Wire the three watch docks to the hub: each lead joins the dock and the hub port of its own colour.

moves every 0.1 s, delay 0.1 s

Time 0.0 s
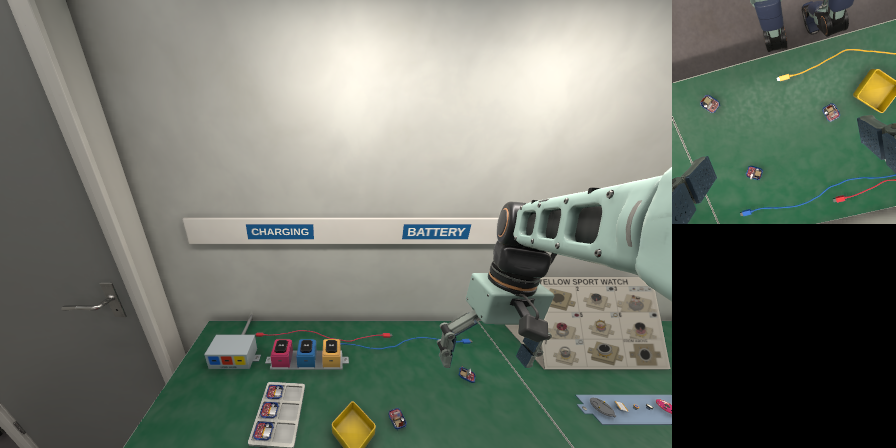C522 R572601328500600500400500500138e537509250

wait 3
Re506500497
hold
Re506501497
hold
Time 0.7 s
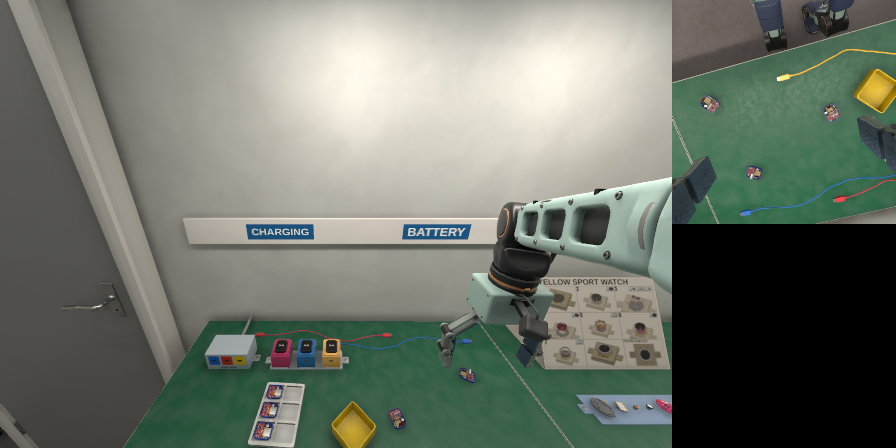C522 R572601328500600500400500500138e538509249

hold
hold
hold
B500501500
B502505500
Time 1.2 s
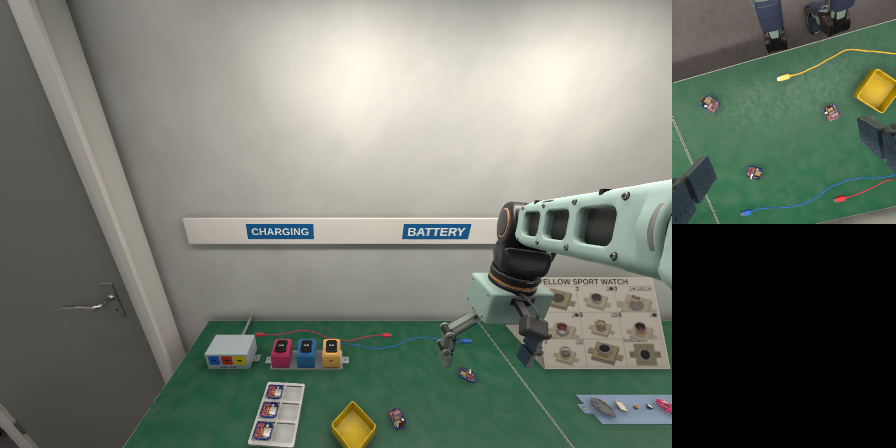C522 R572601328501600500400501501138e539509248

B506512500
B509520500
B511526500
B513530500
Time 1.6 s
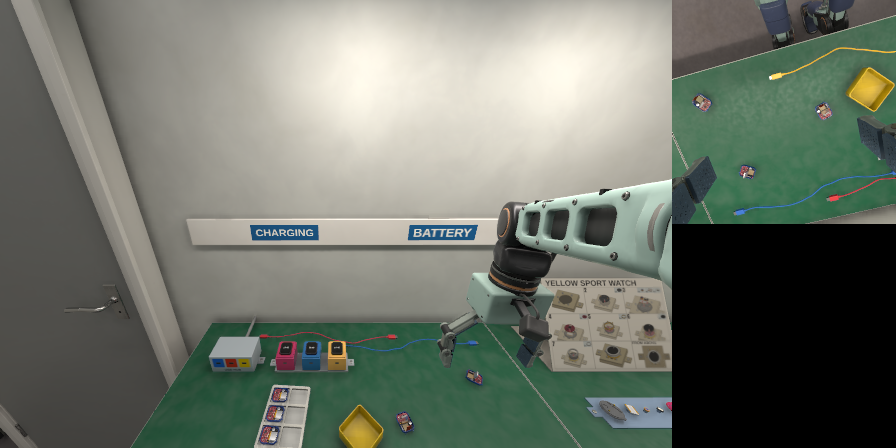C522 R572601328500600500400500500138e541509248

B514532500
B514533500
B514532500
B513529500
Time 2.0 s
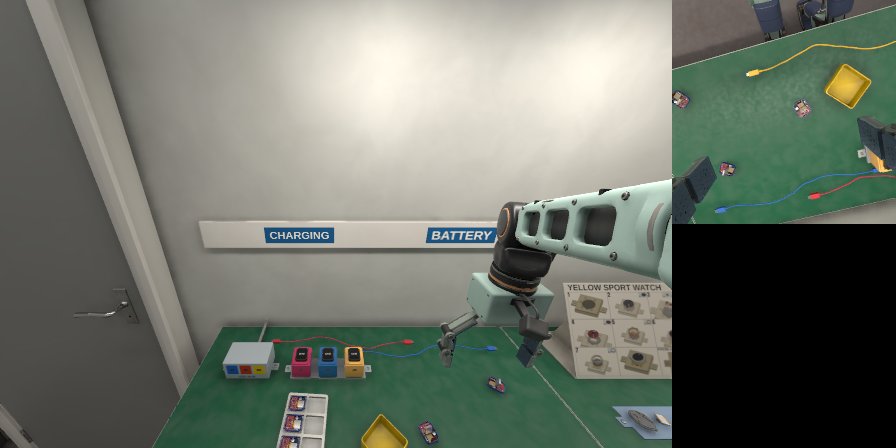C522 R572601328501600500400501501138e541509248

B511525500
B508519500
B505512500
B502505500
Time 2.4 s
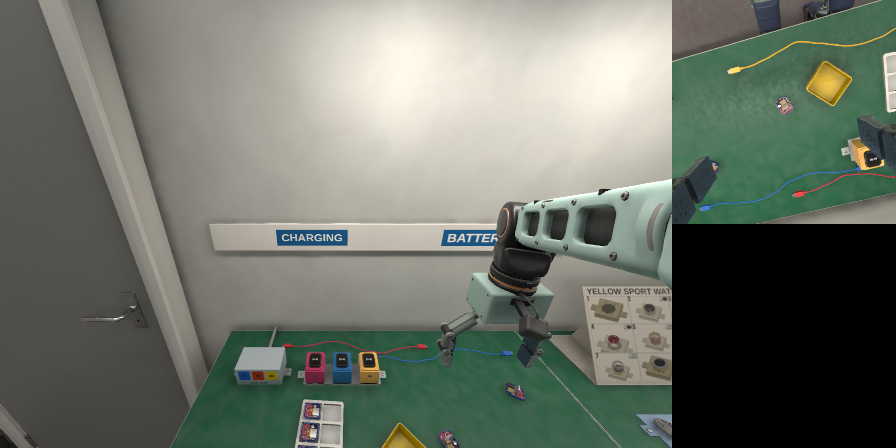C522 R572601328501600500400501501138e540509248

hold
hold
R502504499500503500460
R503508497500506500460
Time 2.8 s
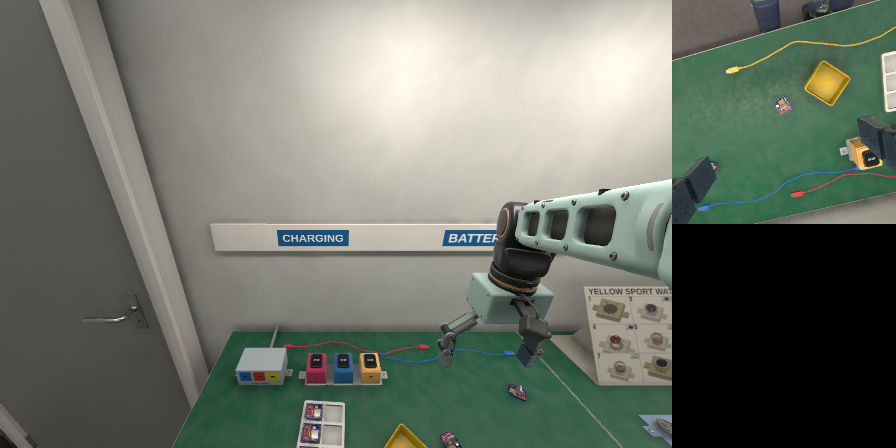C522 R572601328501600500400501501138e539509248

R506514494500511500460
R509519493500514500460
R510522492500516500460
R511523492500518500460
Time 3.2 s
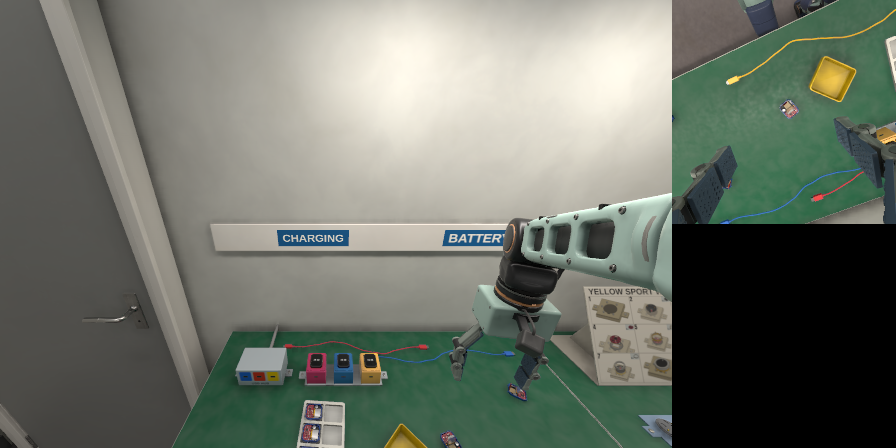C522 R575608325500600500402500518096e539509250

R511523491500519500460
R511524491500518500460
R510524491500518500500
R511524491500518499500
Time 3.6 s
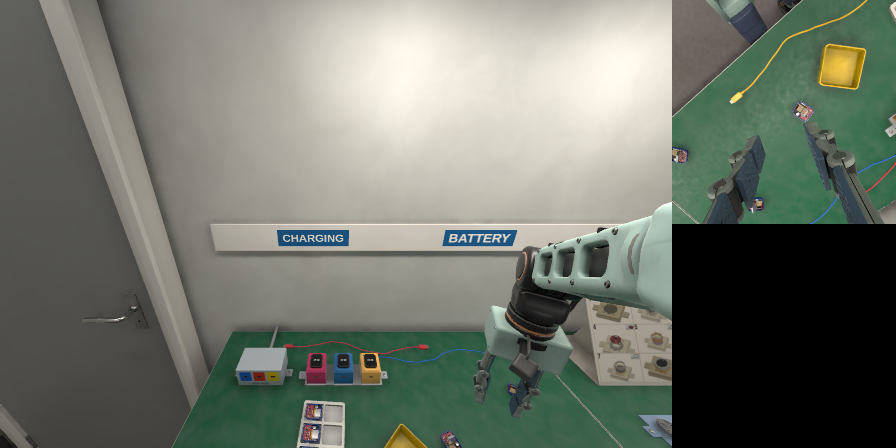C522 R580620321500600500412500548034e539509254

R511523491500518499500
R511523491500518500500
R511523492500518500500
R511524491500518500500
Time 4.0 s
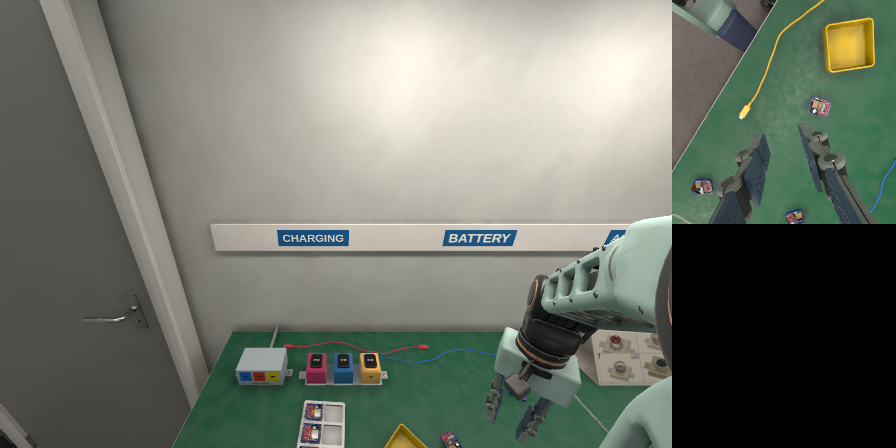C522 R584628317500600500426500567035e539509259

R511524491500518500500
R511523491500518500500
R511523491500518499500
R510524492500518499500
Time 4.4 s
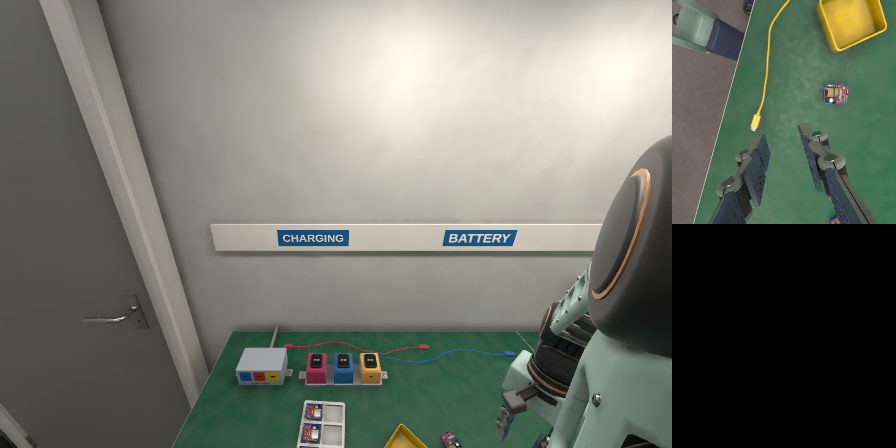C522 R590640313500600500450500586035e541510270

R510524492500518500500
R511523492500518500500
R511523491501518500500
R511523491501518500500
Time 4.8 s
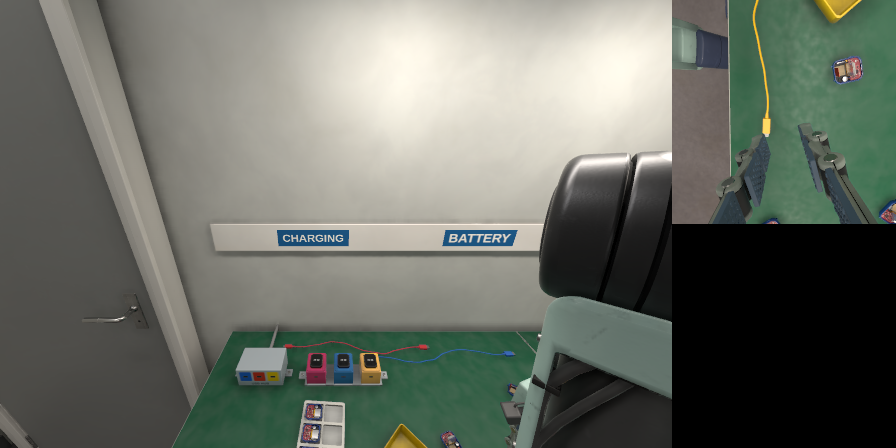C522 R594649310500600499472500596035e544512278

R510522491500517500500
R509520493500515499500
R507515495500511499500
R505509496500507500500
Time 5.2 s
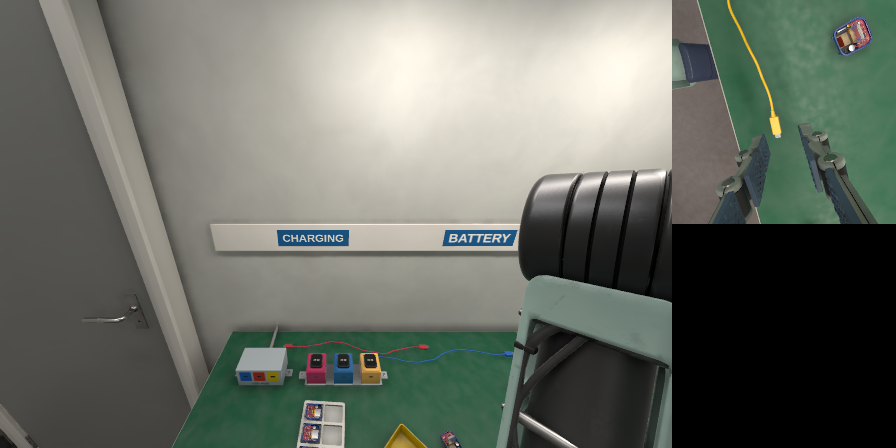C522 R598659306500600500498500600035e550517289

R502504499500504500500
hold
hold
hold
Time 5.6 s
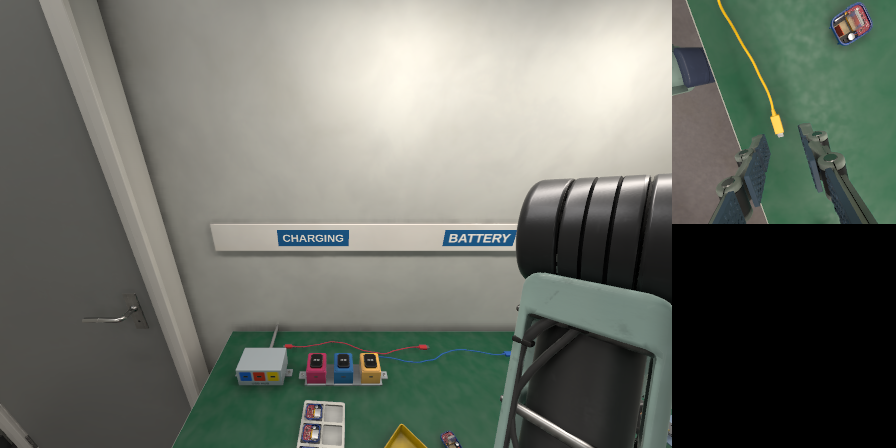C522 R599660305500600500501500600035e551518290

hold
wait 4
R500507498500499500489
R500515496
R500526494
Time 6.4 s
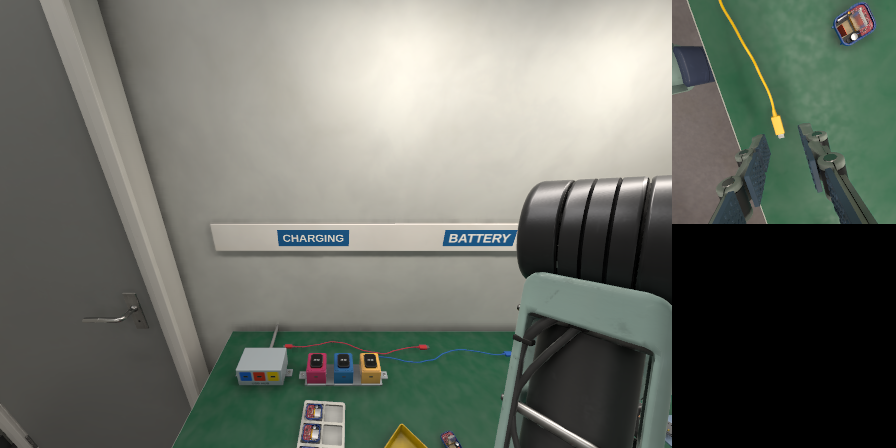C522 R599662305500600500500500600031e552518291

R500533493500499500500
R500532495
R500526498
R500517500
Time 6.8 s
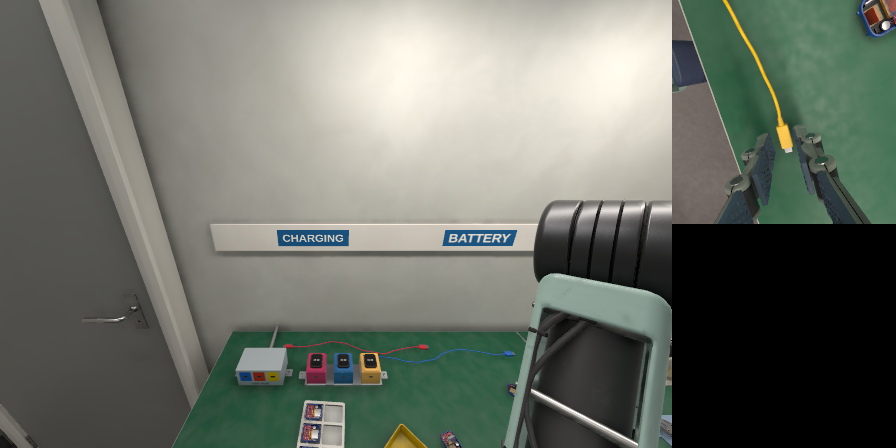C522 R599677303500600499499501600024e565526298

R500511500
R500509500
R500509500
hold
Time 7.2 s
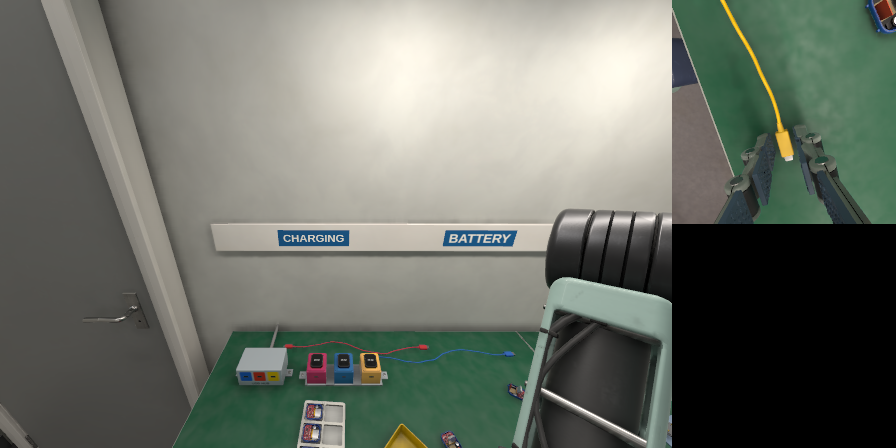C522 R599679303500600500499500600024e568527299

hold
R500506500500500500490
R500503500500500500490
R500502500500500501490
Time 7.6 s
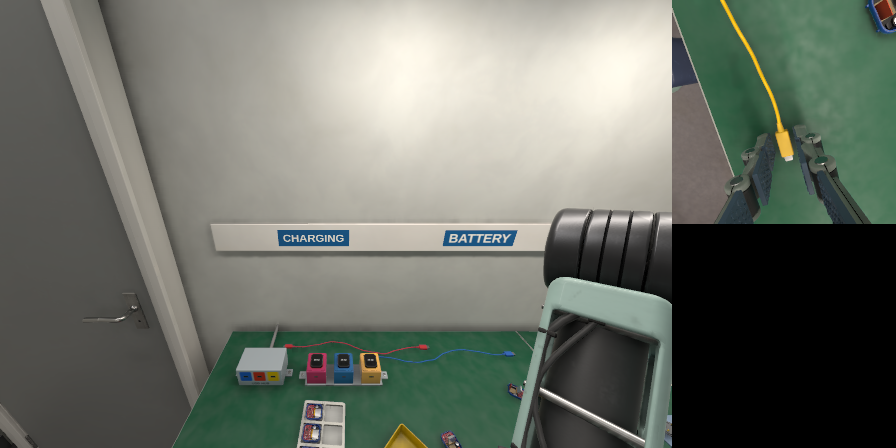C522 R599679303501600499499501600021e567527299

R500501500501500501492
R500501500501500500493
R500501500500500500494
R500501501500500500494
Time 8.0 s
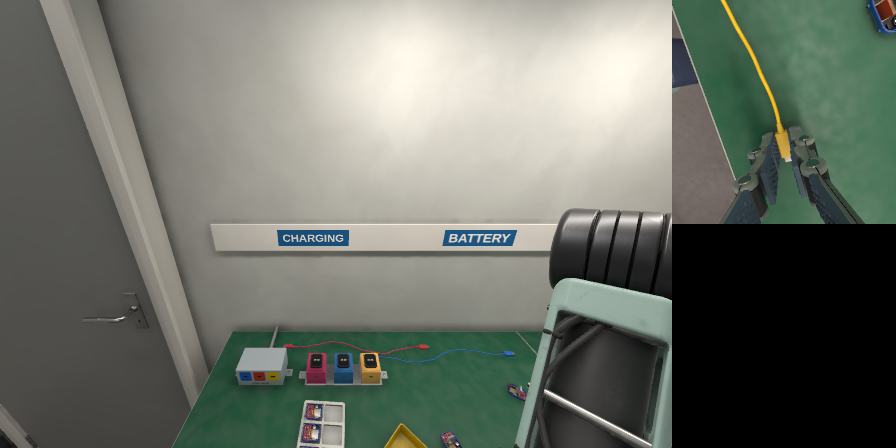C522 R599679303500600500499500600012e568527298

hold
hold
hold
R500501501500500500500
hold
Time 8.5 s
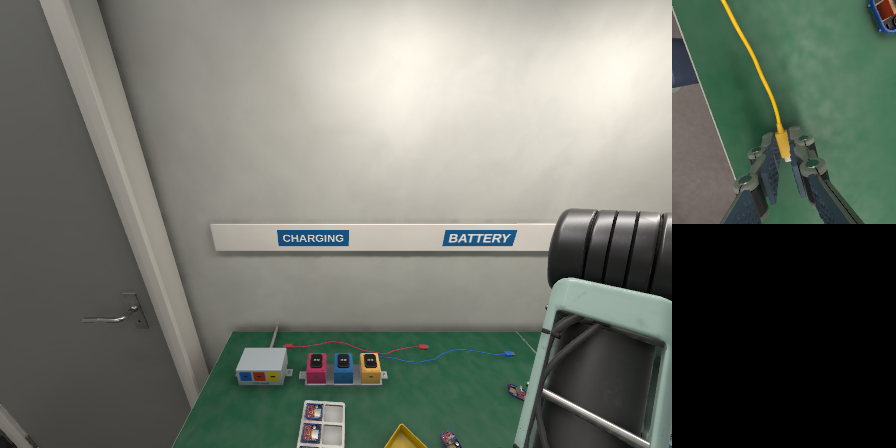C522 R599679302500600500499500600012e568527298

hold
R497493504500499500500
R493484508500498500500
R487472512500497500500
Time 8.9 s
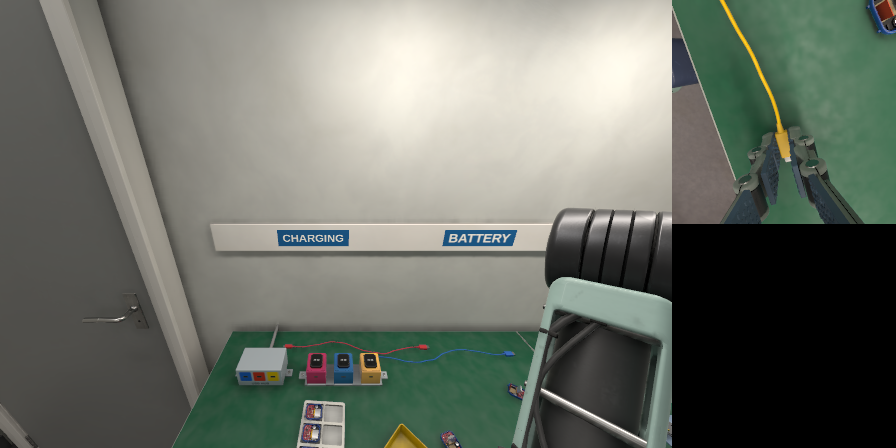C522 R598678303500600500499500600012e566526298

R482463516500495500500
R478460521500491500500
R474463525499488501500
R470469528499485501500
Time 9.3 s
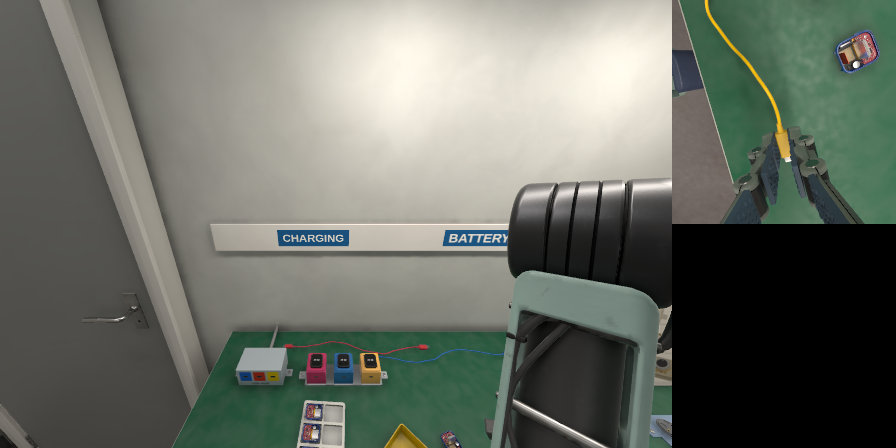C522 R591664310501600501491499600012e549518292

R468477530500483500500
R468483531500482500500
R469487530500481501500
R469489530500481501500
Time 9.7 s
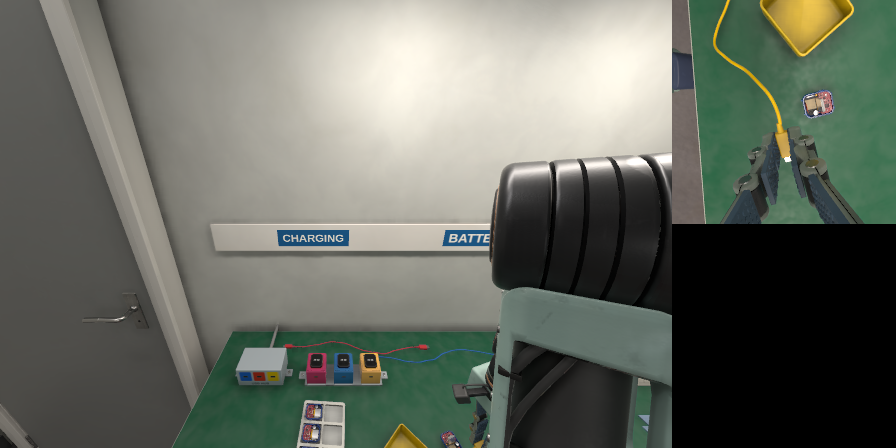C522 R578653323501600500467500594012e539514285

R469491528500481501500
R469492528500481500500
R470493526501482500500
R470494525501481501500
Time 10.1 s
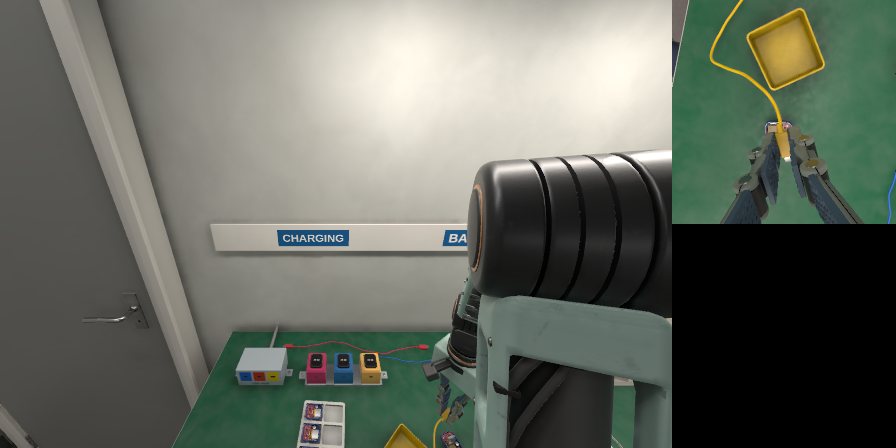C522 R565649336501600499441501581012e535514284

R470495524500481501500
R471496523500481501500
R470498521500481500500
R471501519501481500500
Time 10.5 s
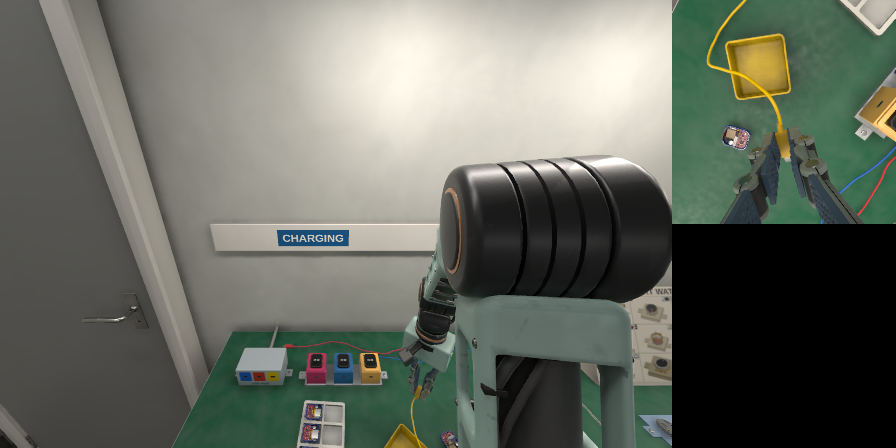C522 R552646346500600499421501561012e531515287

R471503517501482500500
R472506513500482501500
R472510509500481501500
R473517505501481501500
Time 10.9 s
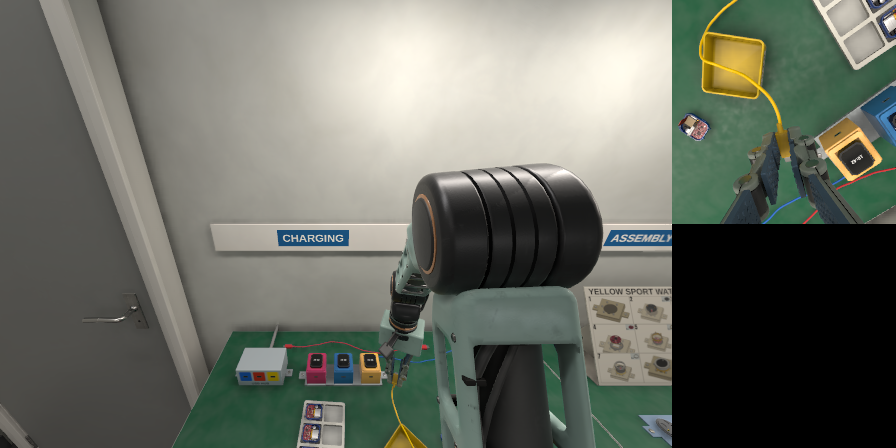C522 R539648354501600500407501536012e528517291

R475524502501482500500
R480533503500484500500e488514524
R485539507500486500500
R491533509500491501500
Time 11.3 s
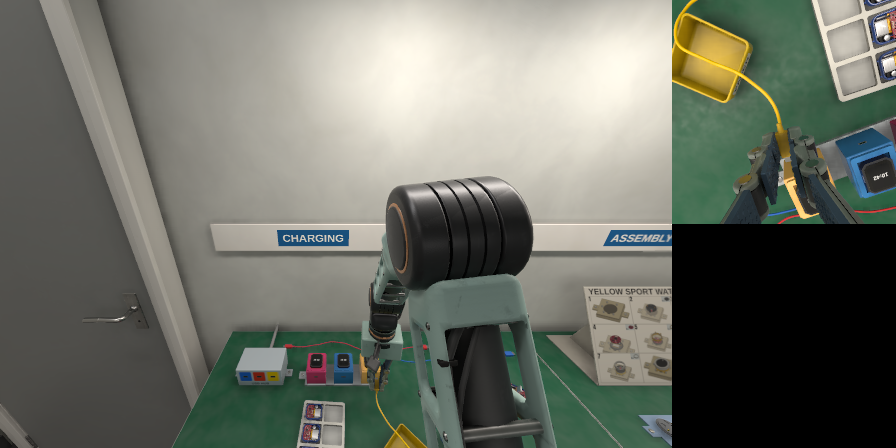C522 R527660356501600499400501507012e522523303

R496521507501495501500
R499509503
hold
R500500500500500500500
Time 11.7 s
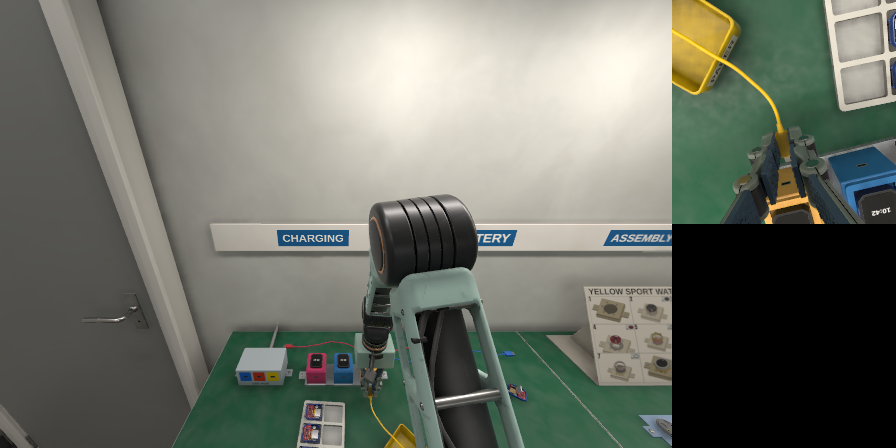C522 R526669358500600500400500500012e522526307

hold
R501500501
R505502506
R508504510
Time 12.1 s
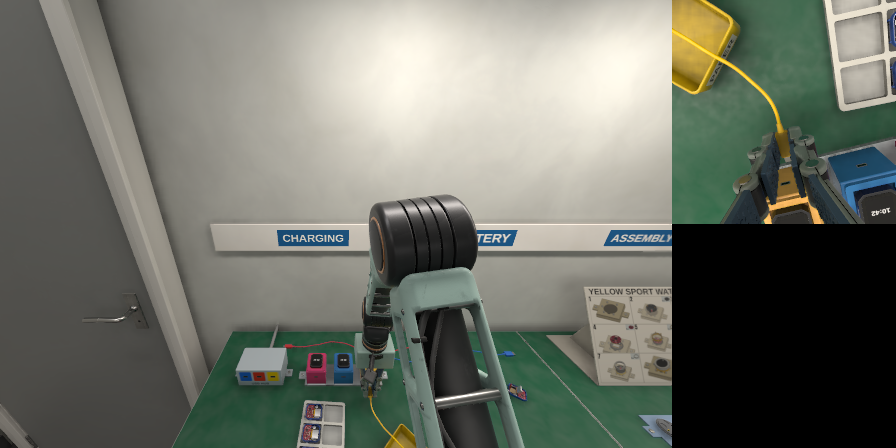C522 R526669359500600500400500500012e522526307

R507504512
R505502512
R502501510
R501501508
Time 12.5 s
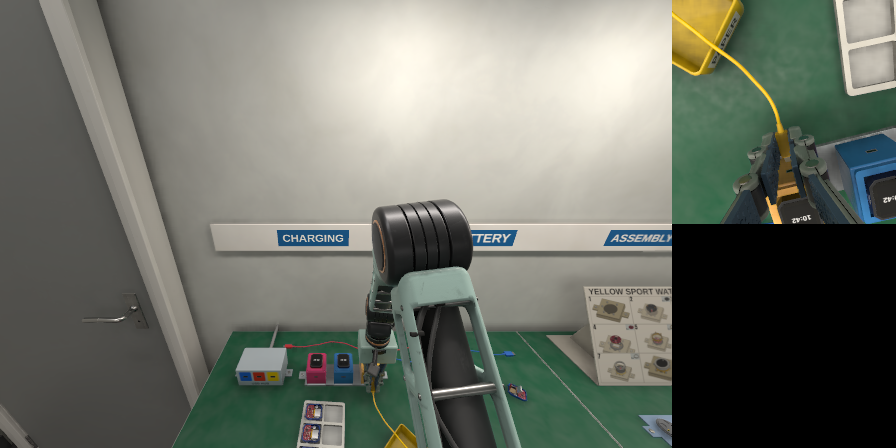C522 R529670363500600500400500500012e524529311

R500500507
R500499507
R500500506
hold
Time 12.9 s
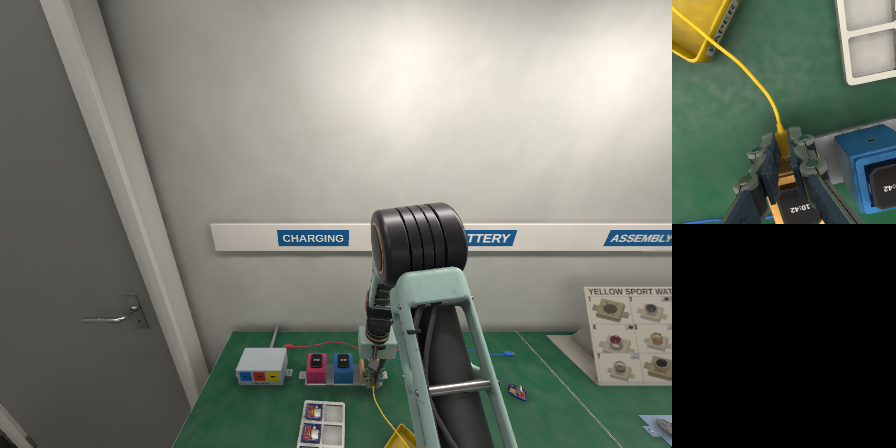C522 R529670366500600499400500500012e524530313

hold
R500500507
R500500509
R500500511
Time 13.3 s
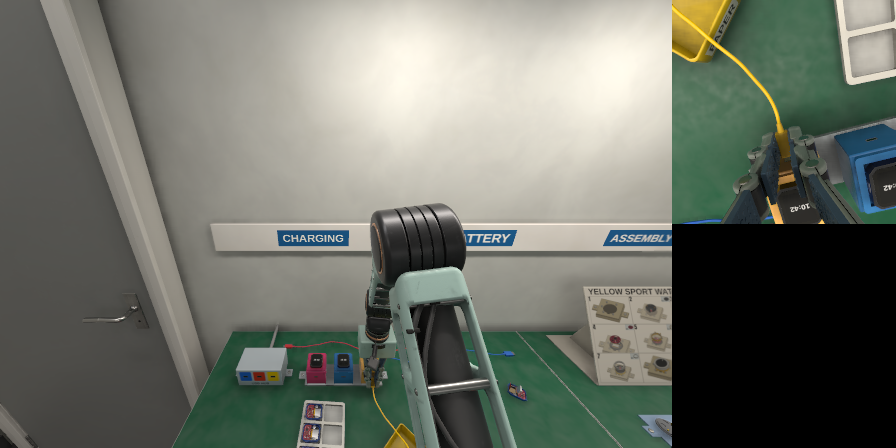C522 R529670366500600499400500500012e524530313

R500500512
hold
R500500510
R500500504
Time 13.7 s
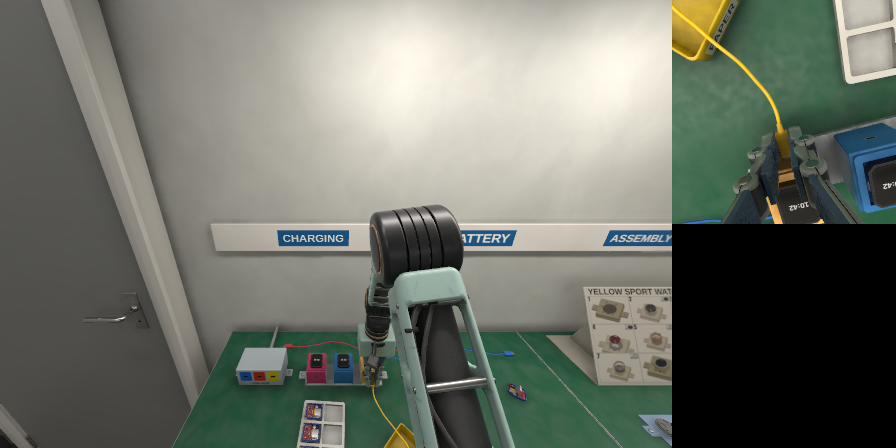C522 R529670367500600498400500500012e524531314

R500500498
R500500497
hold
hold
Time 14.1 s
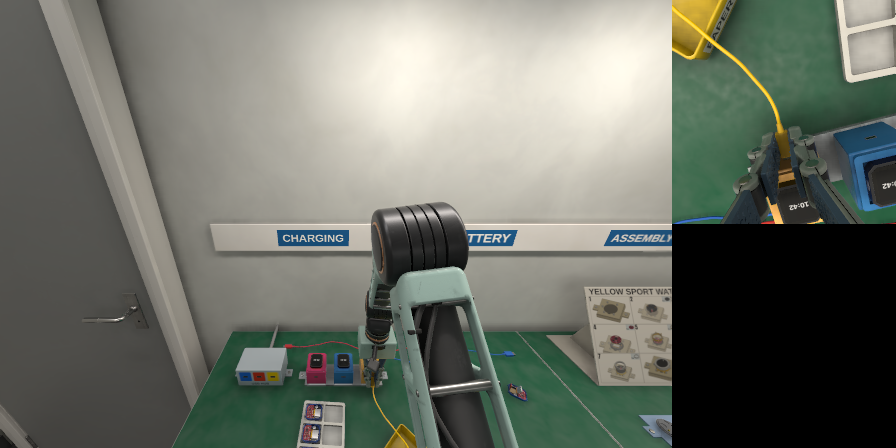C522 R529670366500600501400500500012e524530312

R500499501
R500499504
R500499506
R500499509
R500500512
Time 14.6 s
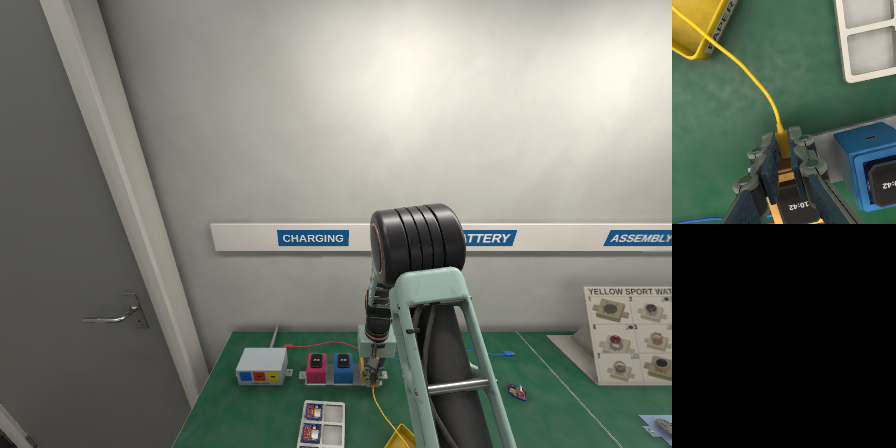C522 R529670367500600499400500500012e524531313

R500500515
R500500518
R500500518
R500500518
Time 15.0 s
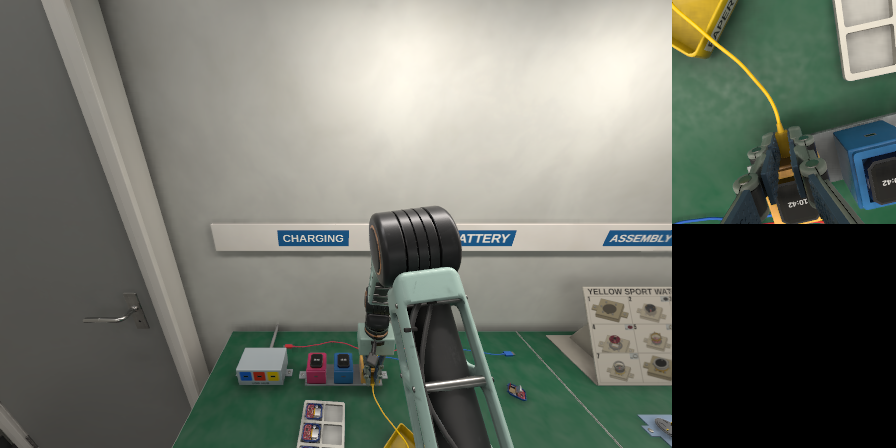C522 R529670368500600497400500500012e523532315

hold
R500500514
R500500509
R500500504
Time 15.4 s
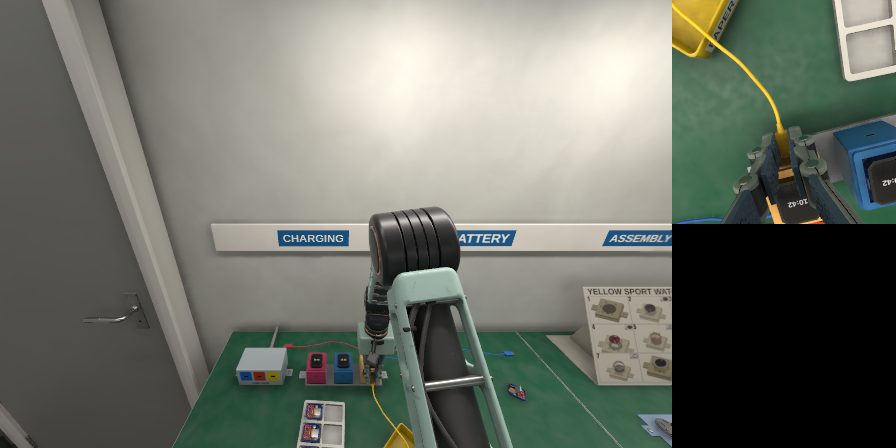C522 R529670368500600497400500500012e524532316

R500500499
R500500499
hold
R500499499
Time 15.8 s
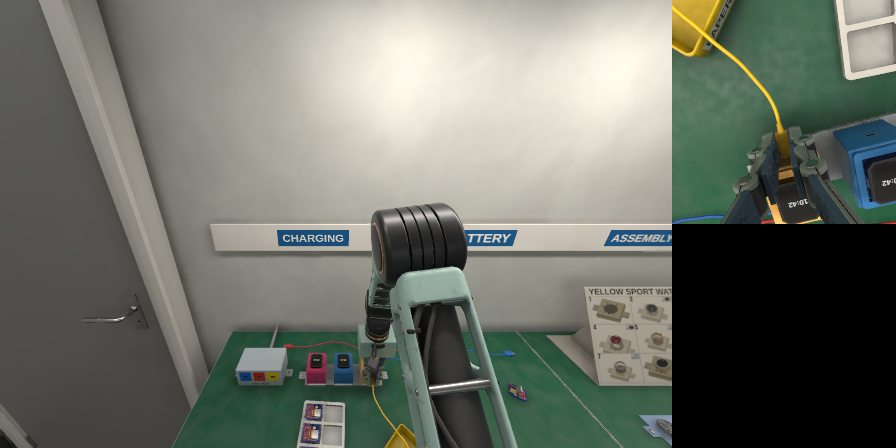C522 R529670367500600500400500500012e524530313

hold
R500499499500500500522
hold
hold
hold
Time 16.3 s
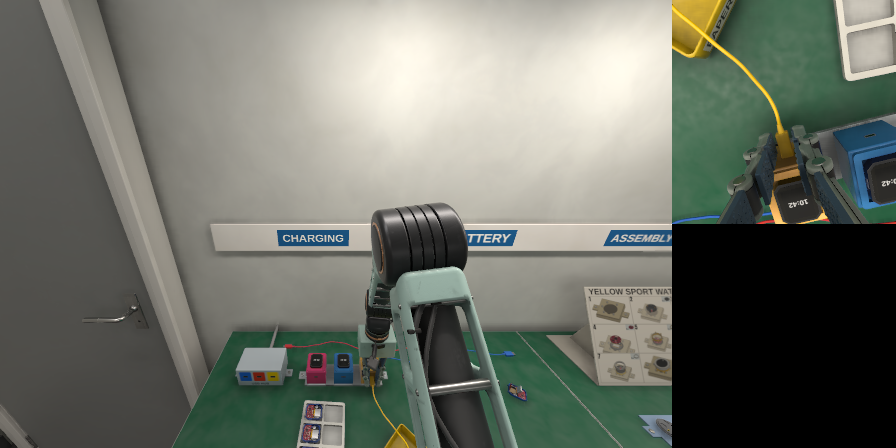C522 R529670367500600500400500500026e524530313

R500499500
R500491499
R499482498500499500500
R495472492500495500500
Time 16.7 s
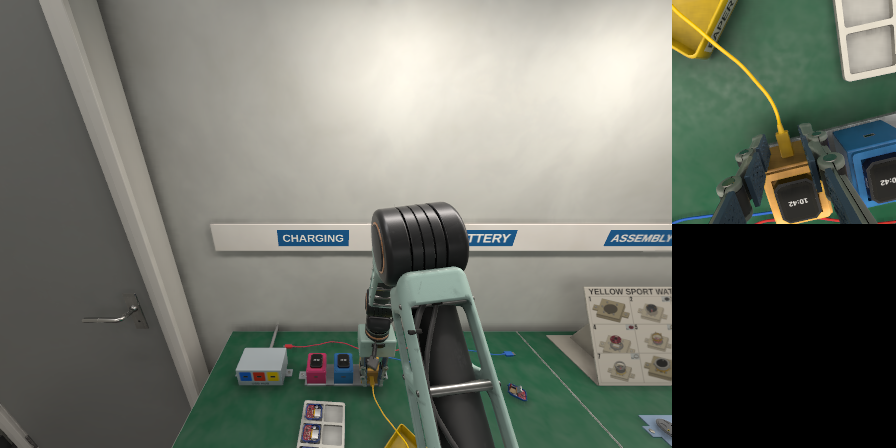C522 R529668366500600500400500500034e524529311

R490469485500491500500
R484480479500486500500
R480494475499483500500
R478502474499481500500
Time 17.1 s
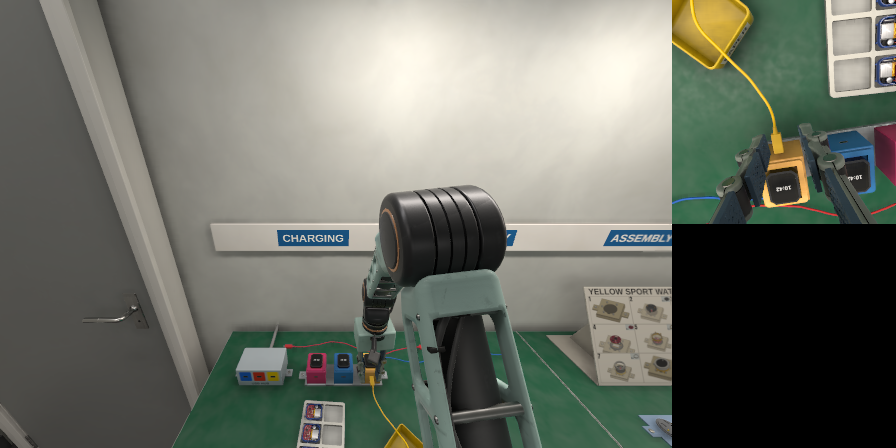C522 R524657361500600501401500487034e524522301

R478502473500481500500
R478502472500481500500
R478502473500481500500
R478502473499480500500
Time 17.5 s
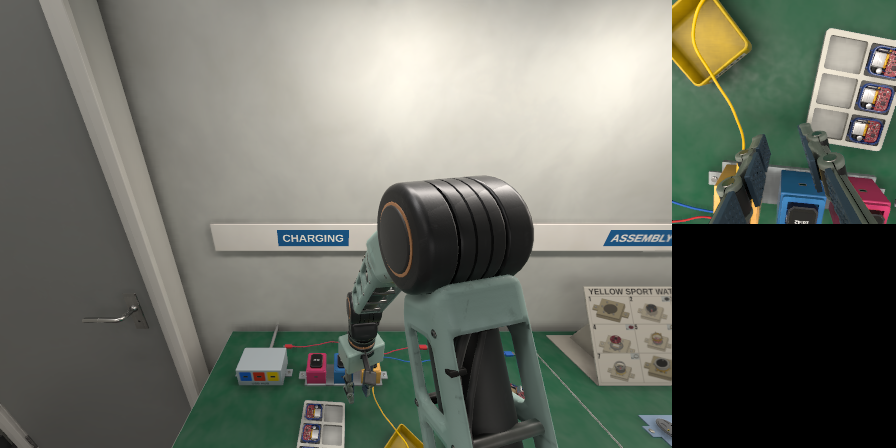C522 R515658349500600501408500460034e523519295

R478502472499481500500
R478502473500481500500
R478502473500481500500
R478502473500481500500
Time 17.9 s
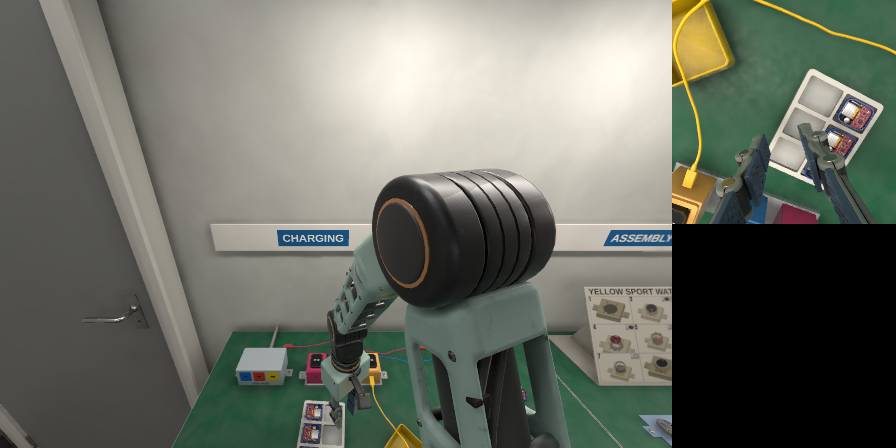C522 R505659338500600501424501435034e521517289

R478502473499481500500
R478502473499481500500
R478502474500481501500
R478502473500481501500
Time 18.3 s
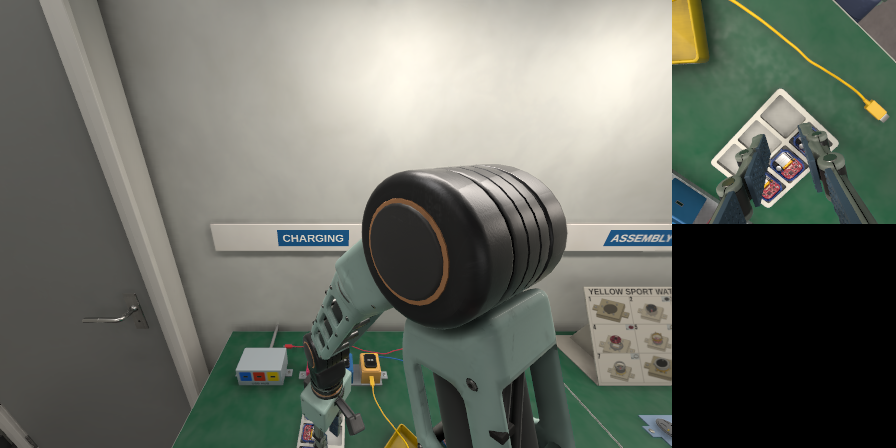C522 R495660326501600500445501416034e519515285

R478502473499481500500
R478502473499481500500
R479502474500482500500
R480501475500482500500
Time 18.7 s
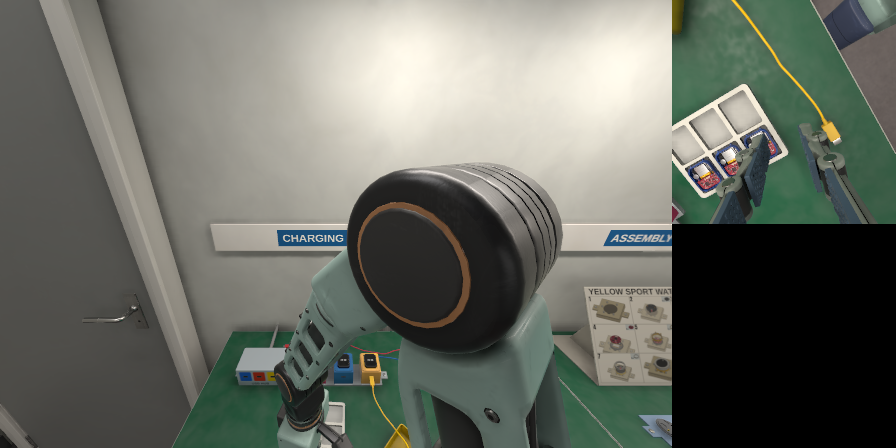C522 R486660314500600500472500404034e517515281

R481501477499483500500
R486501483499488501500
R491501489499493501500
R496501494500496500500
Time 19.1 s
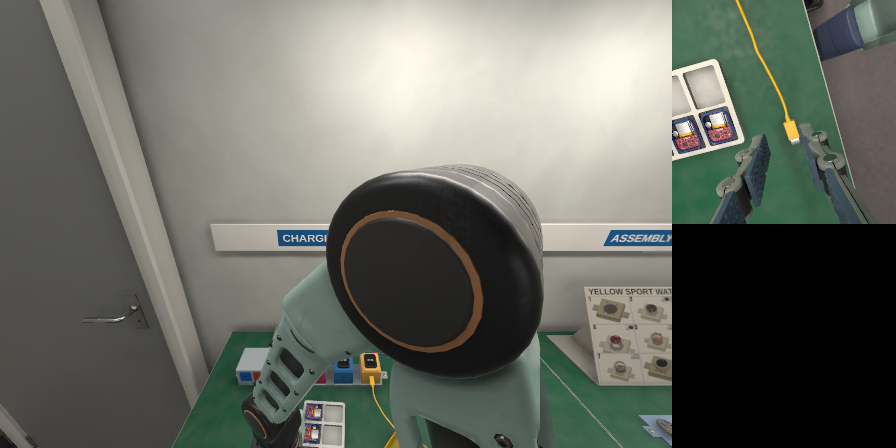C522 R478661305500600500495500400034e514515279

hold
hold
R500500501
R499501501499500500492
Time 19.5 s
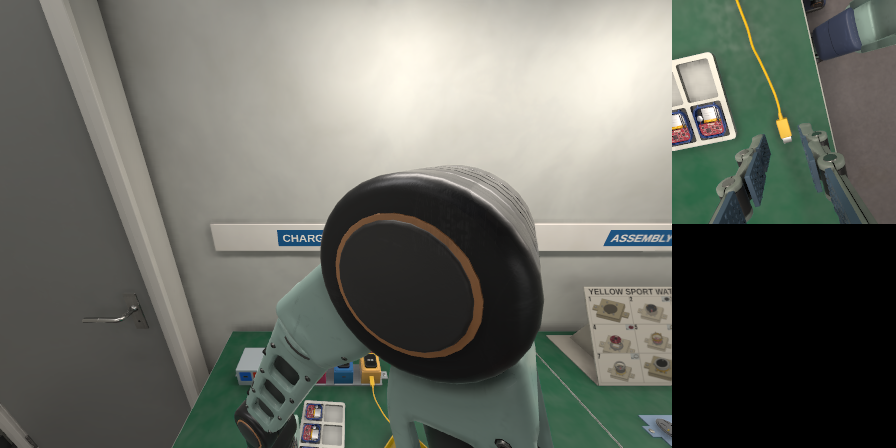C522 R477661303500600501499501400034e513515279

R499508501
R499517502
R498527502
R498533502
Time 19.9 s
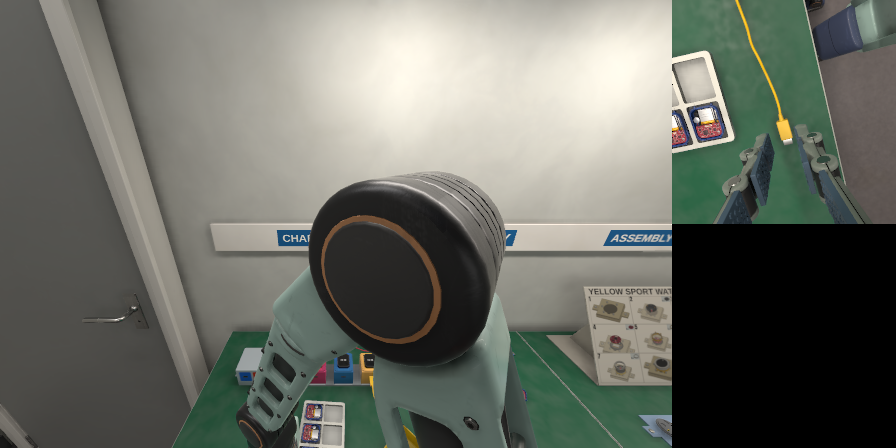C522 R476665304500600500499500400026e510517283

R498529501
R499521500
R500514500501501501500
R500510501
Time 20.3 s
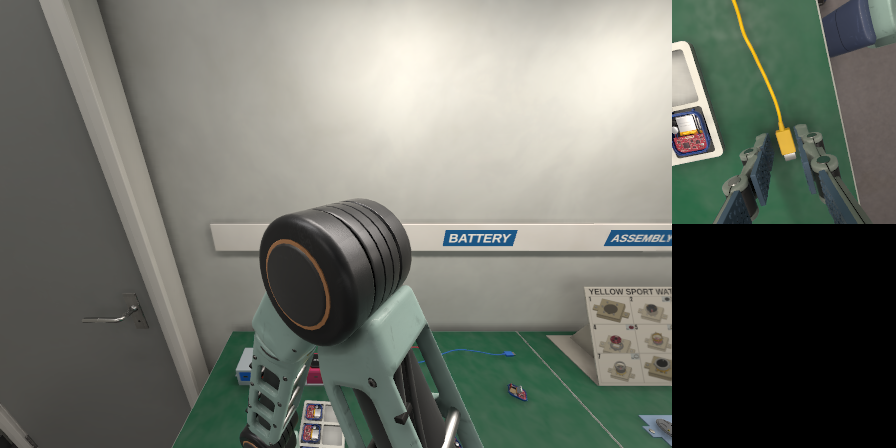C522 R476678304500600499499499400026e499524291

hold
R500503500500500500490
R500503500500500500490
R500503500500500500490
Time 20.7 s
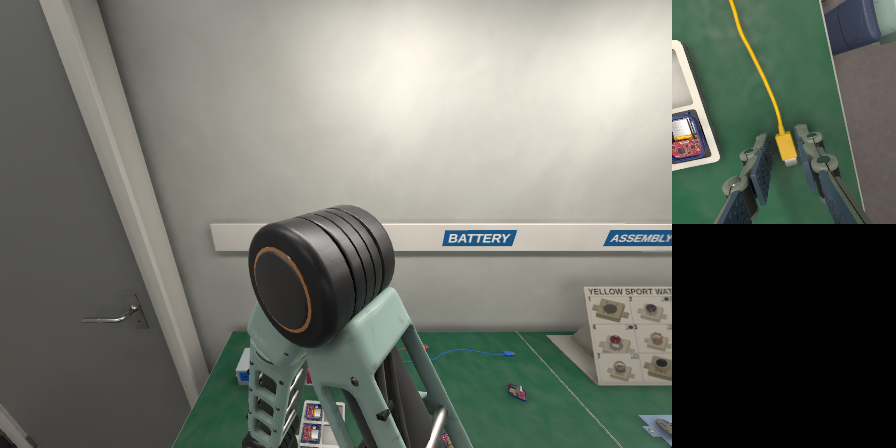C522 R476679304500600500498500400026e498525291

R500502500500500500490
R500502500500500500492
R500502500500500500492
R500502500500500500492
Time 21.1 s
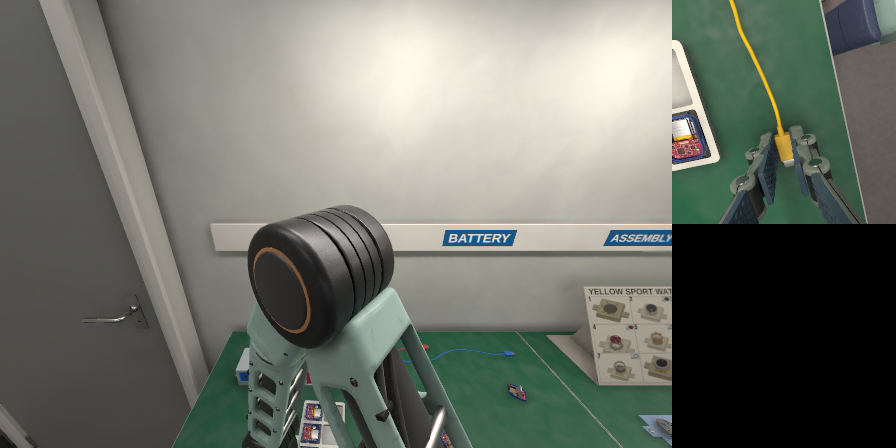C522 R476679304500600500498500400015e498525291

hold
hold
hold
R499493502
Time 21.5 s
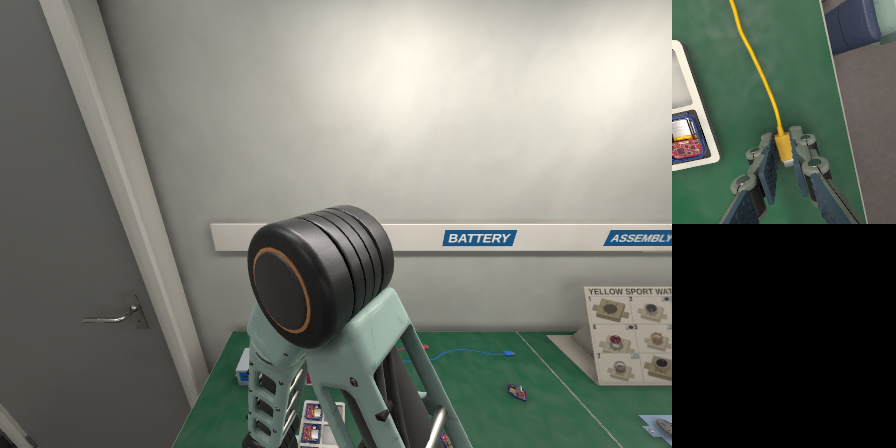C522 R476679304500600500498500400015e498525291

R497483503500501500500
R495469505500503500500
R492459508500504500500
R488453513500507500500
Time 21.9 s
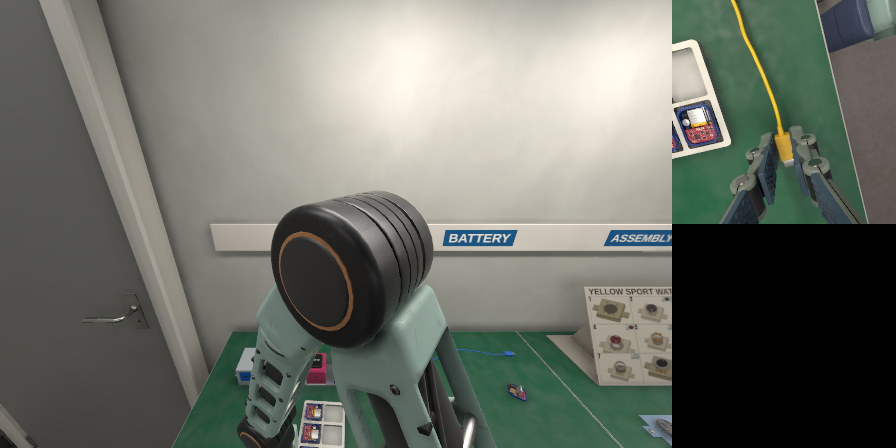C522 R473667306500600501495501400016e508518285

R484455516499511500500
R481464519499514500500
R480475521499517499500e497499495
R480482523500519500500e492502501
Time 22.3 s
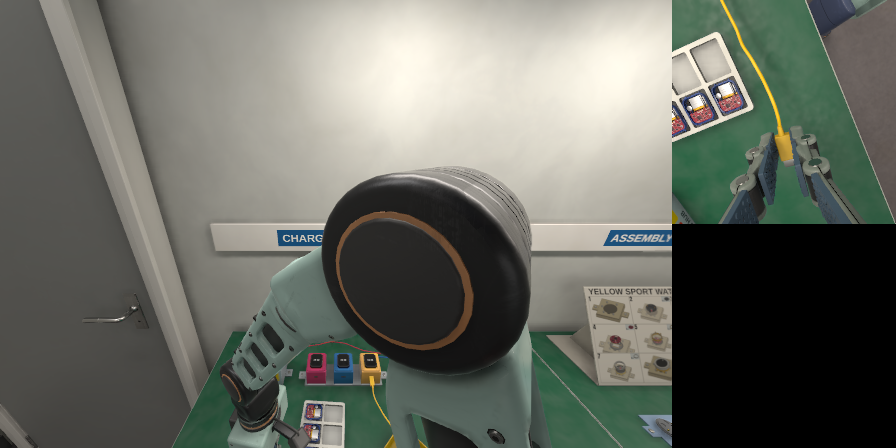C522 R467652313500600500478500402015e513515280

R481486522500519500500
R484489522500518500500
R484492522500518500500
R485495521501519500500
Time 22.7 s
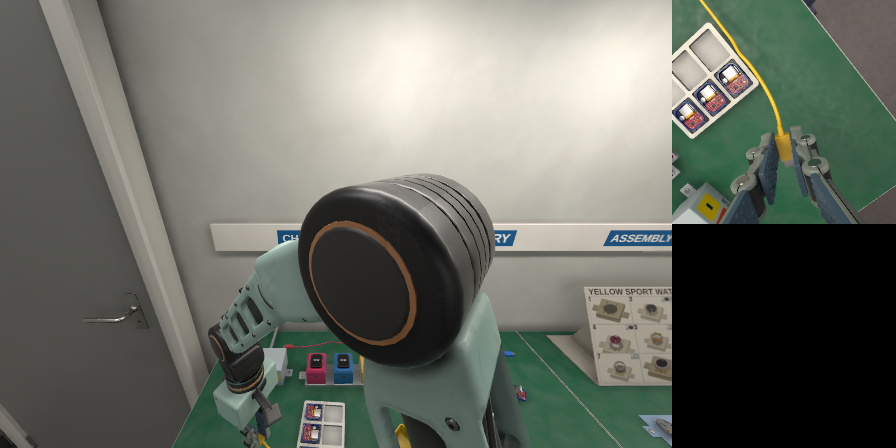C522 R459647323500600499452500412015e510516282

R487497521501519500500
R489499521501518500500
R490501521500518500500
R491503521500519501500
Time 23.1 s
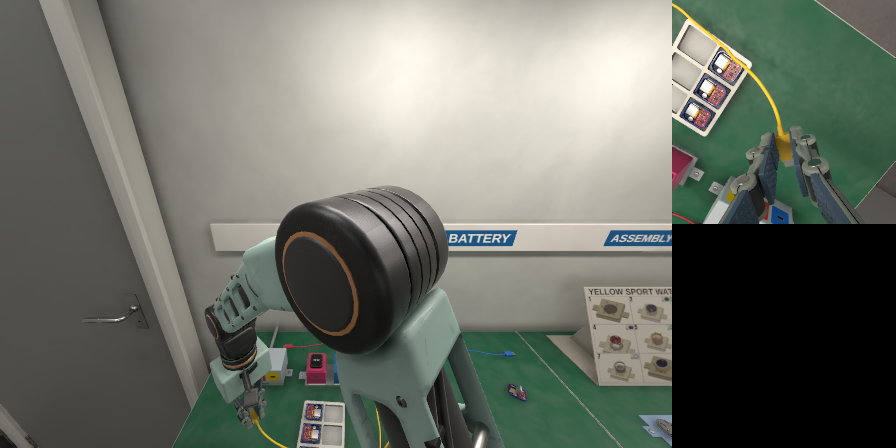C522 R454646332501600500429500429015e505519286

R492505521500518501500
R494508521501518500500
R495510520501518500500
R496513520500519500500
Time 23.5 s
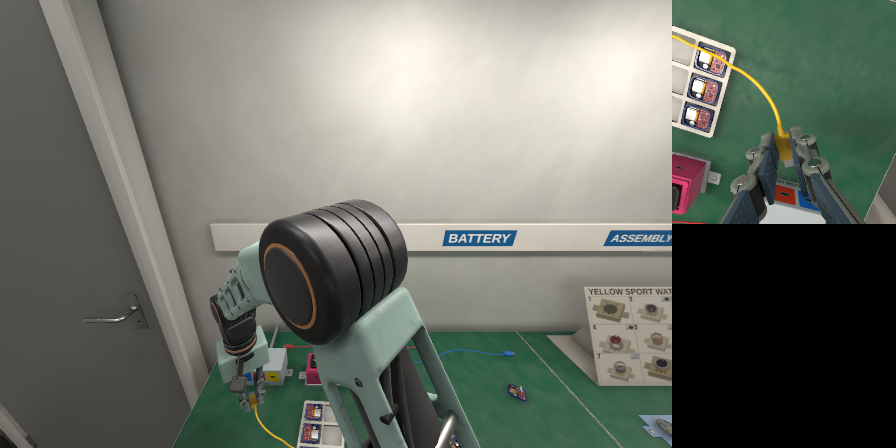C522 R451648341500600500413500451015e500524291

R497515521500519500500
R498519521501518500500
R498524522501518501500
R499529522500517501500
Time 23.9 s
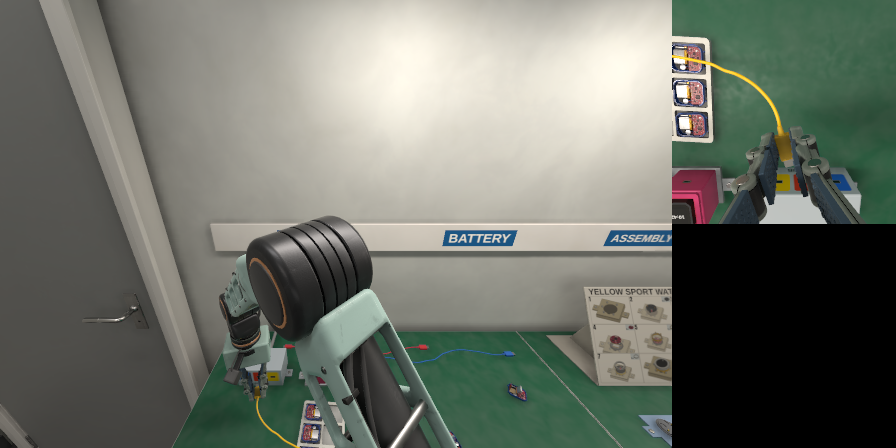C522 R450656350500600500402500478015e494530297

R500530522500516500500
R500525517501512500500
R499517511501507500500
R500508505501504500500
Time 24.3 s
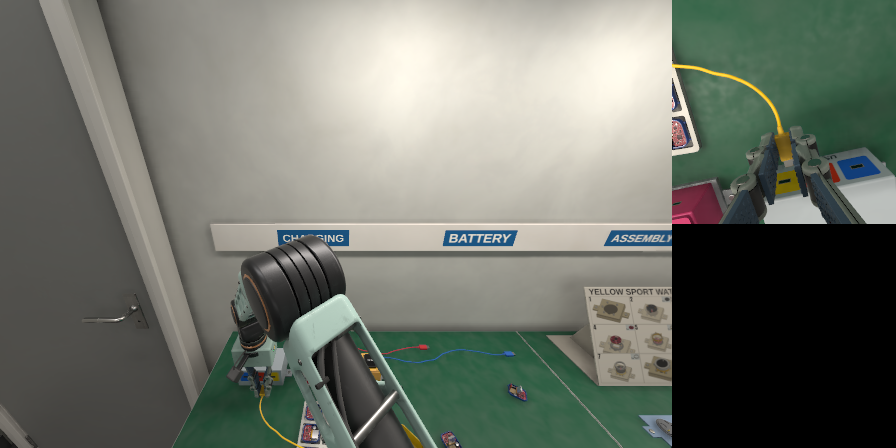C522 R450667358500600500400500498015e489539304

R500502502
hold
hold
R505502504
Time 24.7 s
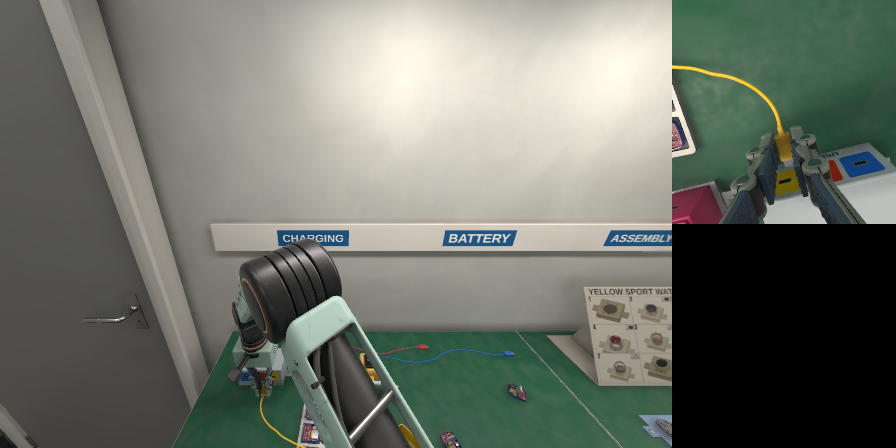C522 R449669360500600500400500501015e488540305

R509504509
R508504511
R504502510500499500500
R502501508
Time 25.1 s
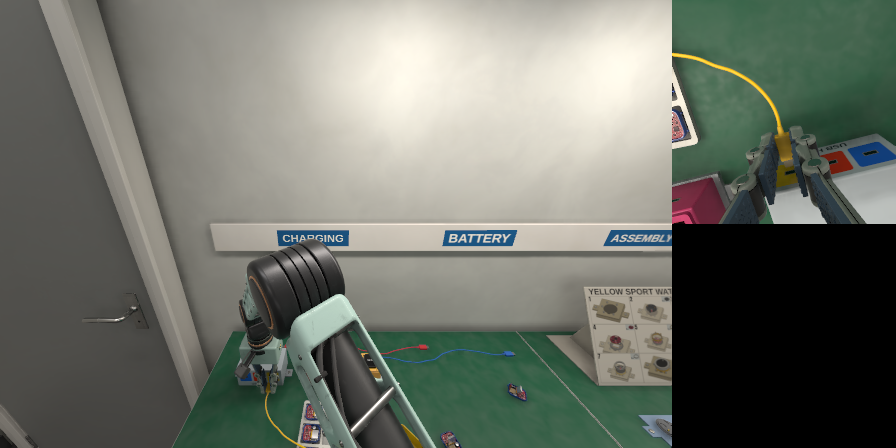C522 R452670363500600500400500501015e489541307

R501500507
R500500507
R499499508
R499499507
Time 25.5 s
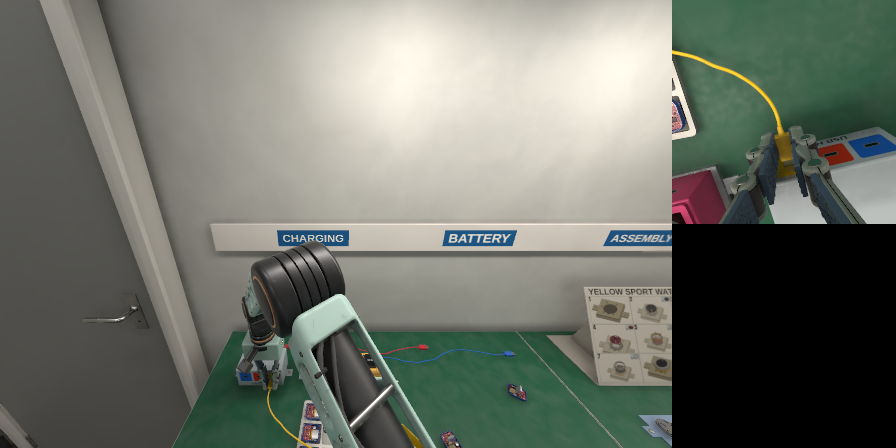C522 R453670365501600499400501500015e489543310

hold
hold
R500500509
R500500511
R500500513
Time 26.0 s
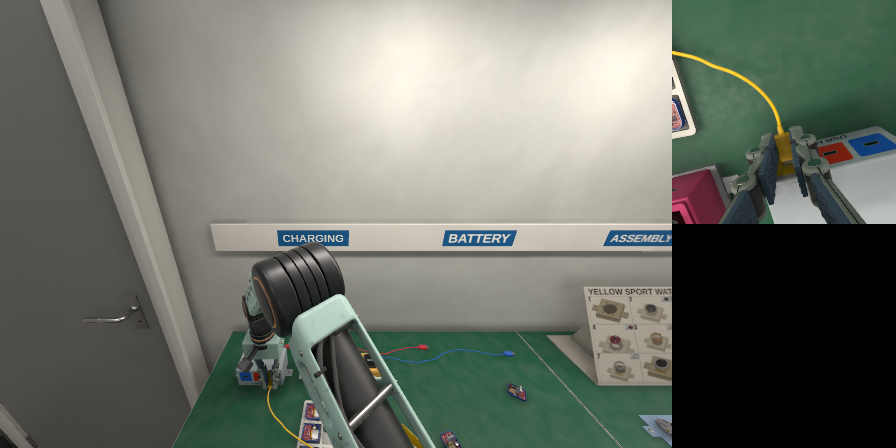C522 R453670366501600499400501500015e489544311

R500500515
R500500517
R500500519
hold
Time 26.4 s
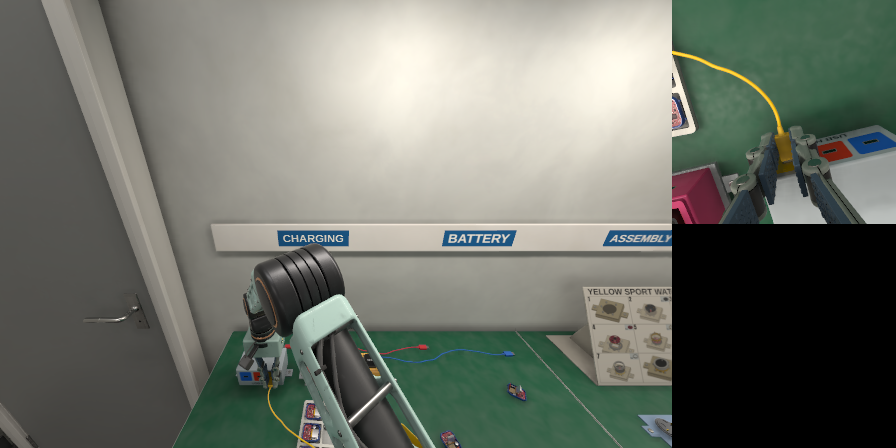C522 R453670367501600497400501500015e489545312

R500500514
R500500507
R500500500
R500500498
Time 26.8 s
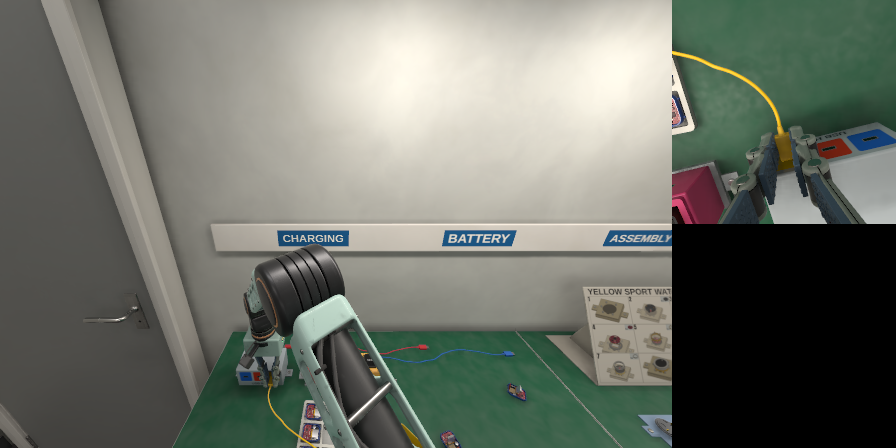C522 R453670367501600498400501500015e489545312

hold
hold
R500499499500500500519
hold
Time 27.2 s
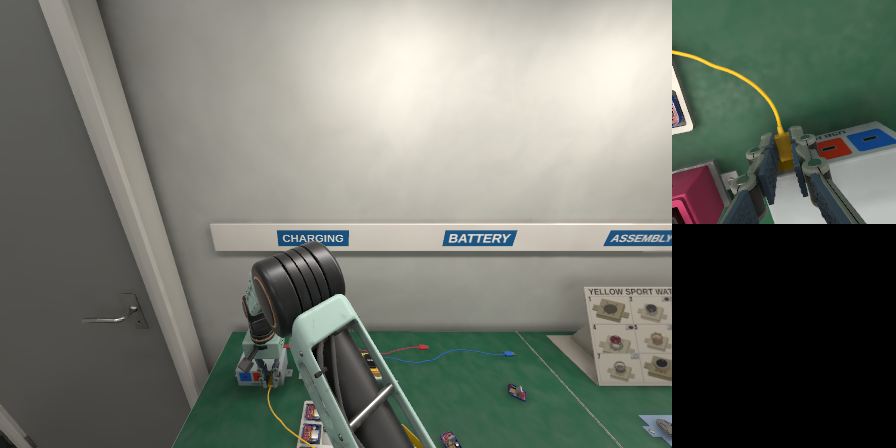C522 R453670367500600500400500500015e489543310

hold
hold
hold
hold
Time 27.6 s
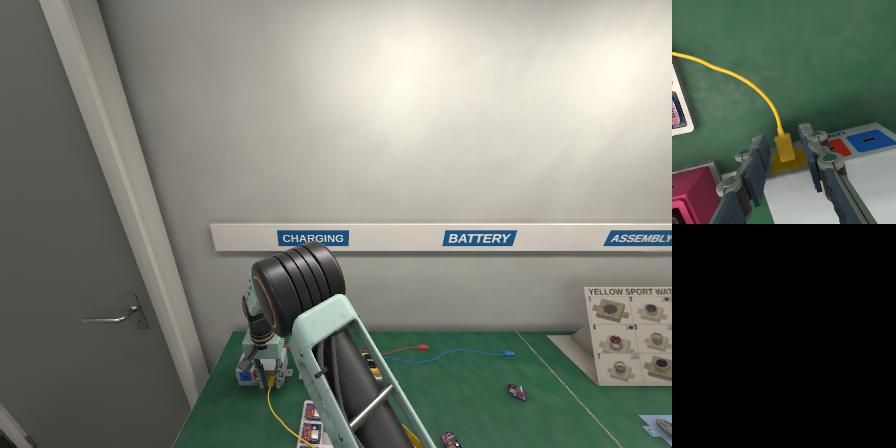C522 R453670366500600500400500500034e489543309

R500499500
R500492500
R501483499
R507472500500497500500
R513465503500493500500
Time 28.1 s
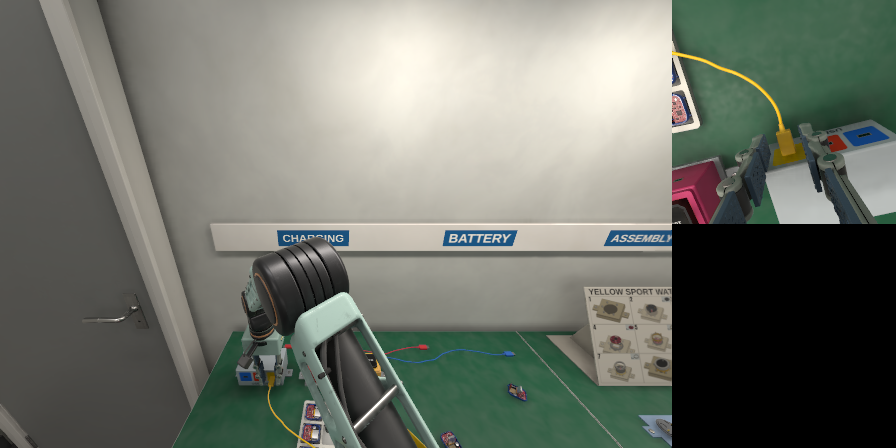C522 R453665366500600501400500499034e490541308

R524471507499489500500
R533482511499484500500
R536489513500482500500
R536491513500482500500
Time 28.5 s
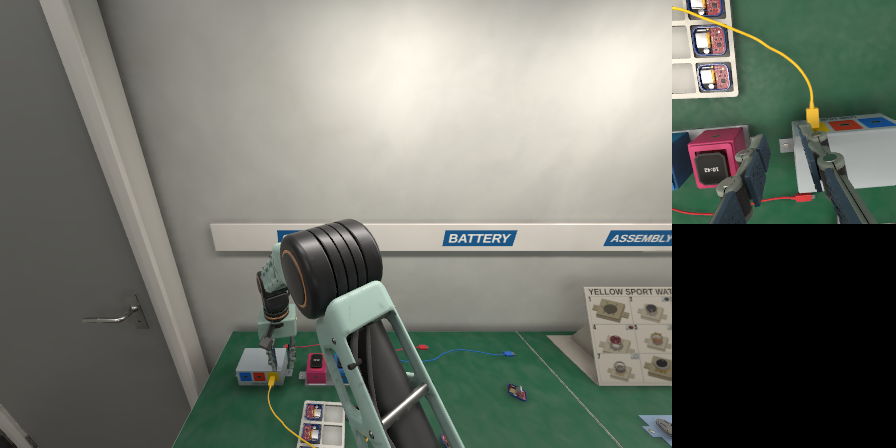C522 R464654370500600500402500480034e499534306

R536491513500482500500
R537492513500482500500
R536493513500482500500
R536493513500482500500
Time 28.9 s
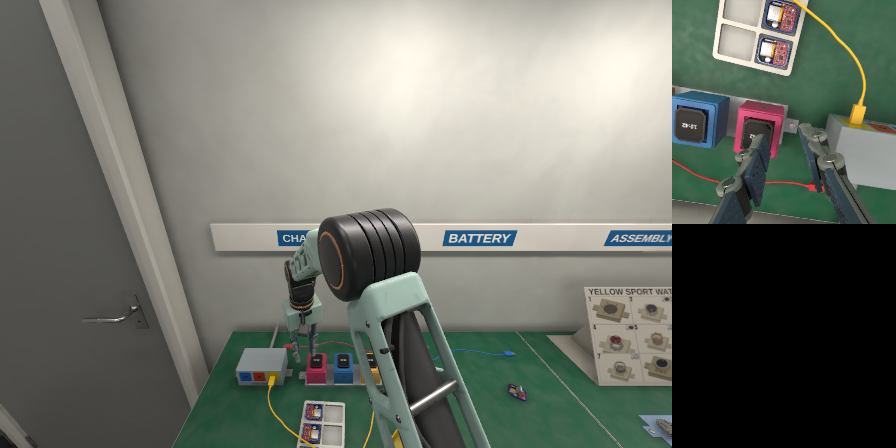C522 R482650376499600501413500451034e511530309

R535494513500482499500
R535495512500482499500
R534496512500482500500
R534497513500482500500
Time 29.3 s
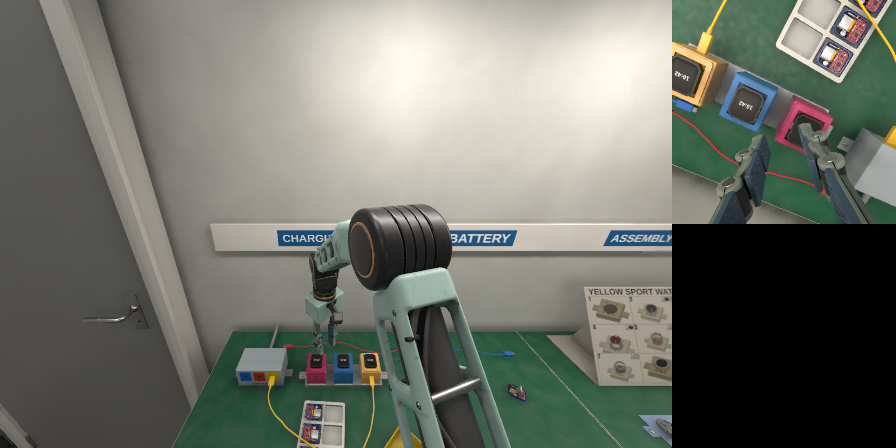C522 R495648380500600500426500432034e518529310

R534499513500482500500
R533500512500482500500
R533502511500482500500
R531503511500482500500
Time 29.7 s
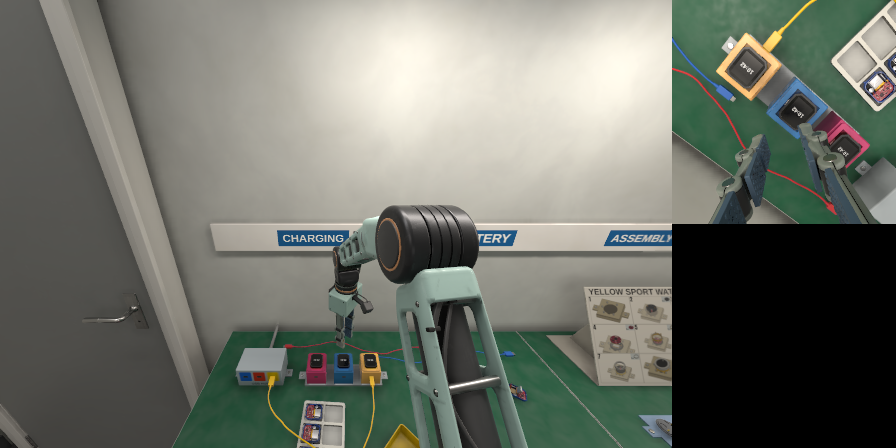C522 R510647386500600500447500415034e526530313

R530506511500482500500
R529508510500482500500
R529511510501482500500e512508508
R527514510501482500500e512509509
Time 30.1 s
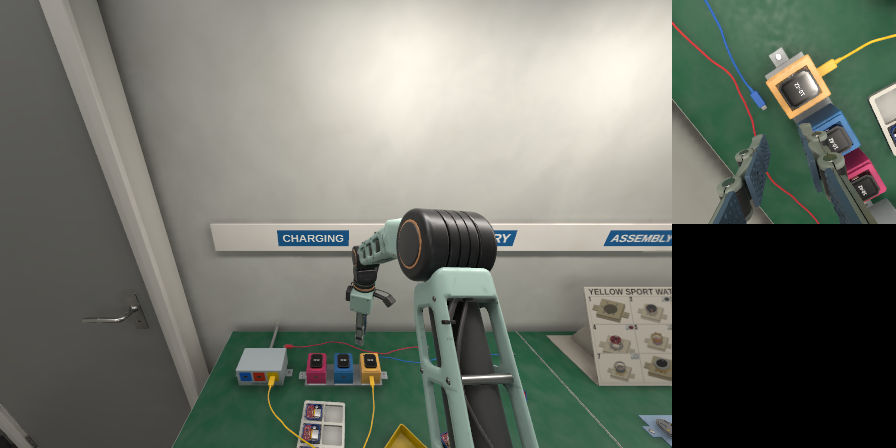C522 R525651391499600500476500403034e535533317

R524516509500483499500
R521518508500485499500
R514516505501489500500
R509512503501493500500
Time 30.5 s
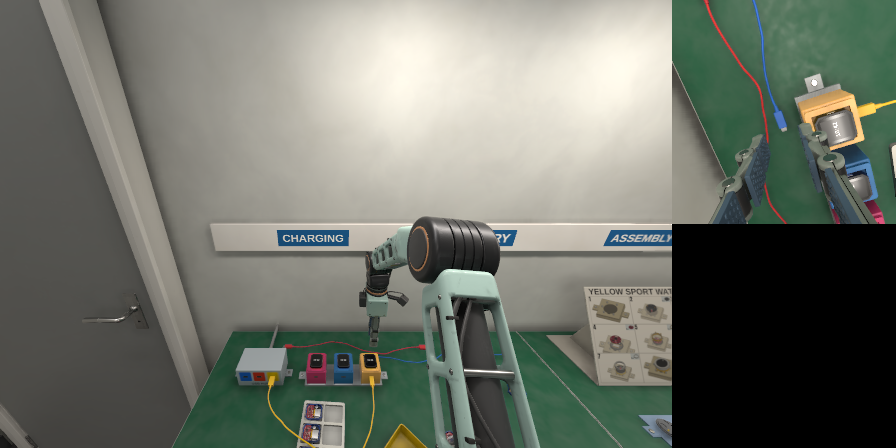C522 R533658394500600500496500400034e539537321

R504506501
R501502500500499500500
hold
hold
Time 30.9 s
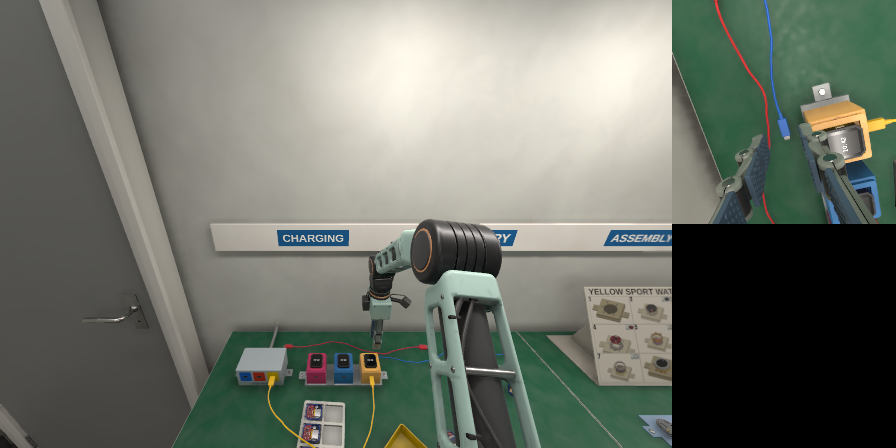C522 R535660394500600500501500400034e541539322

R498508501498500500486
R495518503496500500500
R495528503496500500500
R496531503497500500500
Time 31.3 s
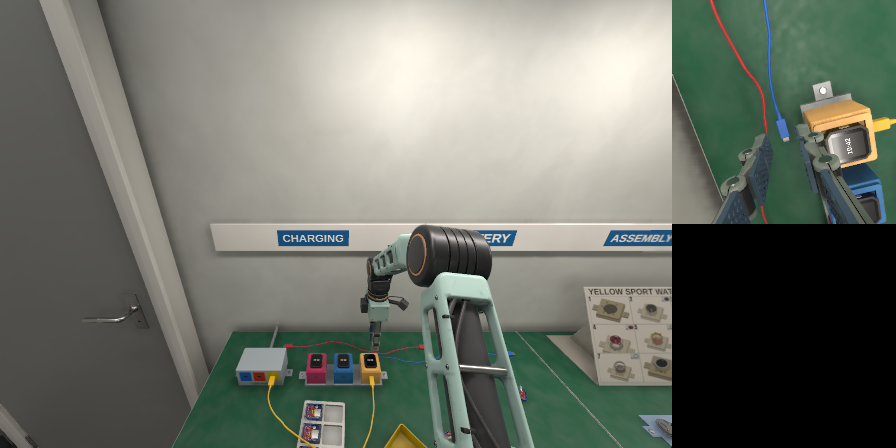C522 R533665395500600496501496400023e541542325

R498528501
R499523501
R499516500500500500500
R500511500
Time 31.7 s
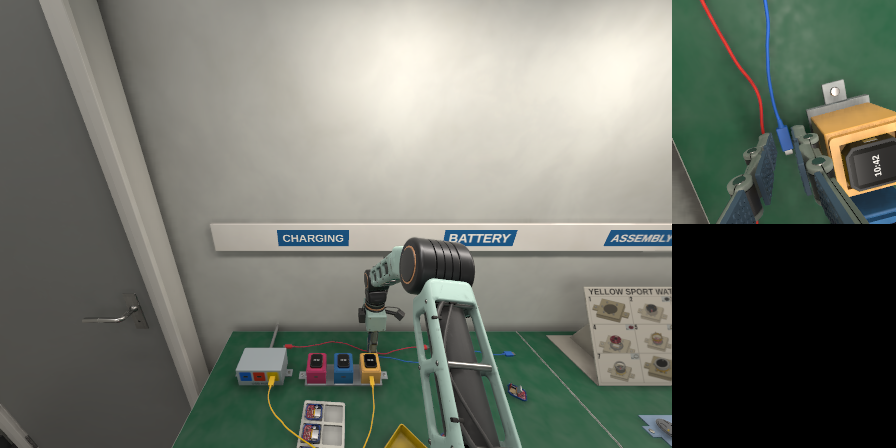C522 R532677395500600494501494400020e541550331

R500506500501500500500
R500504500503500500496
R500503499504500500500
R500504499504500500500
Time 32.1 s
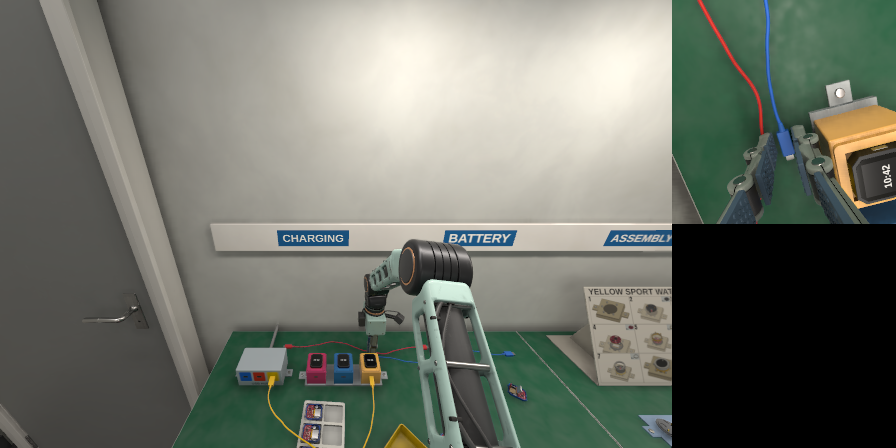C522 R532679395500600497501497400016e540551332

hold
R500503500501500500500
hold
hold
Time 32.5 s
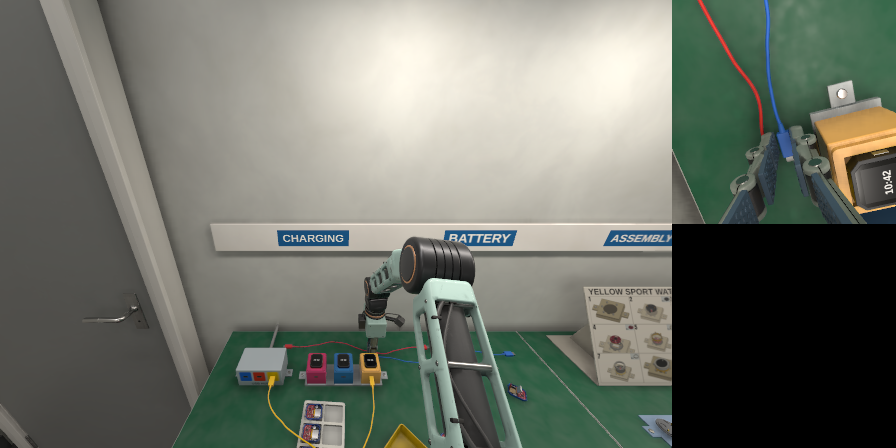C522 R532679395500600500501500400016e540550331

hold
R500502500500500500484
hold
hold
hold
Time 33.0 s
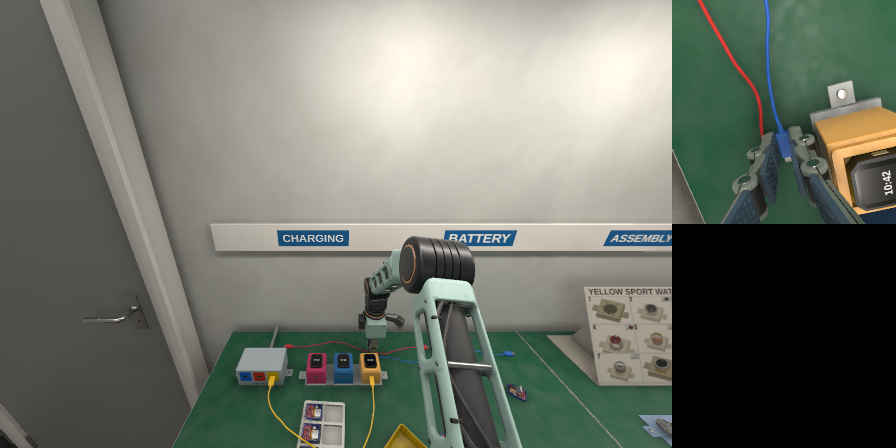C522 R532679395500600501501501400013e540549331

hold
hold
hold
hold
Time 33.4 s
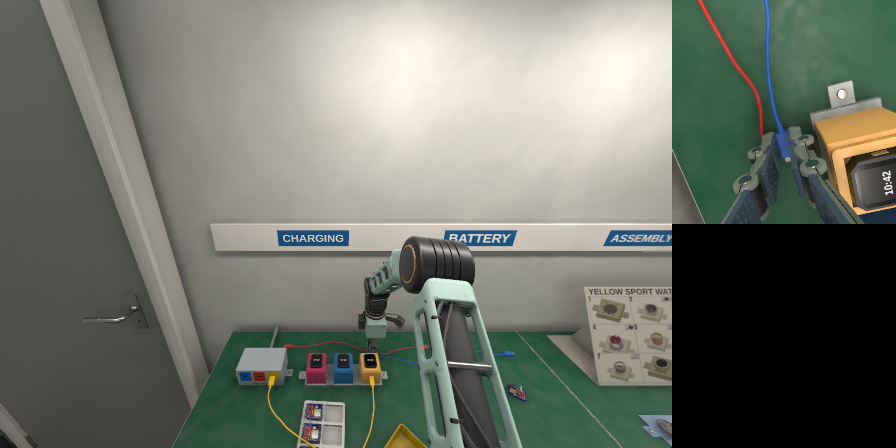C522 R532679395500600501501501400012e540550331

R499493499
R499483499
R498467498500502500500
R497457496499504500500
R494455492499508500500
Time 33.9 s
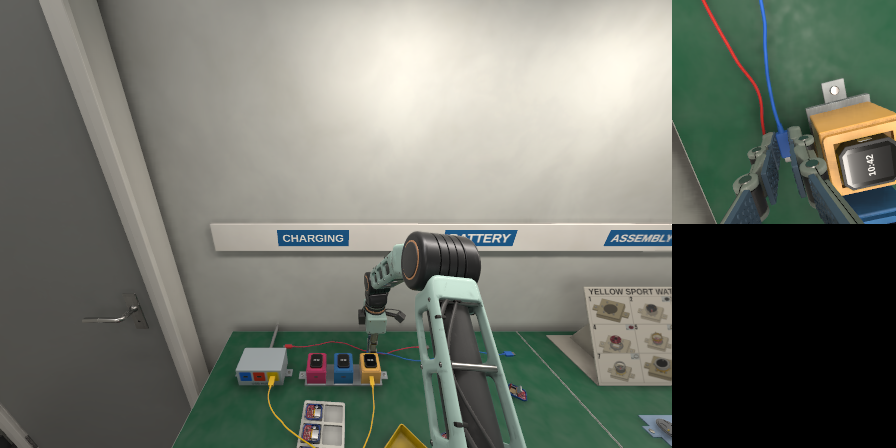C522 R532672395500600501500501400012e540545327

R491460489499513500500
R490472487500517500500
R489483486500518500500
R489489486499518500500
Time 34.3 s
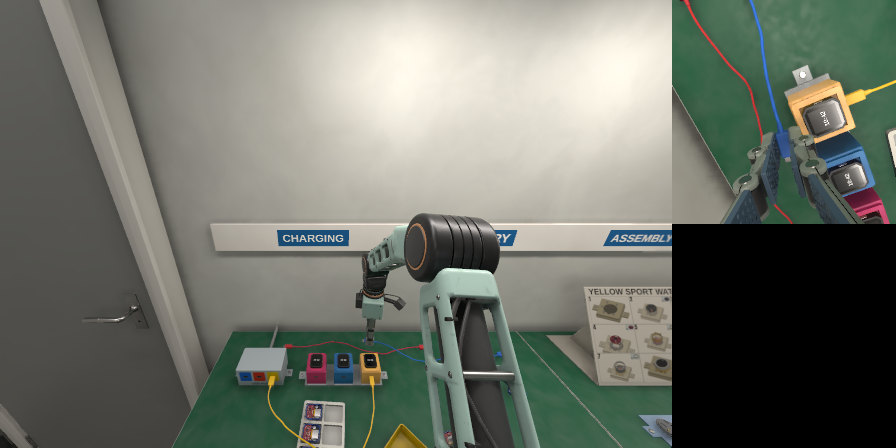C522 R528654390500600501479501402012e536533317

R489491486499519500500
R488493485500519500500
R489494484500519500500
R488495484499518500500
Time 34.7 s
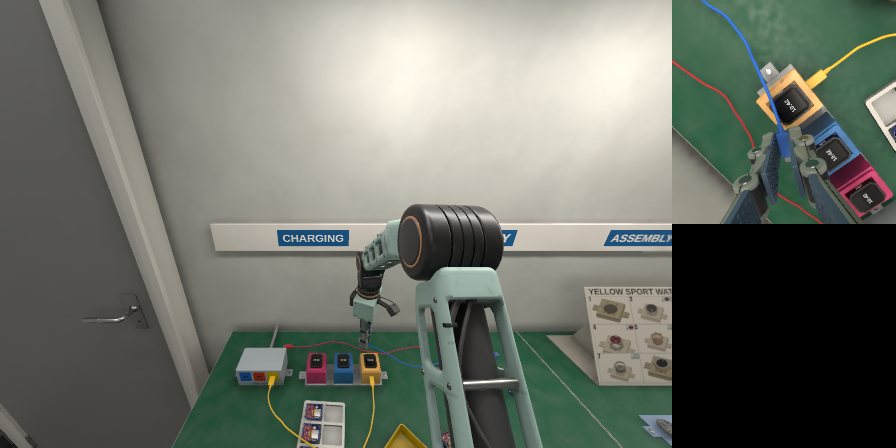C522 R524651384500600500455500411012e533529313

R488497484499518500500
R488498483499518500500
R489500482500518500500
R488501483500519500500
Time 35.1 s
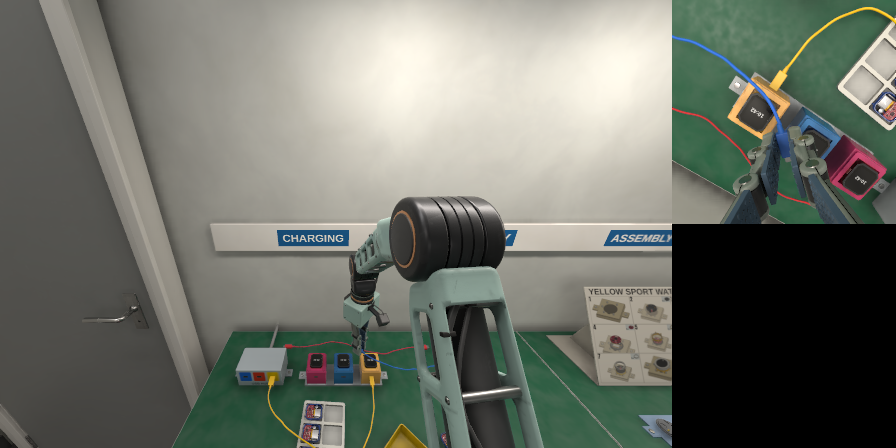C522 R519650377500600500432500426012e529526308

R488503482499519500500
R488505482499519500500
R488507481500518500500
R487509480500518500500
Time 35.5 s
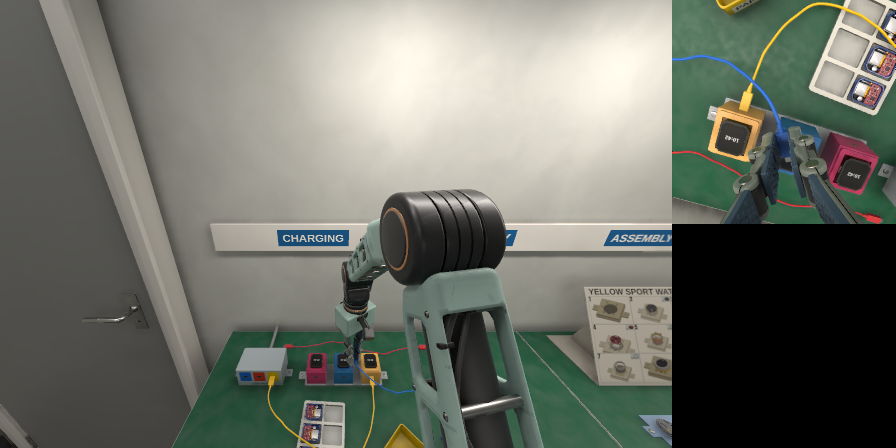C522 R513651369500600500414500448012e525523303

R487511480500518500500
R488515483500518500500
R489520486500519500500
R491525493499518500500
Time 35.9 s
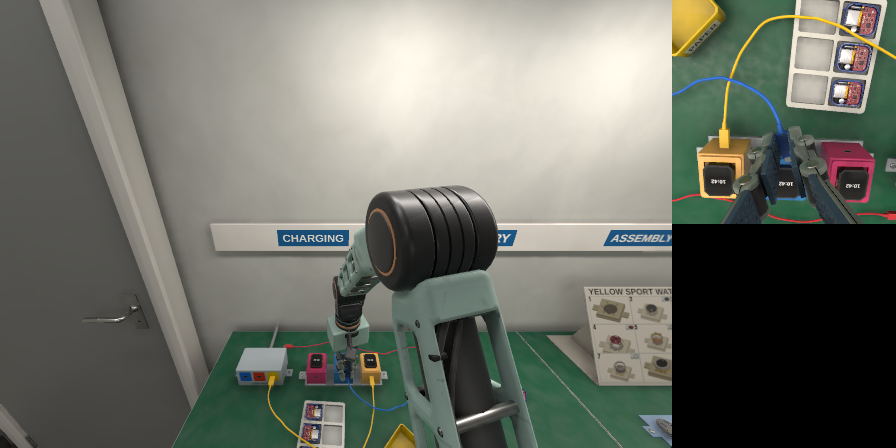C522 R508656361500600500404500474012e521522301

R492528499500516500500
R495524503500512500500
R497516503500508500500
R499508502
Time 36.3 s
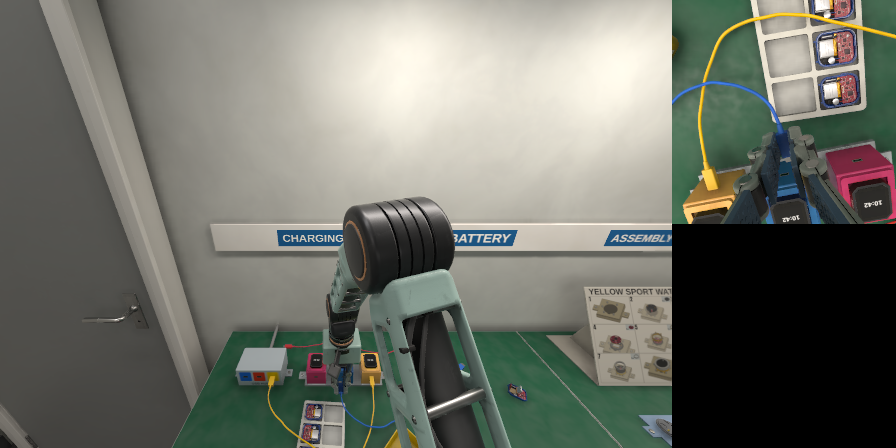C522 R505667359500600500400500497012e515527306

hold
hold
hold
R504502505
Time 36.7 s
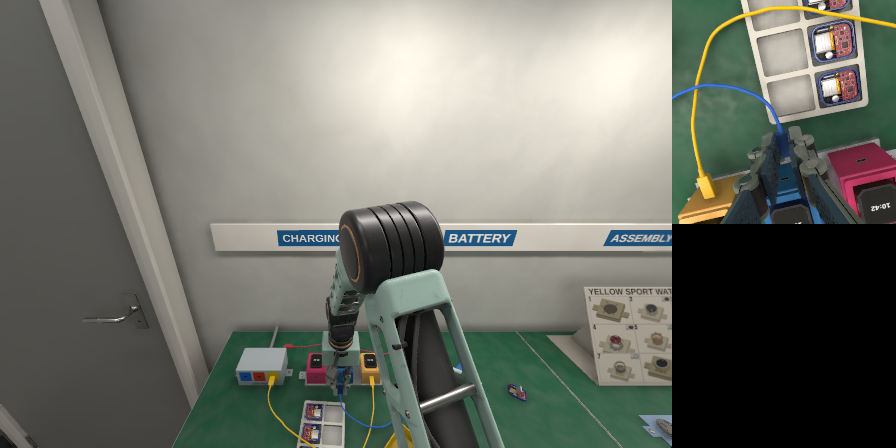C522 R504669360500600500400500500012e515528308

R508504510500501500500
R508504512
R504502512
R502500509
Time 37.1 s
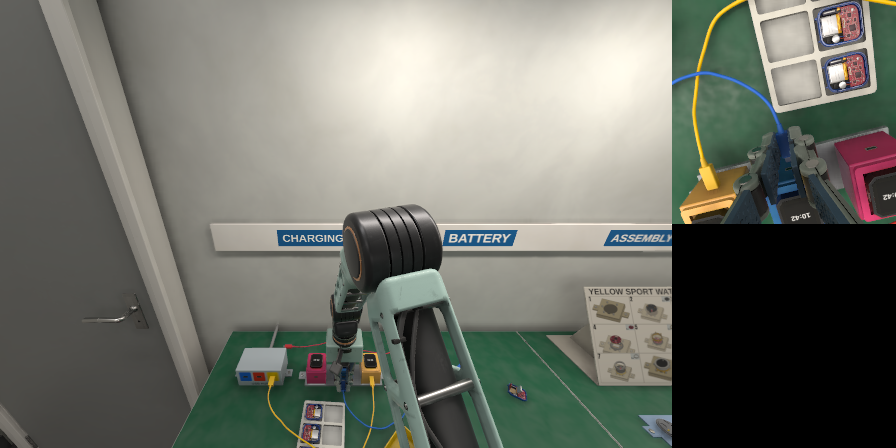C522 R507670365500600500400500501012e516531311

R500500507501500500500
R500501508
R500501509
R500501510
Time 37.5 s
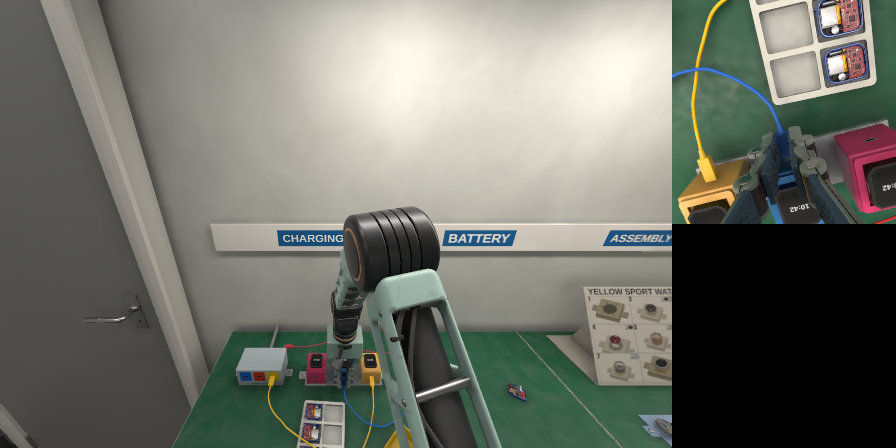C522 R507670366500600499400500501012e516531312

hold
hold
hold
R500501510
R500500513
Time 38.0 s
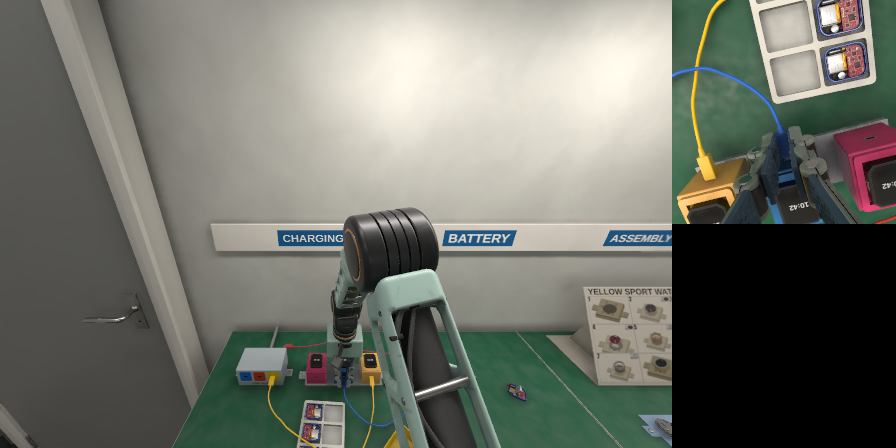C522 R507670367500600499400500501012e516532313

R500500515
R500500517
R500500519
R500500519
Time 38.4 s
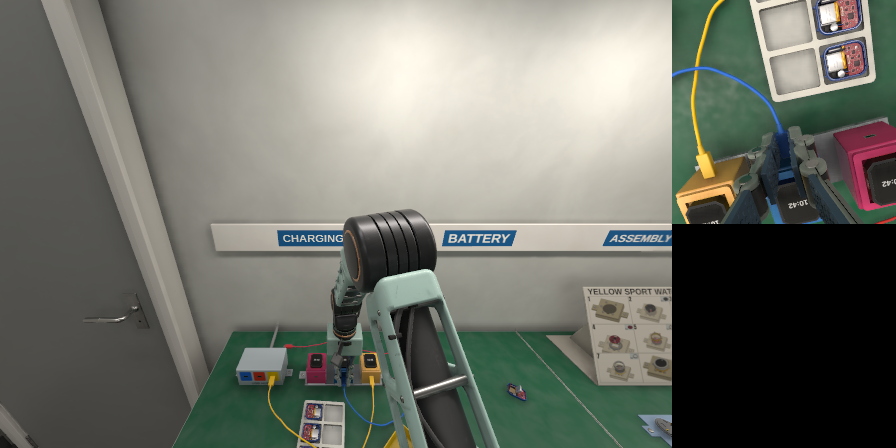C522 R507670368500600497400500501012e516533314

R500501520
R500501519
R500501515
R500501510
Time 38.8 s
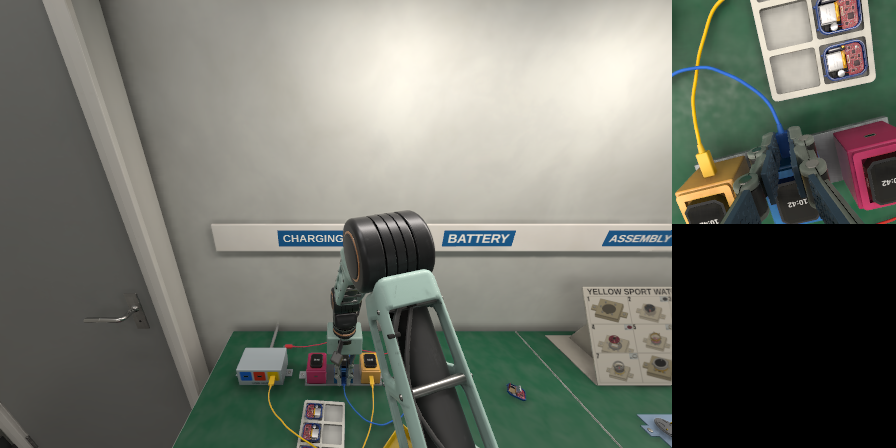C521 R507670369500600496400500501012e516533315

R500501504
R500500499
R500500499
R500500499
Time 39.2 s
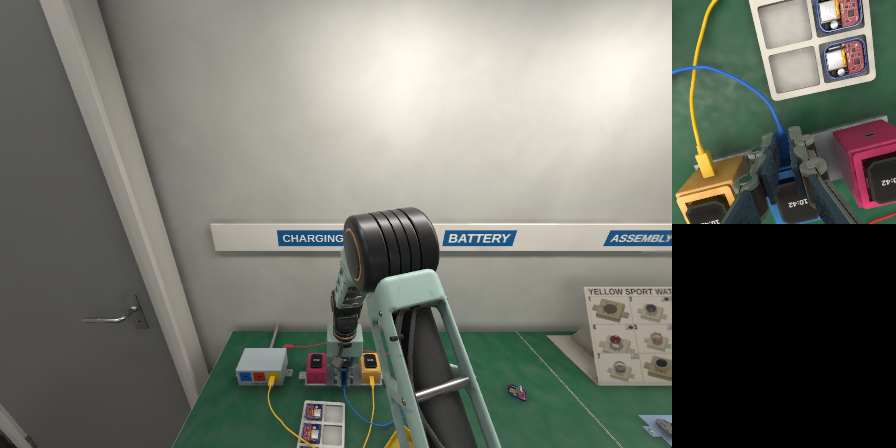C522 R507670367500600500400500501012e516531312

hold
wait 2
R500500499499500500522
hold
hold
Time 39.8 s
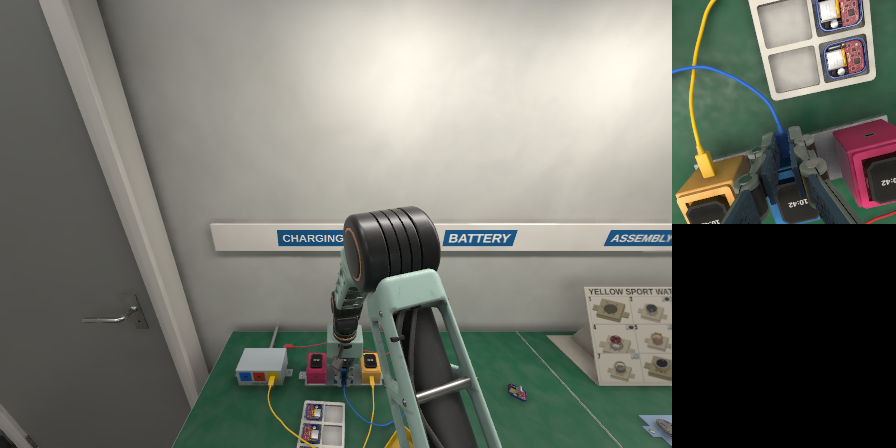C522 R507670367500600500400500501012e516531312

hold
hold
hold
R500498500
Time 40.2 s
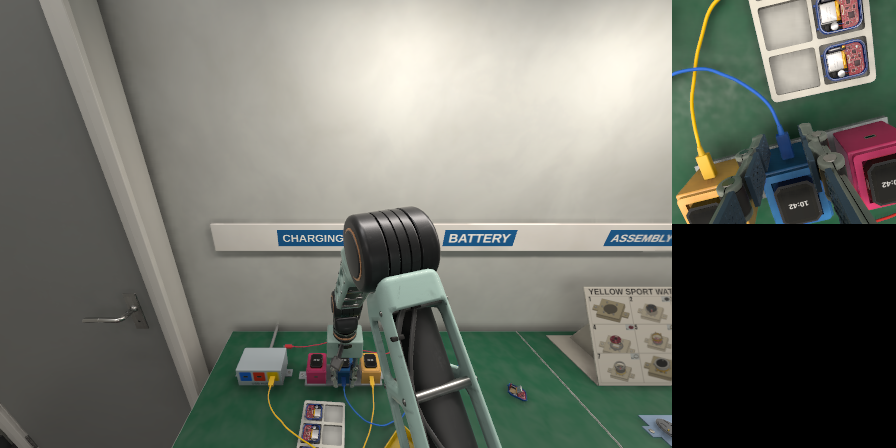C522 R507670367500600500400500501034e516531312

R500491499
R501482499
R505470500500501500500
R512463501500504500500
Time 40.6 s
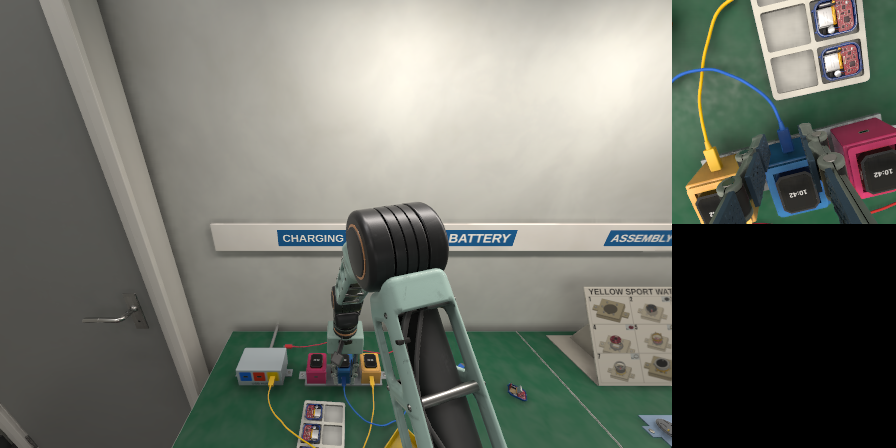C522 R508664366500600500400500501034e517529309

R529471504500509500500
R545486508500513500500
R553496511500515500500
R554499511500515500500e514504508
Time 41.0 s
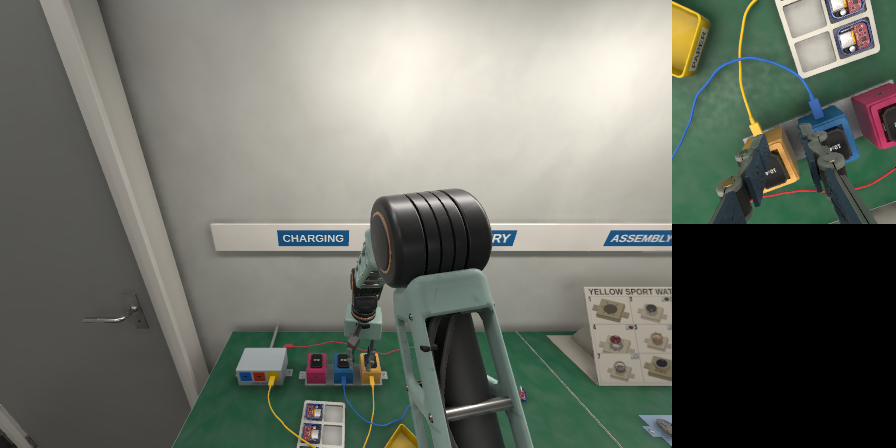C522 R522654369500600500401500516034e522524303

R554501511500515500500
R554503511500515500500
R554504511500515500500
R554505510500515499500
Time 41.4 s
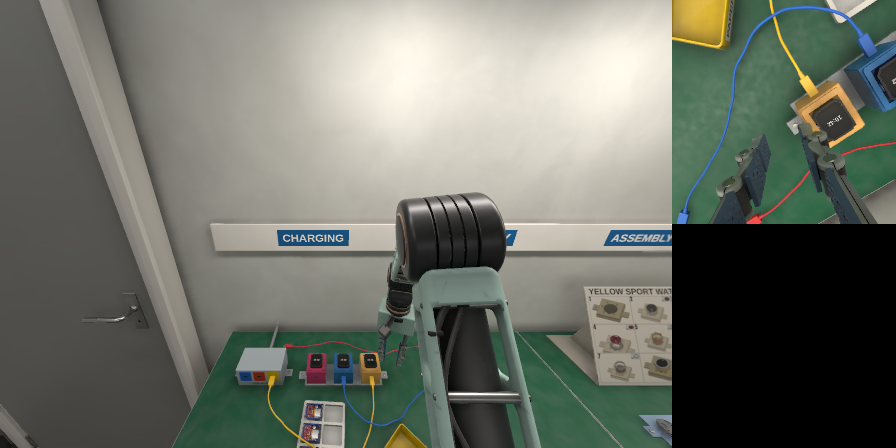C522 R545654373499600500407499538034e529526308

R554505511500515499500
R553505511500515500500
R554505511500514500500
R553506510500514499500
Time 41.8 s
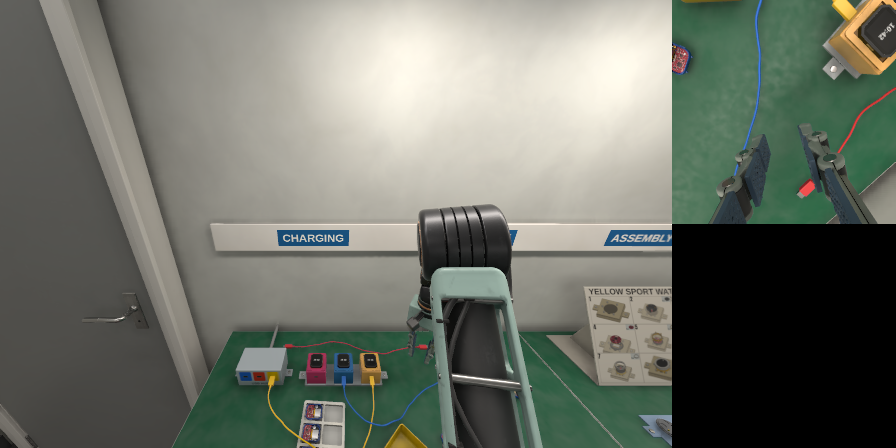C522 R569656378499600500418500558034e538531314

R554507511500515499500
R553507511501515500500
R551507510501514500500
R545506509501512499500
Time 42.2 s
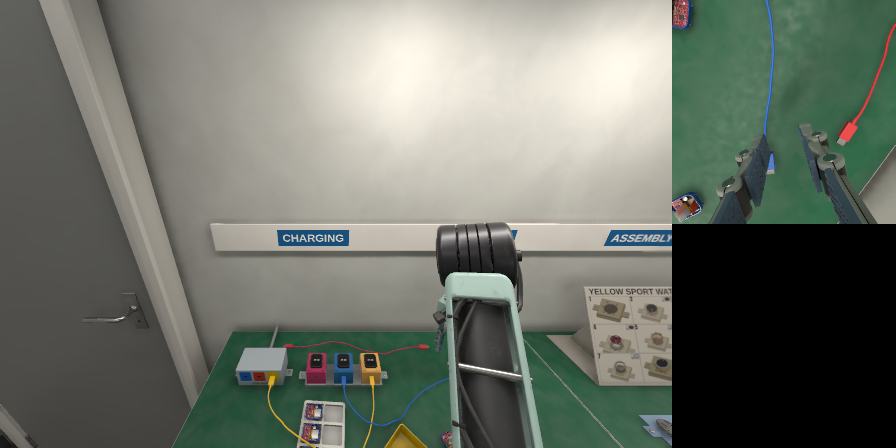C522 R592659382499600500433500574034e549539321

R534504507500509499500
R522503505500506499500
R510501502501503499500
hold
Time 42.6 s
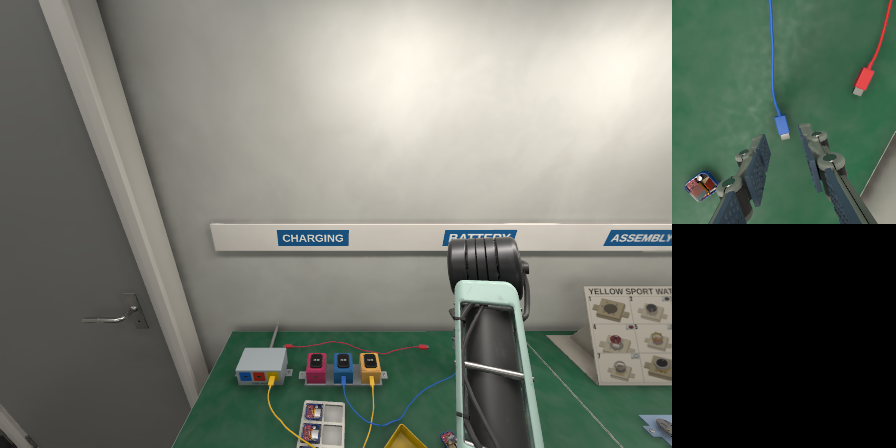C522 R605661385500600500443500582034e557547326

R500500500
R500501500500500500500
R500502500500500500492
R500507499
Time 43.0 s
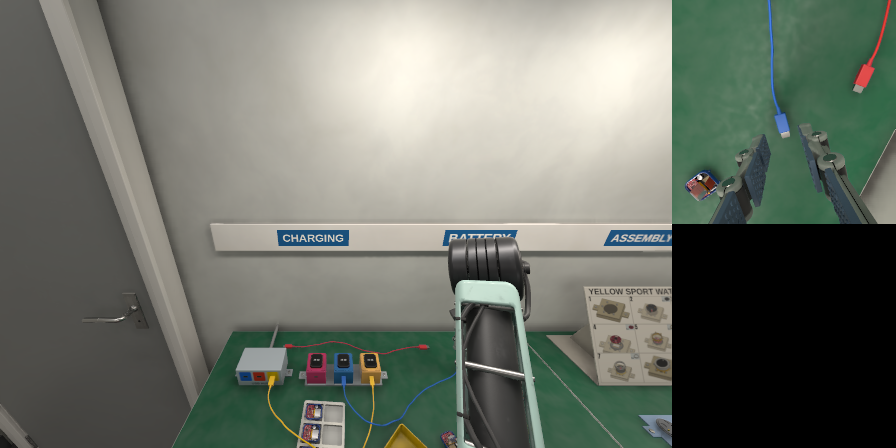C522 R605661385500600500443500582034e557547325

R500516498
R500528498
R500534498500501500500
R500531499
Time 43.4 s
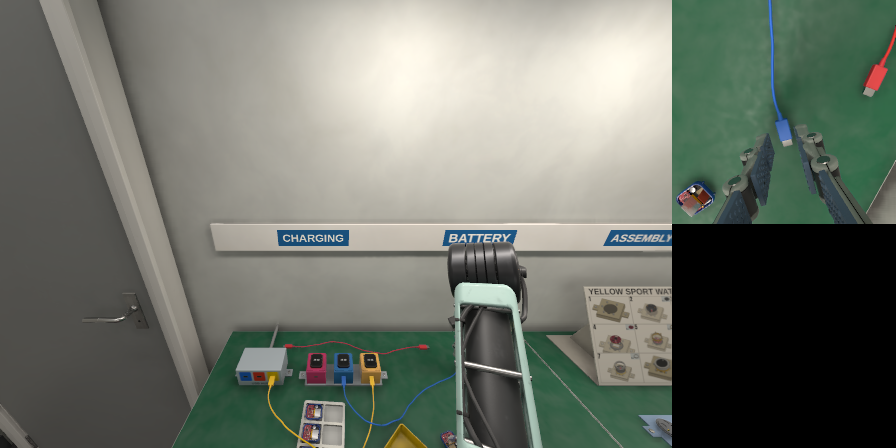C522 R605670384500600500443500582026e558550327

R500522500500500500500
R500514500
R500510500
hold
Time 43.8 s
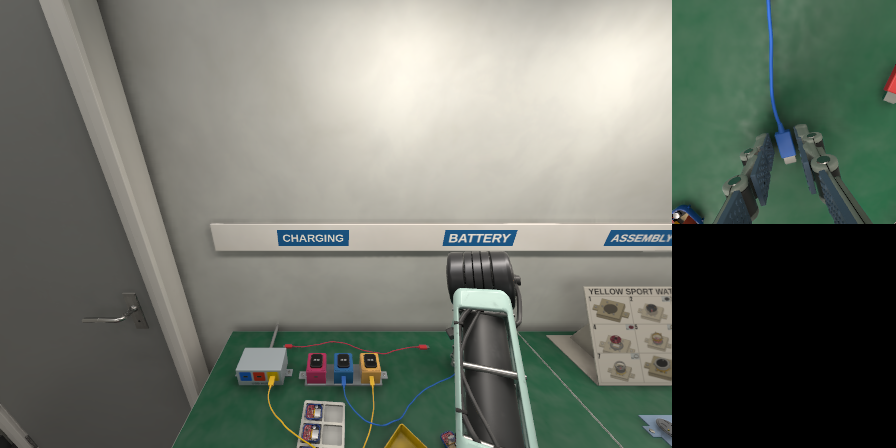C522 R605679384500600500443500582026e560555330

hold
hold
R499502500500500500474
hold
hold
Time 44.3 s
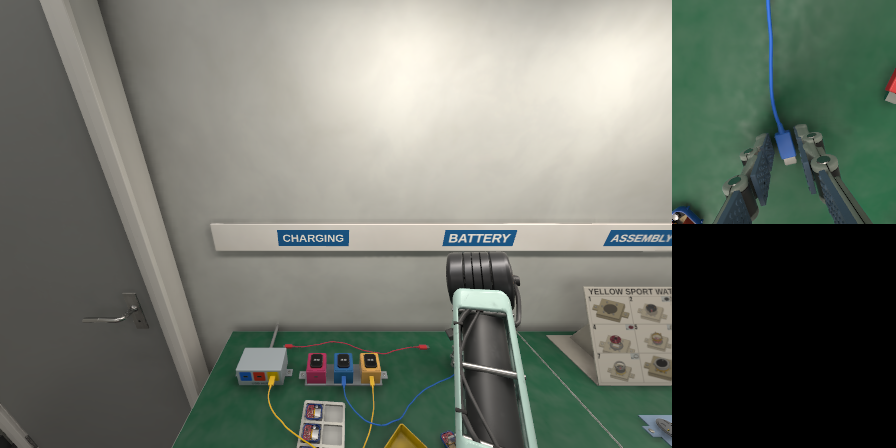C522 R606679384501600500443500582026e560556331

hold
hold
hold
hold
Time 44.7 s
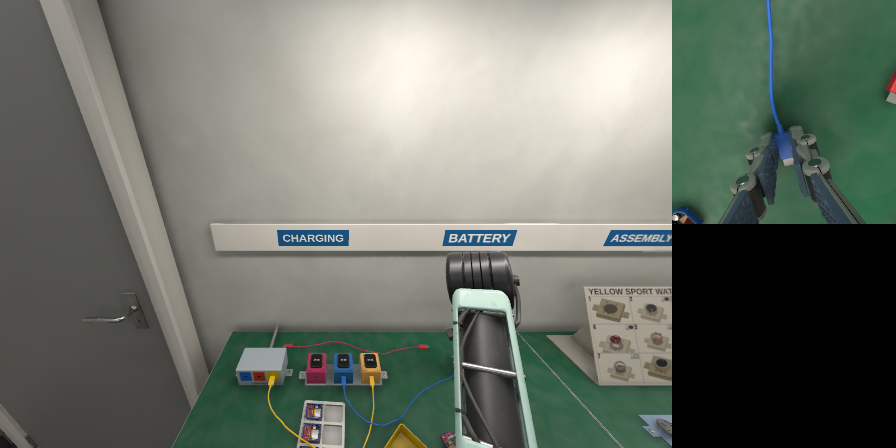C522 R605679384501600500443500582015e560556331

hold
R496494500
R492484500
R488470500500499500500
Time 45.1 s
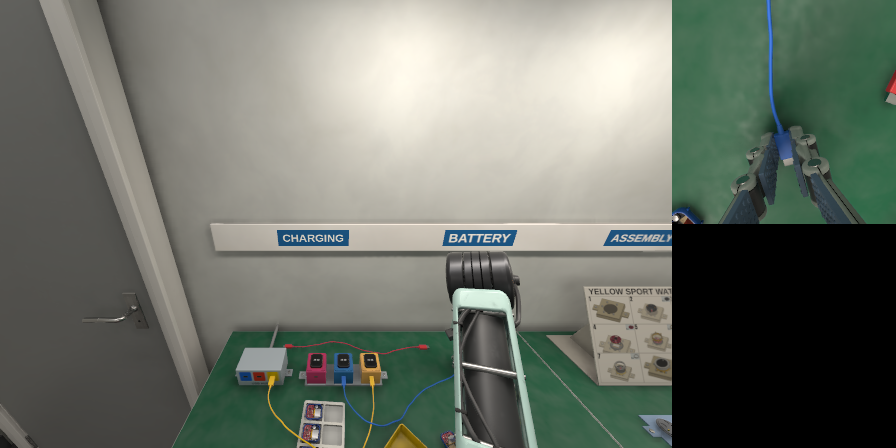C522 R604678384500600500443500582015e558553329

R483460498500498500500
R478455498500497500500
R474454498499496500500
R470457498499496501500
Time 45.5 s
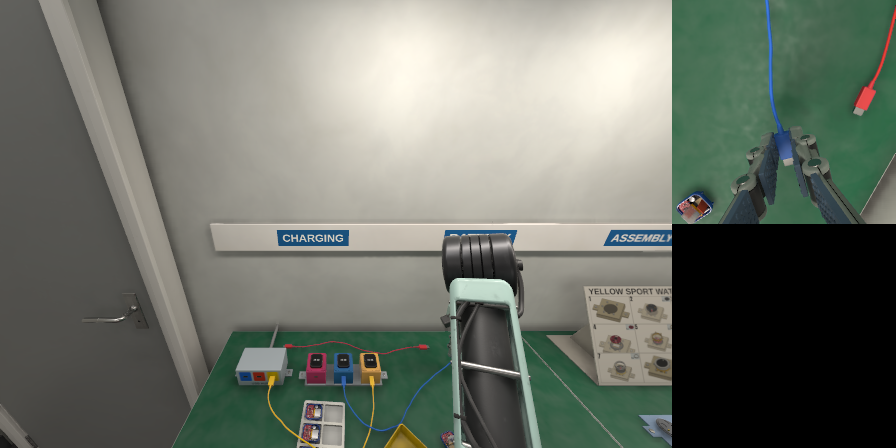C522 R598663383501600501441500581015e553544324

R466460498499495501500
R461463497499493500500
R459468497499492500500e476481482
R456472498499491501500
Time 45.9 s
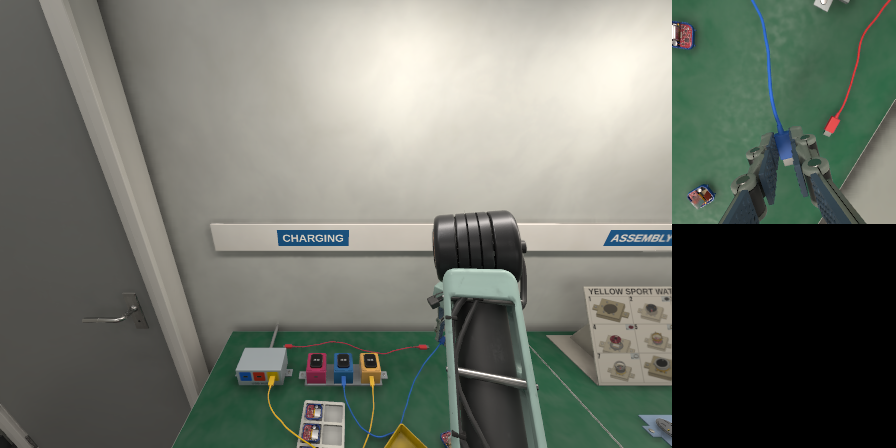C522 R583645383501600500435500576015e543533316

R453476497499490501500
R451479496500490500500
R450482495500491500500
R450484494500491500500
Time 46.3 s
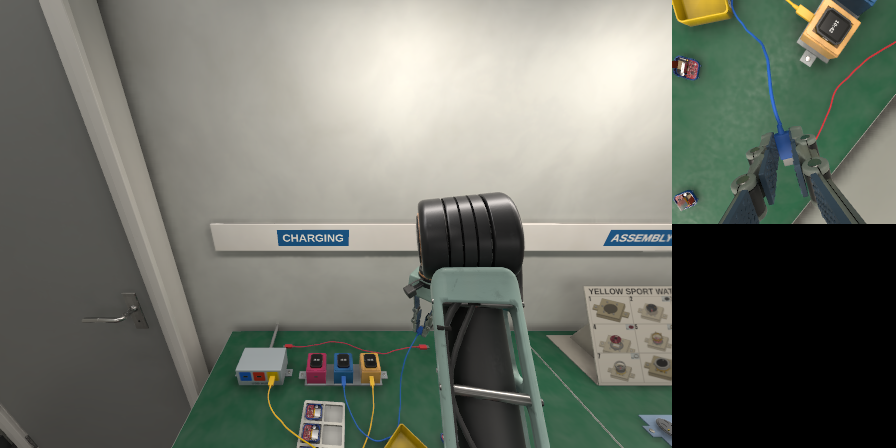C522 R563634381501600500425500566015e534525307

R449487494499491501500
R447491493499491501500
R448494492500492500500
R447496492500492500500
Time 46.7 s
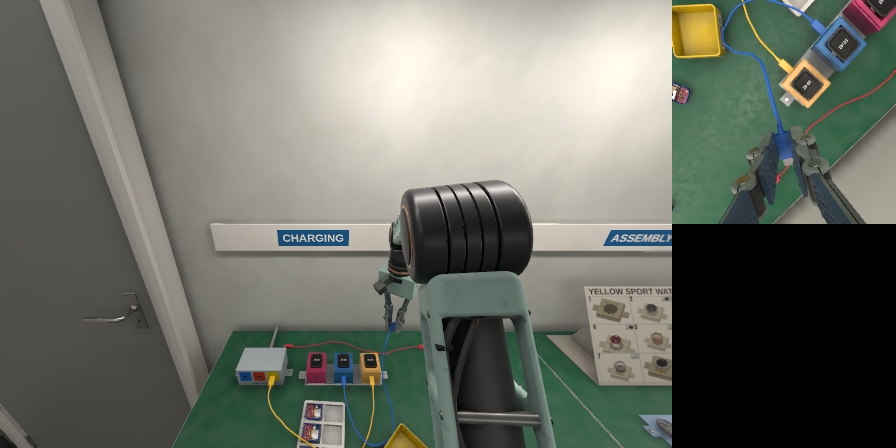C522 R538628378500600500416500554015e526520298

R448498491499492501500
R448501491499492501500
R448504490500492501500
R448507489500492500500
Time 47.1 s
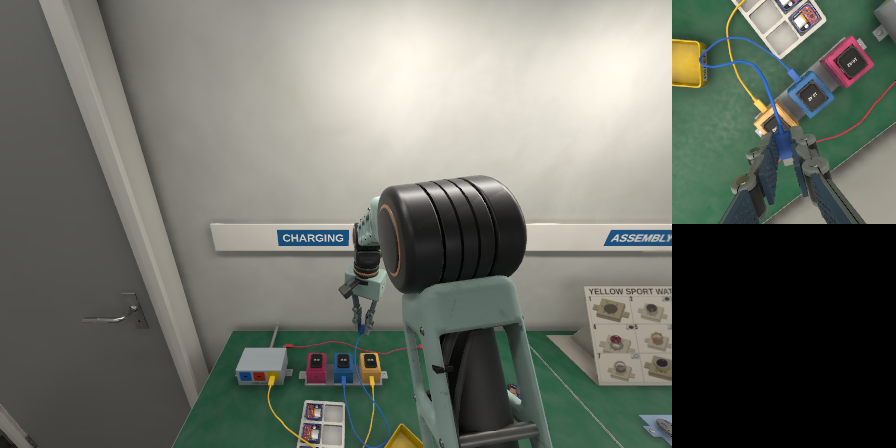C522 R517627375500600500410500544015e522519296

R449509489500493500500
R449511490500493501500
R449512489500493501500
R450514488500494501500
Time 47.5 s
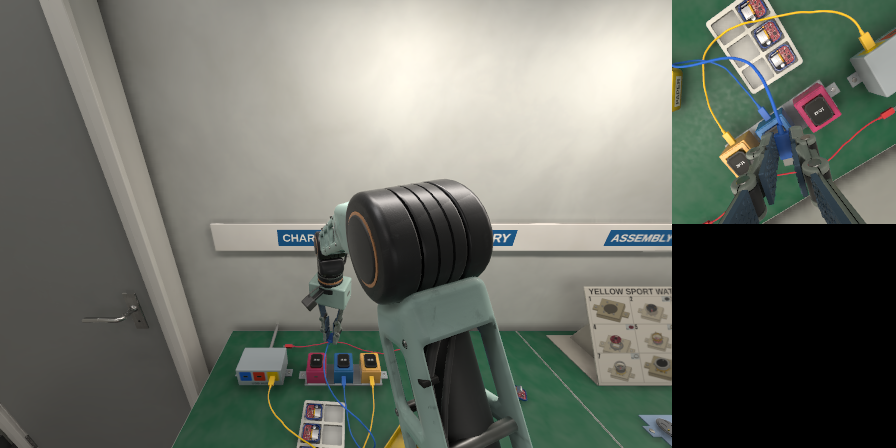C522 R495631371500600500406500534015e515520295

R451516488500494500500
R451517489500494500500
R450518488500494501500
R451518488500494501500e474512503
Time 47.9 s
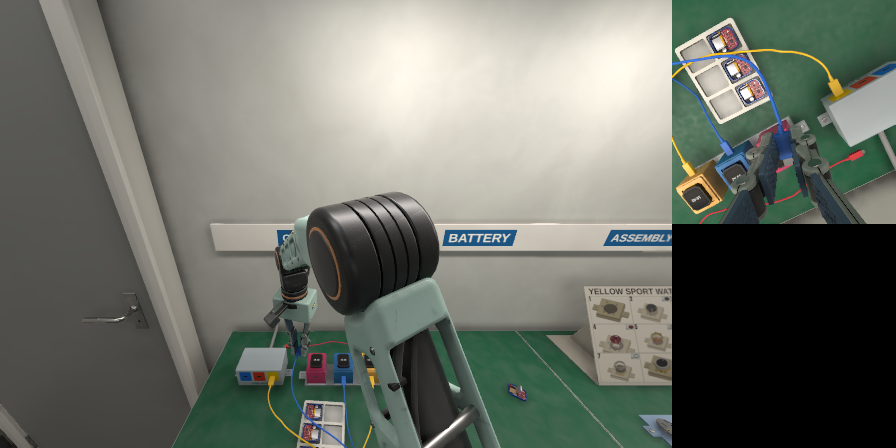C522 R471639365501600499403501524015e504525298

R452518489501494501500e473514502
R452520490501494500500e474516505
R453524490500494500500e474520507
R456529494500493501500
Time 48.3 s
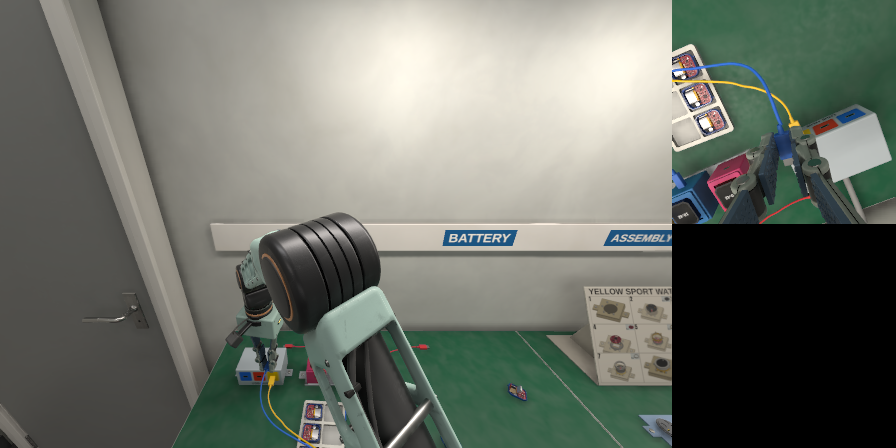C522 R452646361501600500401501516015e495531299

R459533497500493501500
R466534500500493501500
R472535502501494501500
R481528503501495501500
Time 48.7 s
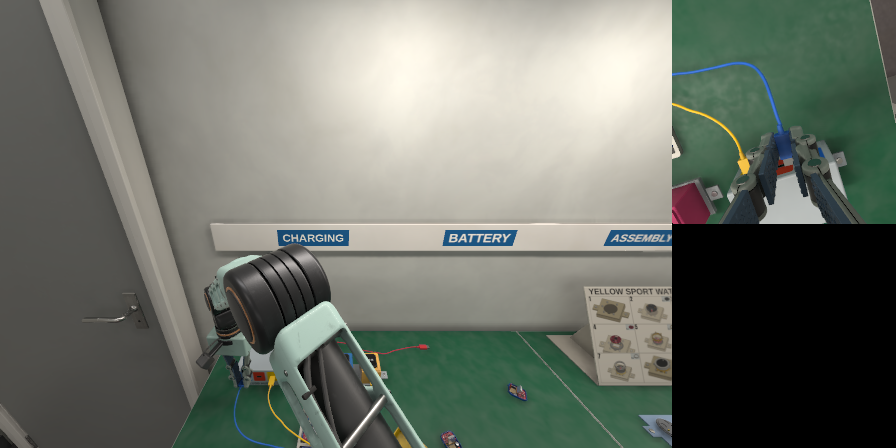C522 R434660359501600499400501506015e483542304

R489518503
R495508501
hold
R500500500500499500500
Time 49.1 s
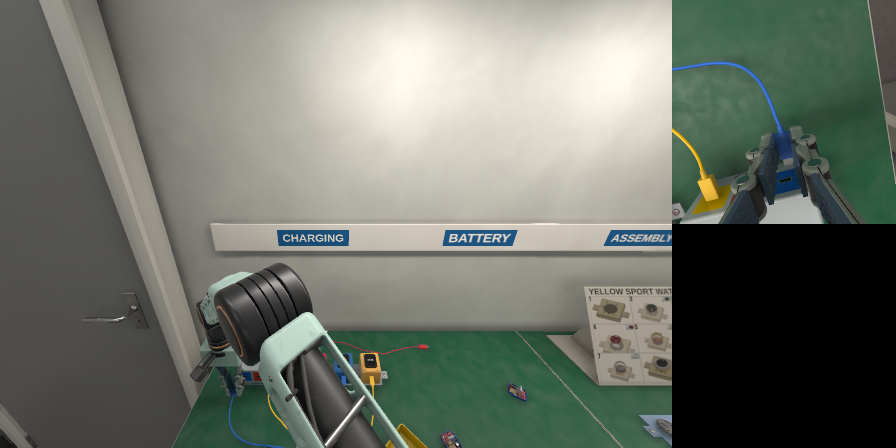C522 R428669360500600500400500501015e479550306

hold
hold
R505502504
R509504509
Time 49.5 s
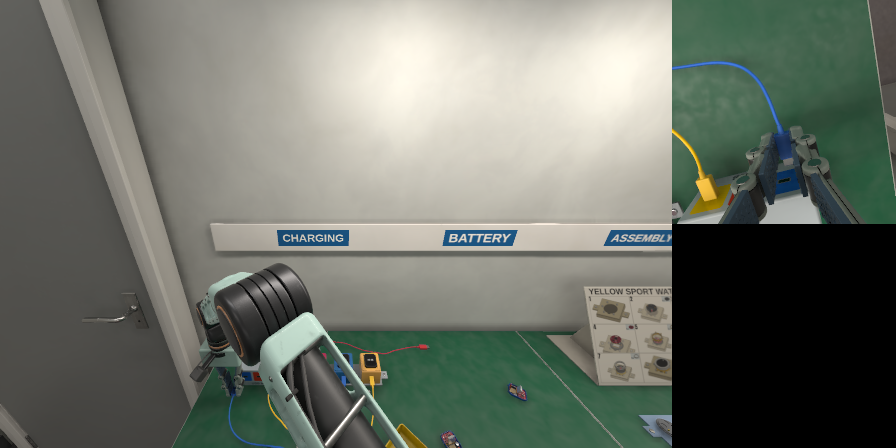C522 R428669360500600500400500500015e479550307

R509504512
R505502511
R502500508
R500499507
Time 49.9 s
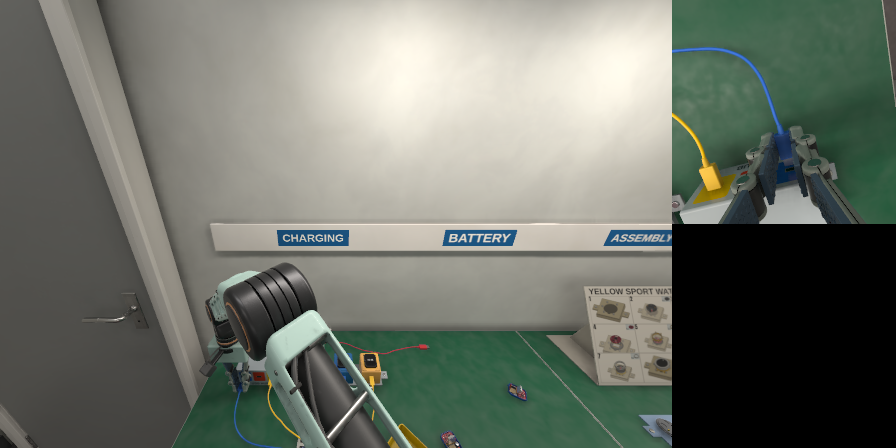C522 R432670364500600500400500500015e480551309

R500500507
R500500508
R500500508
hold
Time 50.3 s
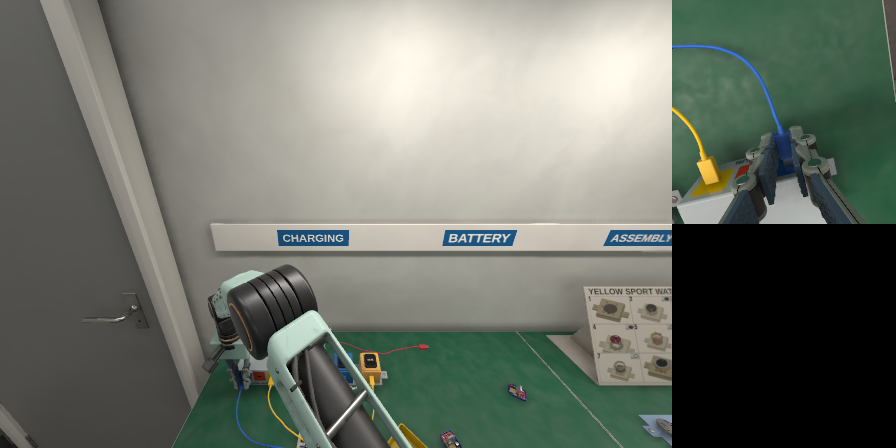C522 R432670366500600499400500500015e480553311

hold
hold
R500500509
R500500511
R500500514
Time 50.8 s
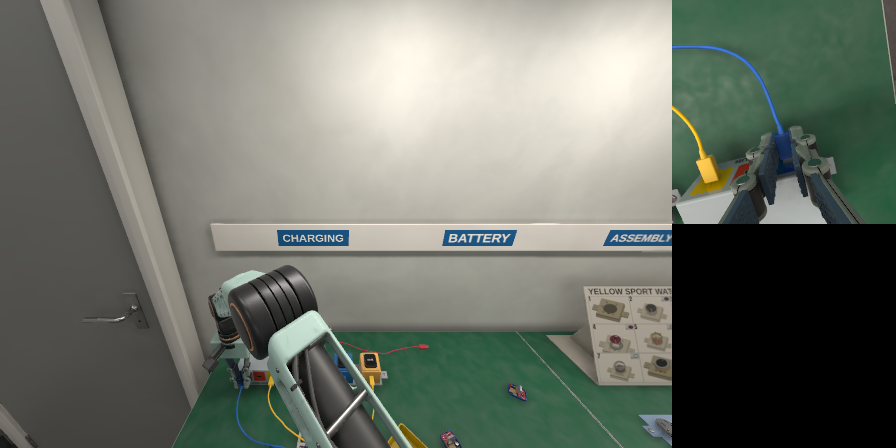C522 R431670367501600498400501500015e480554312

R500500516
R500500518
R500501520
hold
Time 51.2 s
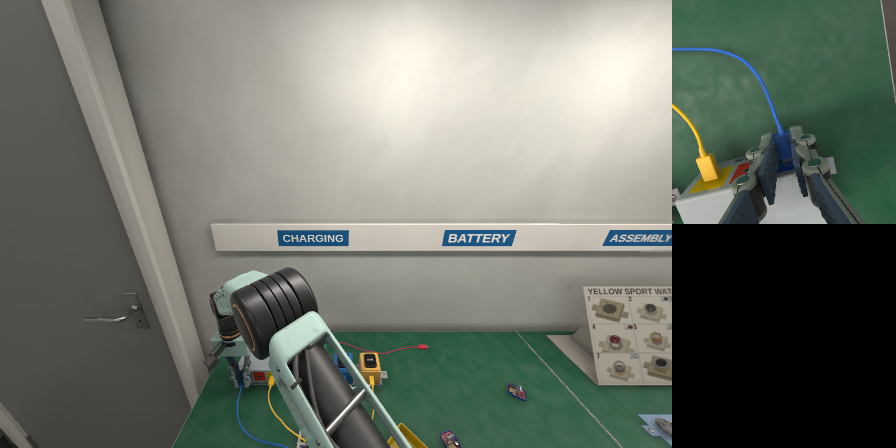C522 R431670368501600497400501500015e480555313

hold
R501501514
R501501509
R501501504
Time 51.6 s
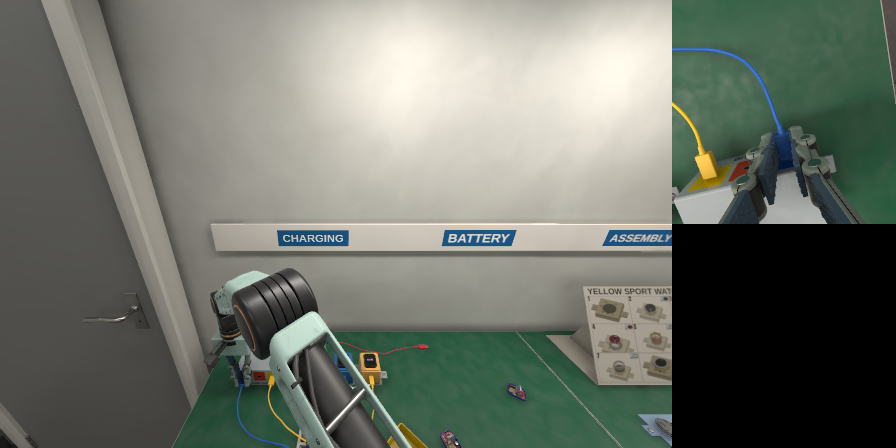C522 R431670368501600497400501500015e480555313

R501500500
R501500499
hold
hold
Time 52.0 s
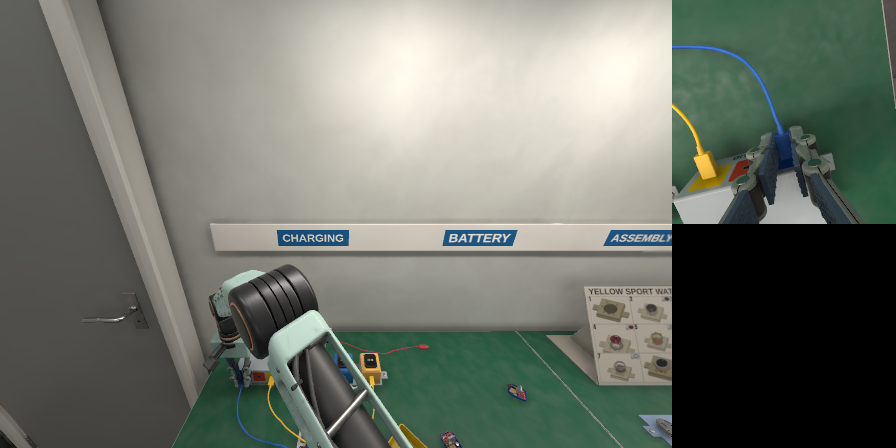C522 R432670367500600500400500500015e480553311

R501500503
R501500505
R500500508
R500500511
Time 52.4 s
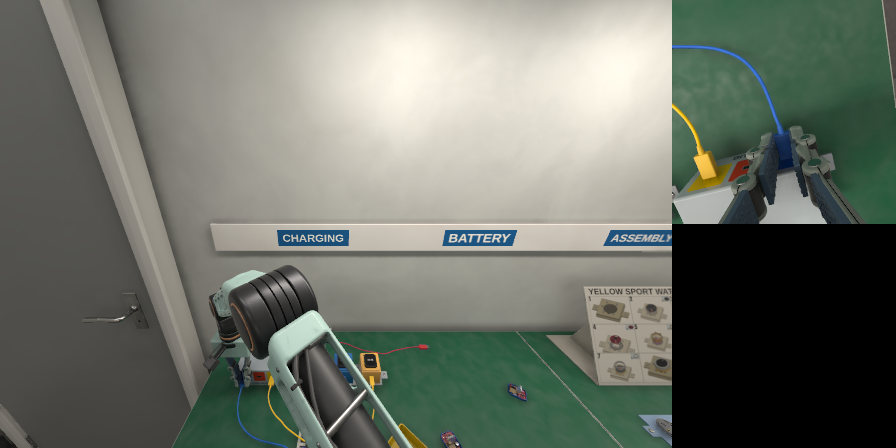C522 R431670367500600499400500500015e480553311

R500500513
R500501516
R500501519
R500501521
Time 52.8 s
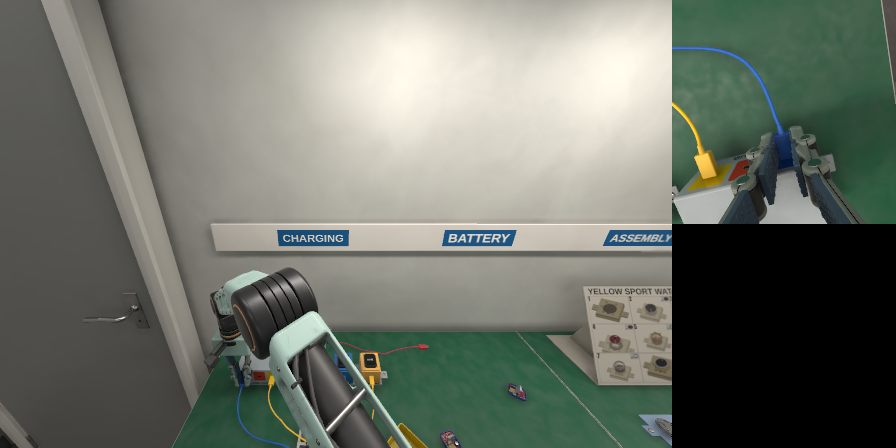C522 R431670368501600497400501500015e480555313

R500501521
R500501520
R500501516
R500501510
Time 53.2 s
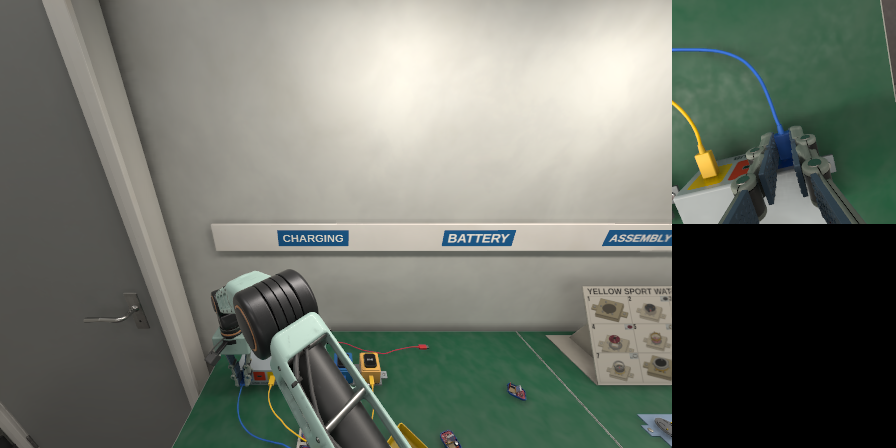C521 R431670369501600496400501500015e480556315

R500501505
R501501500
R501501500
R501500500
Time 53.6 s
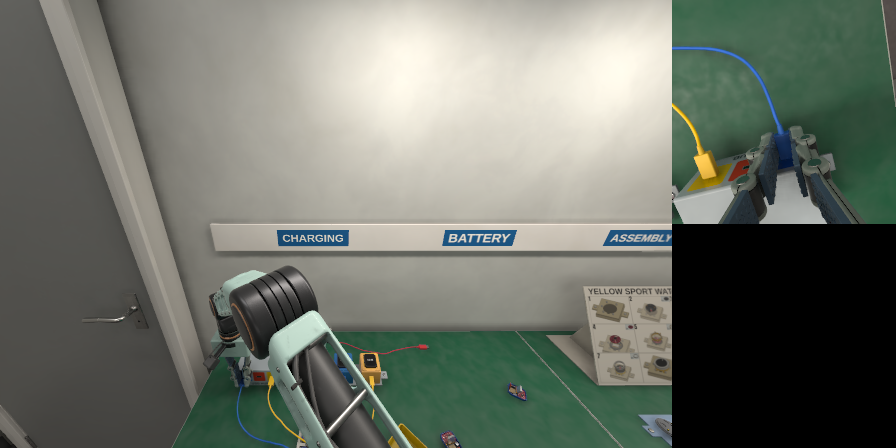C522 R431670367500600500400500500015e480553311

hold
hold
R501500500500500500519
hold
hold
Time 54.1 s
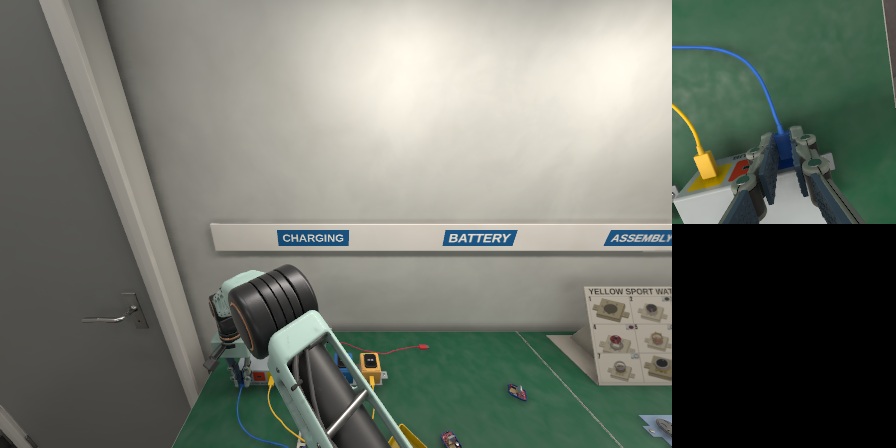C522 R432670367500600500400500500017e480553311

hold
hold
hold
R499495499
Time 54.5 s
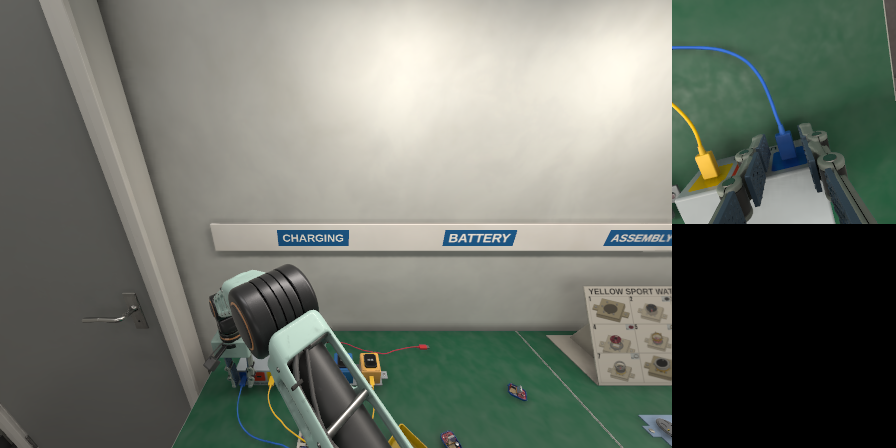C522 R432670367500600500400500500034e480553311

R499487499
R501475500500498500500
R504465504500494500500
R507467508500490500500
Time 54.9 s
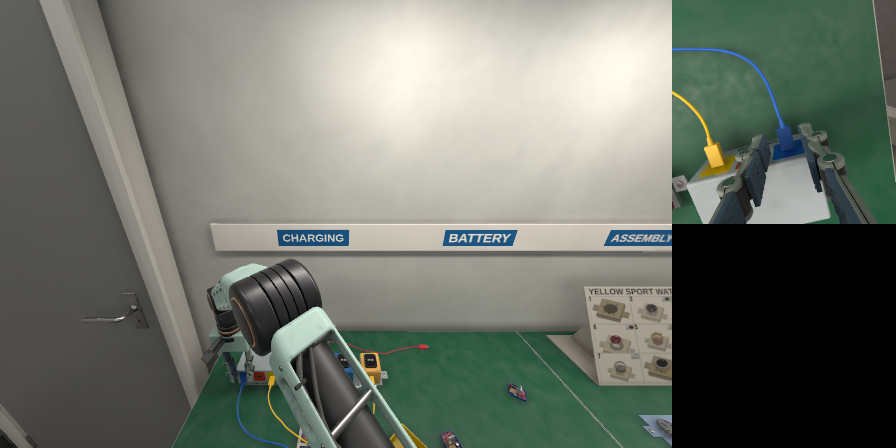C522 R432662367500600500400500498034e482550309

R510479513500485500500
R512490517500481500500
R512494518500481500500
R512496517500481500500
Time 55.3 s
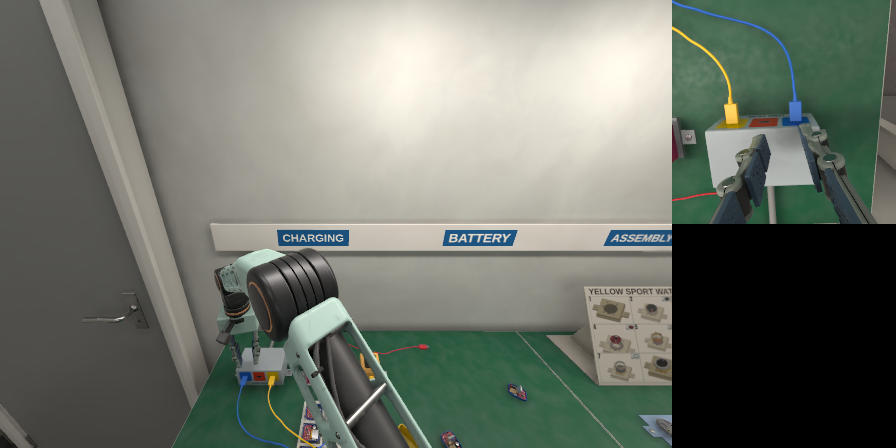C522 R436654373500600500403500474034e487546311

R512497518500481500500
R512497518500481500500
R512499517500480500500
R512500517500480500500
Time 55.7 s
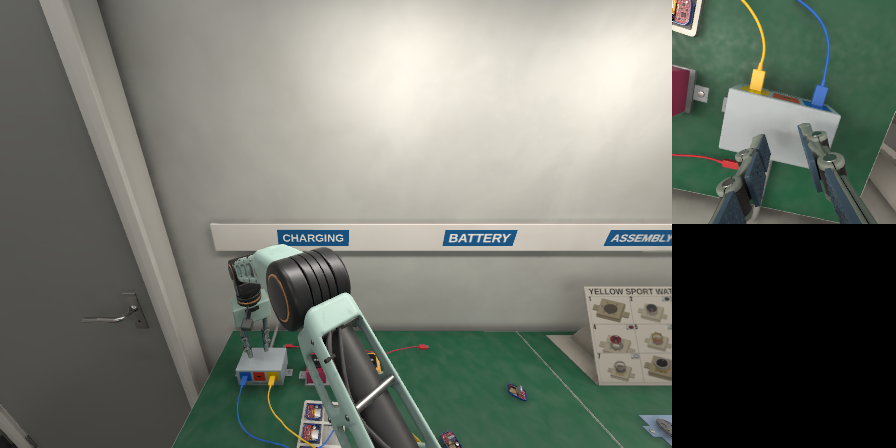C522 R441652381500600500415500448034e491548316

R512501517500481500500
R512502517500481500500
R511503517501481500500
R511503517501481500500
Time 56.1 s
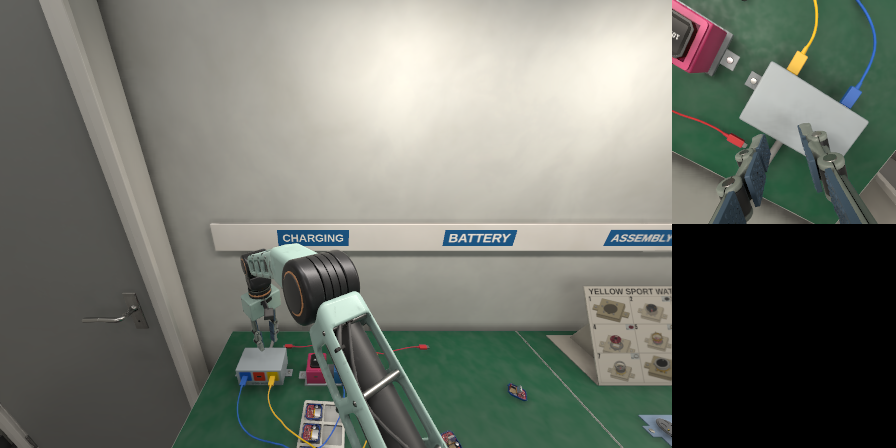C522 R447653388500600500434500425034e495551321

R512505516500481500500
R511506516500481500500
R511507517500481500500
R511508517500481500500
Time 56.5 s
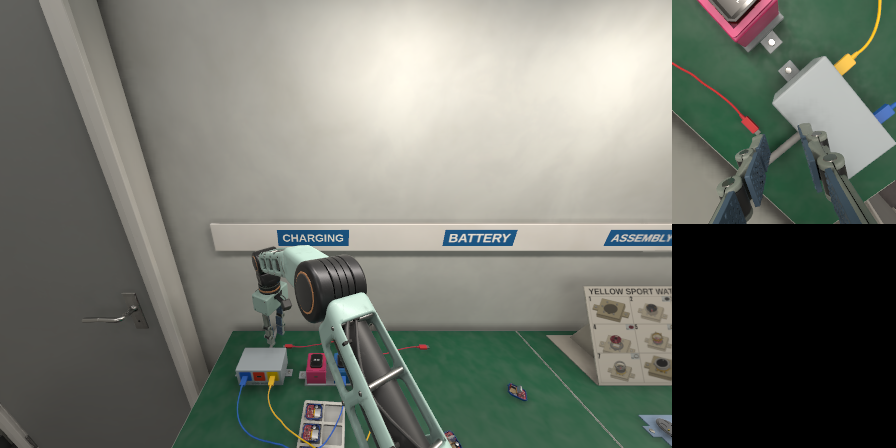C522 R452655395500600500458500409034e498555326

R512509517500482500500
R511509516501481500500
R511509515501482500500
R508508512500485500500
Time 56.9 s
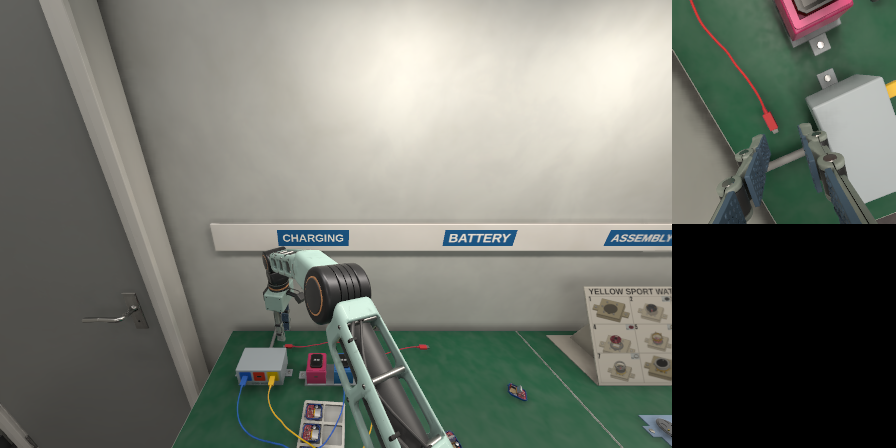C522 R457659402500600500485500401034e501562330

R506507509500490500500
R503504505500494500500
hold
R500500501
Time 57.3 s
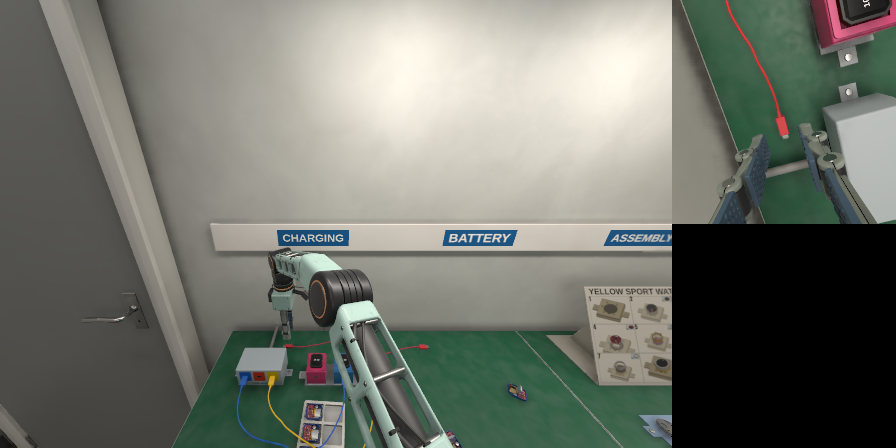C522 R459661405500600500499500400034e502566333

hold
R500500500
R500504500500500500489
R500511501
R499522502
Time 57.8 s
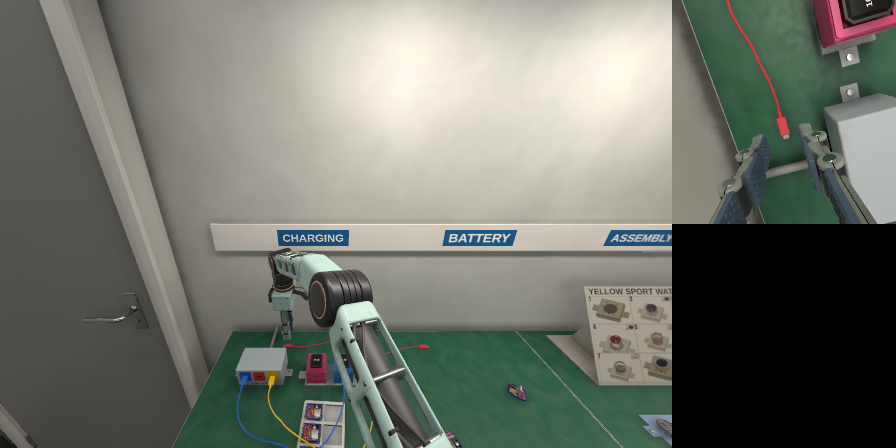C522 R459662406500600500499500400030e502567333

R499532502
R499534502
R500527501
R500518500
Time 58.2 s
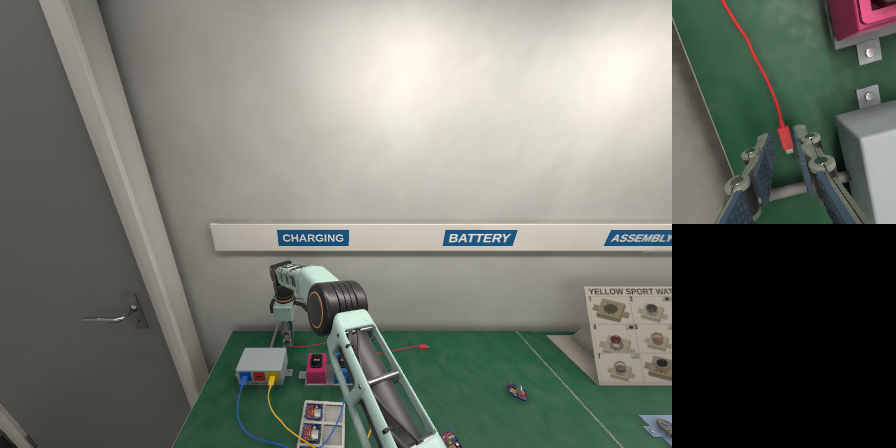C522 R459675406500600499499499400023e501574335

R500513500
R500507500
hold
hold
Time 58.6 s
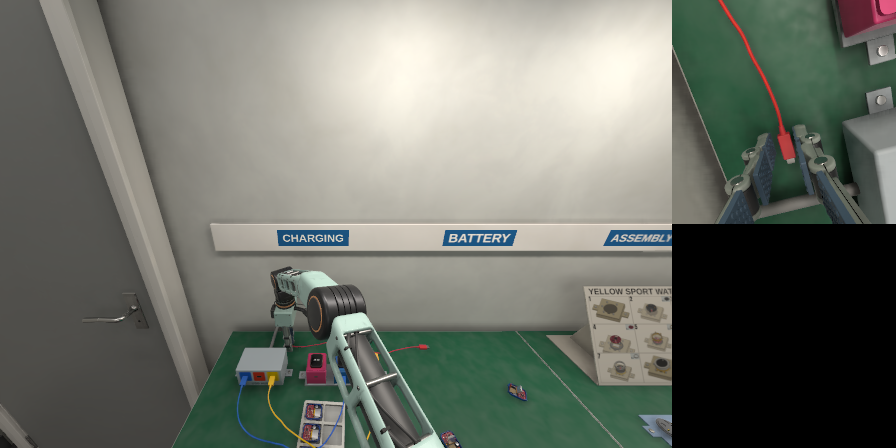C522 R459679407500600500499500400023e500577336

R500502500
R500502500500501500477
hold
hold
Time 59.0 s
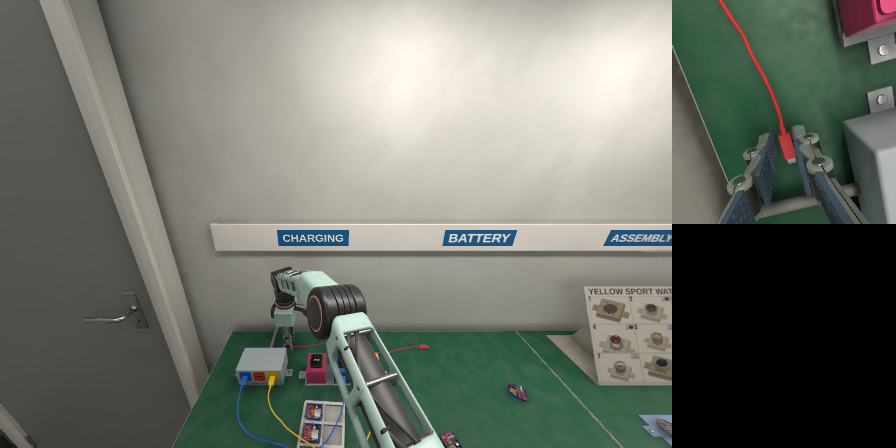C522 R459680407500600500498500400016e501577336

hold
hold
hold
hold
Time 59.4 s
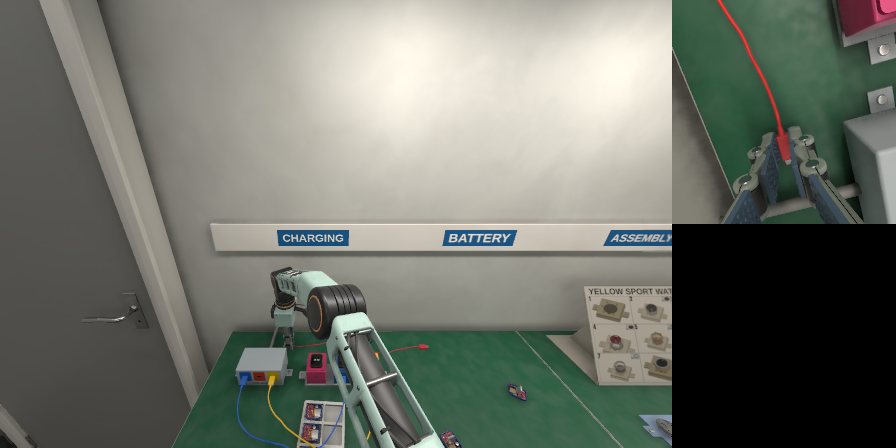C522 R459680407500600500498500400012e501577336

hold
R500493498
R501482496
R502466495500502500500
R503456491500504500500
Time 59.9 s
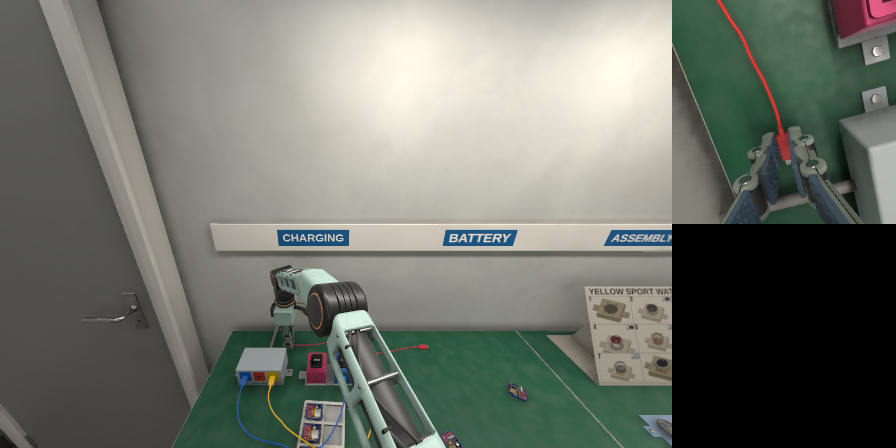C522 R459675405500600500498500400012e502570335

R504451486500508500500
R506452481499512500500
R508461478499516500500
R508473476499518500500
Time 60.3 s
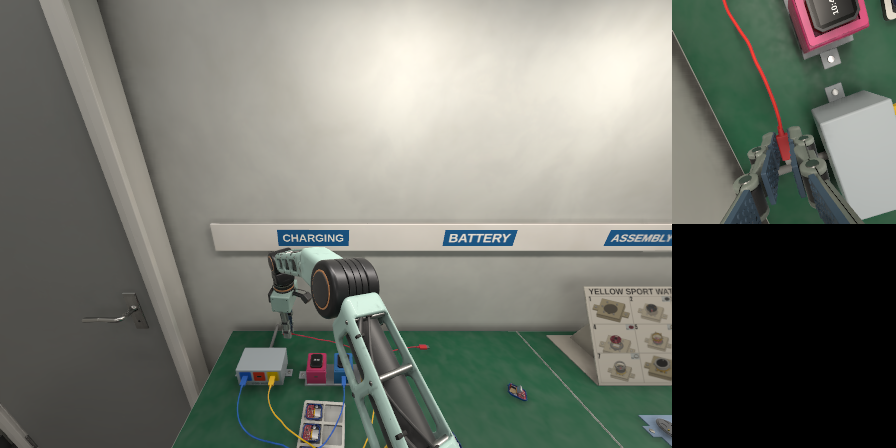C522 R461654399499600501483501401012e505552327

R508481475499518499500
R508485475499519499500
R508487476499519500500
R508489476499519500500
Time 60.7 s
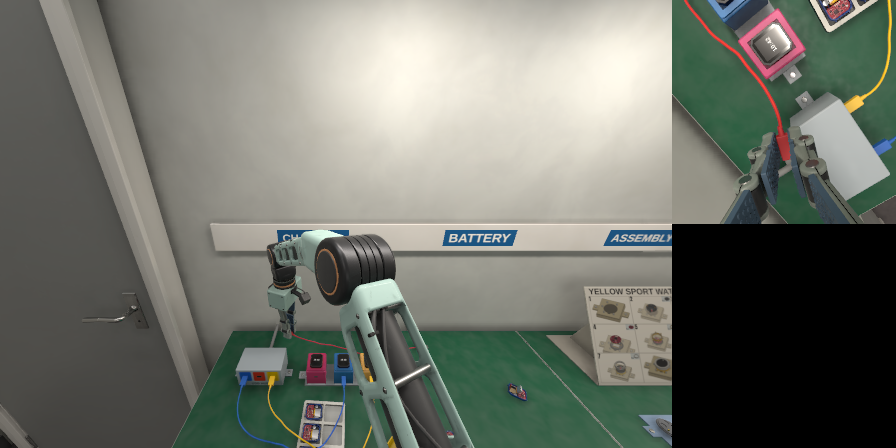C522 R464647390500600501460501408012e507543320

R509490477499518500500
R509492477500519500500
R510493477500519499500
R509495477499519499500
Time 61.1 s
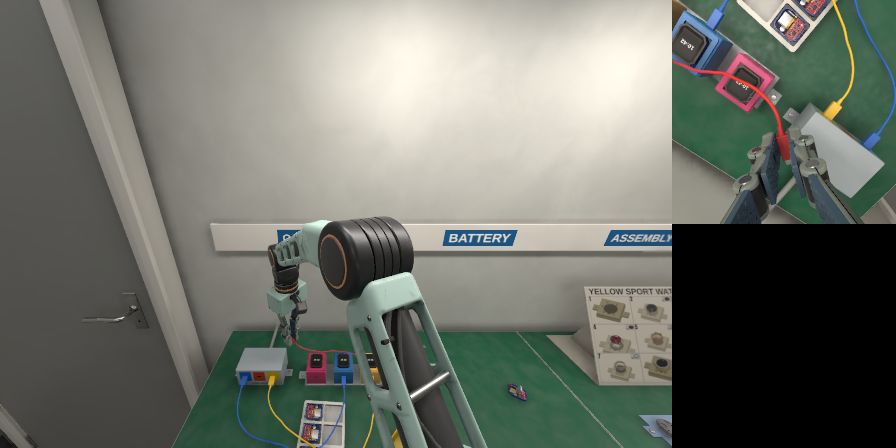C522 R468642380500600501436500424012e509533311

R509498478499519500500
R510501478499518500500
R511504478499518500500
R511507479500518500500
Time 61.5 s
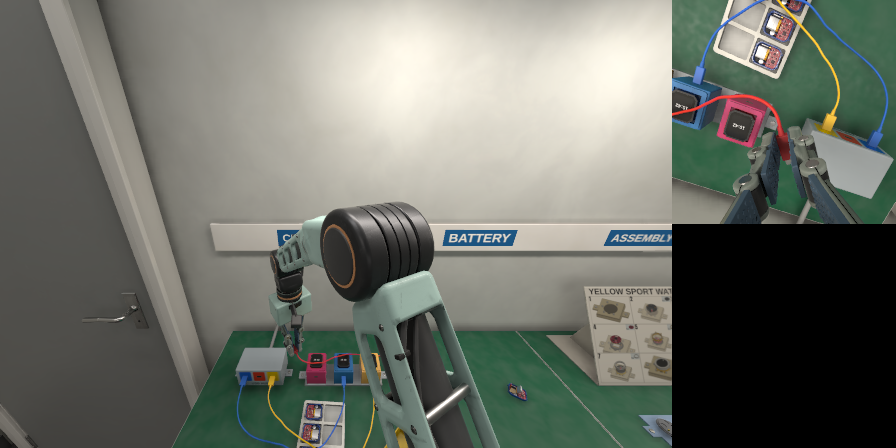C522 R472641370500600500417500445012e511527304

R512512480500519499500
R513517481499519499500
R513525484499519500500
R514533487500518500500
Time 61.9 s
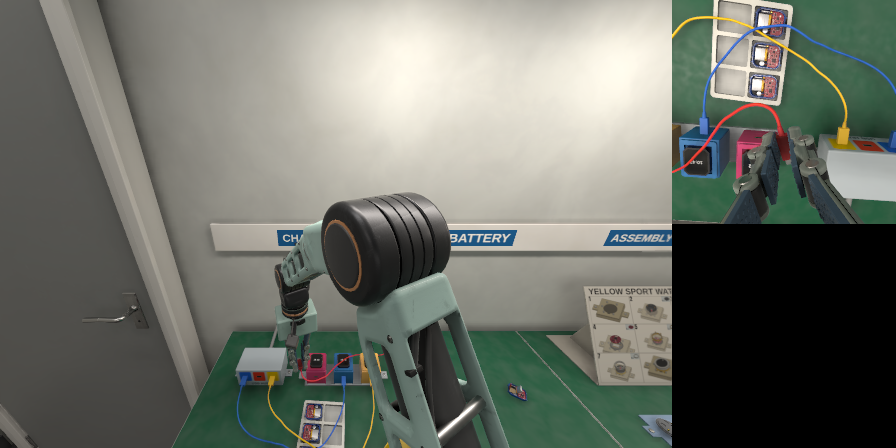C522 R478648360500600500403500474012e511524299

R512540495500516500500
R508543502500514500500
R505535506500510500500
R503522505501506500500
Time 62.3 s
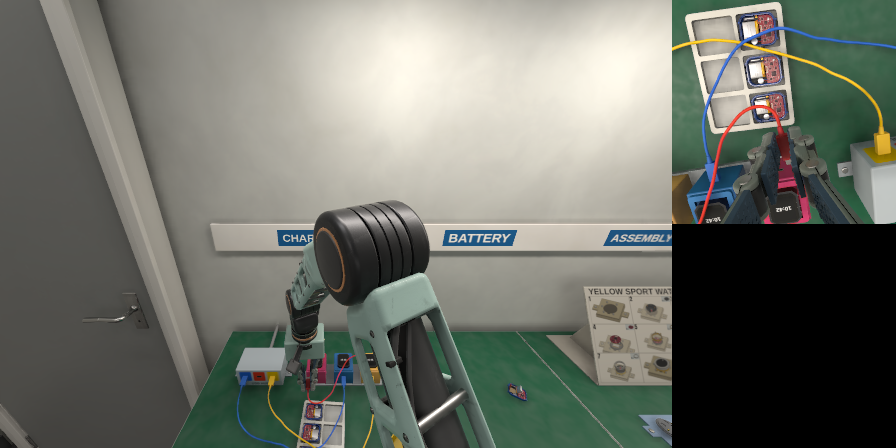C522 R482663358500600500400500495012e508528304

R502510503
hold
hold
hold
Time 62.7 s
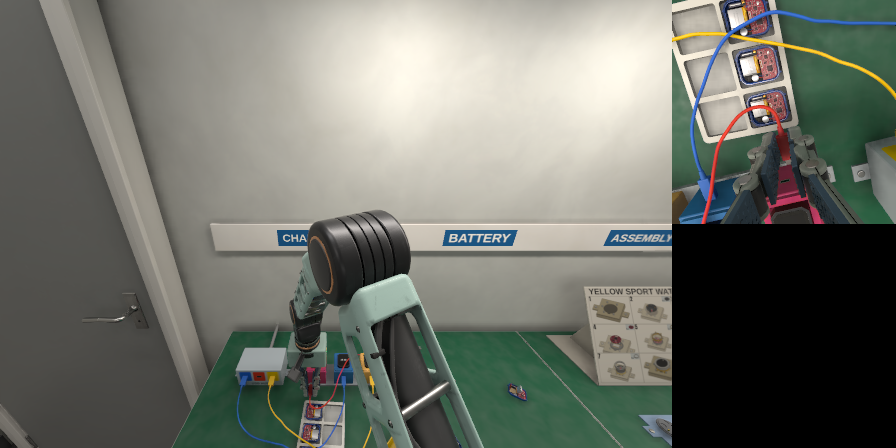C522 R483669360500600500400500500012e506531307

R504501505
R508503510
R508503512
R504501511
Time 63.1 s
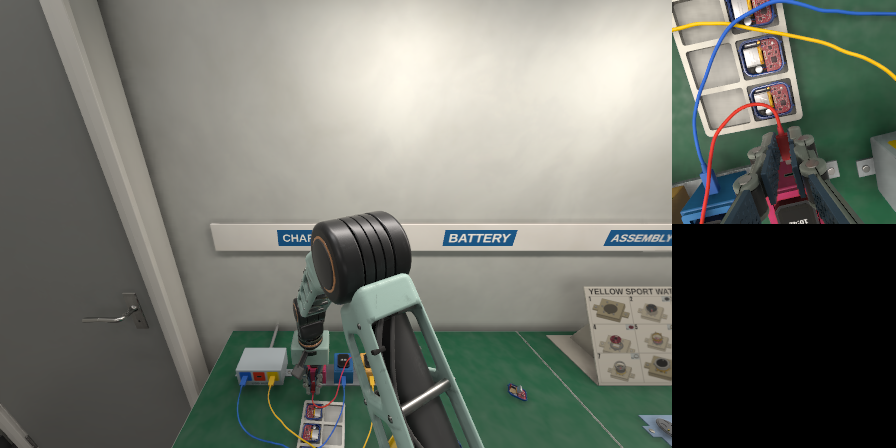C522 R485670362500600500400500500012e507532309

R502501508
R500500507
R500499508
R500499509
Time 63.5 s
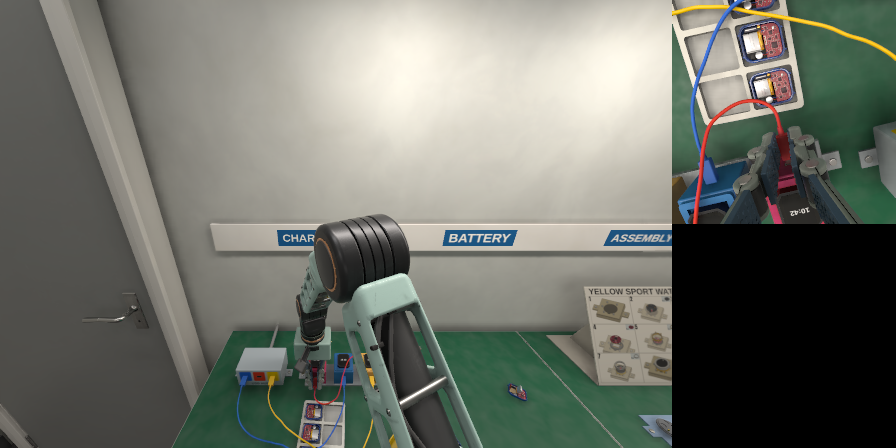C522 R486670365500600499400500500012e507534311

hold
hold
hold
R500500510
R500500514
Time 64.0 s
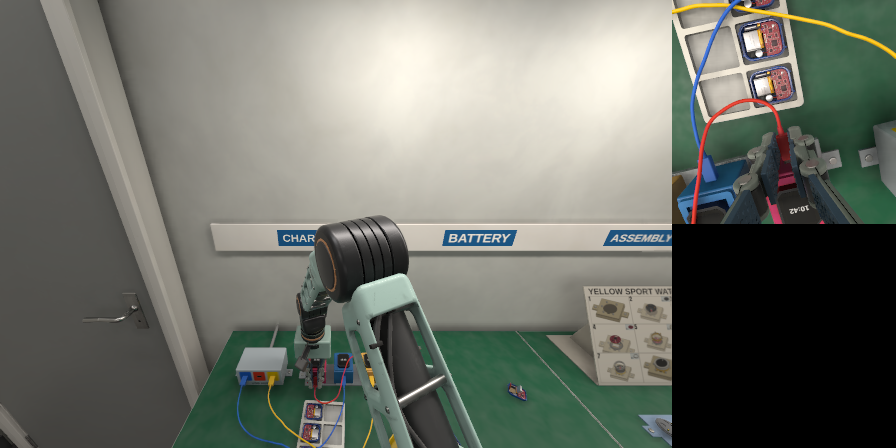C522 R486670366500600499400500500012e507534312

R499500517
R499500517
R500500518
R500500517
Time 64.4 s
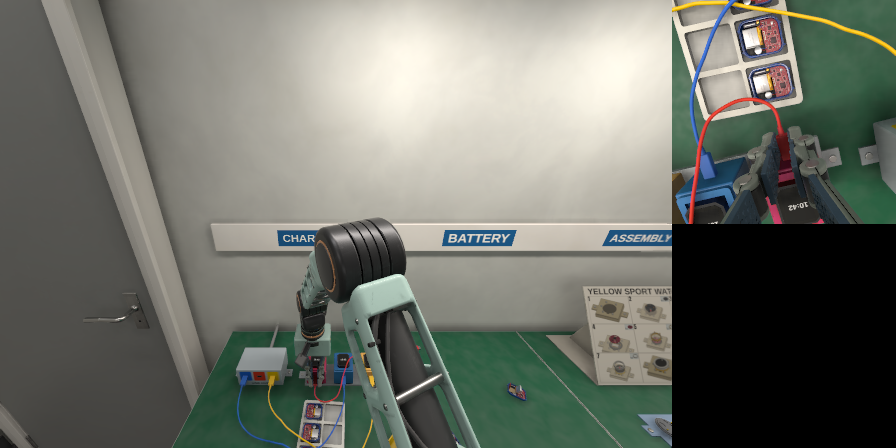C522 R486670368501600497400501500012e507536315

R500500513
R500500508
R500500503
R500500499
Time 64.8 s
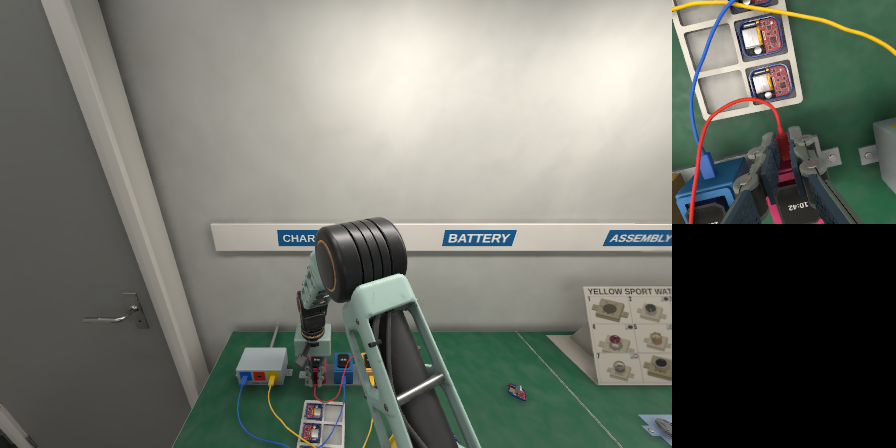C522 R486670367500600498400500500012e508535313

R500499498
hold
hold
R500499498499501500522
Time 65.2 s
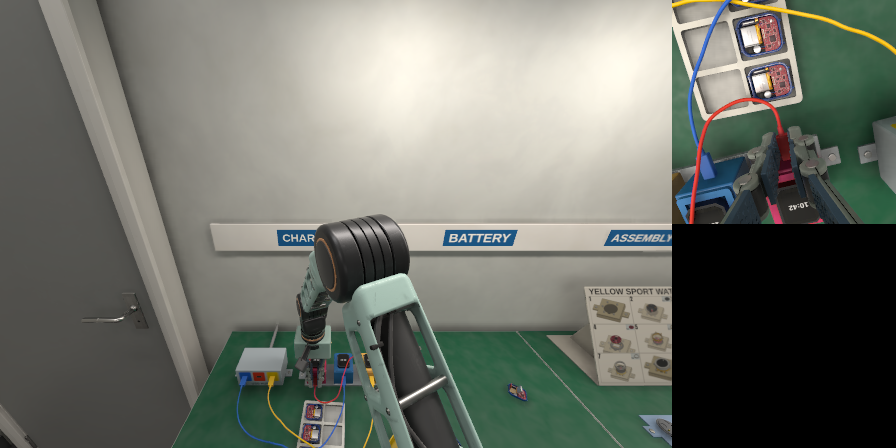C522 R486670366500600501400500500012e508534311

hold
R500499498500500500500
hold
hold
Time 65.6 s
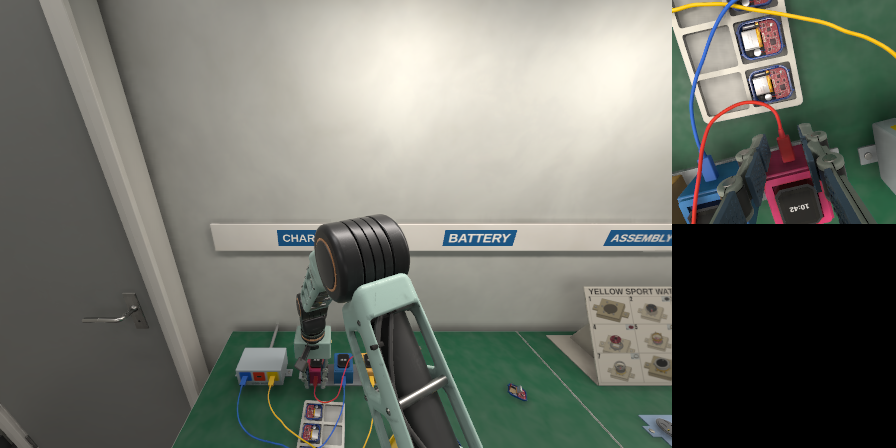C522 R486670366500600500400500500034e508534311

hold
R500496500
R500487500
R502475500500501500500
R505464500500503500500
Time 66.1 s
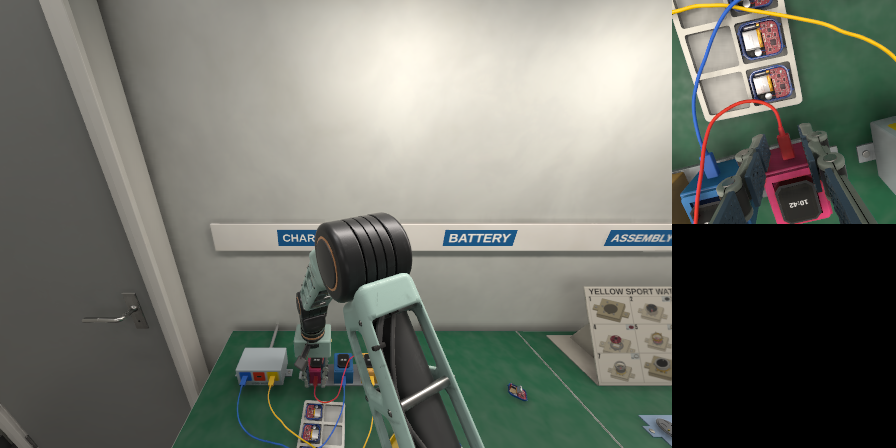C522 R486667366500600500400500500034e508532310

R514464504500507500500
R526475511500513500500
R534488516499518500500
R537494518499519500500
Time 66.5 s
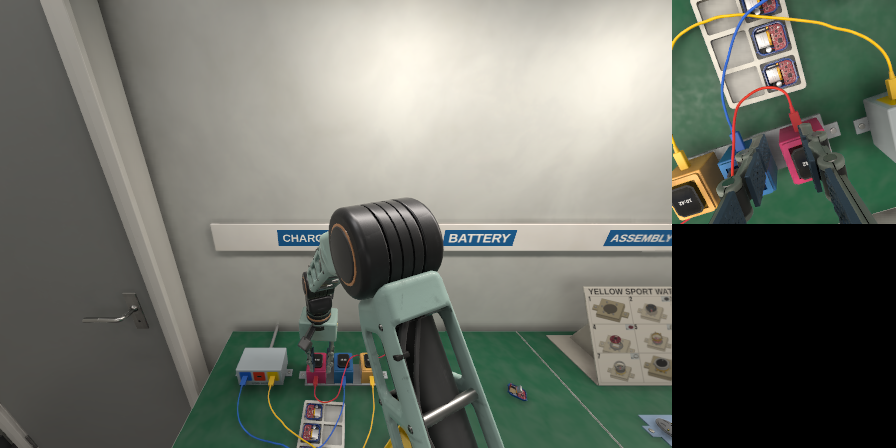C522 R492654368500600501401500511034e513526304

R538497517500519500500
R537500517500519500500
R538501517500519499500
R538502517500519499500
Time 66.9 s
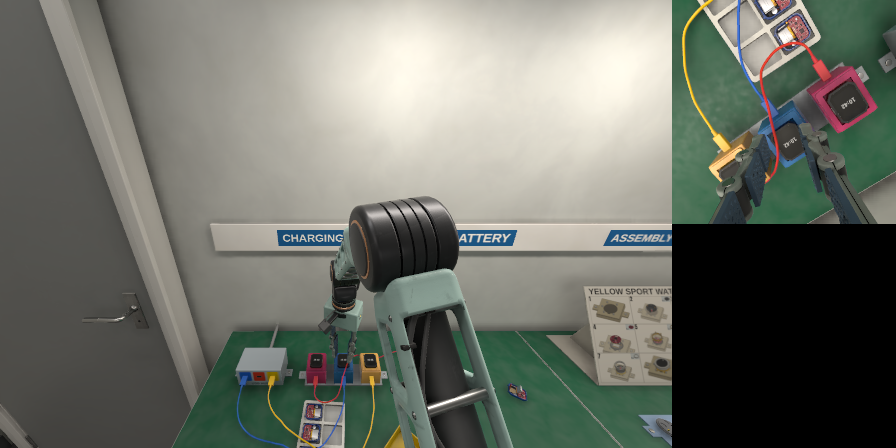C522 R508652376500600500408500539034e518527307

R539503518500519500500
R539504518500518500500
R539505518500518500500
R539505518501519500500
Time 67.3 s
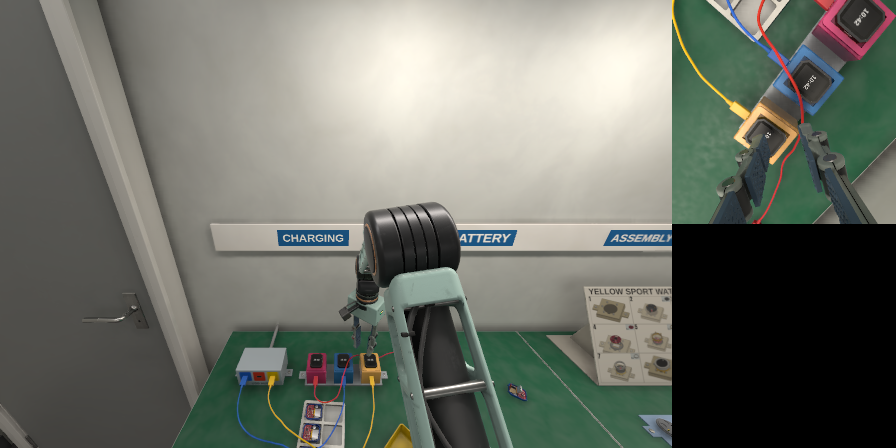C522 R525653383500600499423500563034e522530312

R539506518501519500500
R539506518500518499500
R539506518500518499500
R539507518500519500500
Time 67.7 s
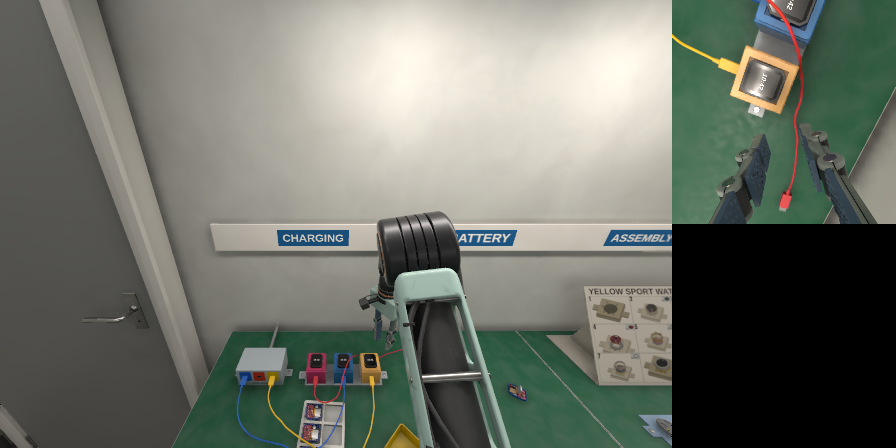C522 R544656392500600499446501584034e528538321

R539507518500519500500
R540507518501519500500
R538507517501518500500
R536507516501517499500
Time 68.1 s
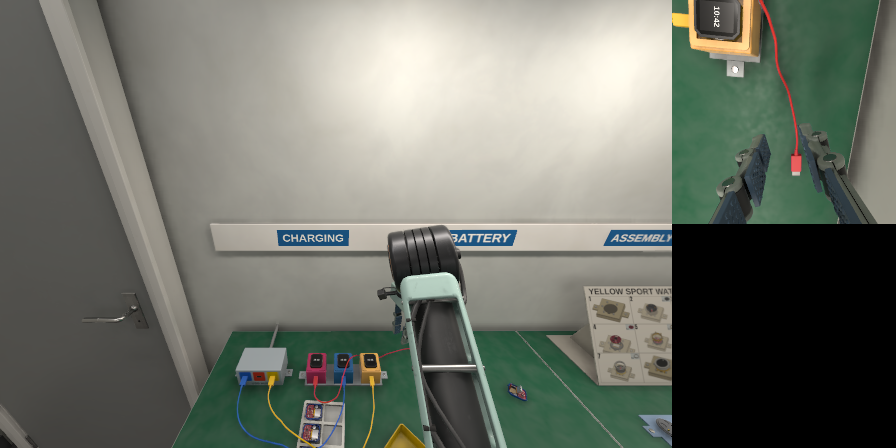C522 R559659398500600499469501595034e534544327

R530506514500514499500
R521504510500510500500
R512502506501505500500
hold
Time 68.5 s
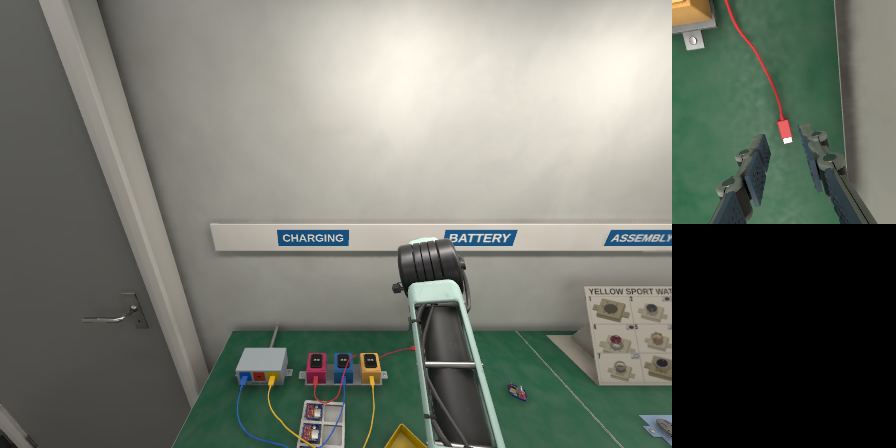C522 R572661404500600499490501599034e540552332

hold
hold
hold
R500507498500500500492
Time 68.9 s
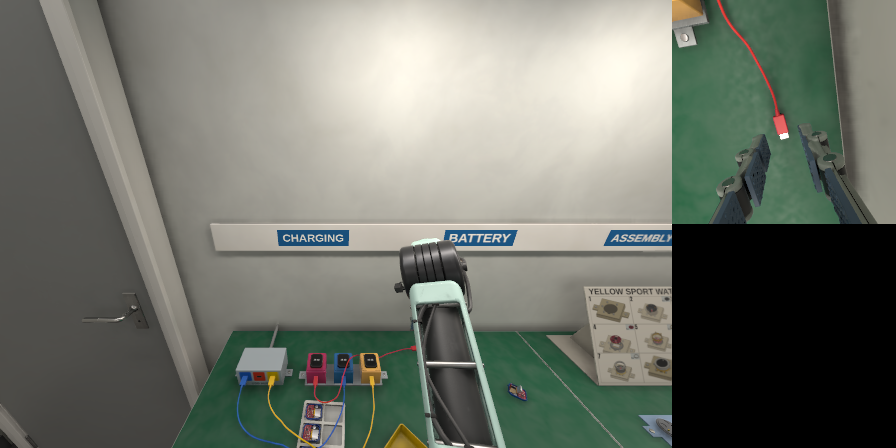C522 R573661405500600500491500600034e540553333

R499517497
R499528497
R499534497
R500531498
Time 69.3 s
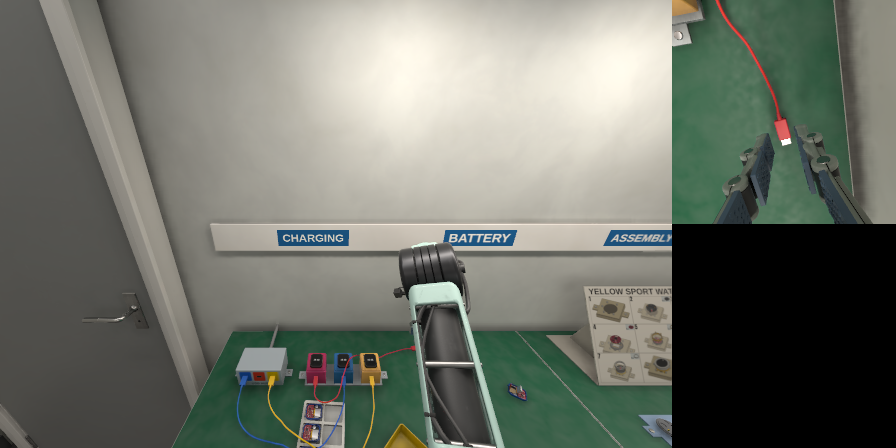C522 R573668404500600500491500600026e540555334

R500523499
R500515500
R500510500
R500504501
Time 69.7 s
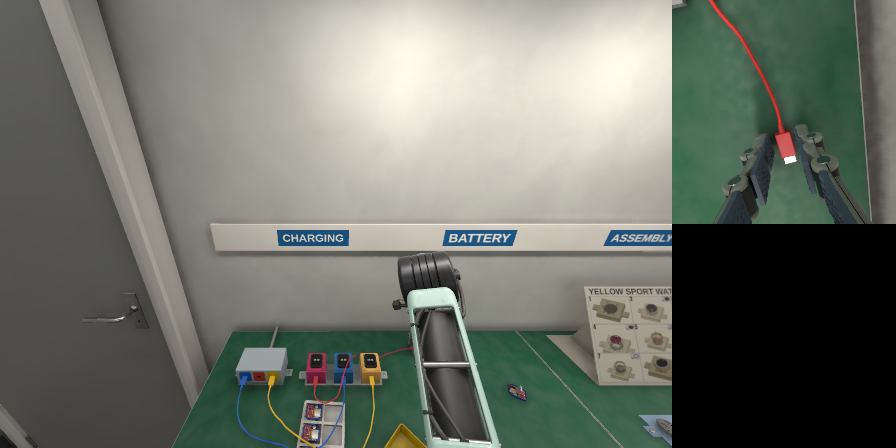C522 R573679403500600500491500600026e541560337

hold
R500503500500500500490
R500503500500500500490
R500503500500500500490
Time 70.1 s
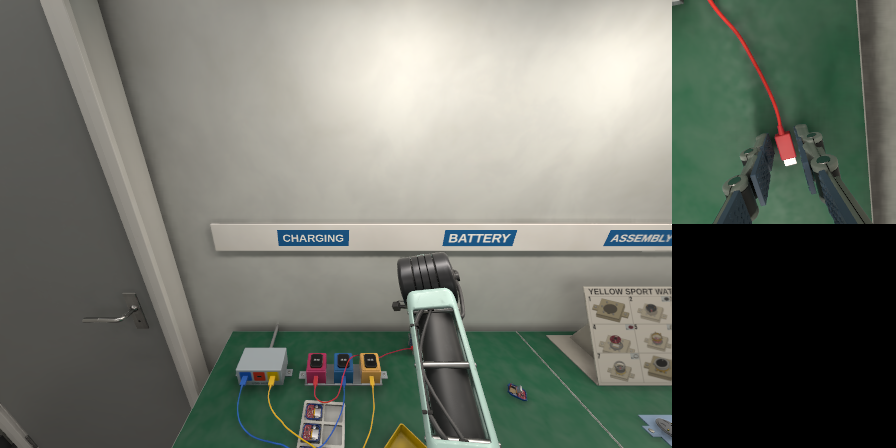C522 R573679403500600500491500600025e541561337

R500502501500500500484
hold
hold
hold
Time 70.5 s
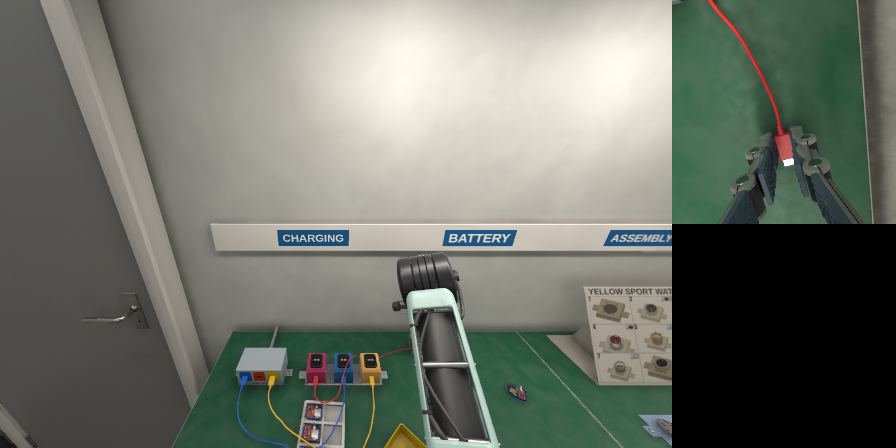C522 R573679403500600500491500600015e541561337

hold
hold
hold
R498493499e495496499
R496482498
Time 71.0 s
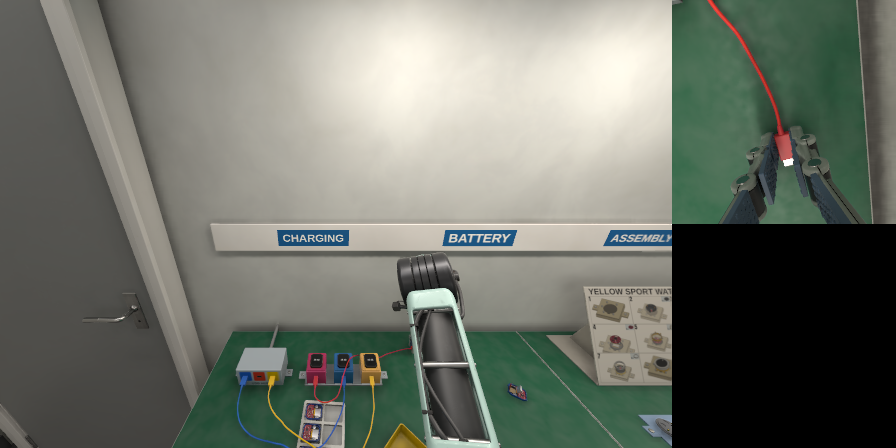C522 R573679403500600500491500600015e541561337

R493466497
R491455495
R486449493499498500500
R481449491
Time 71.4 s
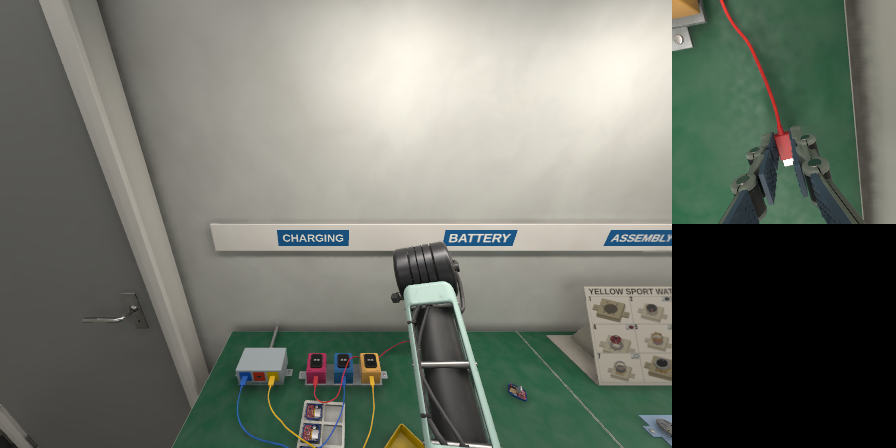C522 R570667402500600501491499600015e537552332

R477451488499497500500
R472455486499496500500
R466461484499495500500
R461466482499495501500
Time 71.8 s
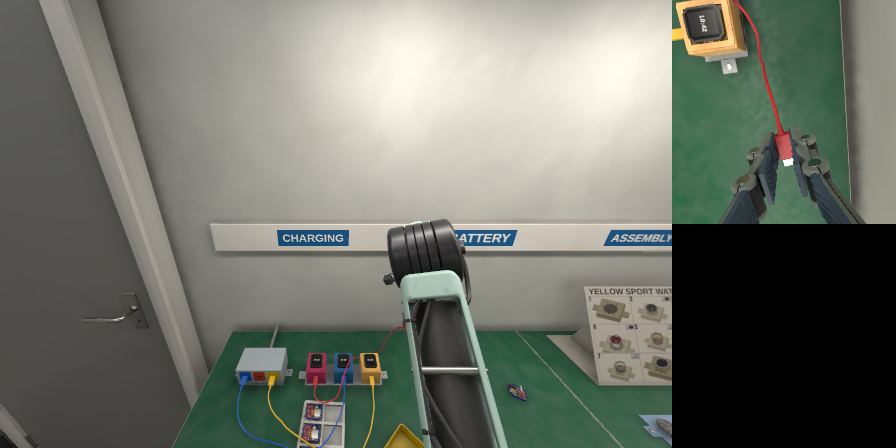C522 R560645397501600500487500599015e531538322

R457471480499493501500
R455475480499492500500
R454480480499491500500
R451484480500489500500
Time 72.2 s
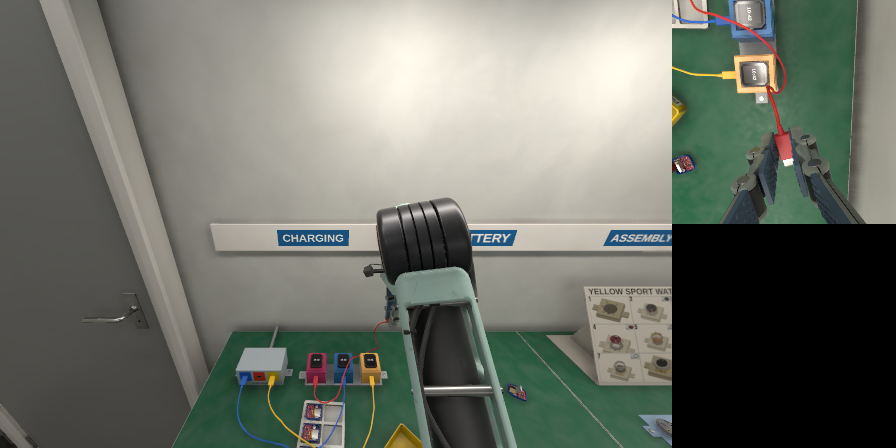C522 R540631388500600500475500597015e522526307

R450489480500488500500
R449493480499486500500
R449498481499485501500
R448502481499485501500
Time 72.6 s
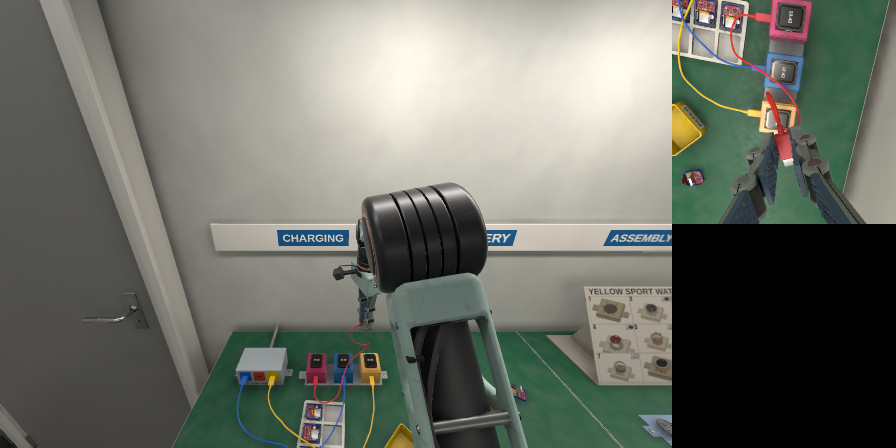C522 R521627380501600500459500591015e519522299

R447505481500484500500
R448508482500484500500
R449512483500483501500
R450515484499482501500
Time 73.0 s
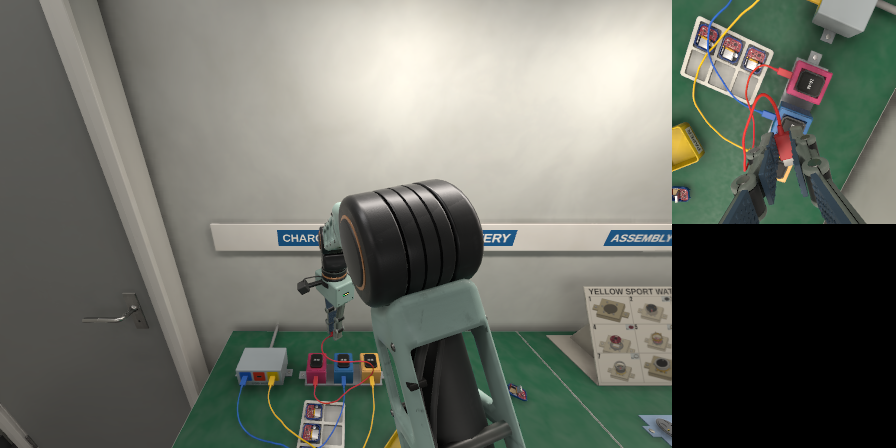C522 R498629372501600500439500579015e514520294

R450517484500482501500
R450519484500482501500
R451521484500482501500
R452523486500481500500
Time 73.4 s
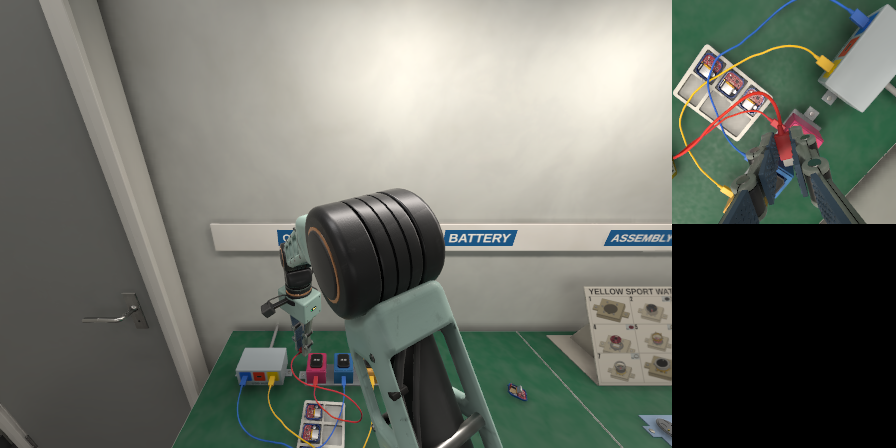C522 R476636365500600500420500560015e506523295

R454526487500481500500
R455529489501481501500
R460532492500481501500
R464535496500481501500
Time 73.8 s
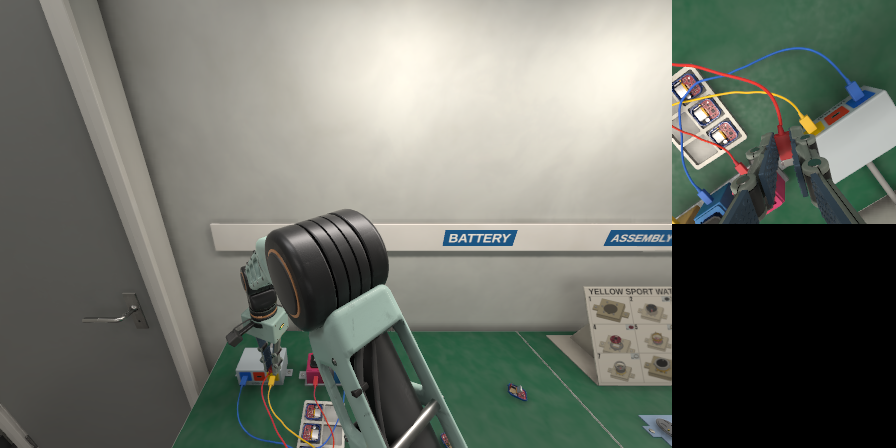C522 R456647360501600500406501535015e497529298

R469538499500482501500
R475537501501484501500
R483530502501488501500
R490520503500492501500
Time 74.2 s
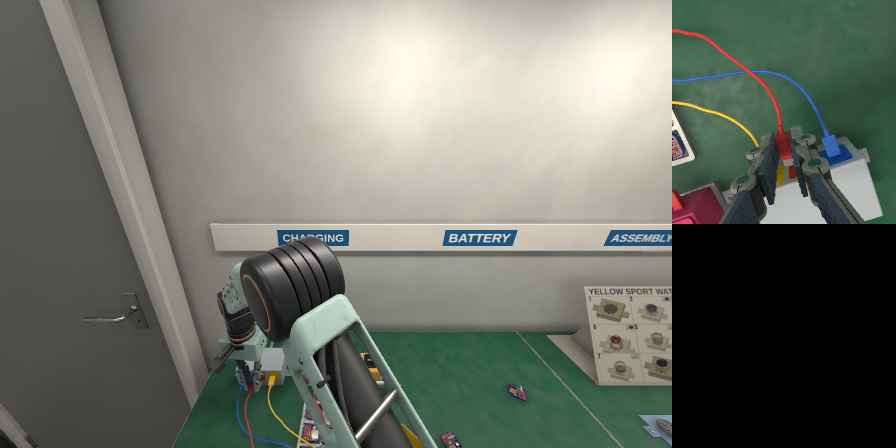C522 R441665359501600500400501506015e486542306

R496510502500496501500
hold
R500499500
R500499500
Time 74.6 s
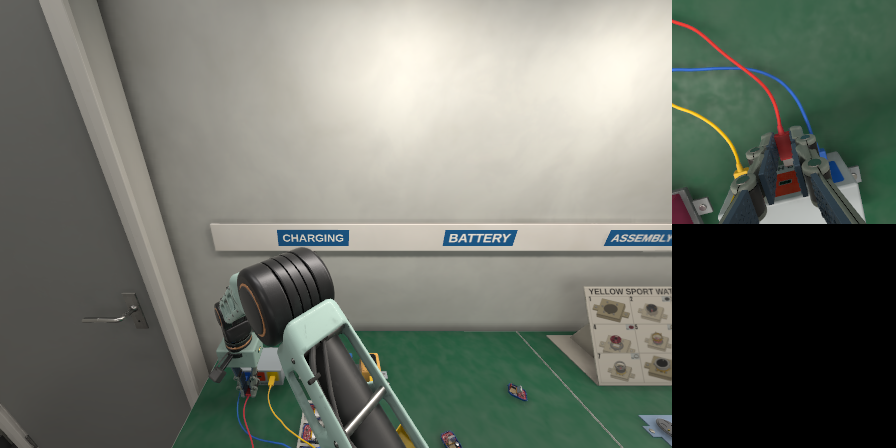C522 R439669359500600500400500501015e486544308

R501500501
R505502505
R508503509500499500500
R507503511
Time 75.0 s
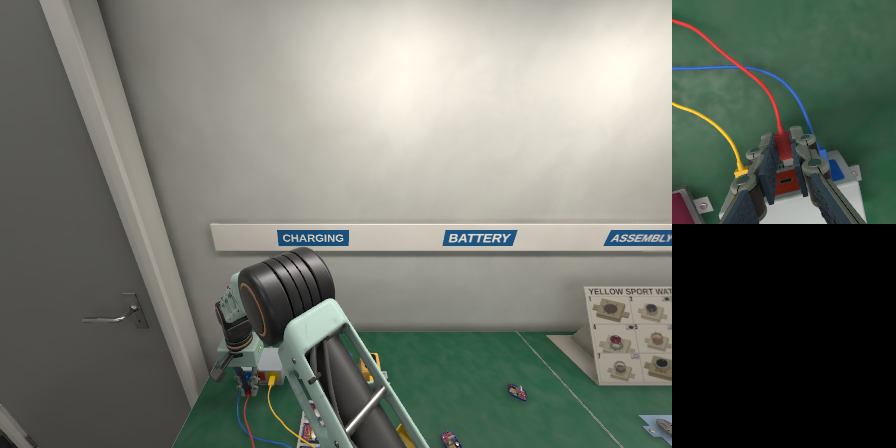C522 R440669360500600500400500501015e486544308

R504502511
R502501509
R501500507
R500499507
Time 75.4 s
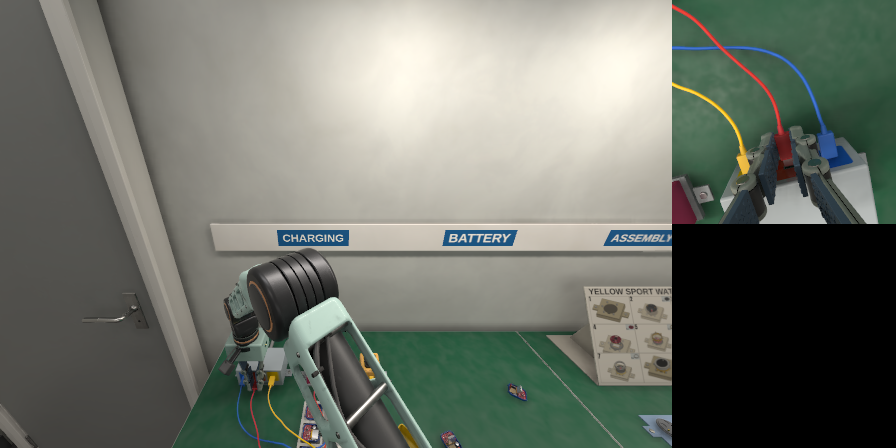C522 R442670365500600500400500500015e487546311

R500499508
R500499508
hold
hold
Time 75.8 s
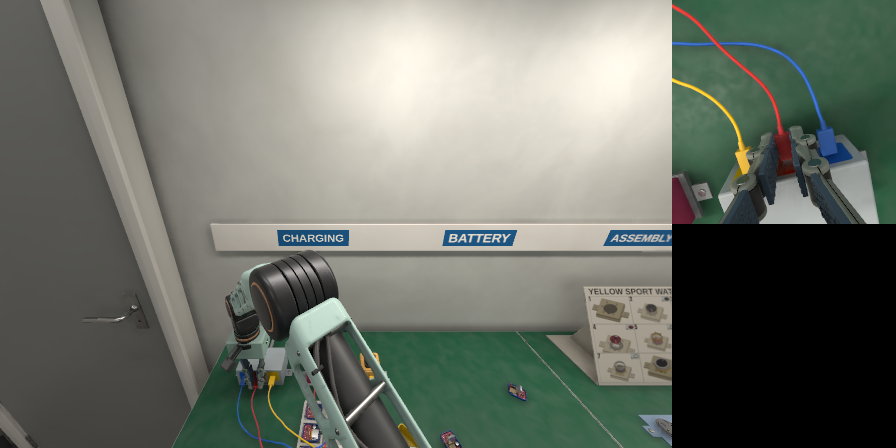C522 R442670366500600498400500500015e487547313

hold
R500499509
R500499511
R500499514
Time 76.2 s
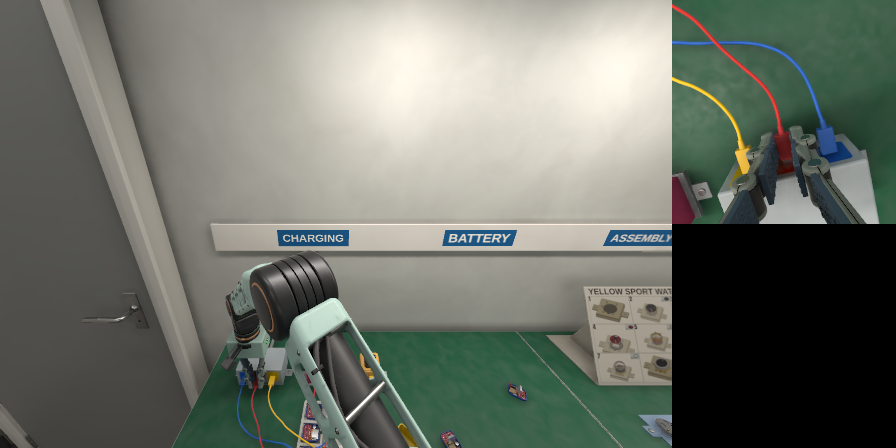C522 R442670366500600498400500500015e487548313

R500500516
R500500518
R500500519
R500500519
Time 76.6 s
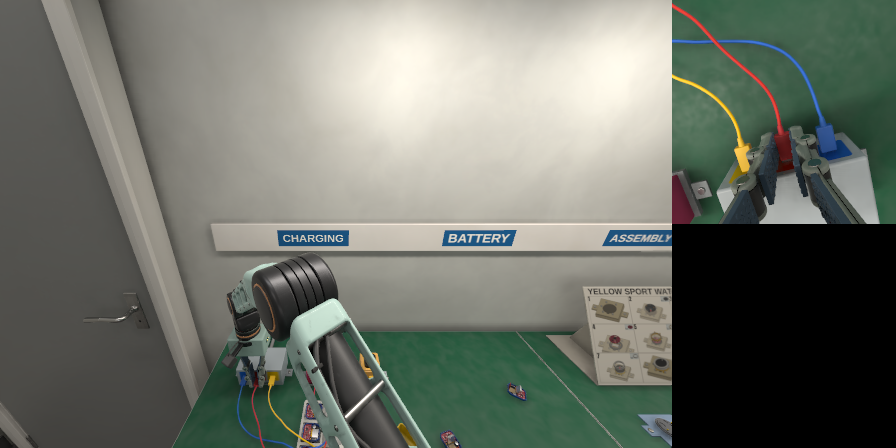C522 R442670368501600497400501500015e487550315

R500500516
R500500512
R500500508
R500500503
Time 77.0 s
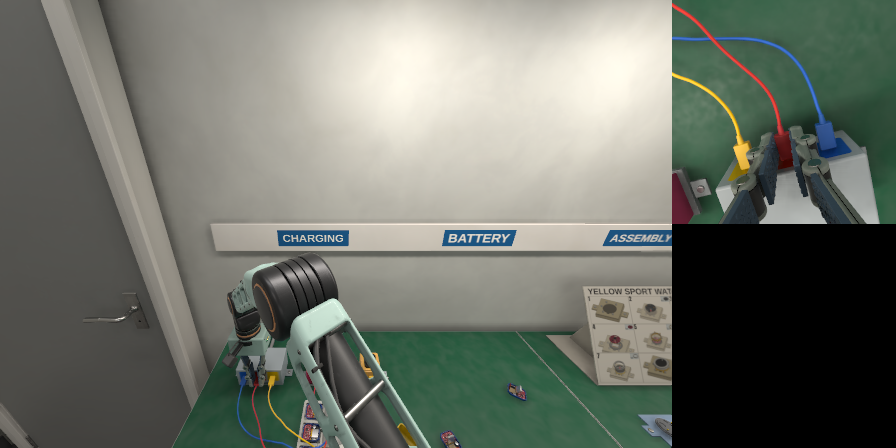C522 R442670368500600497400500500015e487549314

R500499499
R500499499
R500499499
hold
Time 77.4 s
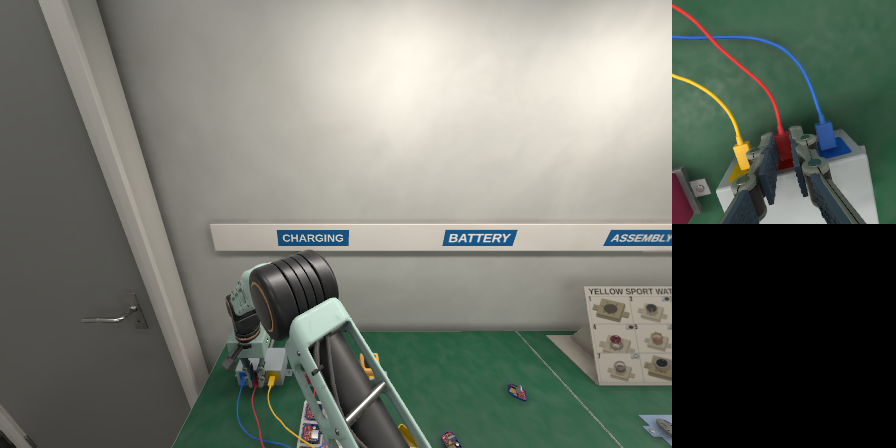C522 R442670367500600500400500500015e487547312

hold
R500499499500500500519
hold
hold
hold
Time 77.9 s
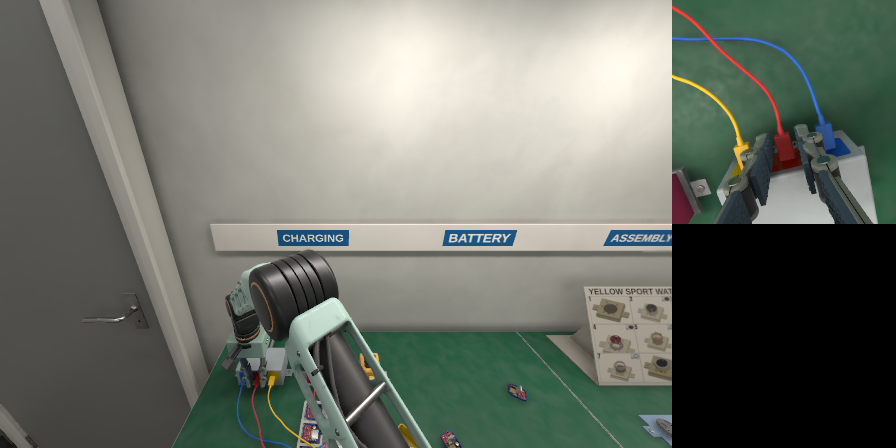C522 R442670367500600500400500500032e487547312

hold
hold
R500497499
R500490499
R500480498
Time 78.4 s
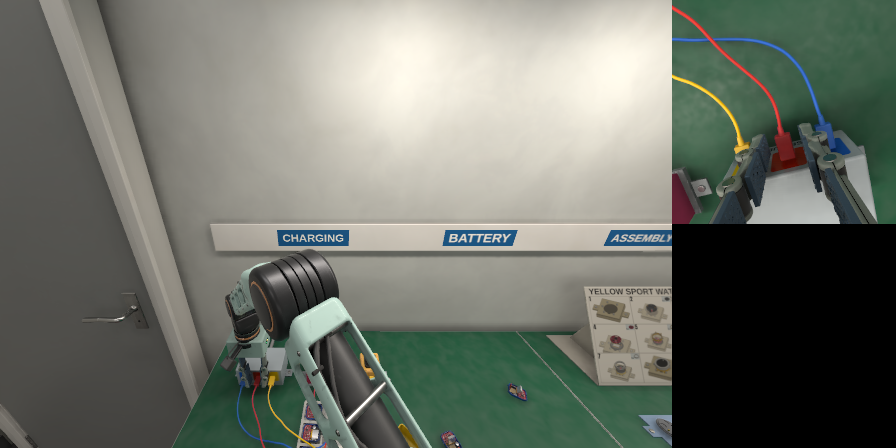C522 R442669366500600500400500500034e487547312

R500469495
R500463489500500499540
R500461480500500499540
R500464475500500500540
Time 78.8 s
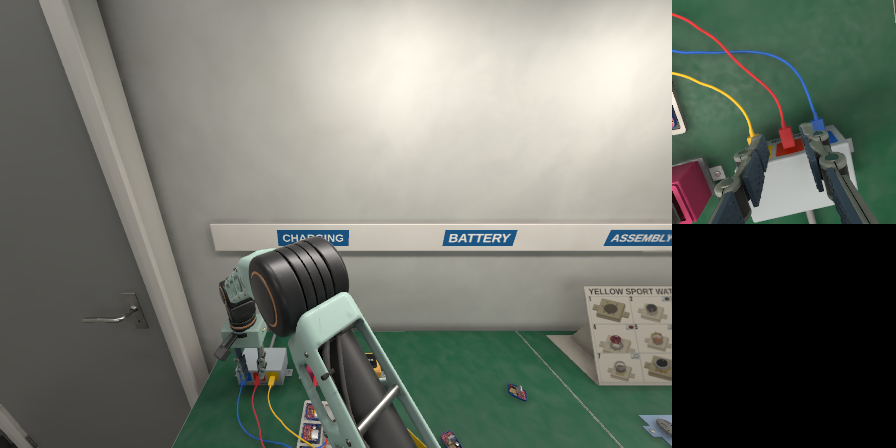C522 R442655363500600500400500500041e490540307

R500468474500500500540
R501475478499500500540
R500484485499500500540
R500491492499500499540
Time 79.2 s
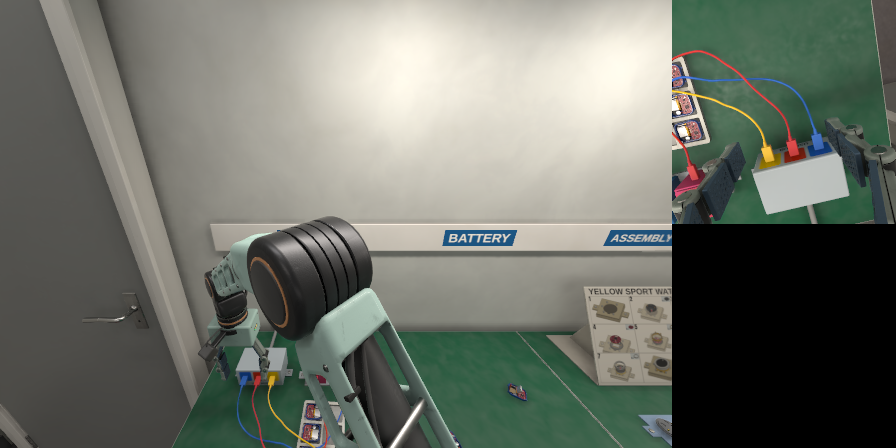C522 R442643353499600500400499500095e494530297

R500497497500500499536
hold
R500500500
hold
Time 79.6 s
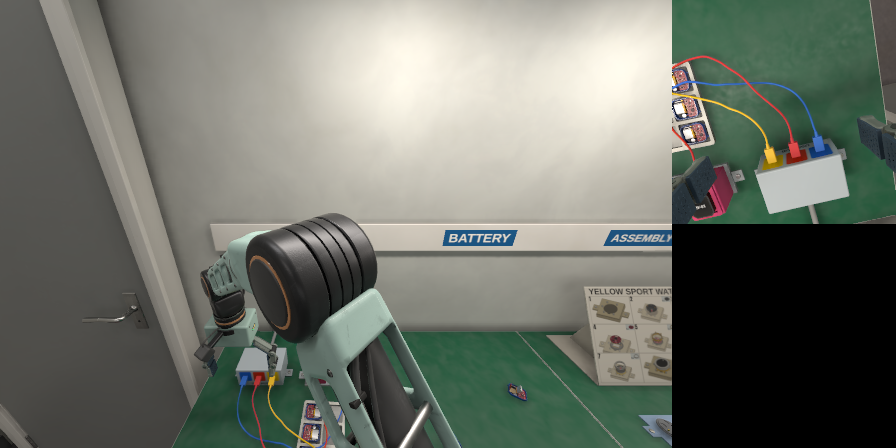C522 R442641352500600501400500500138e495528295

hold
hold
hold
hold
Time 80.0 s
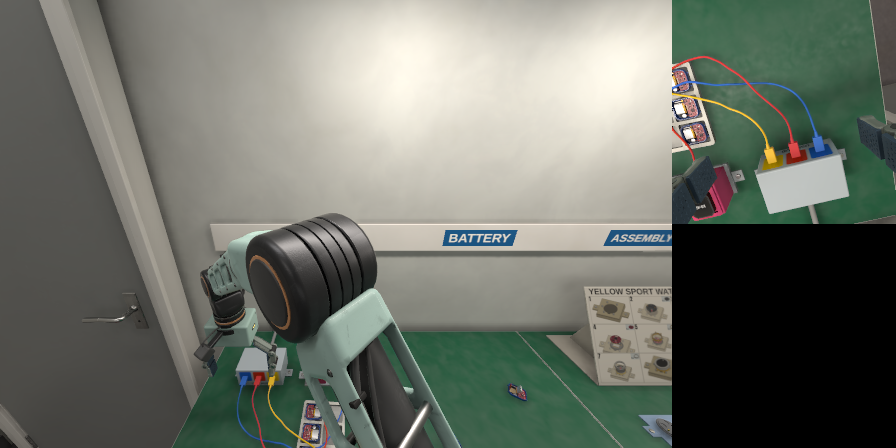C522 R442641352500600500400500500138e495528295

hold
hold
hold
hold
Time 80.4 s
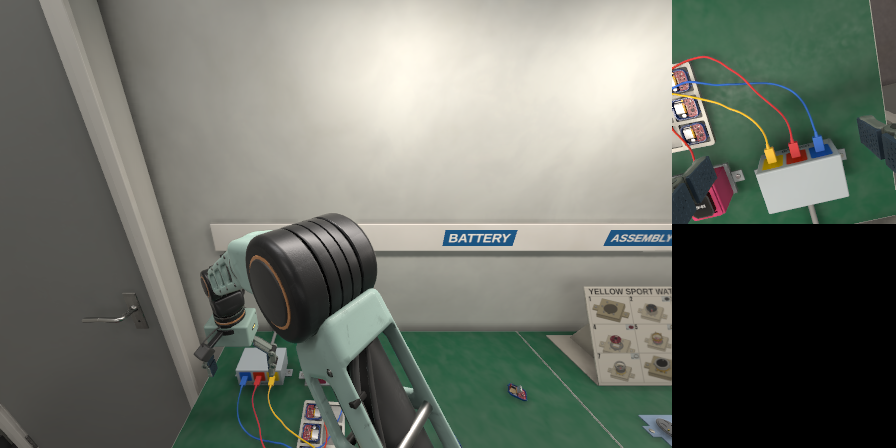C522 R442641352500600500400500500138e495528295

done
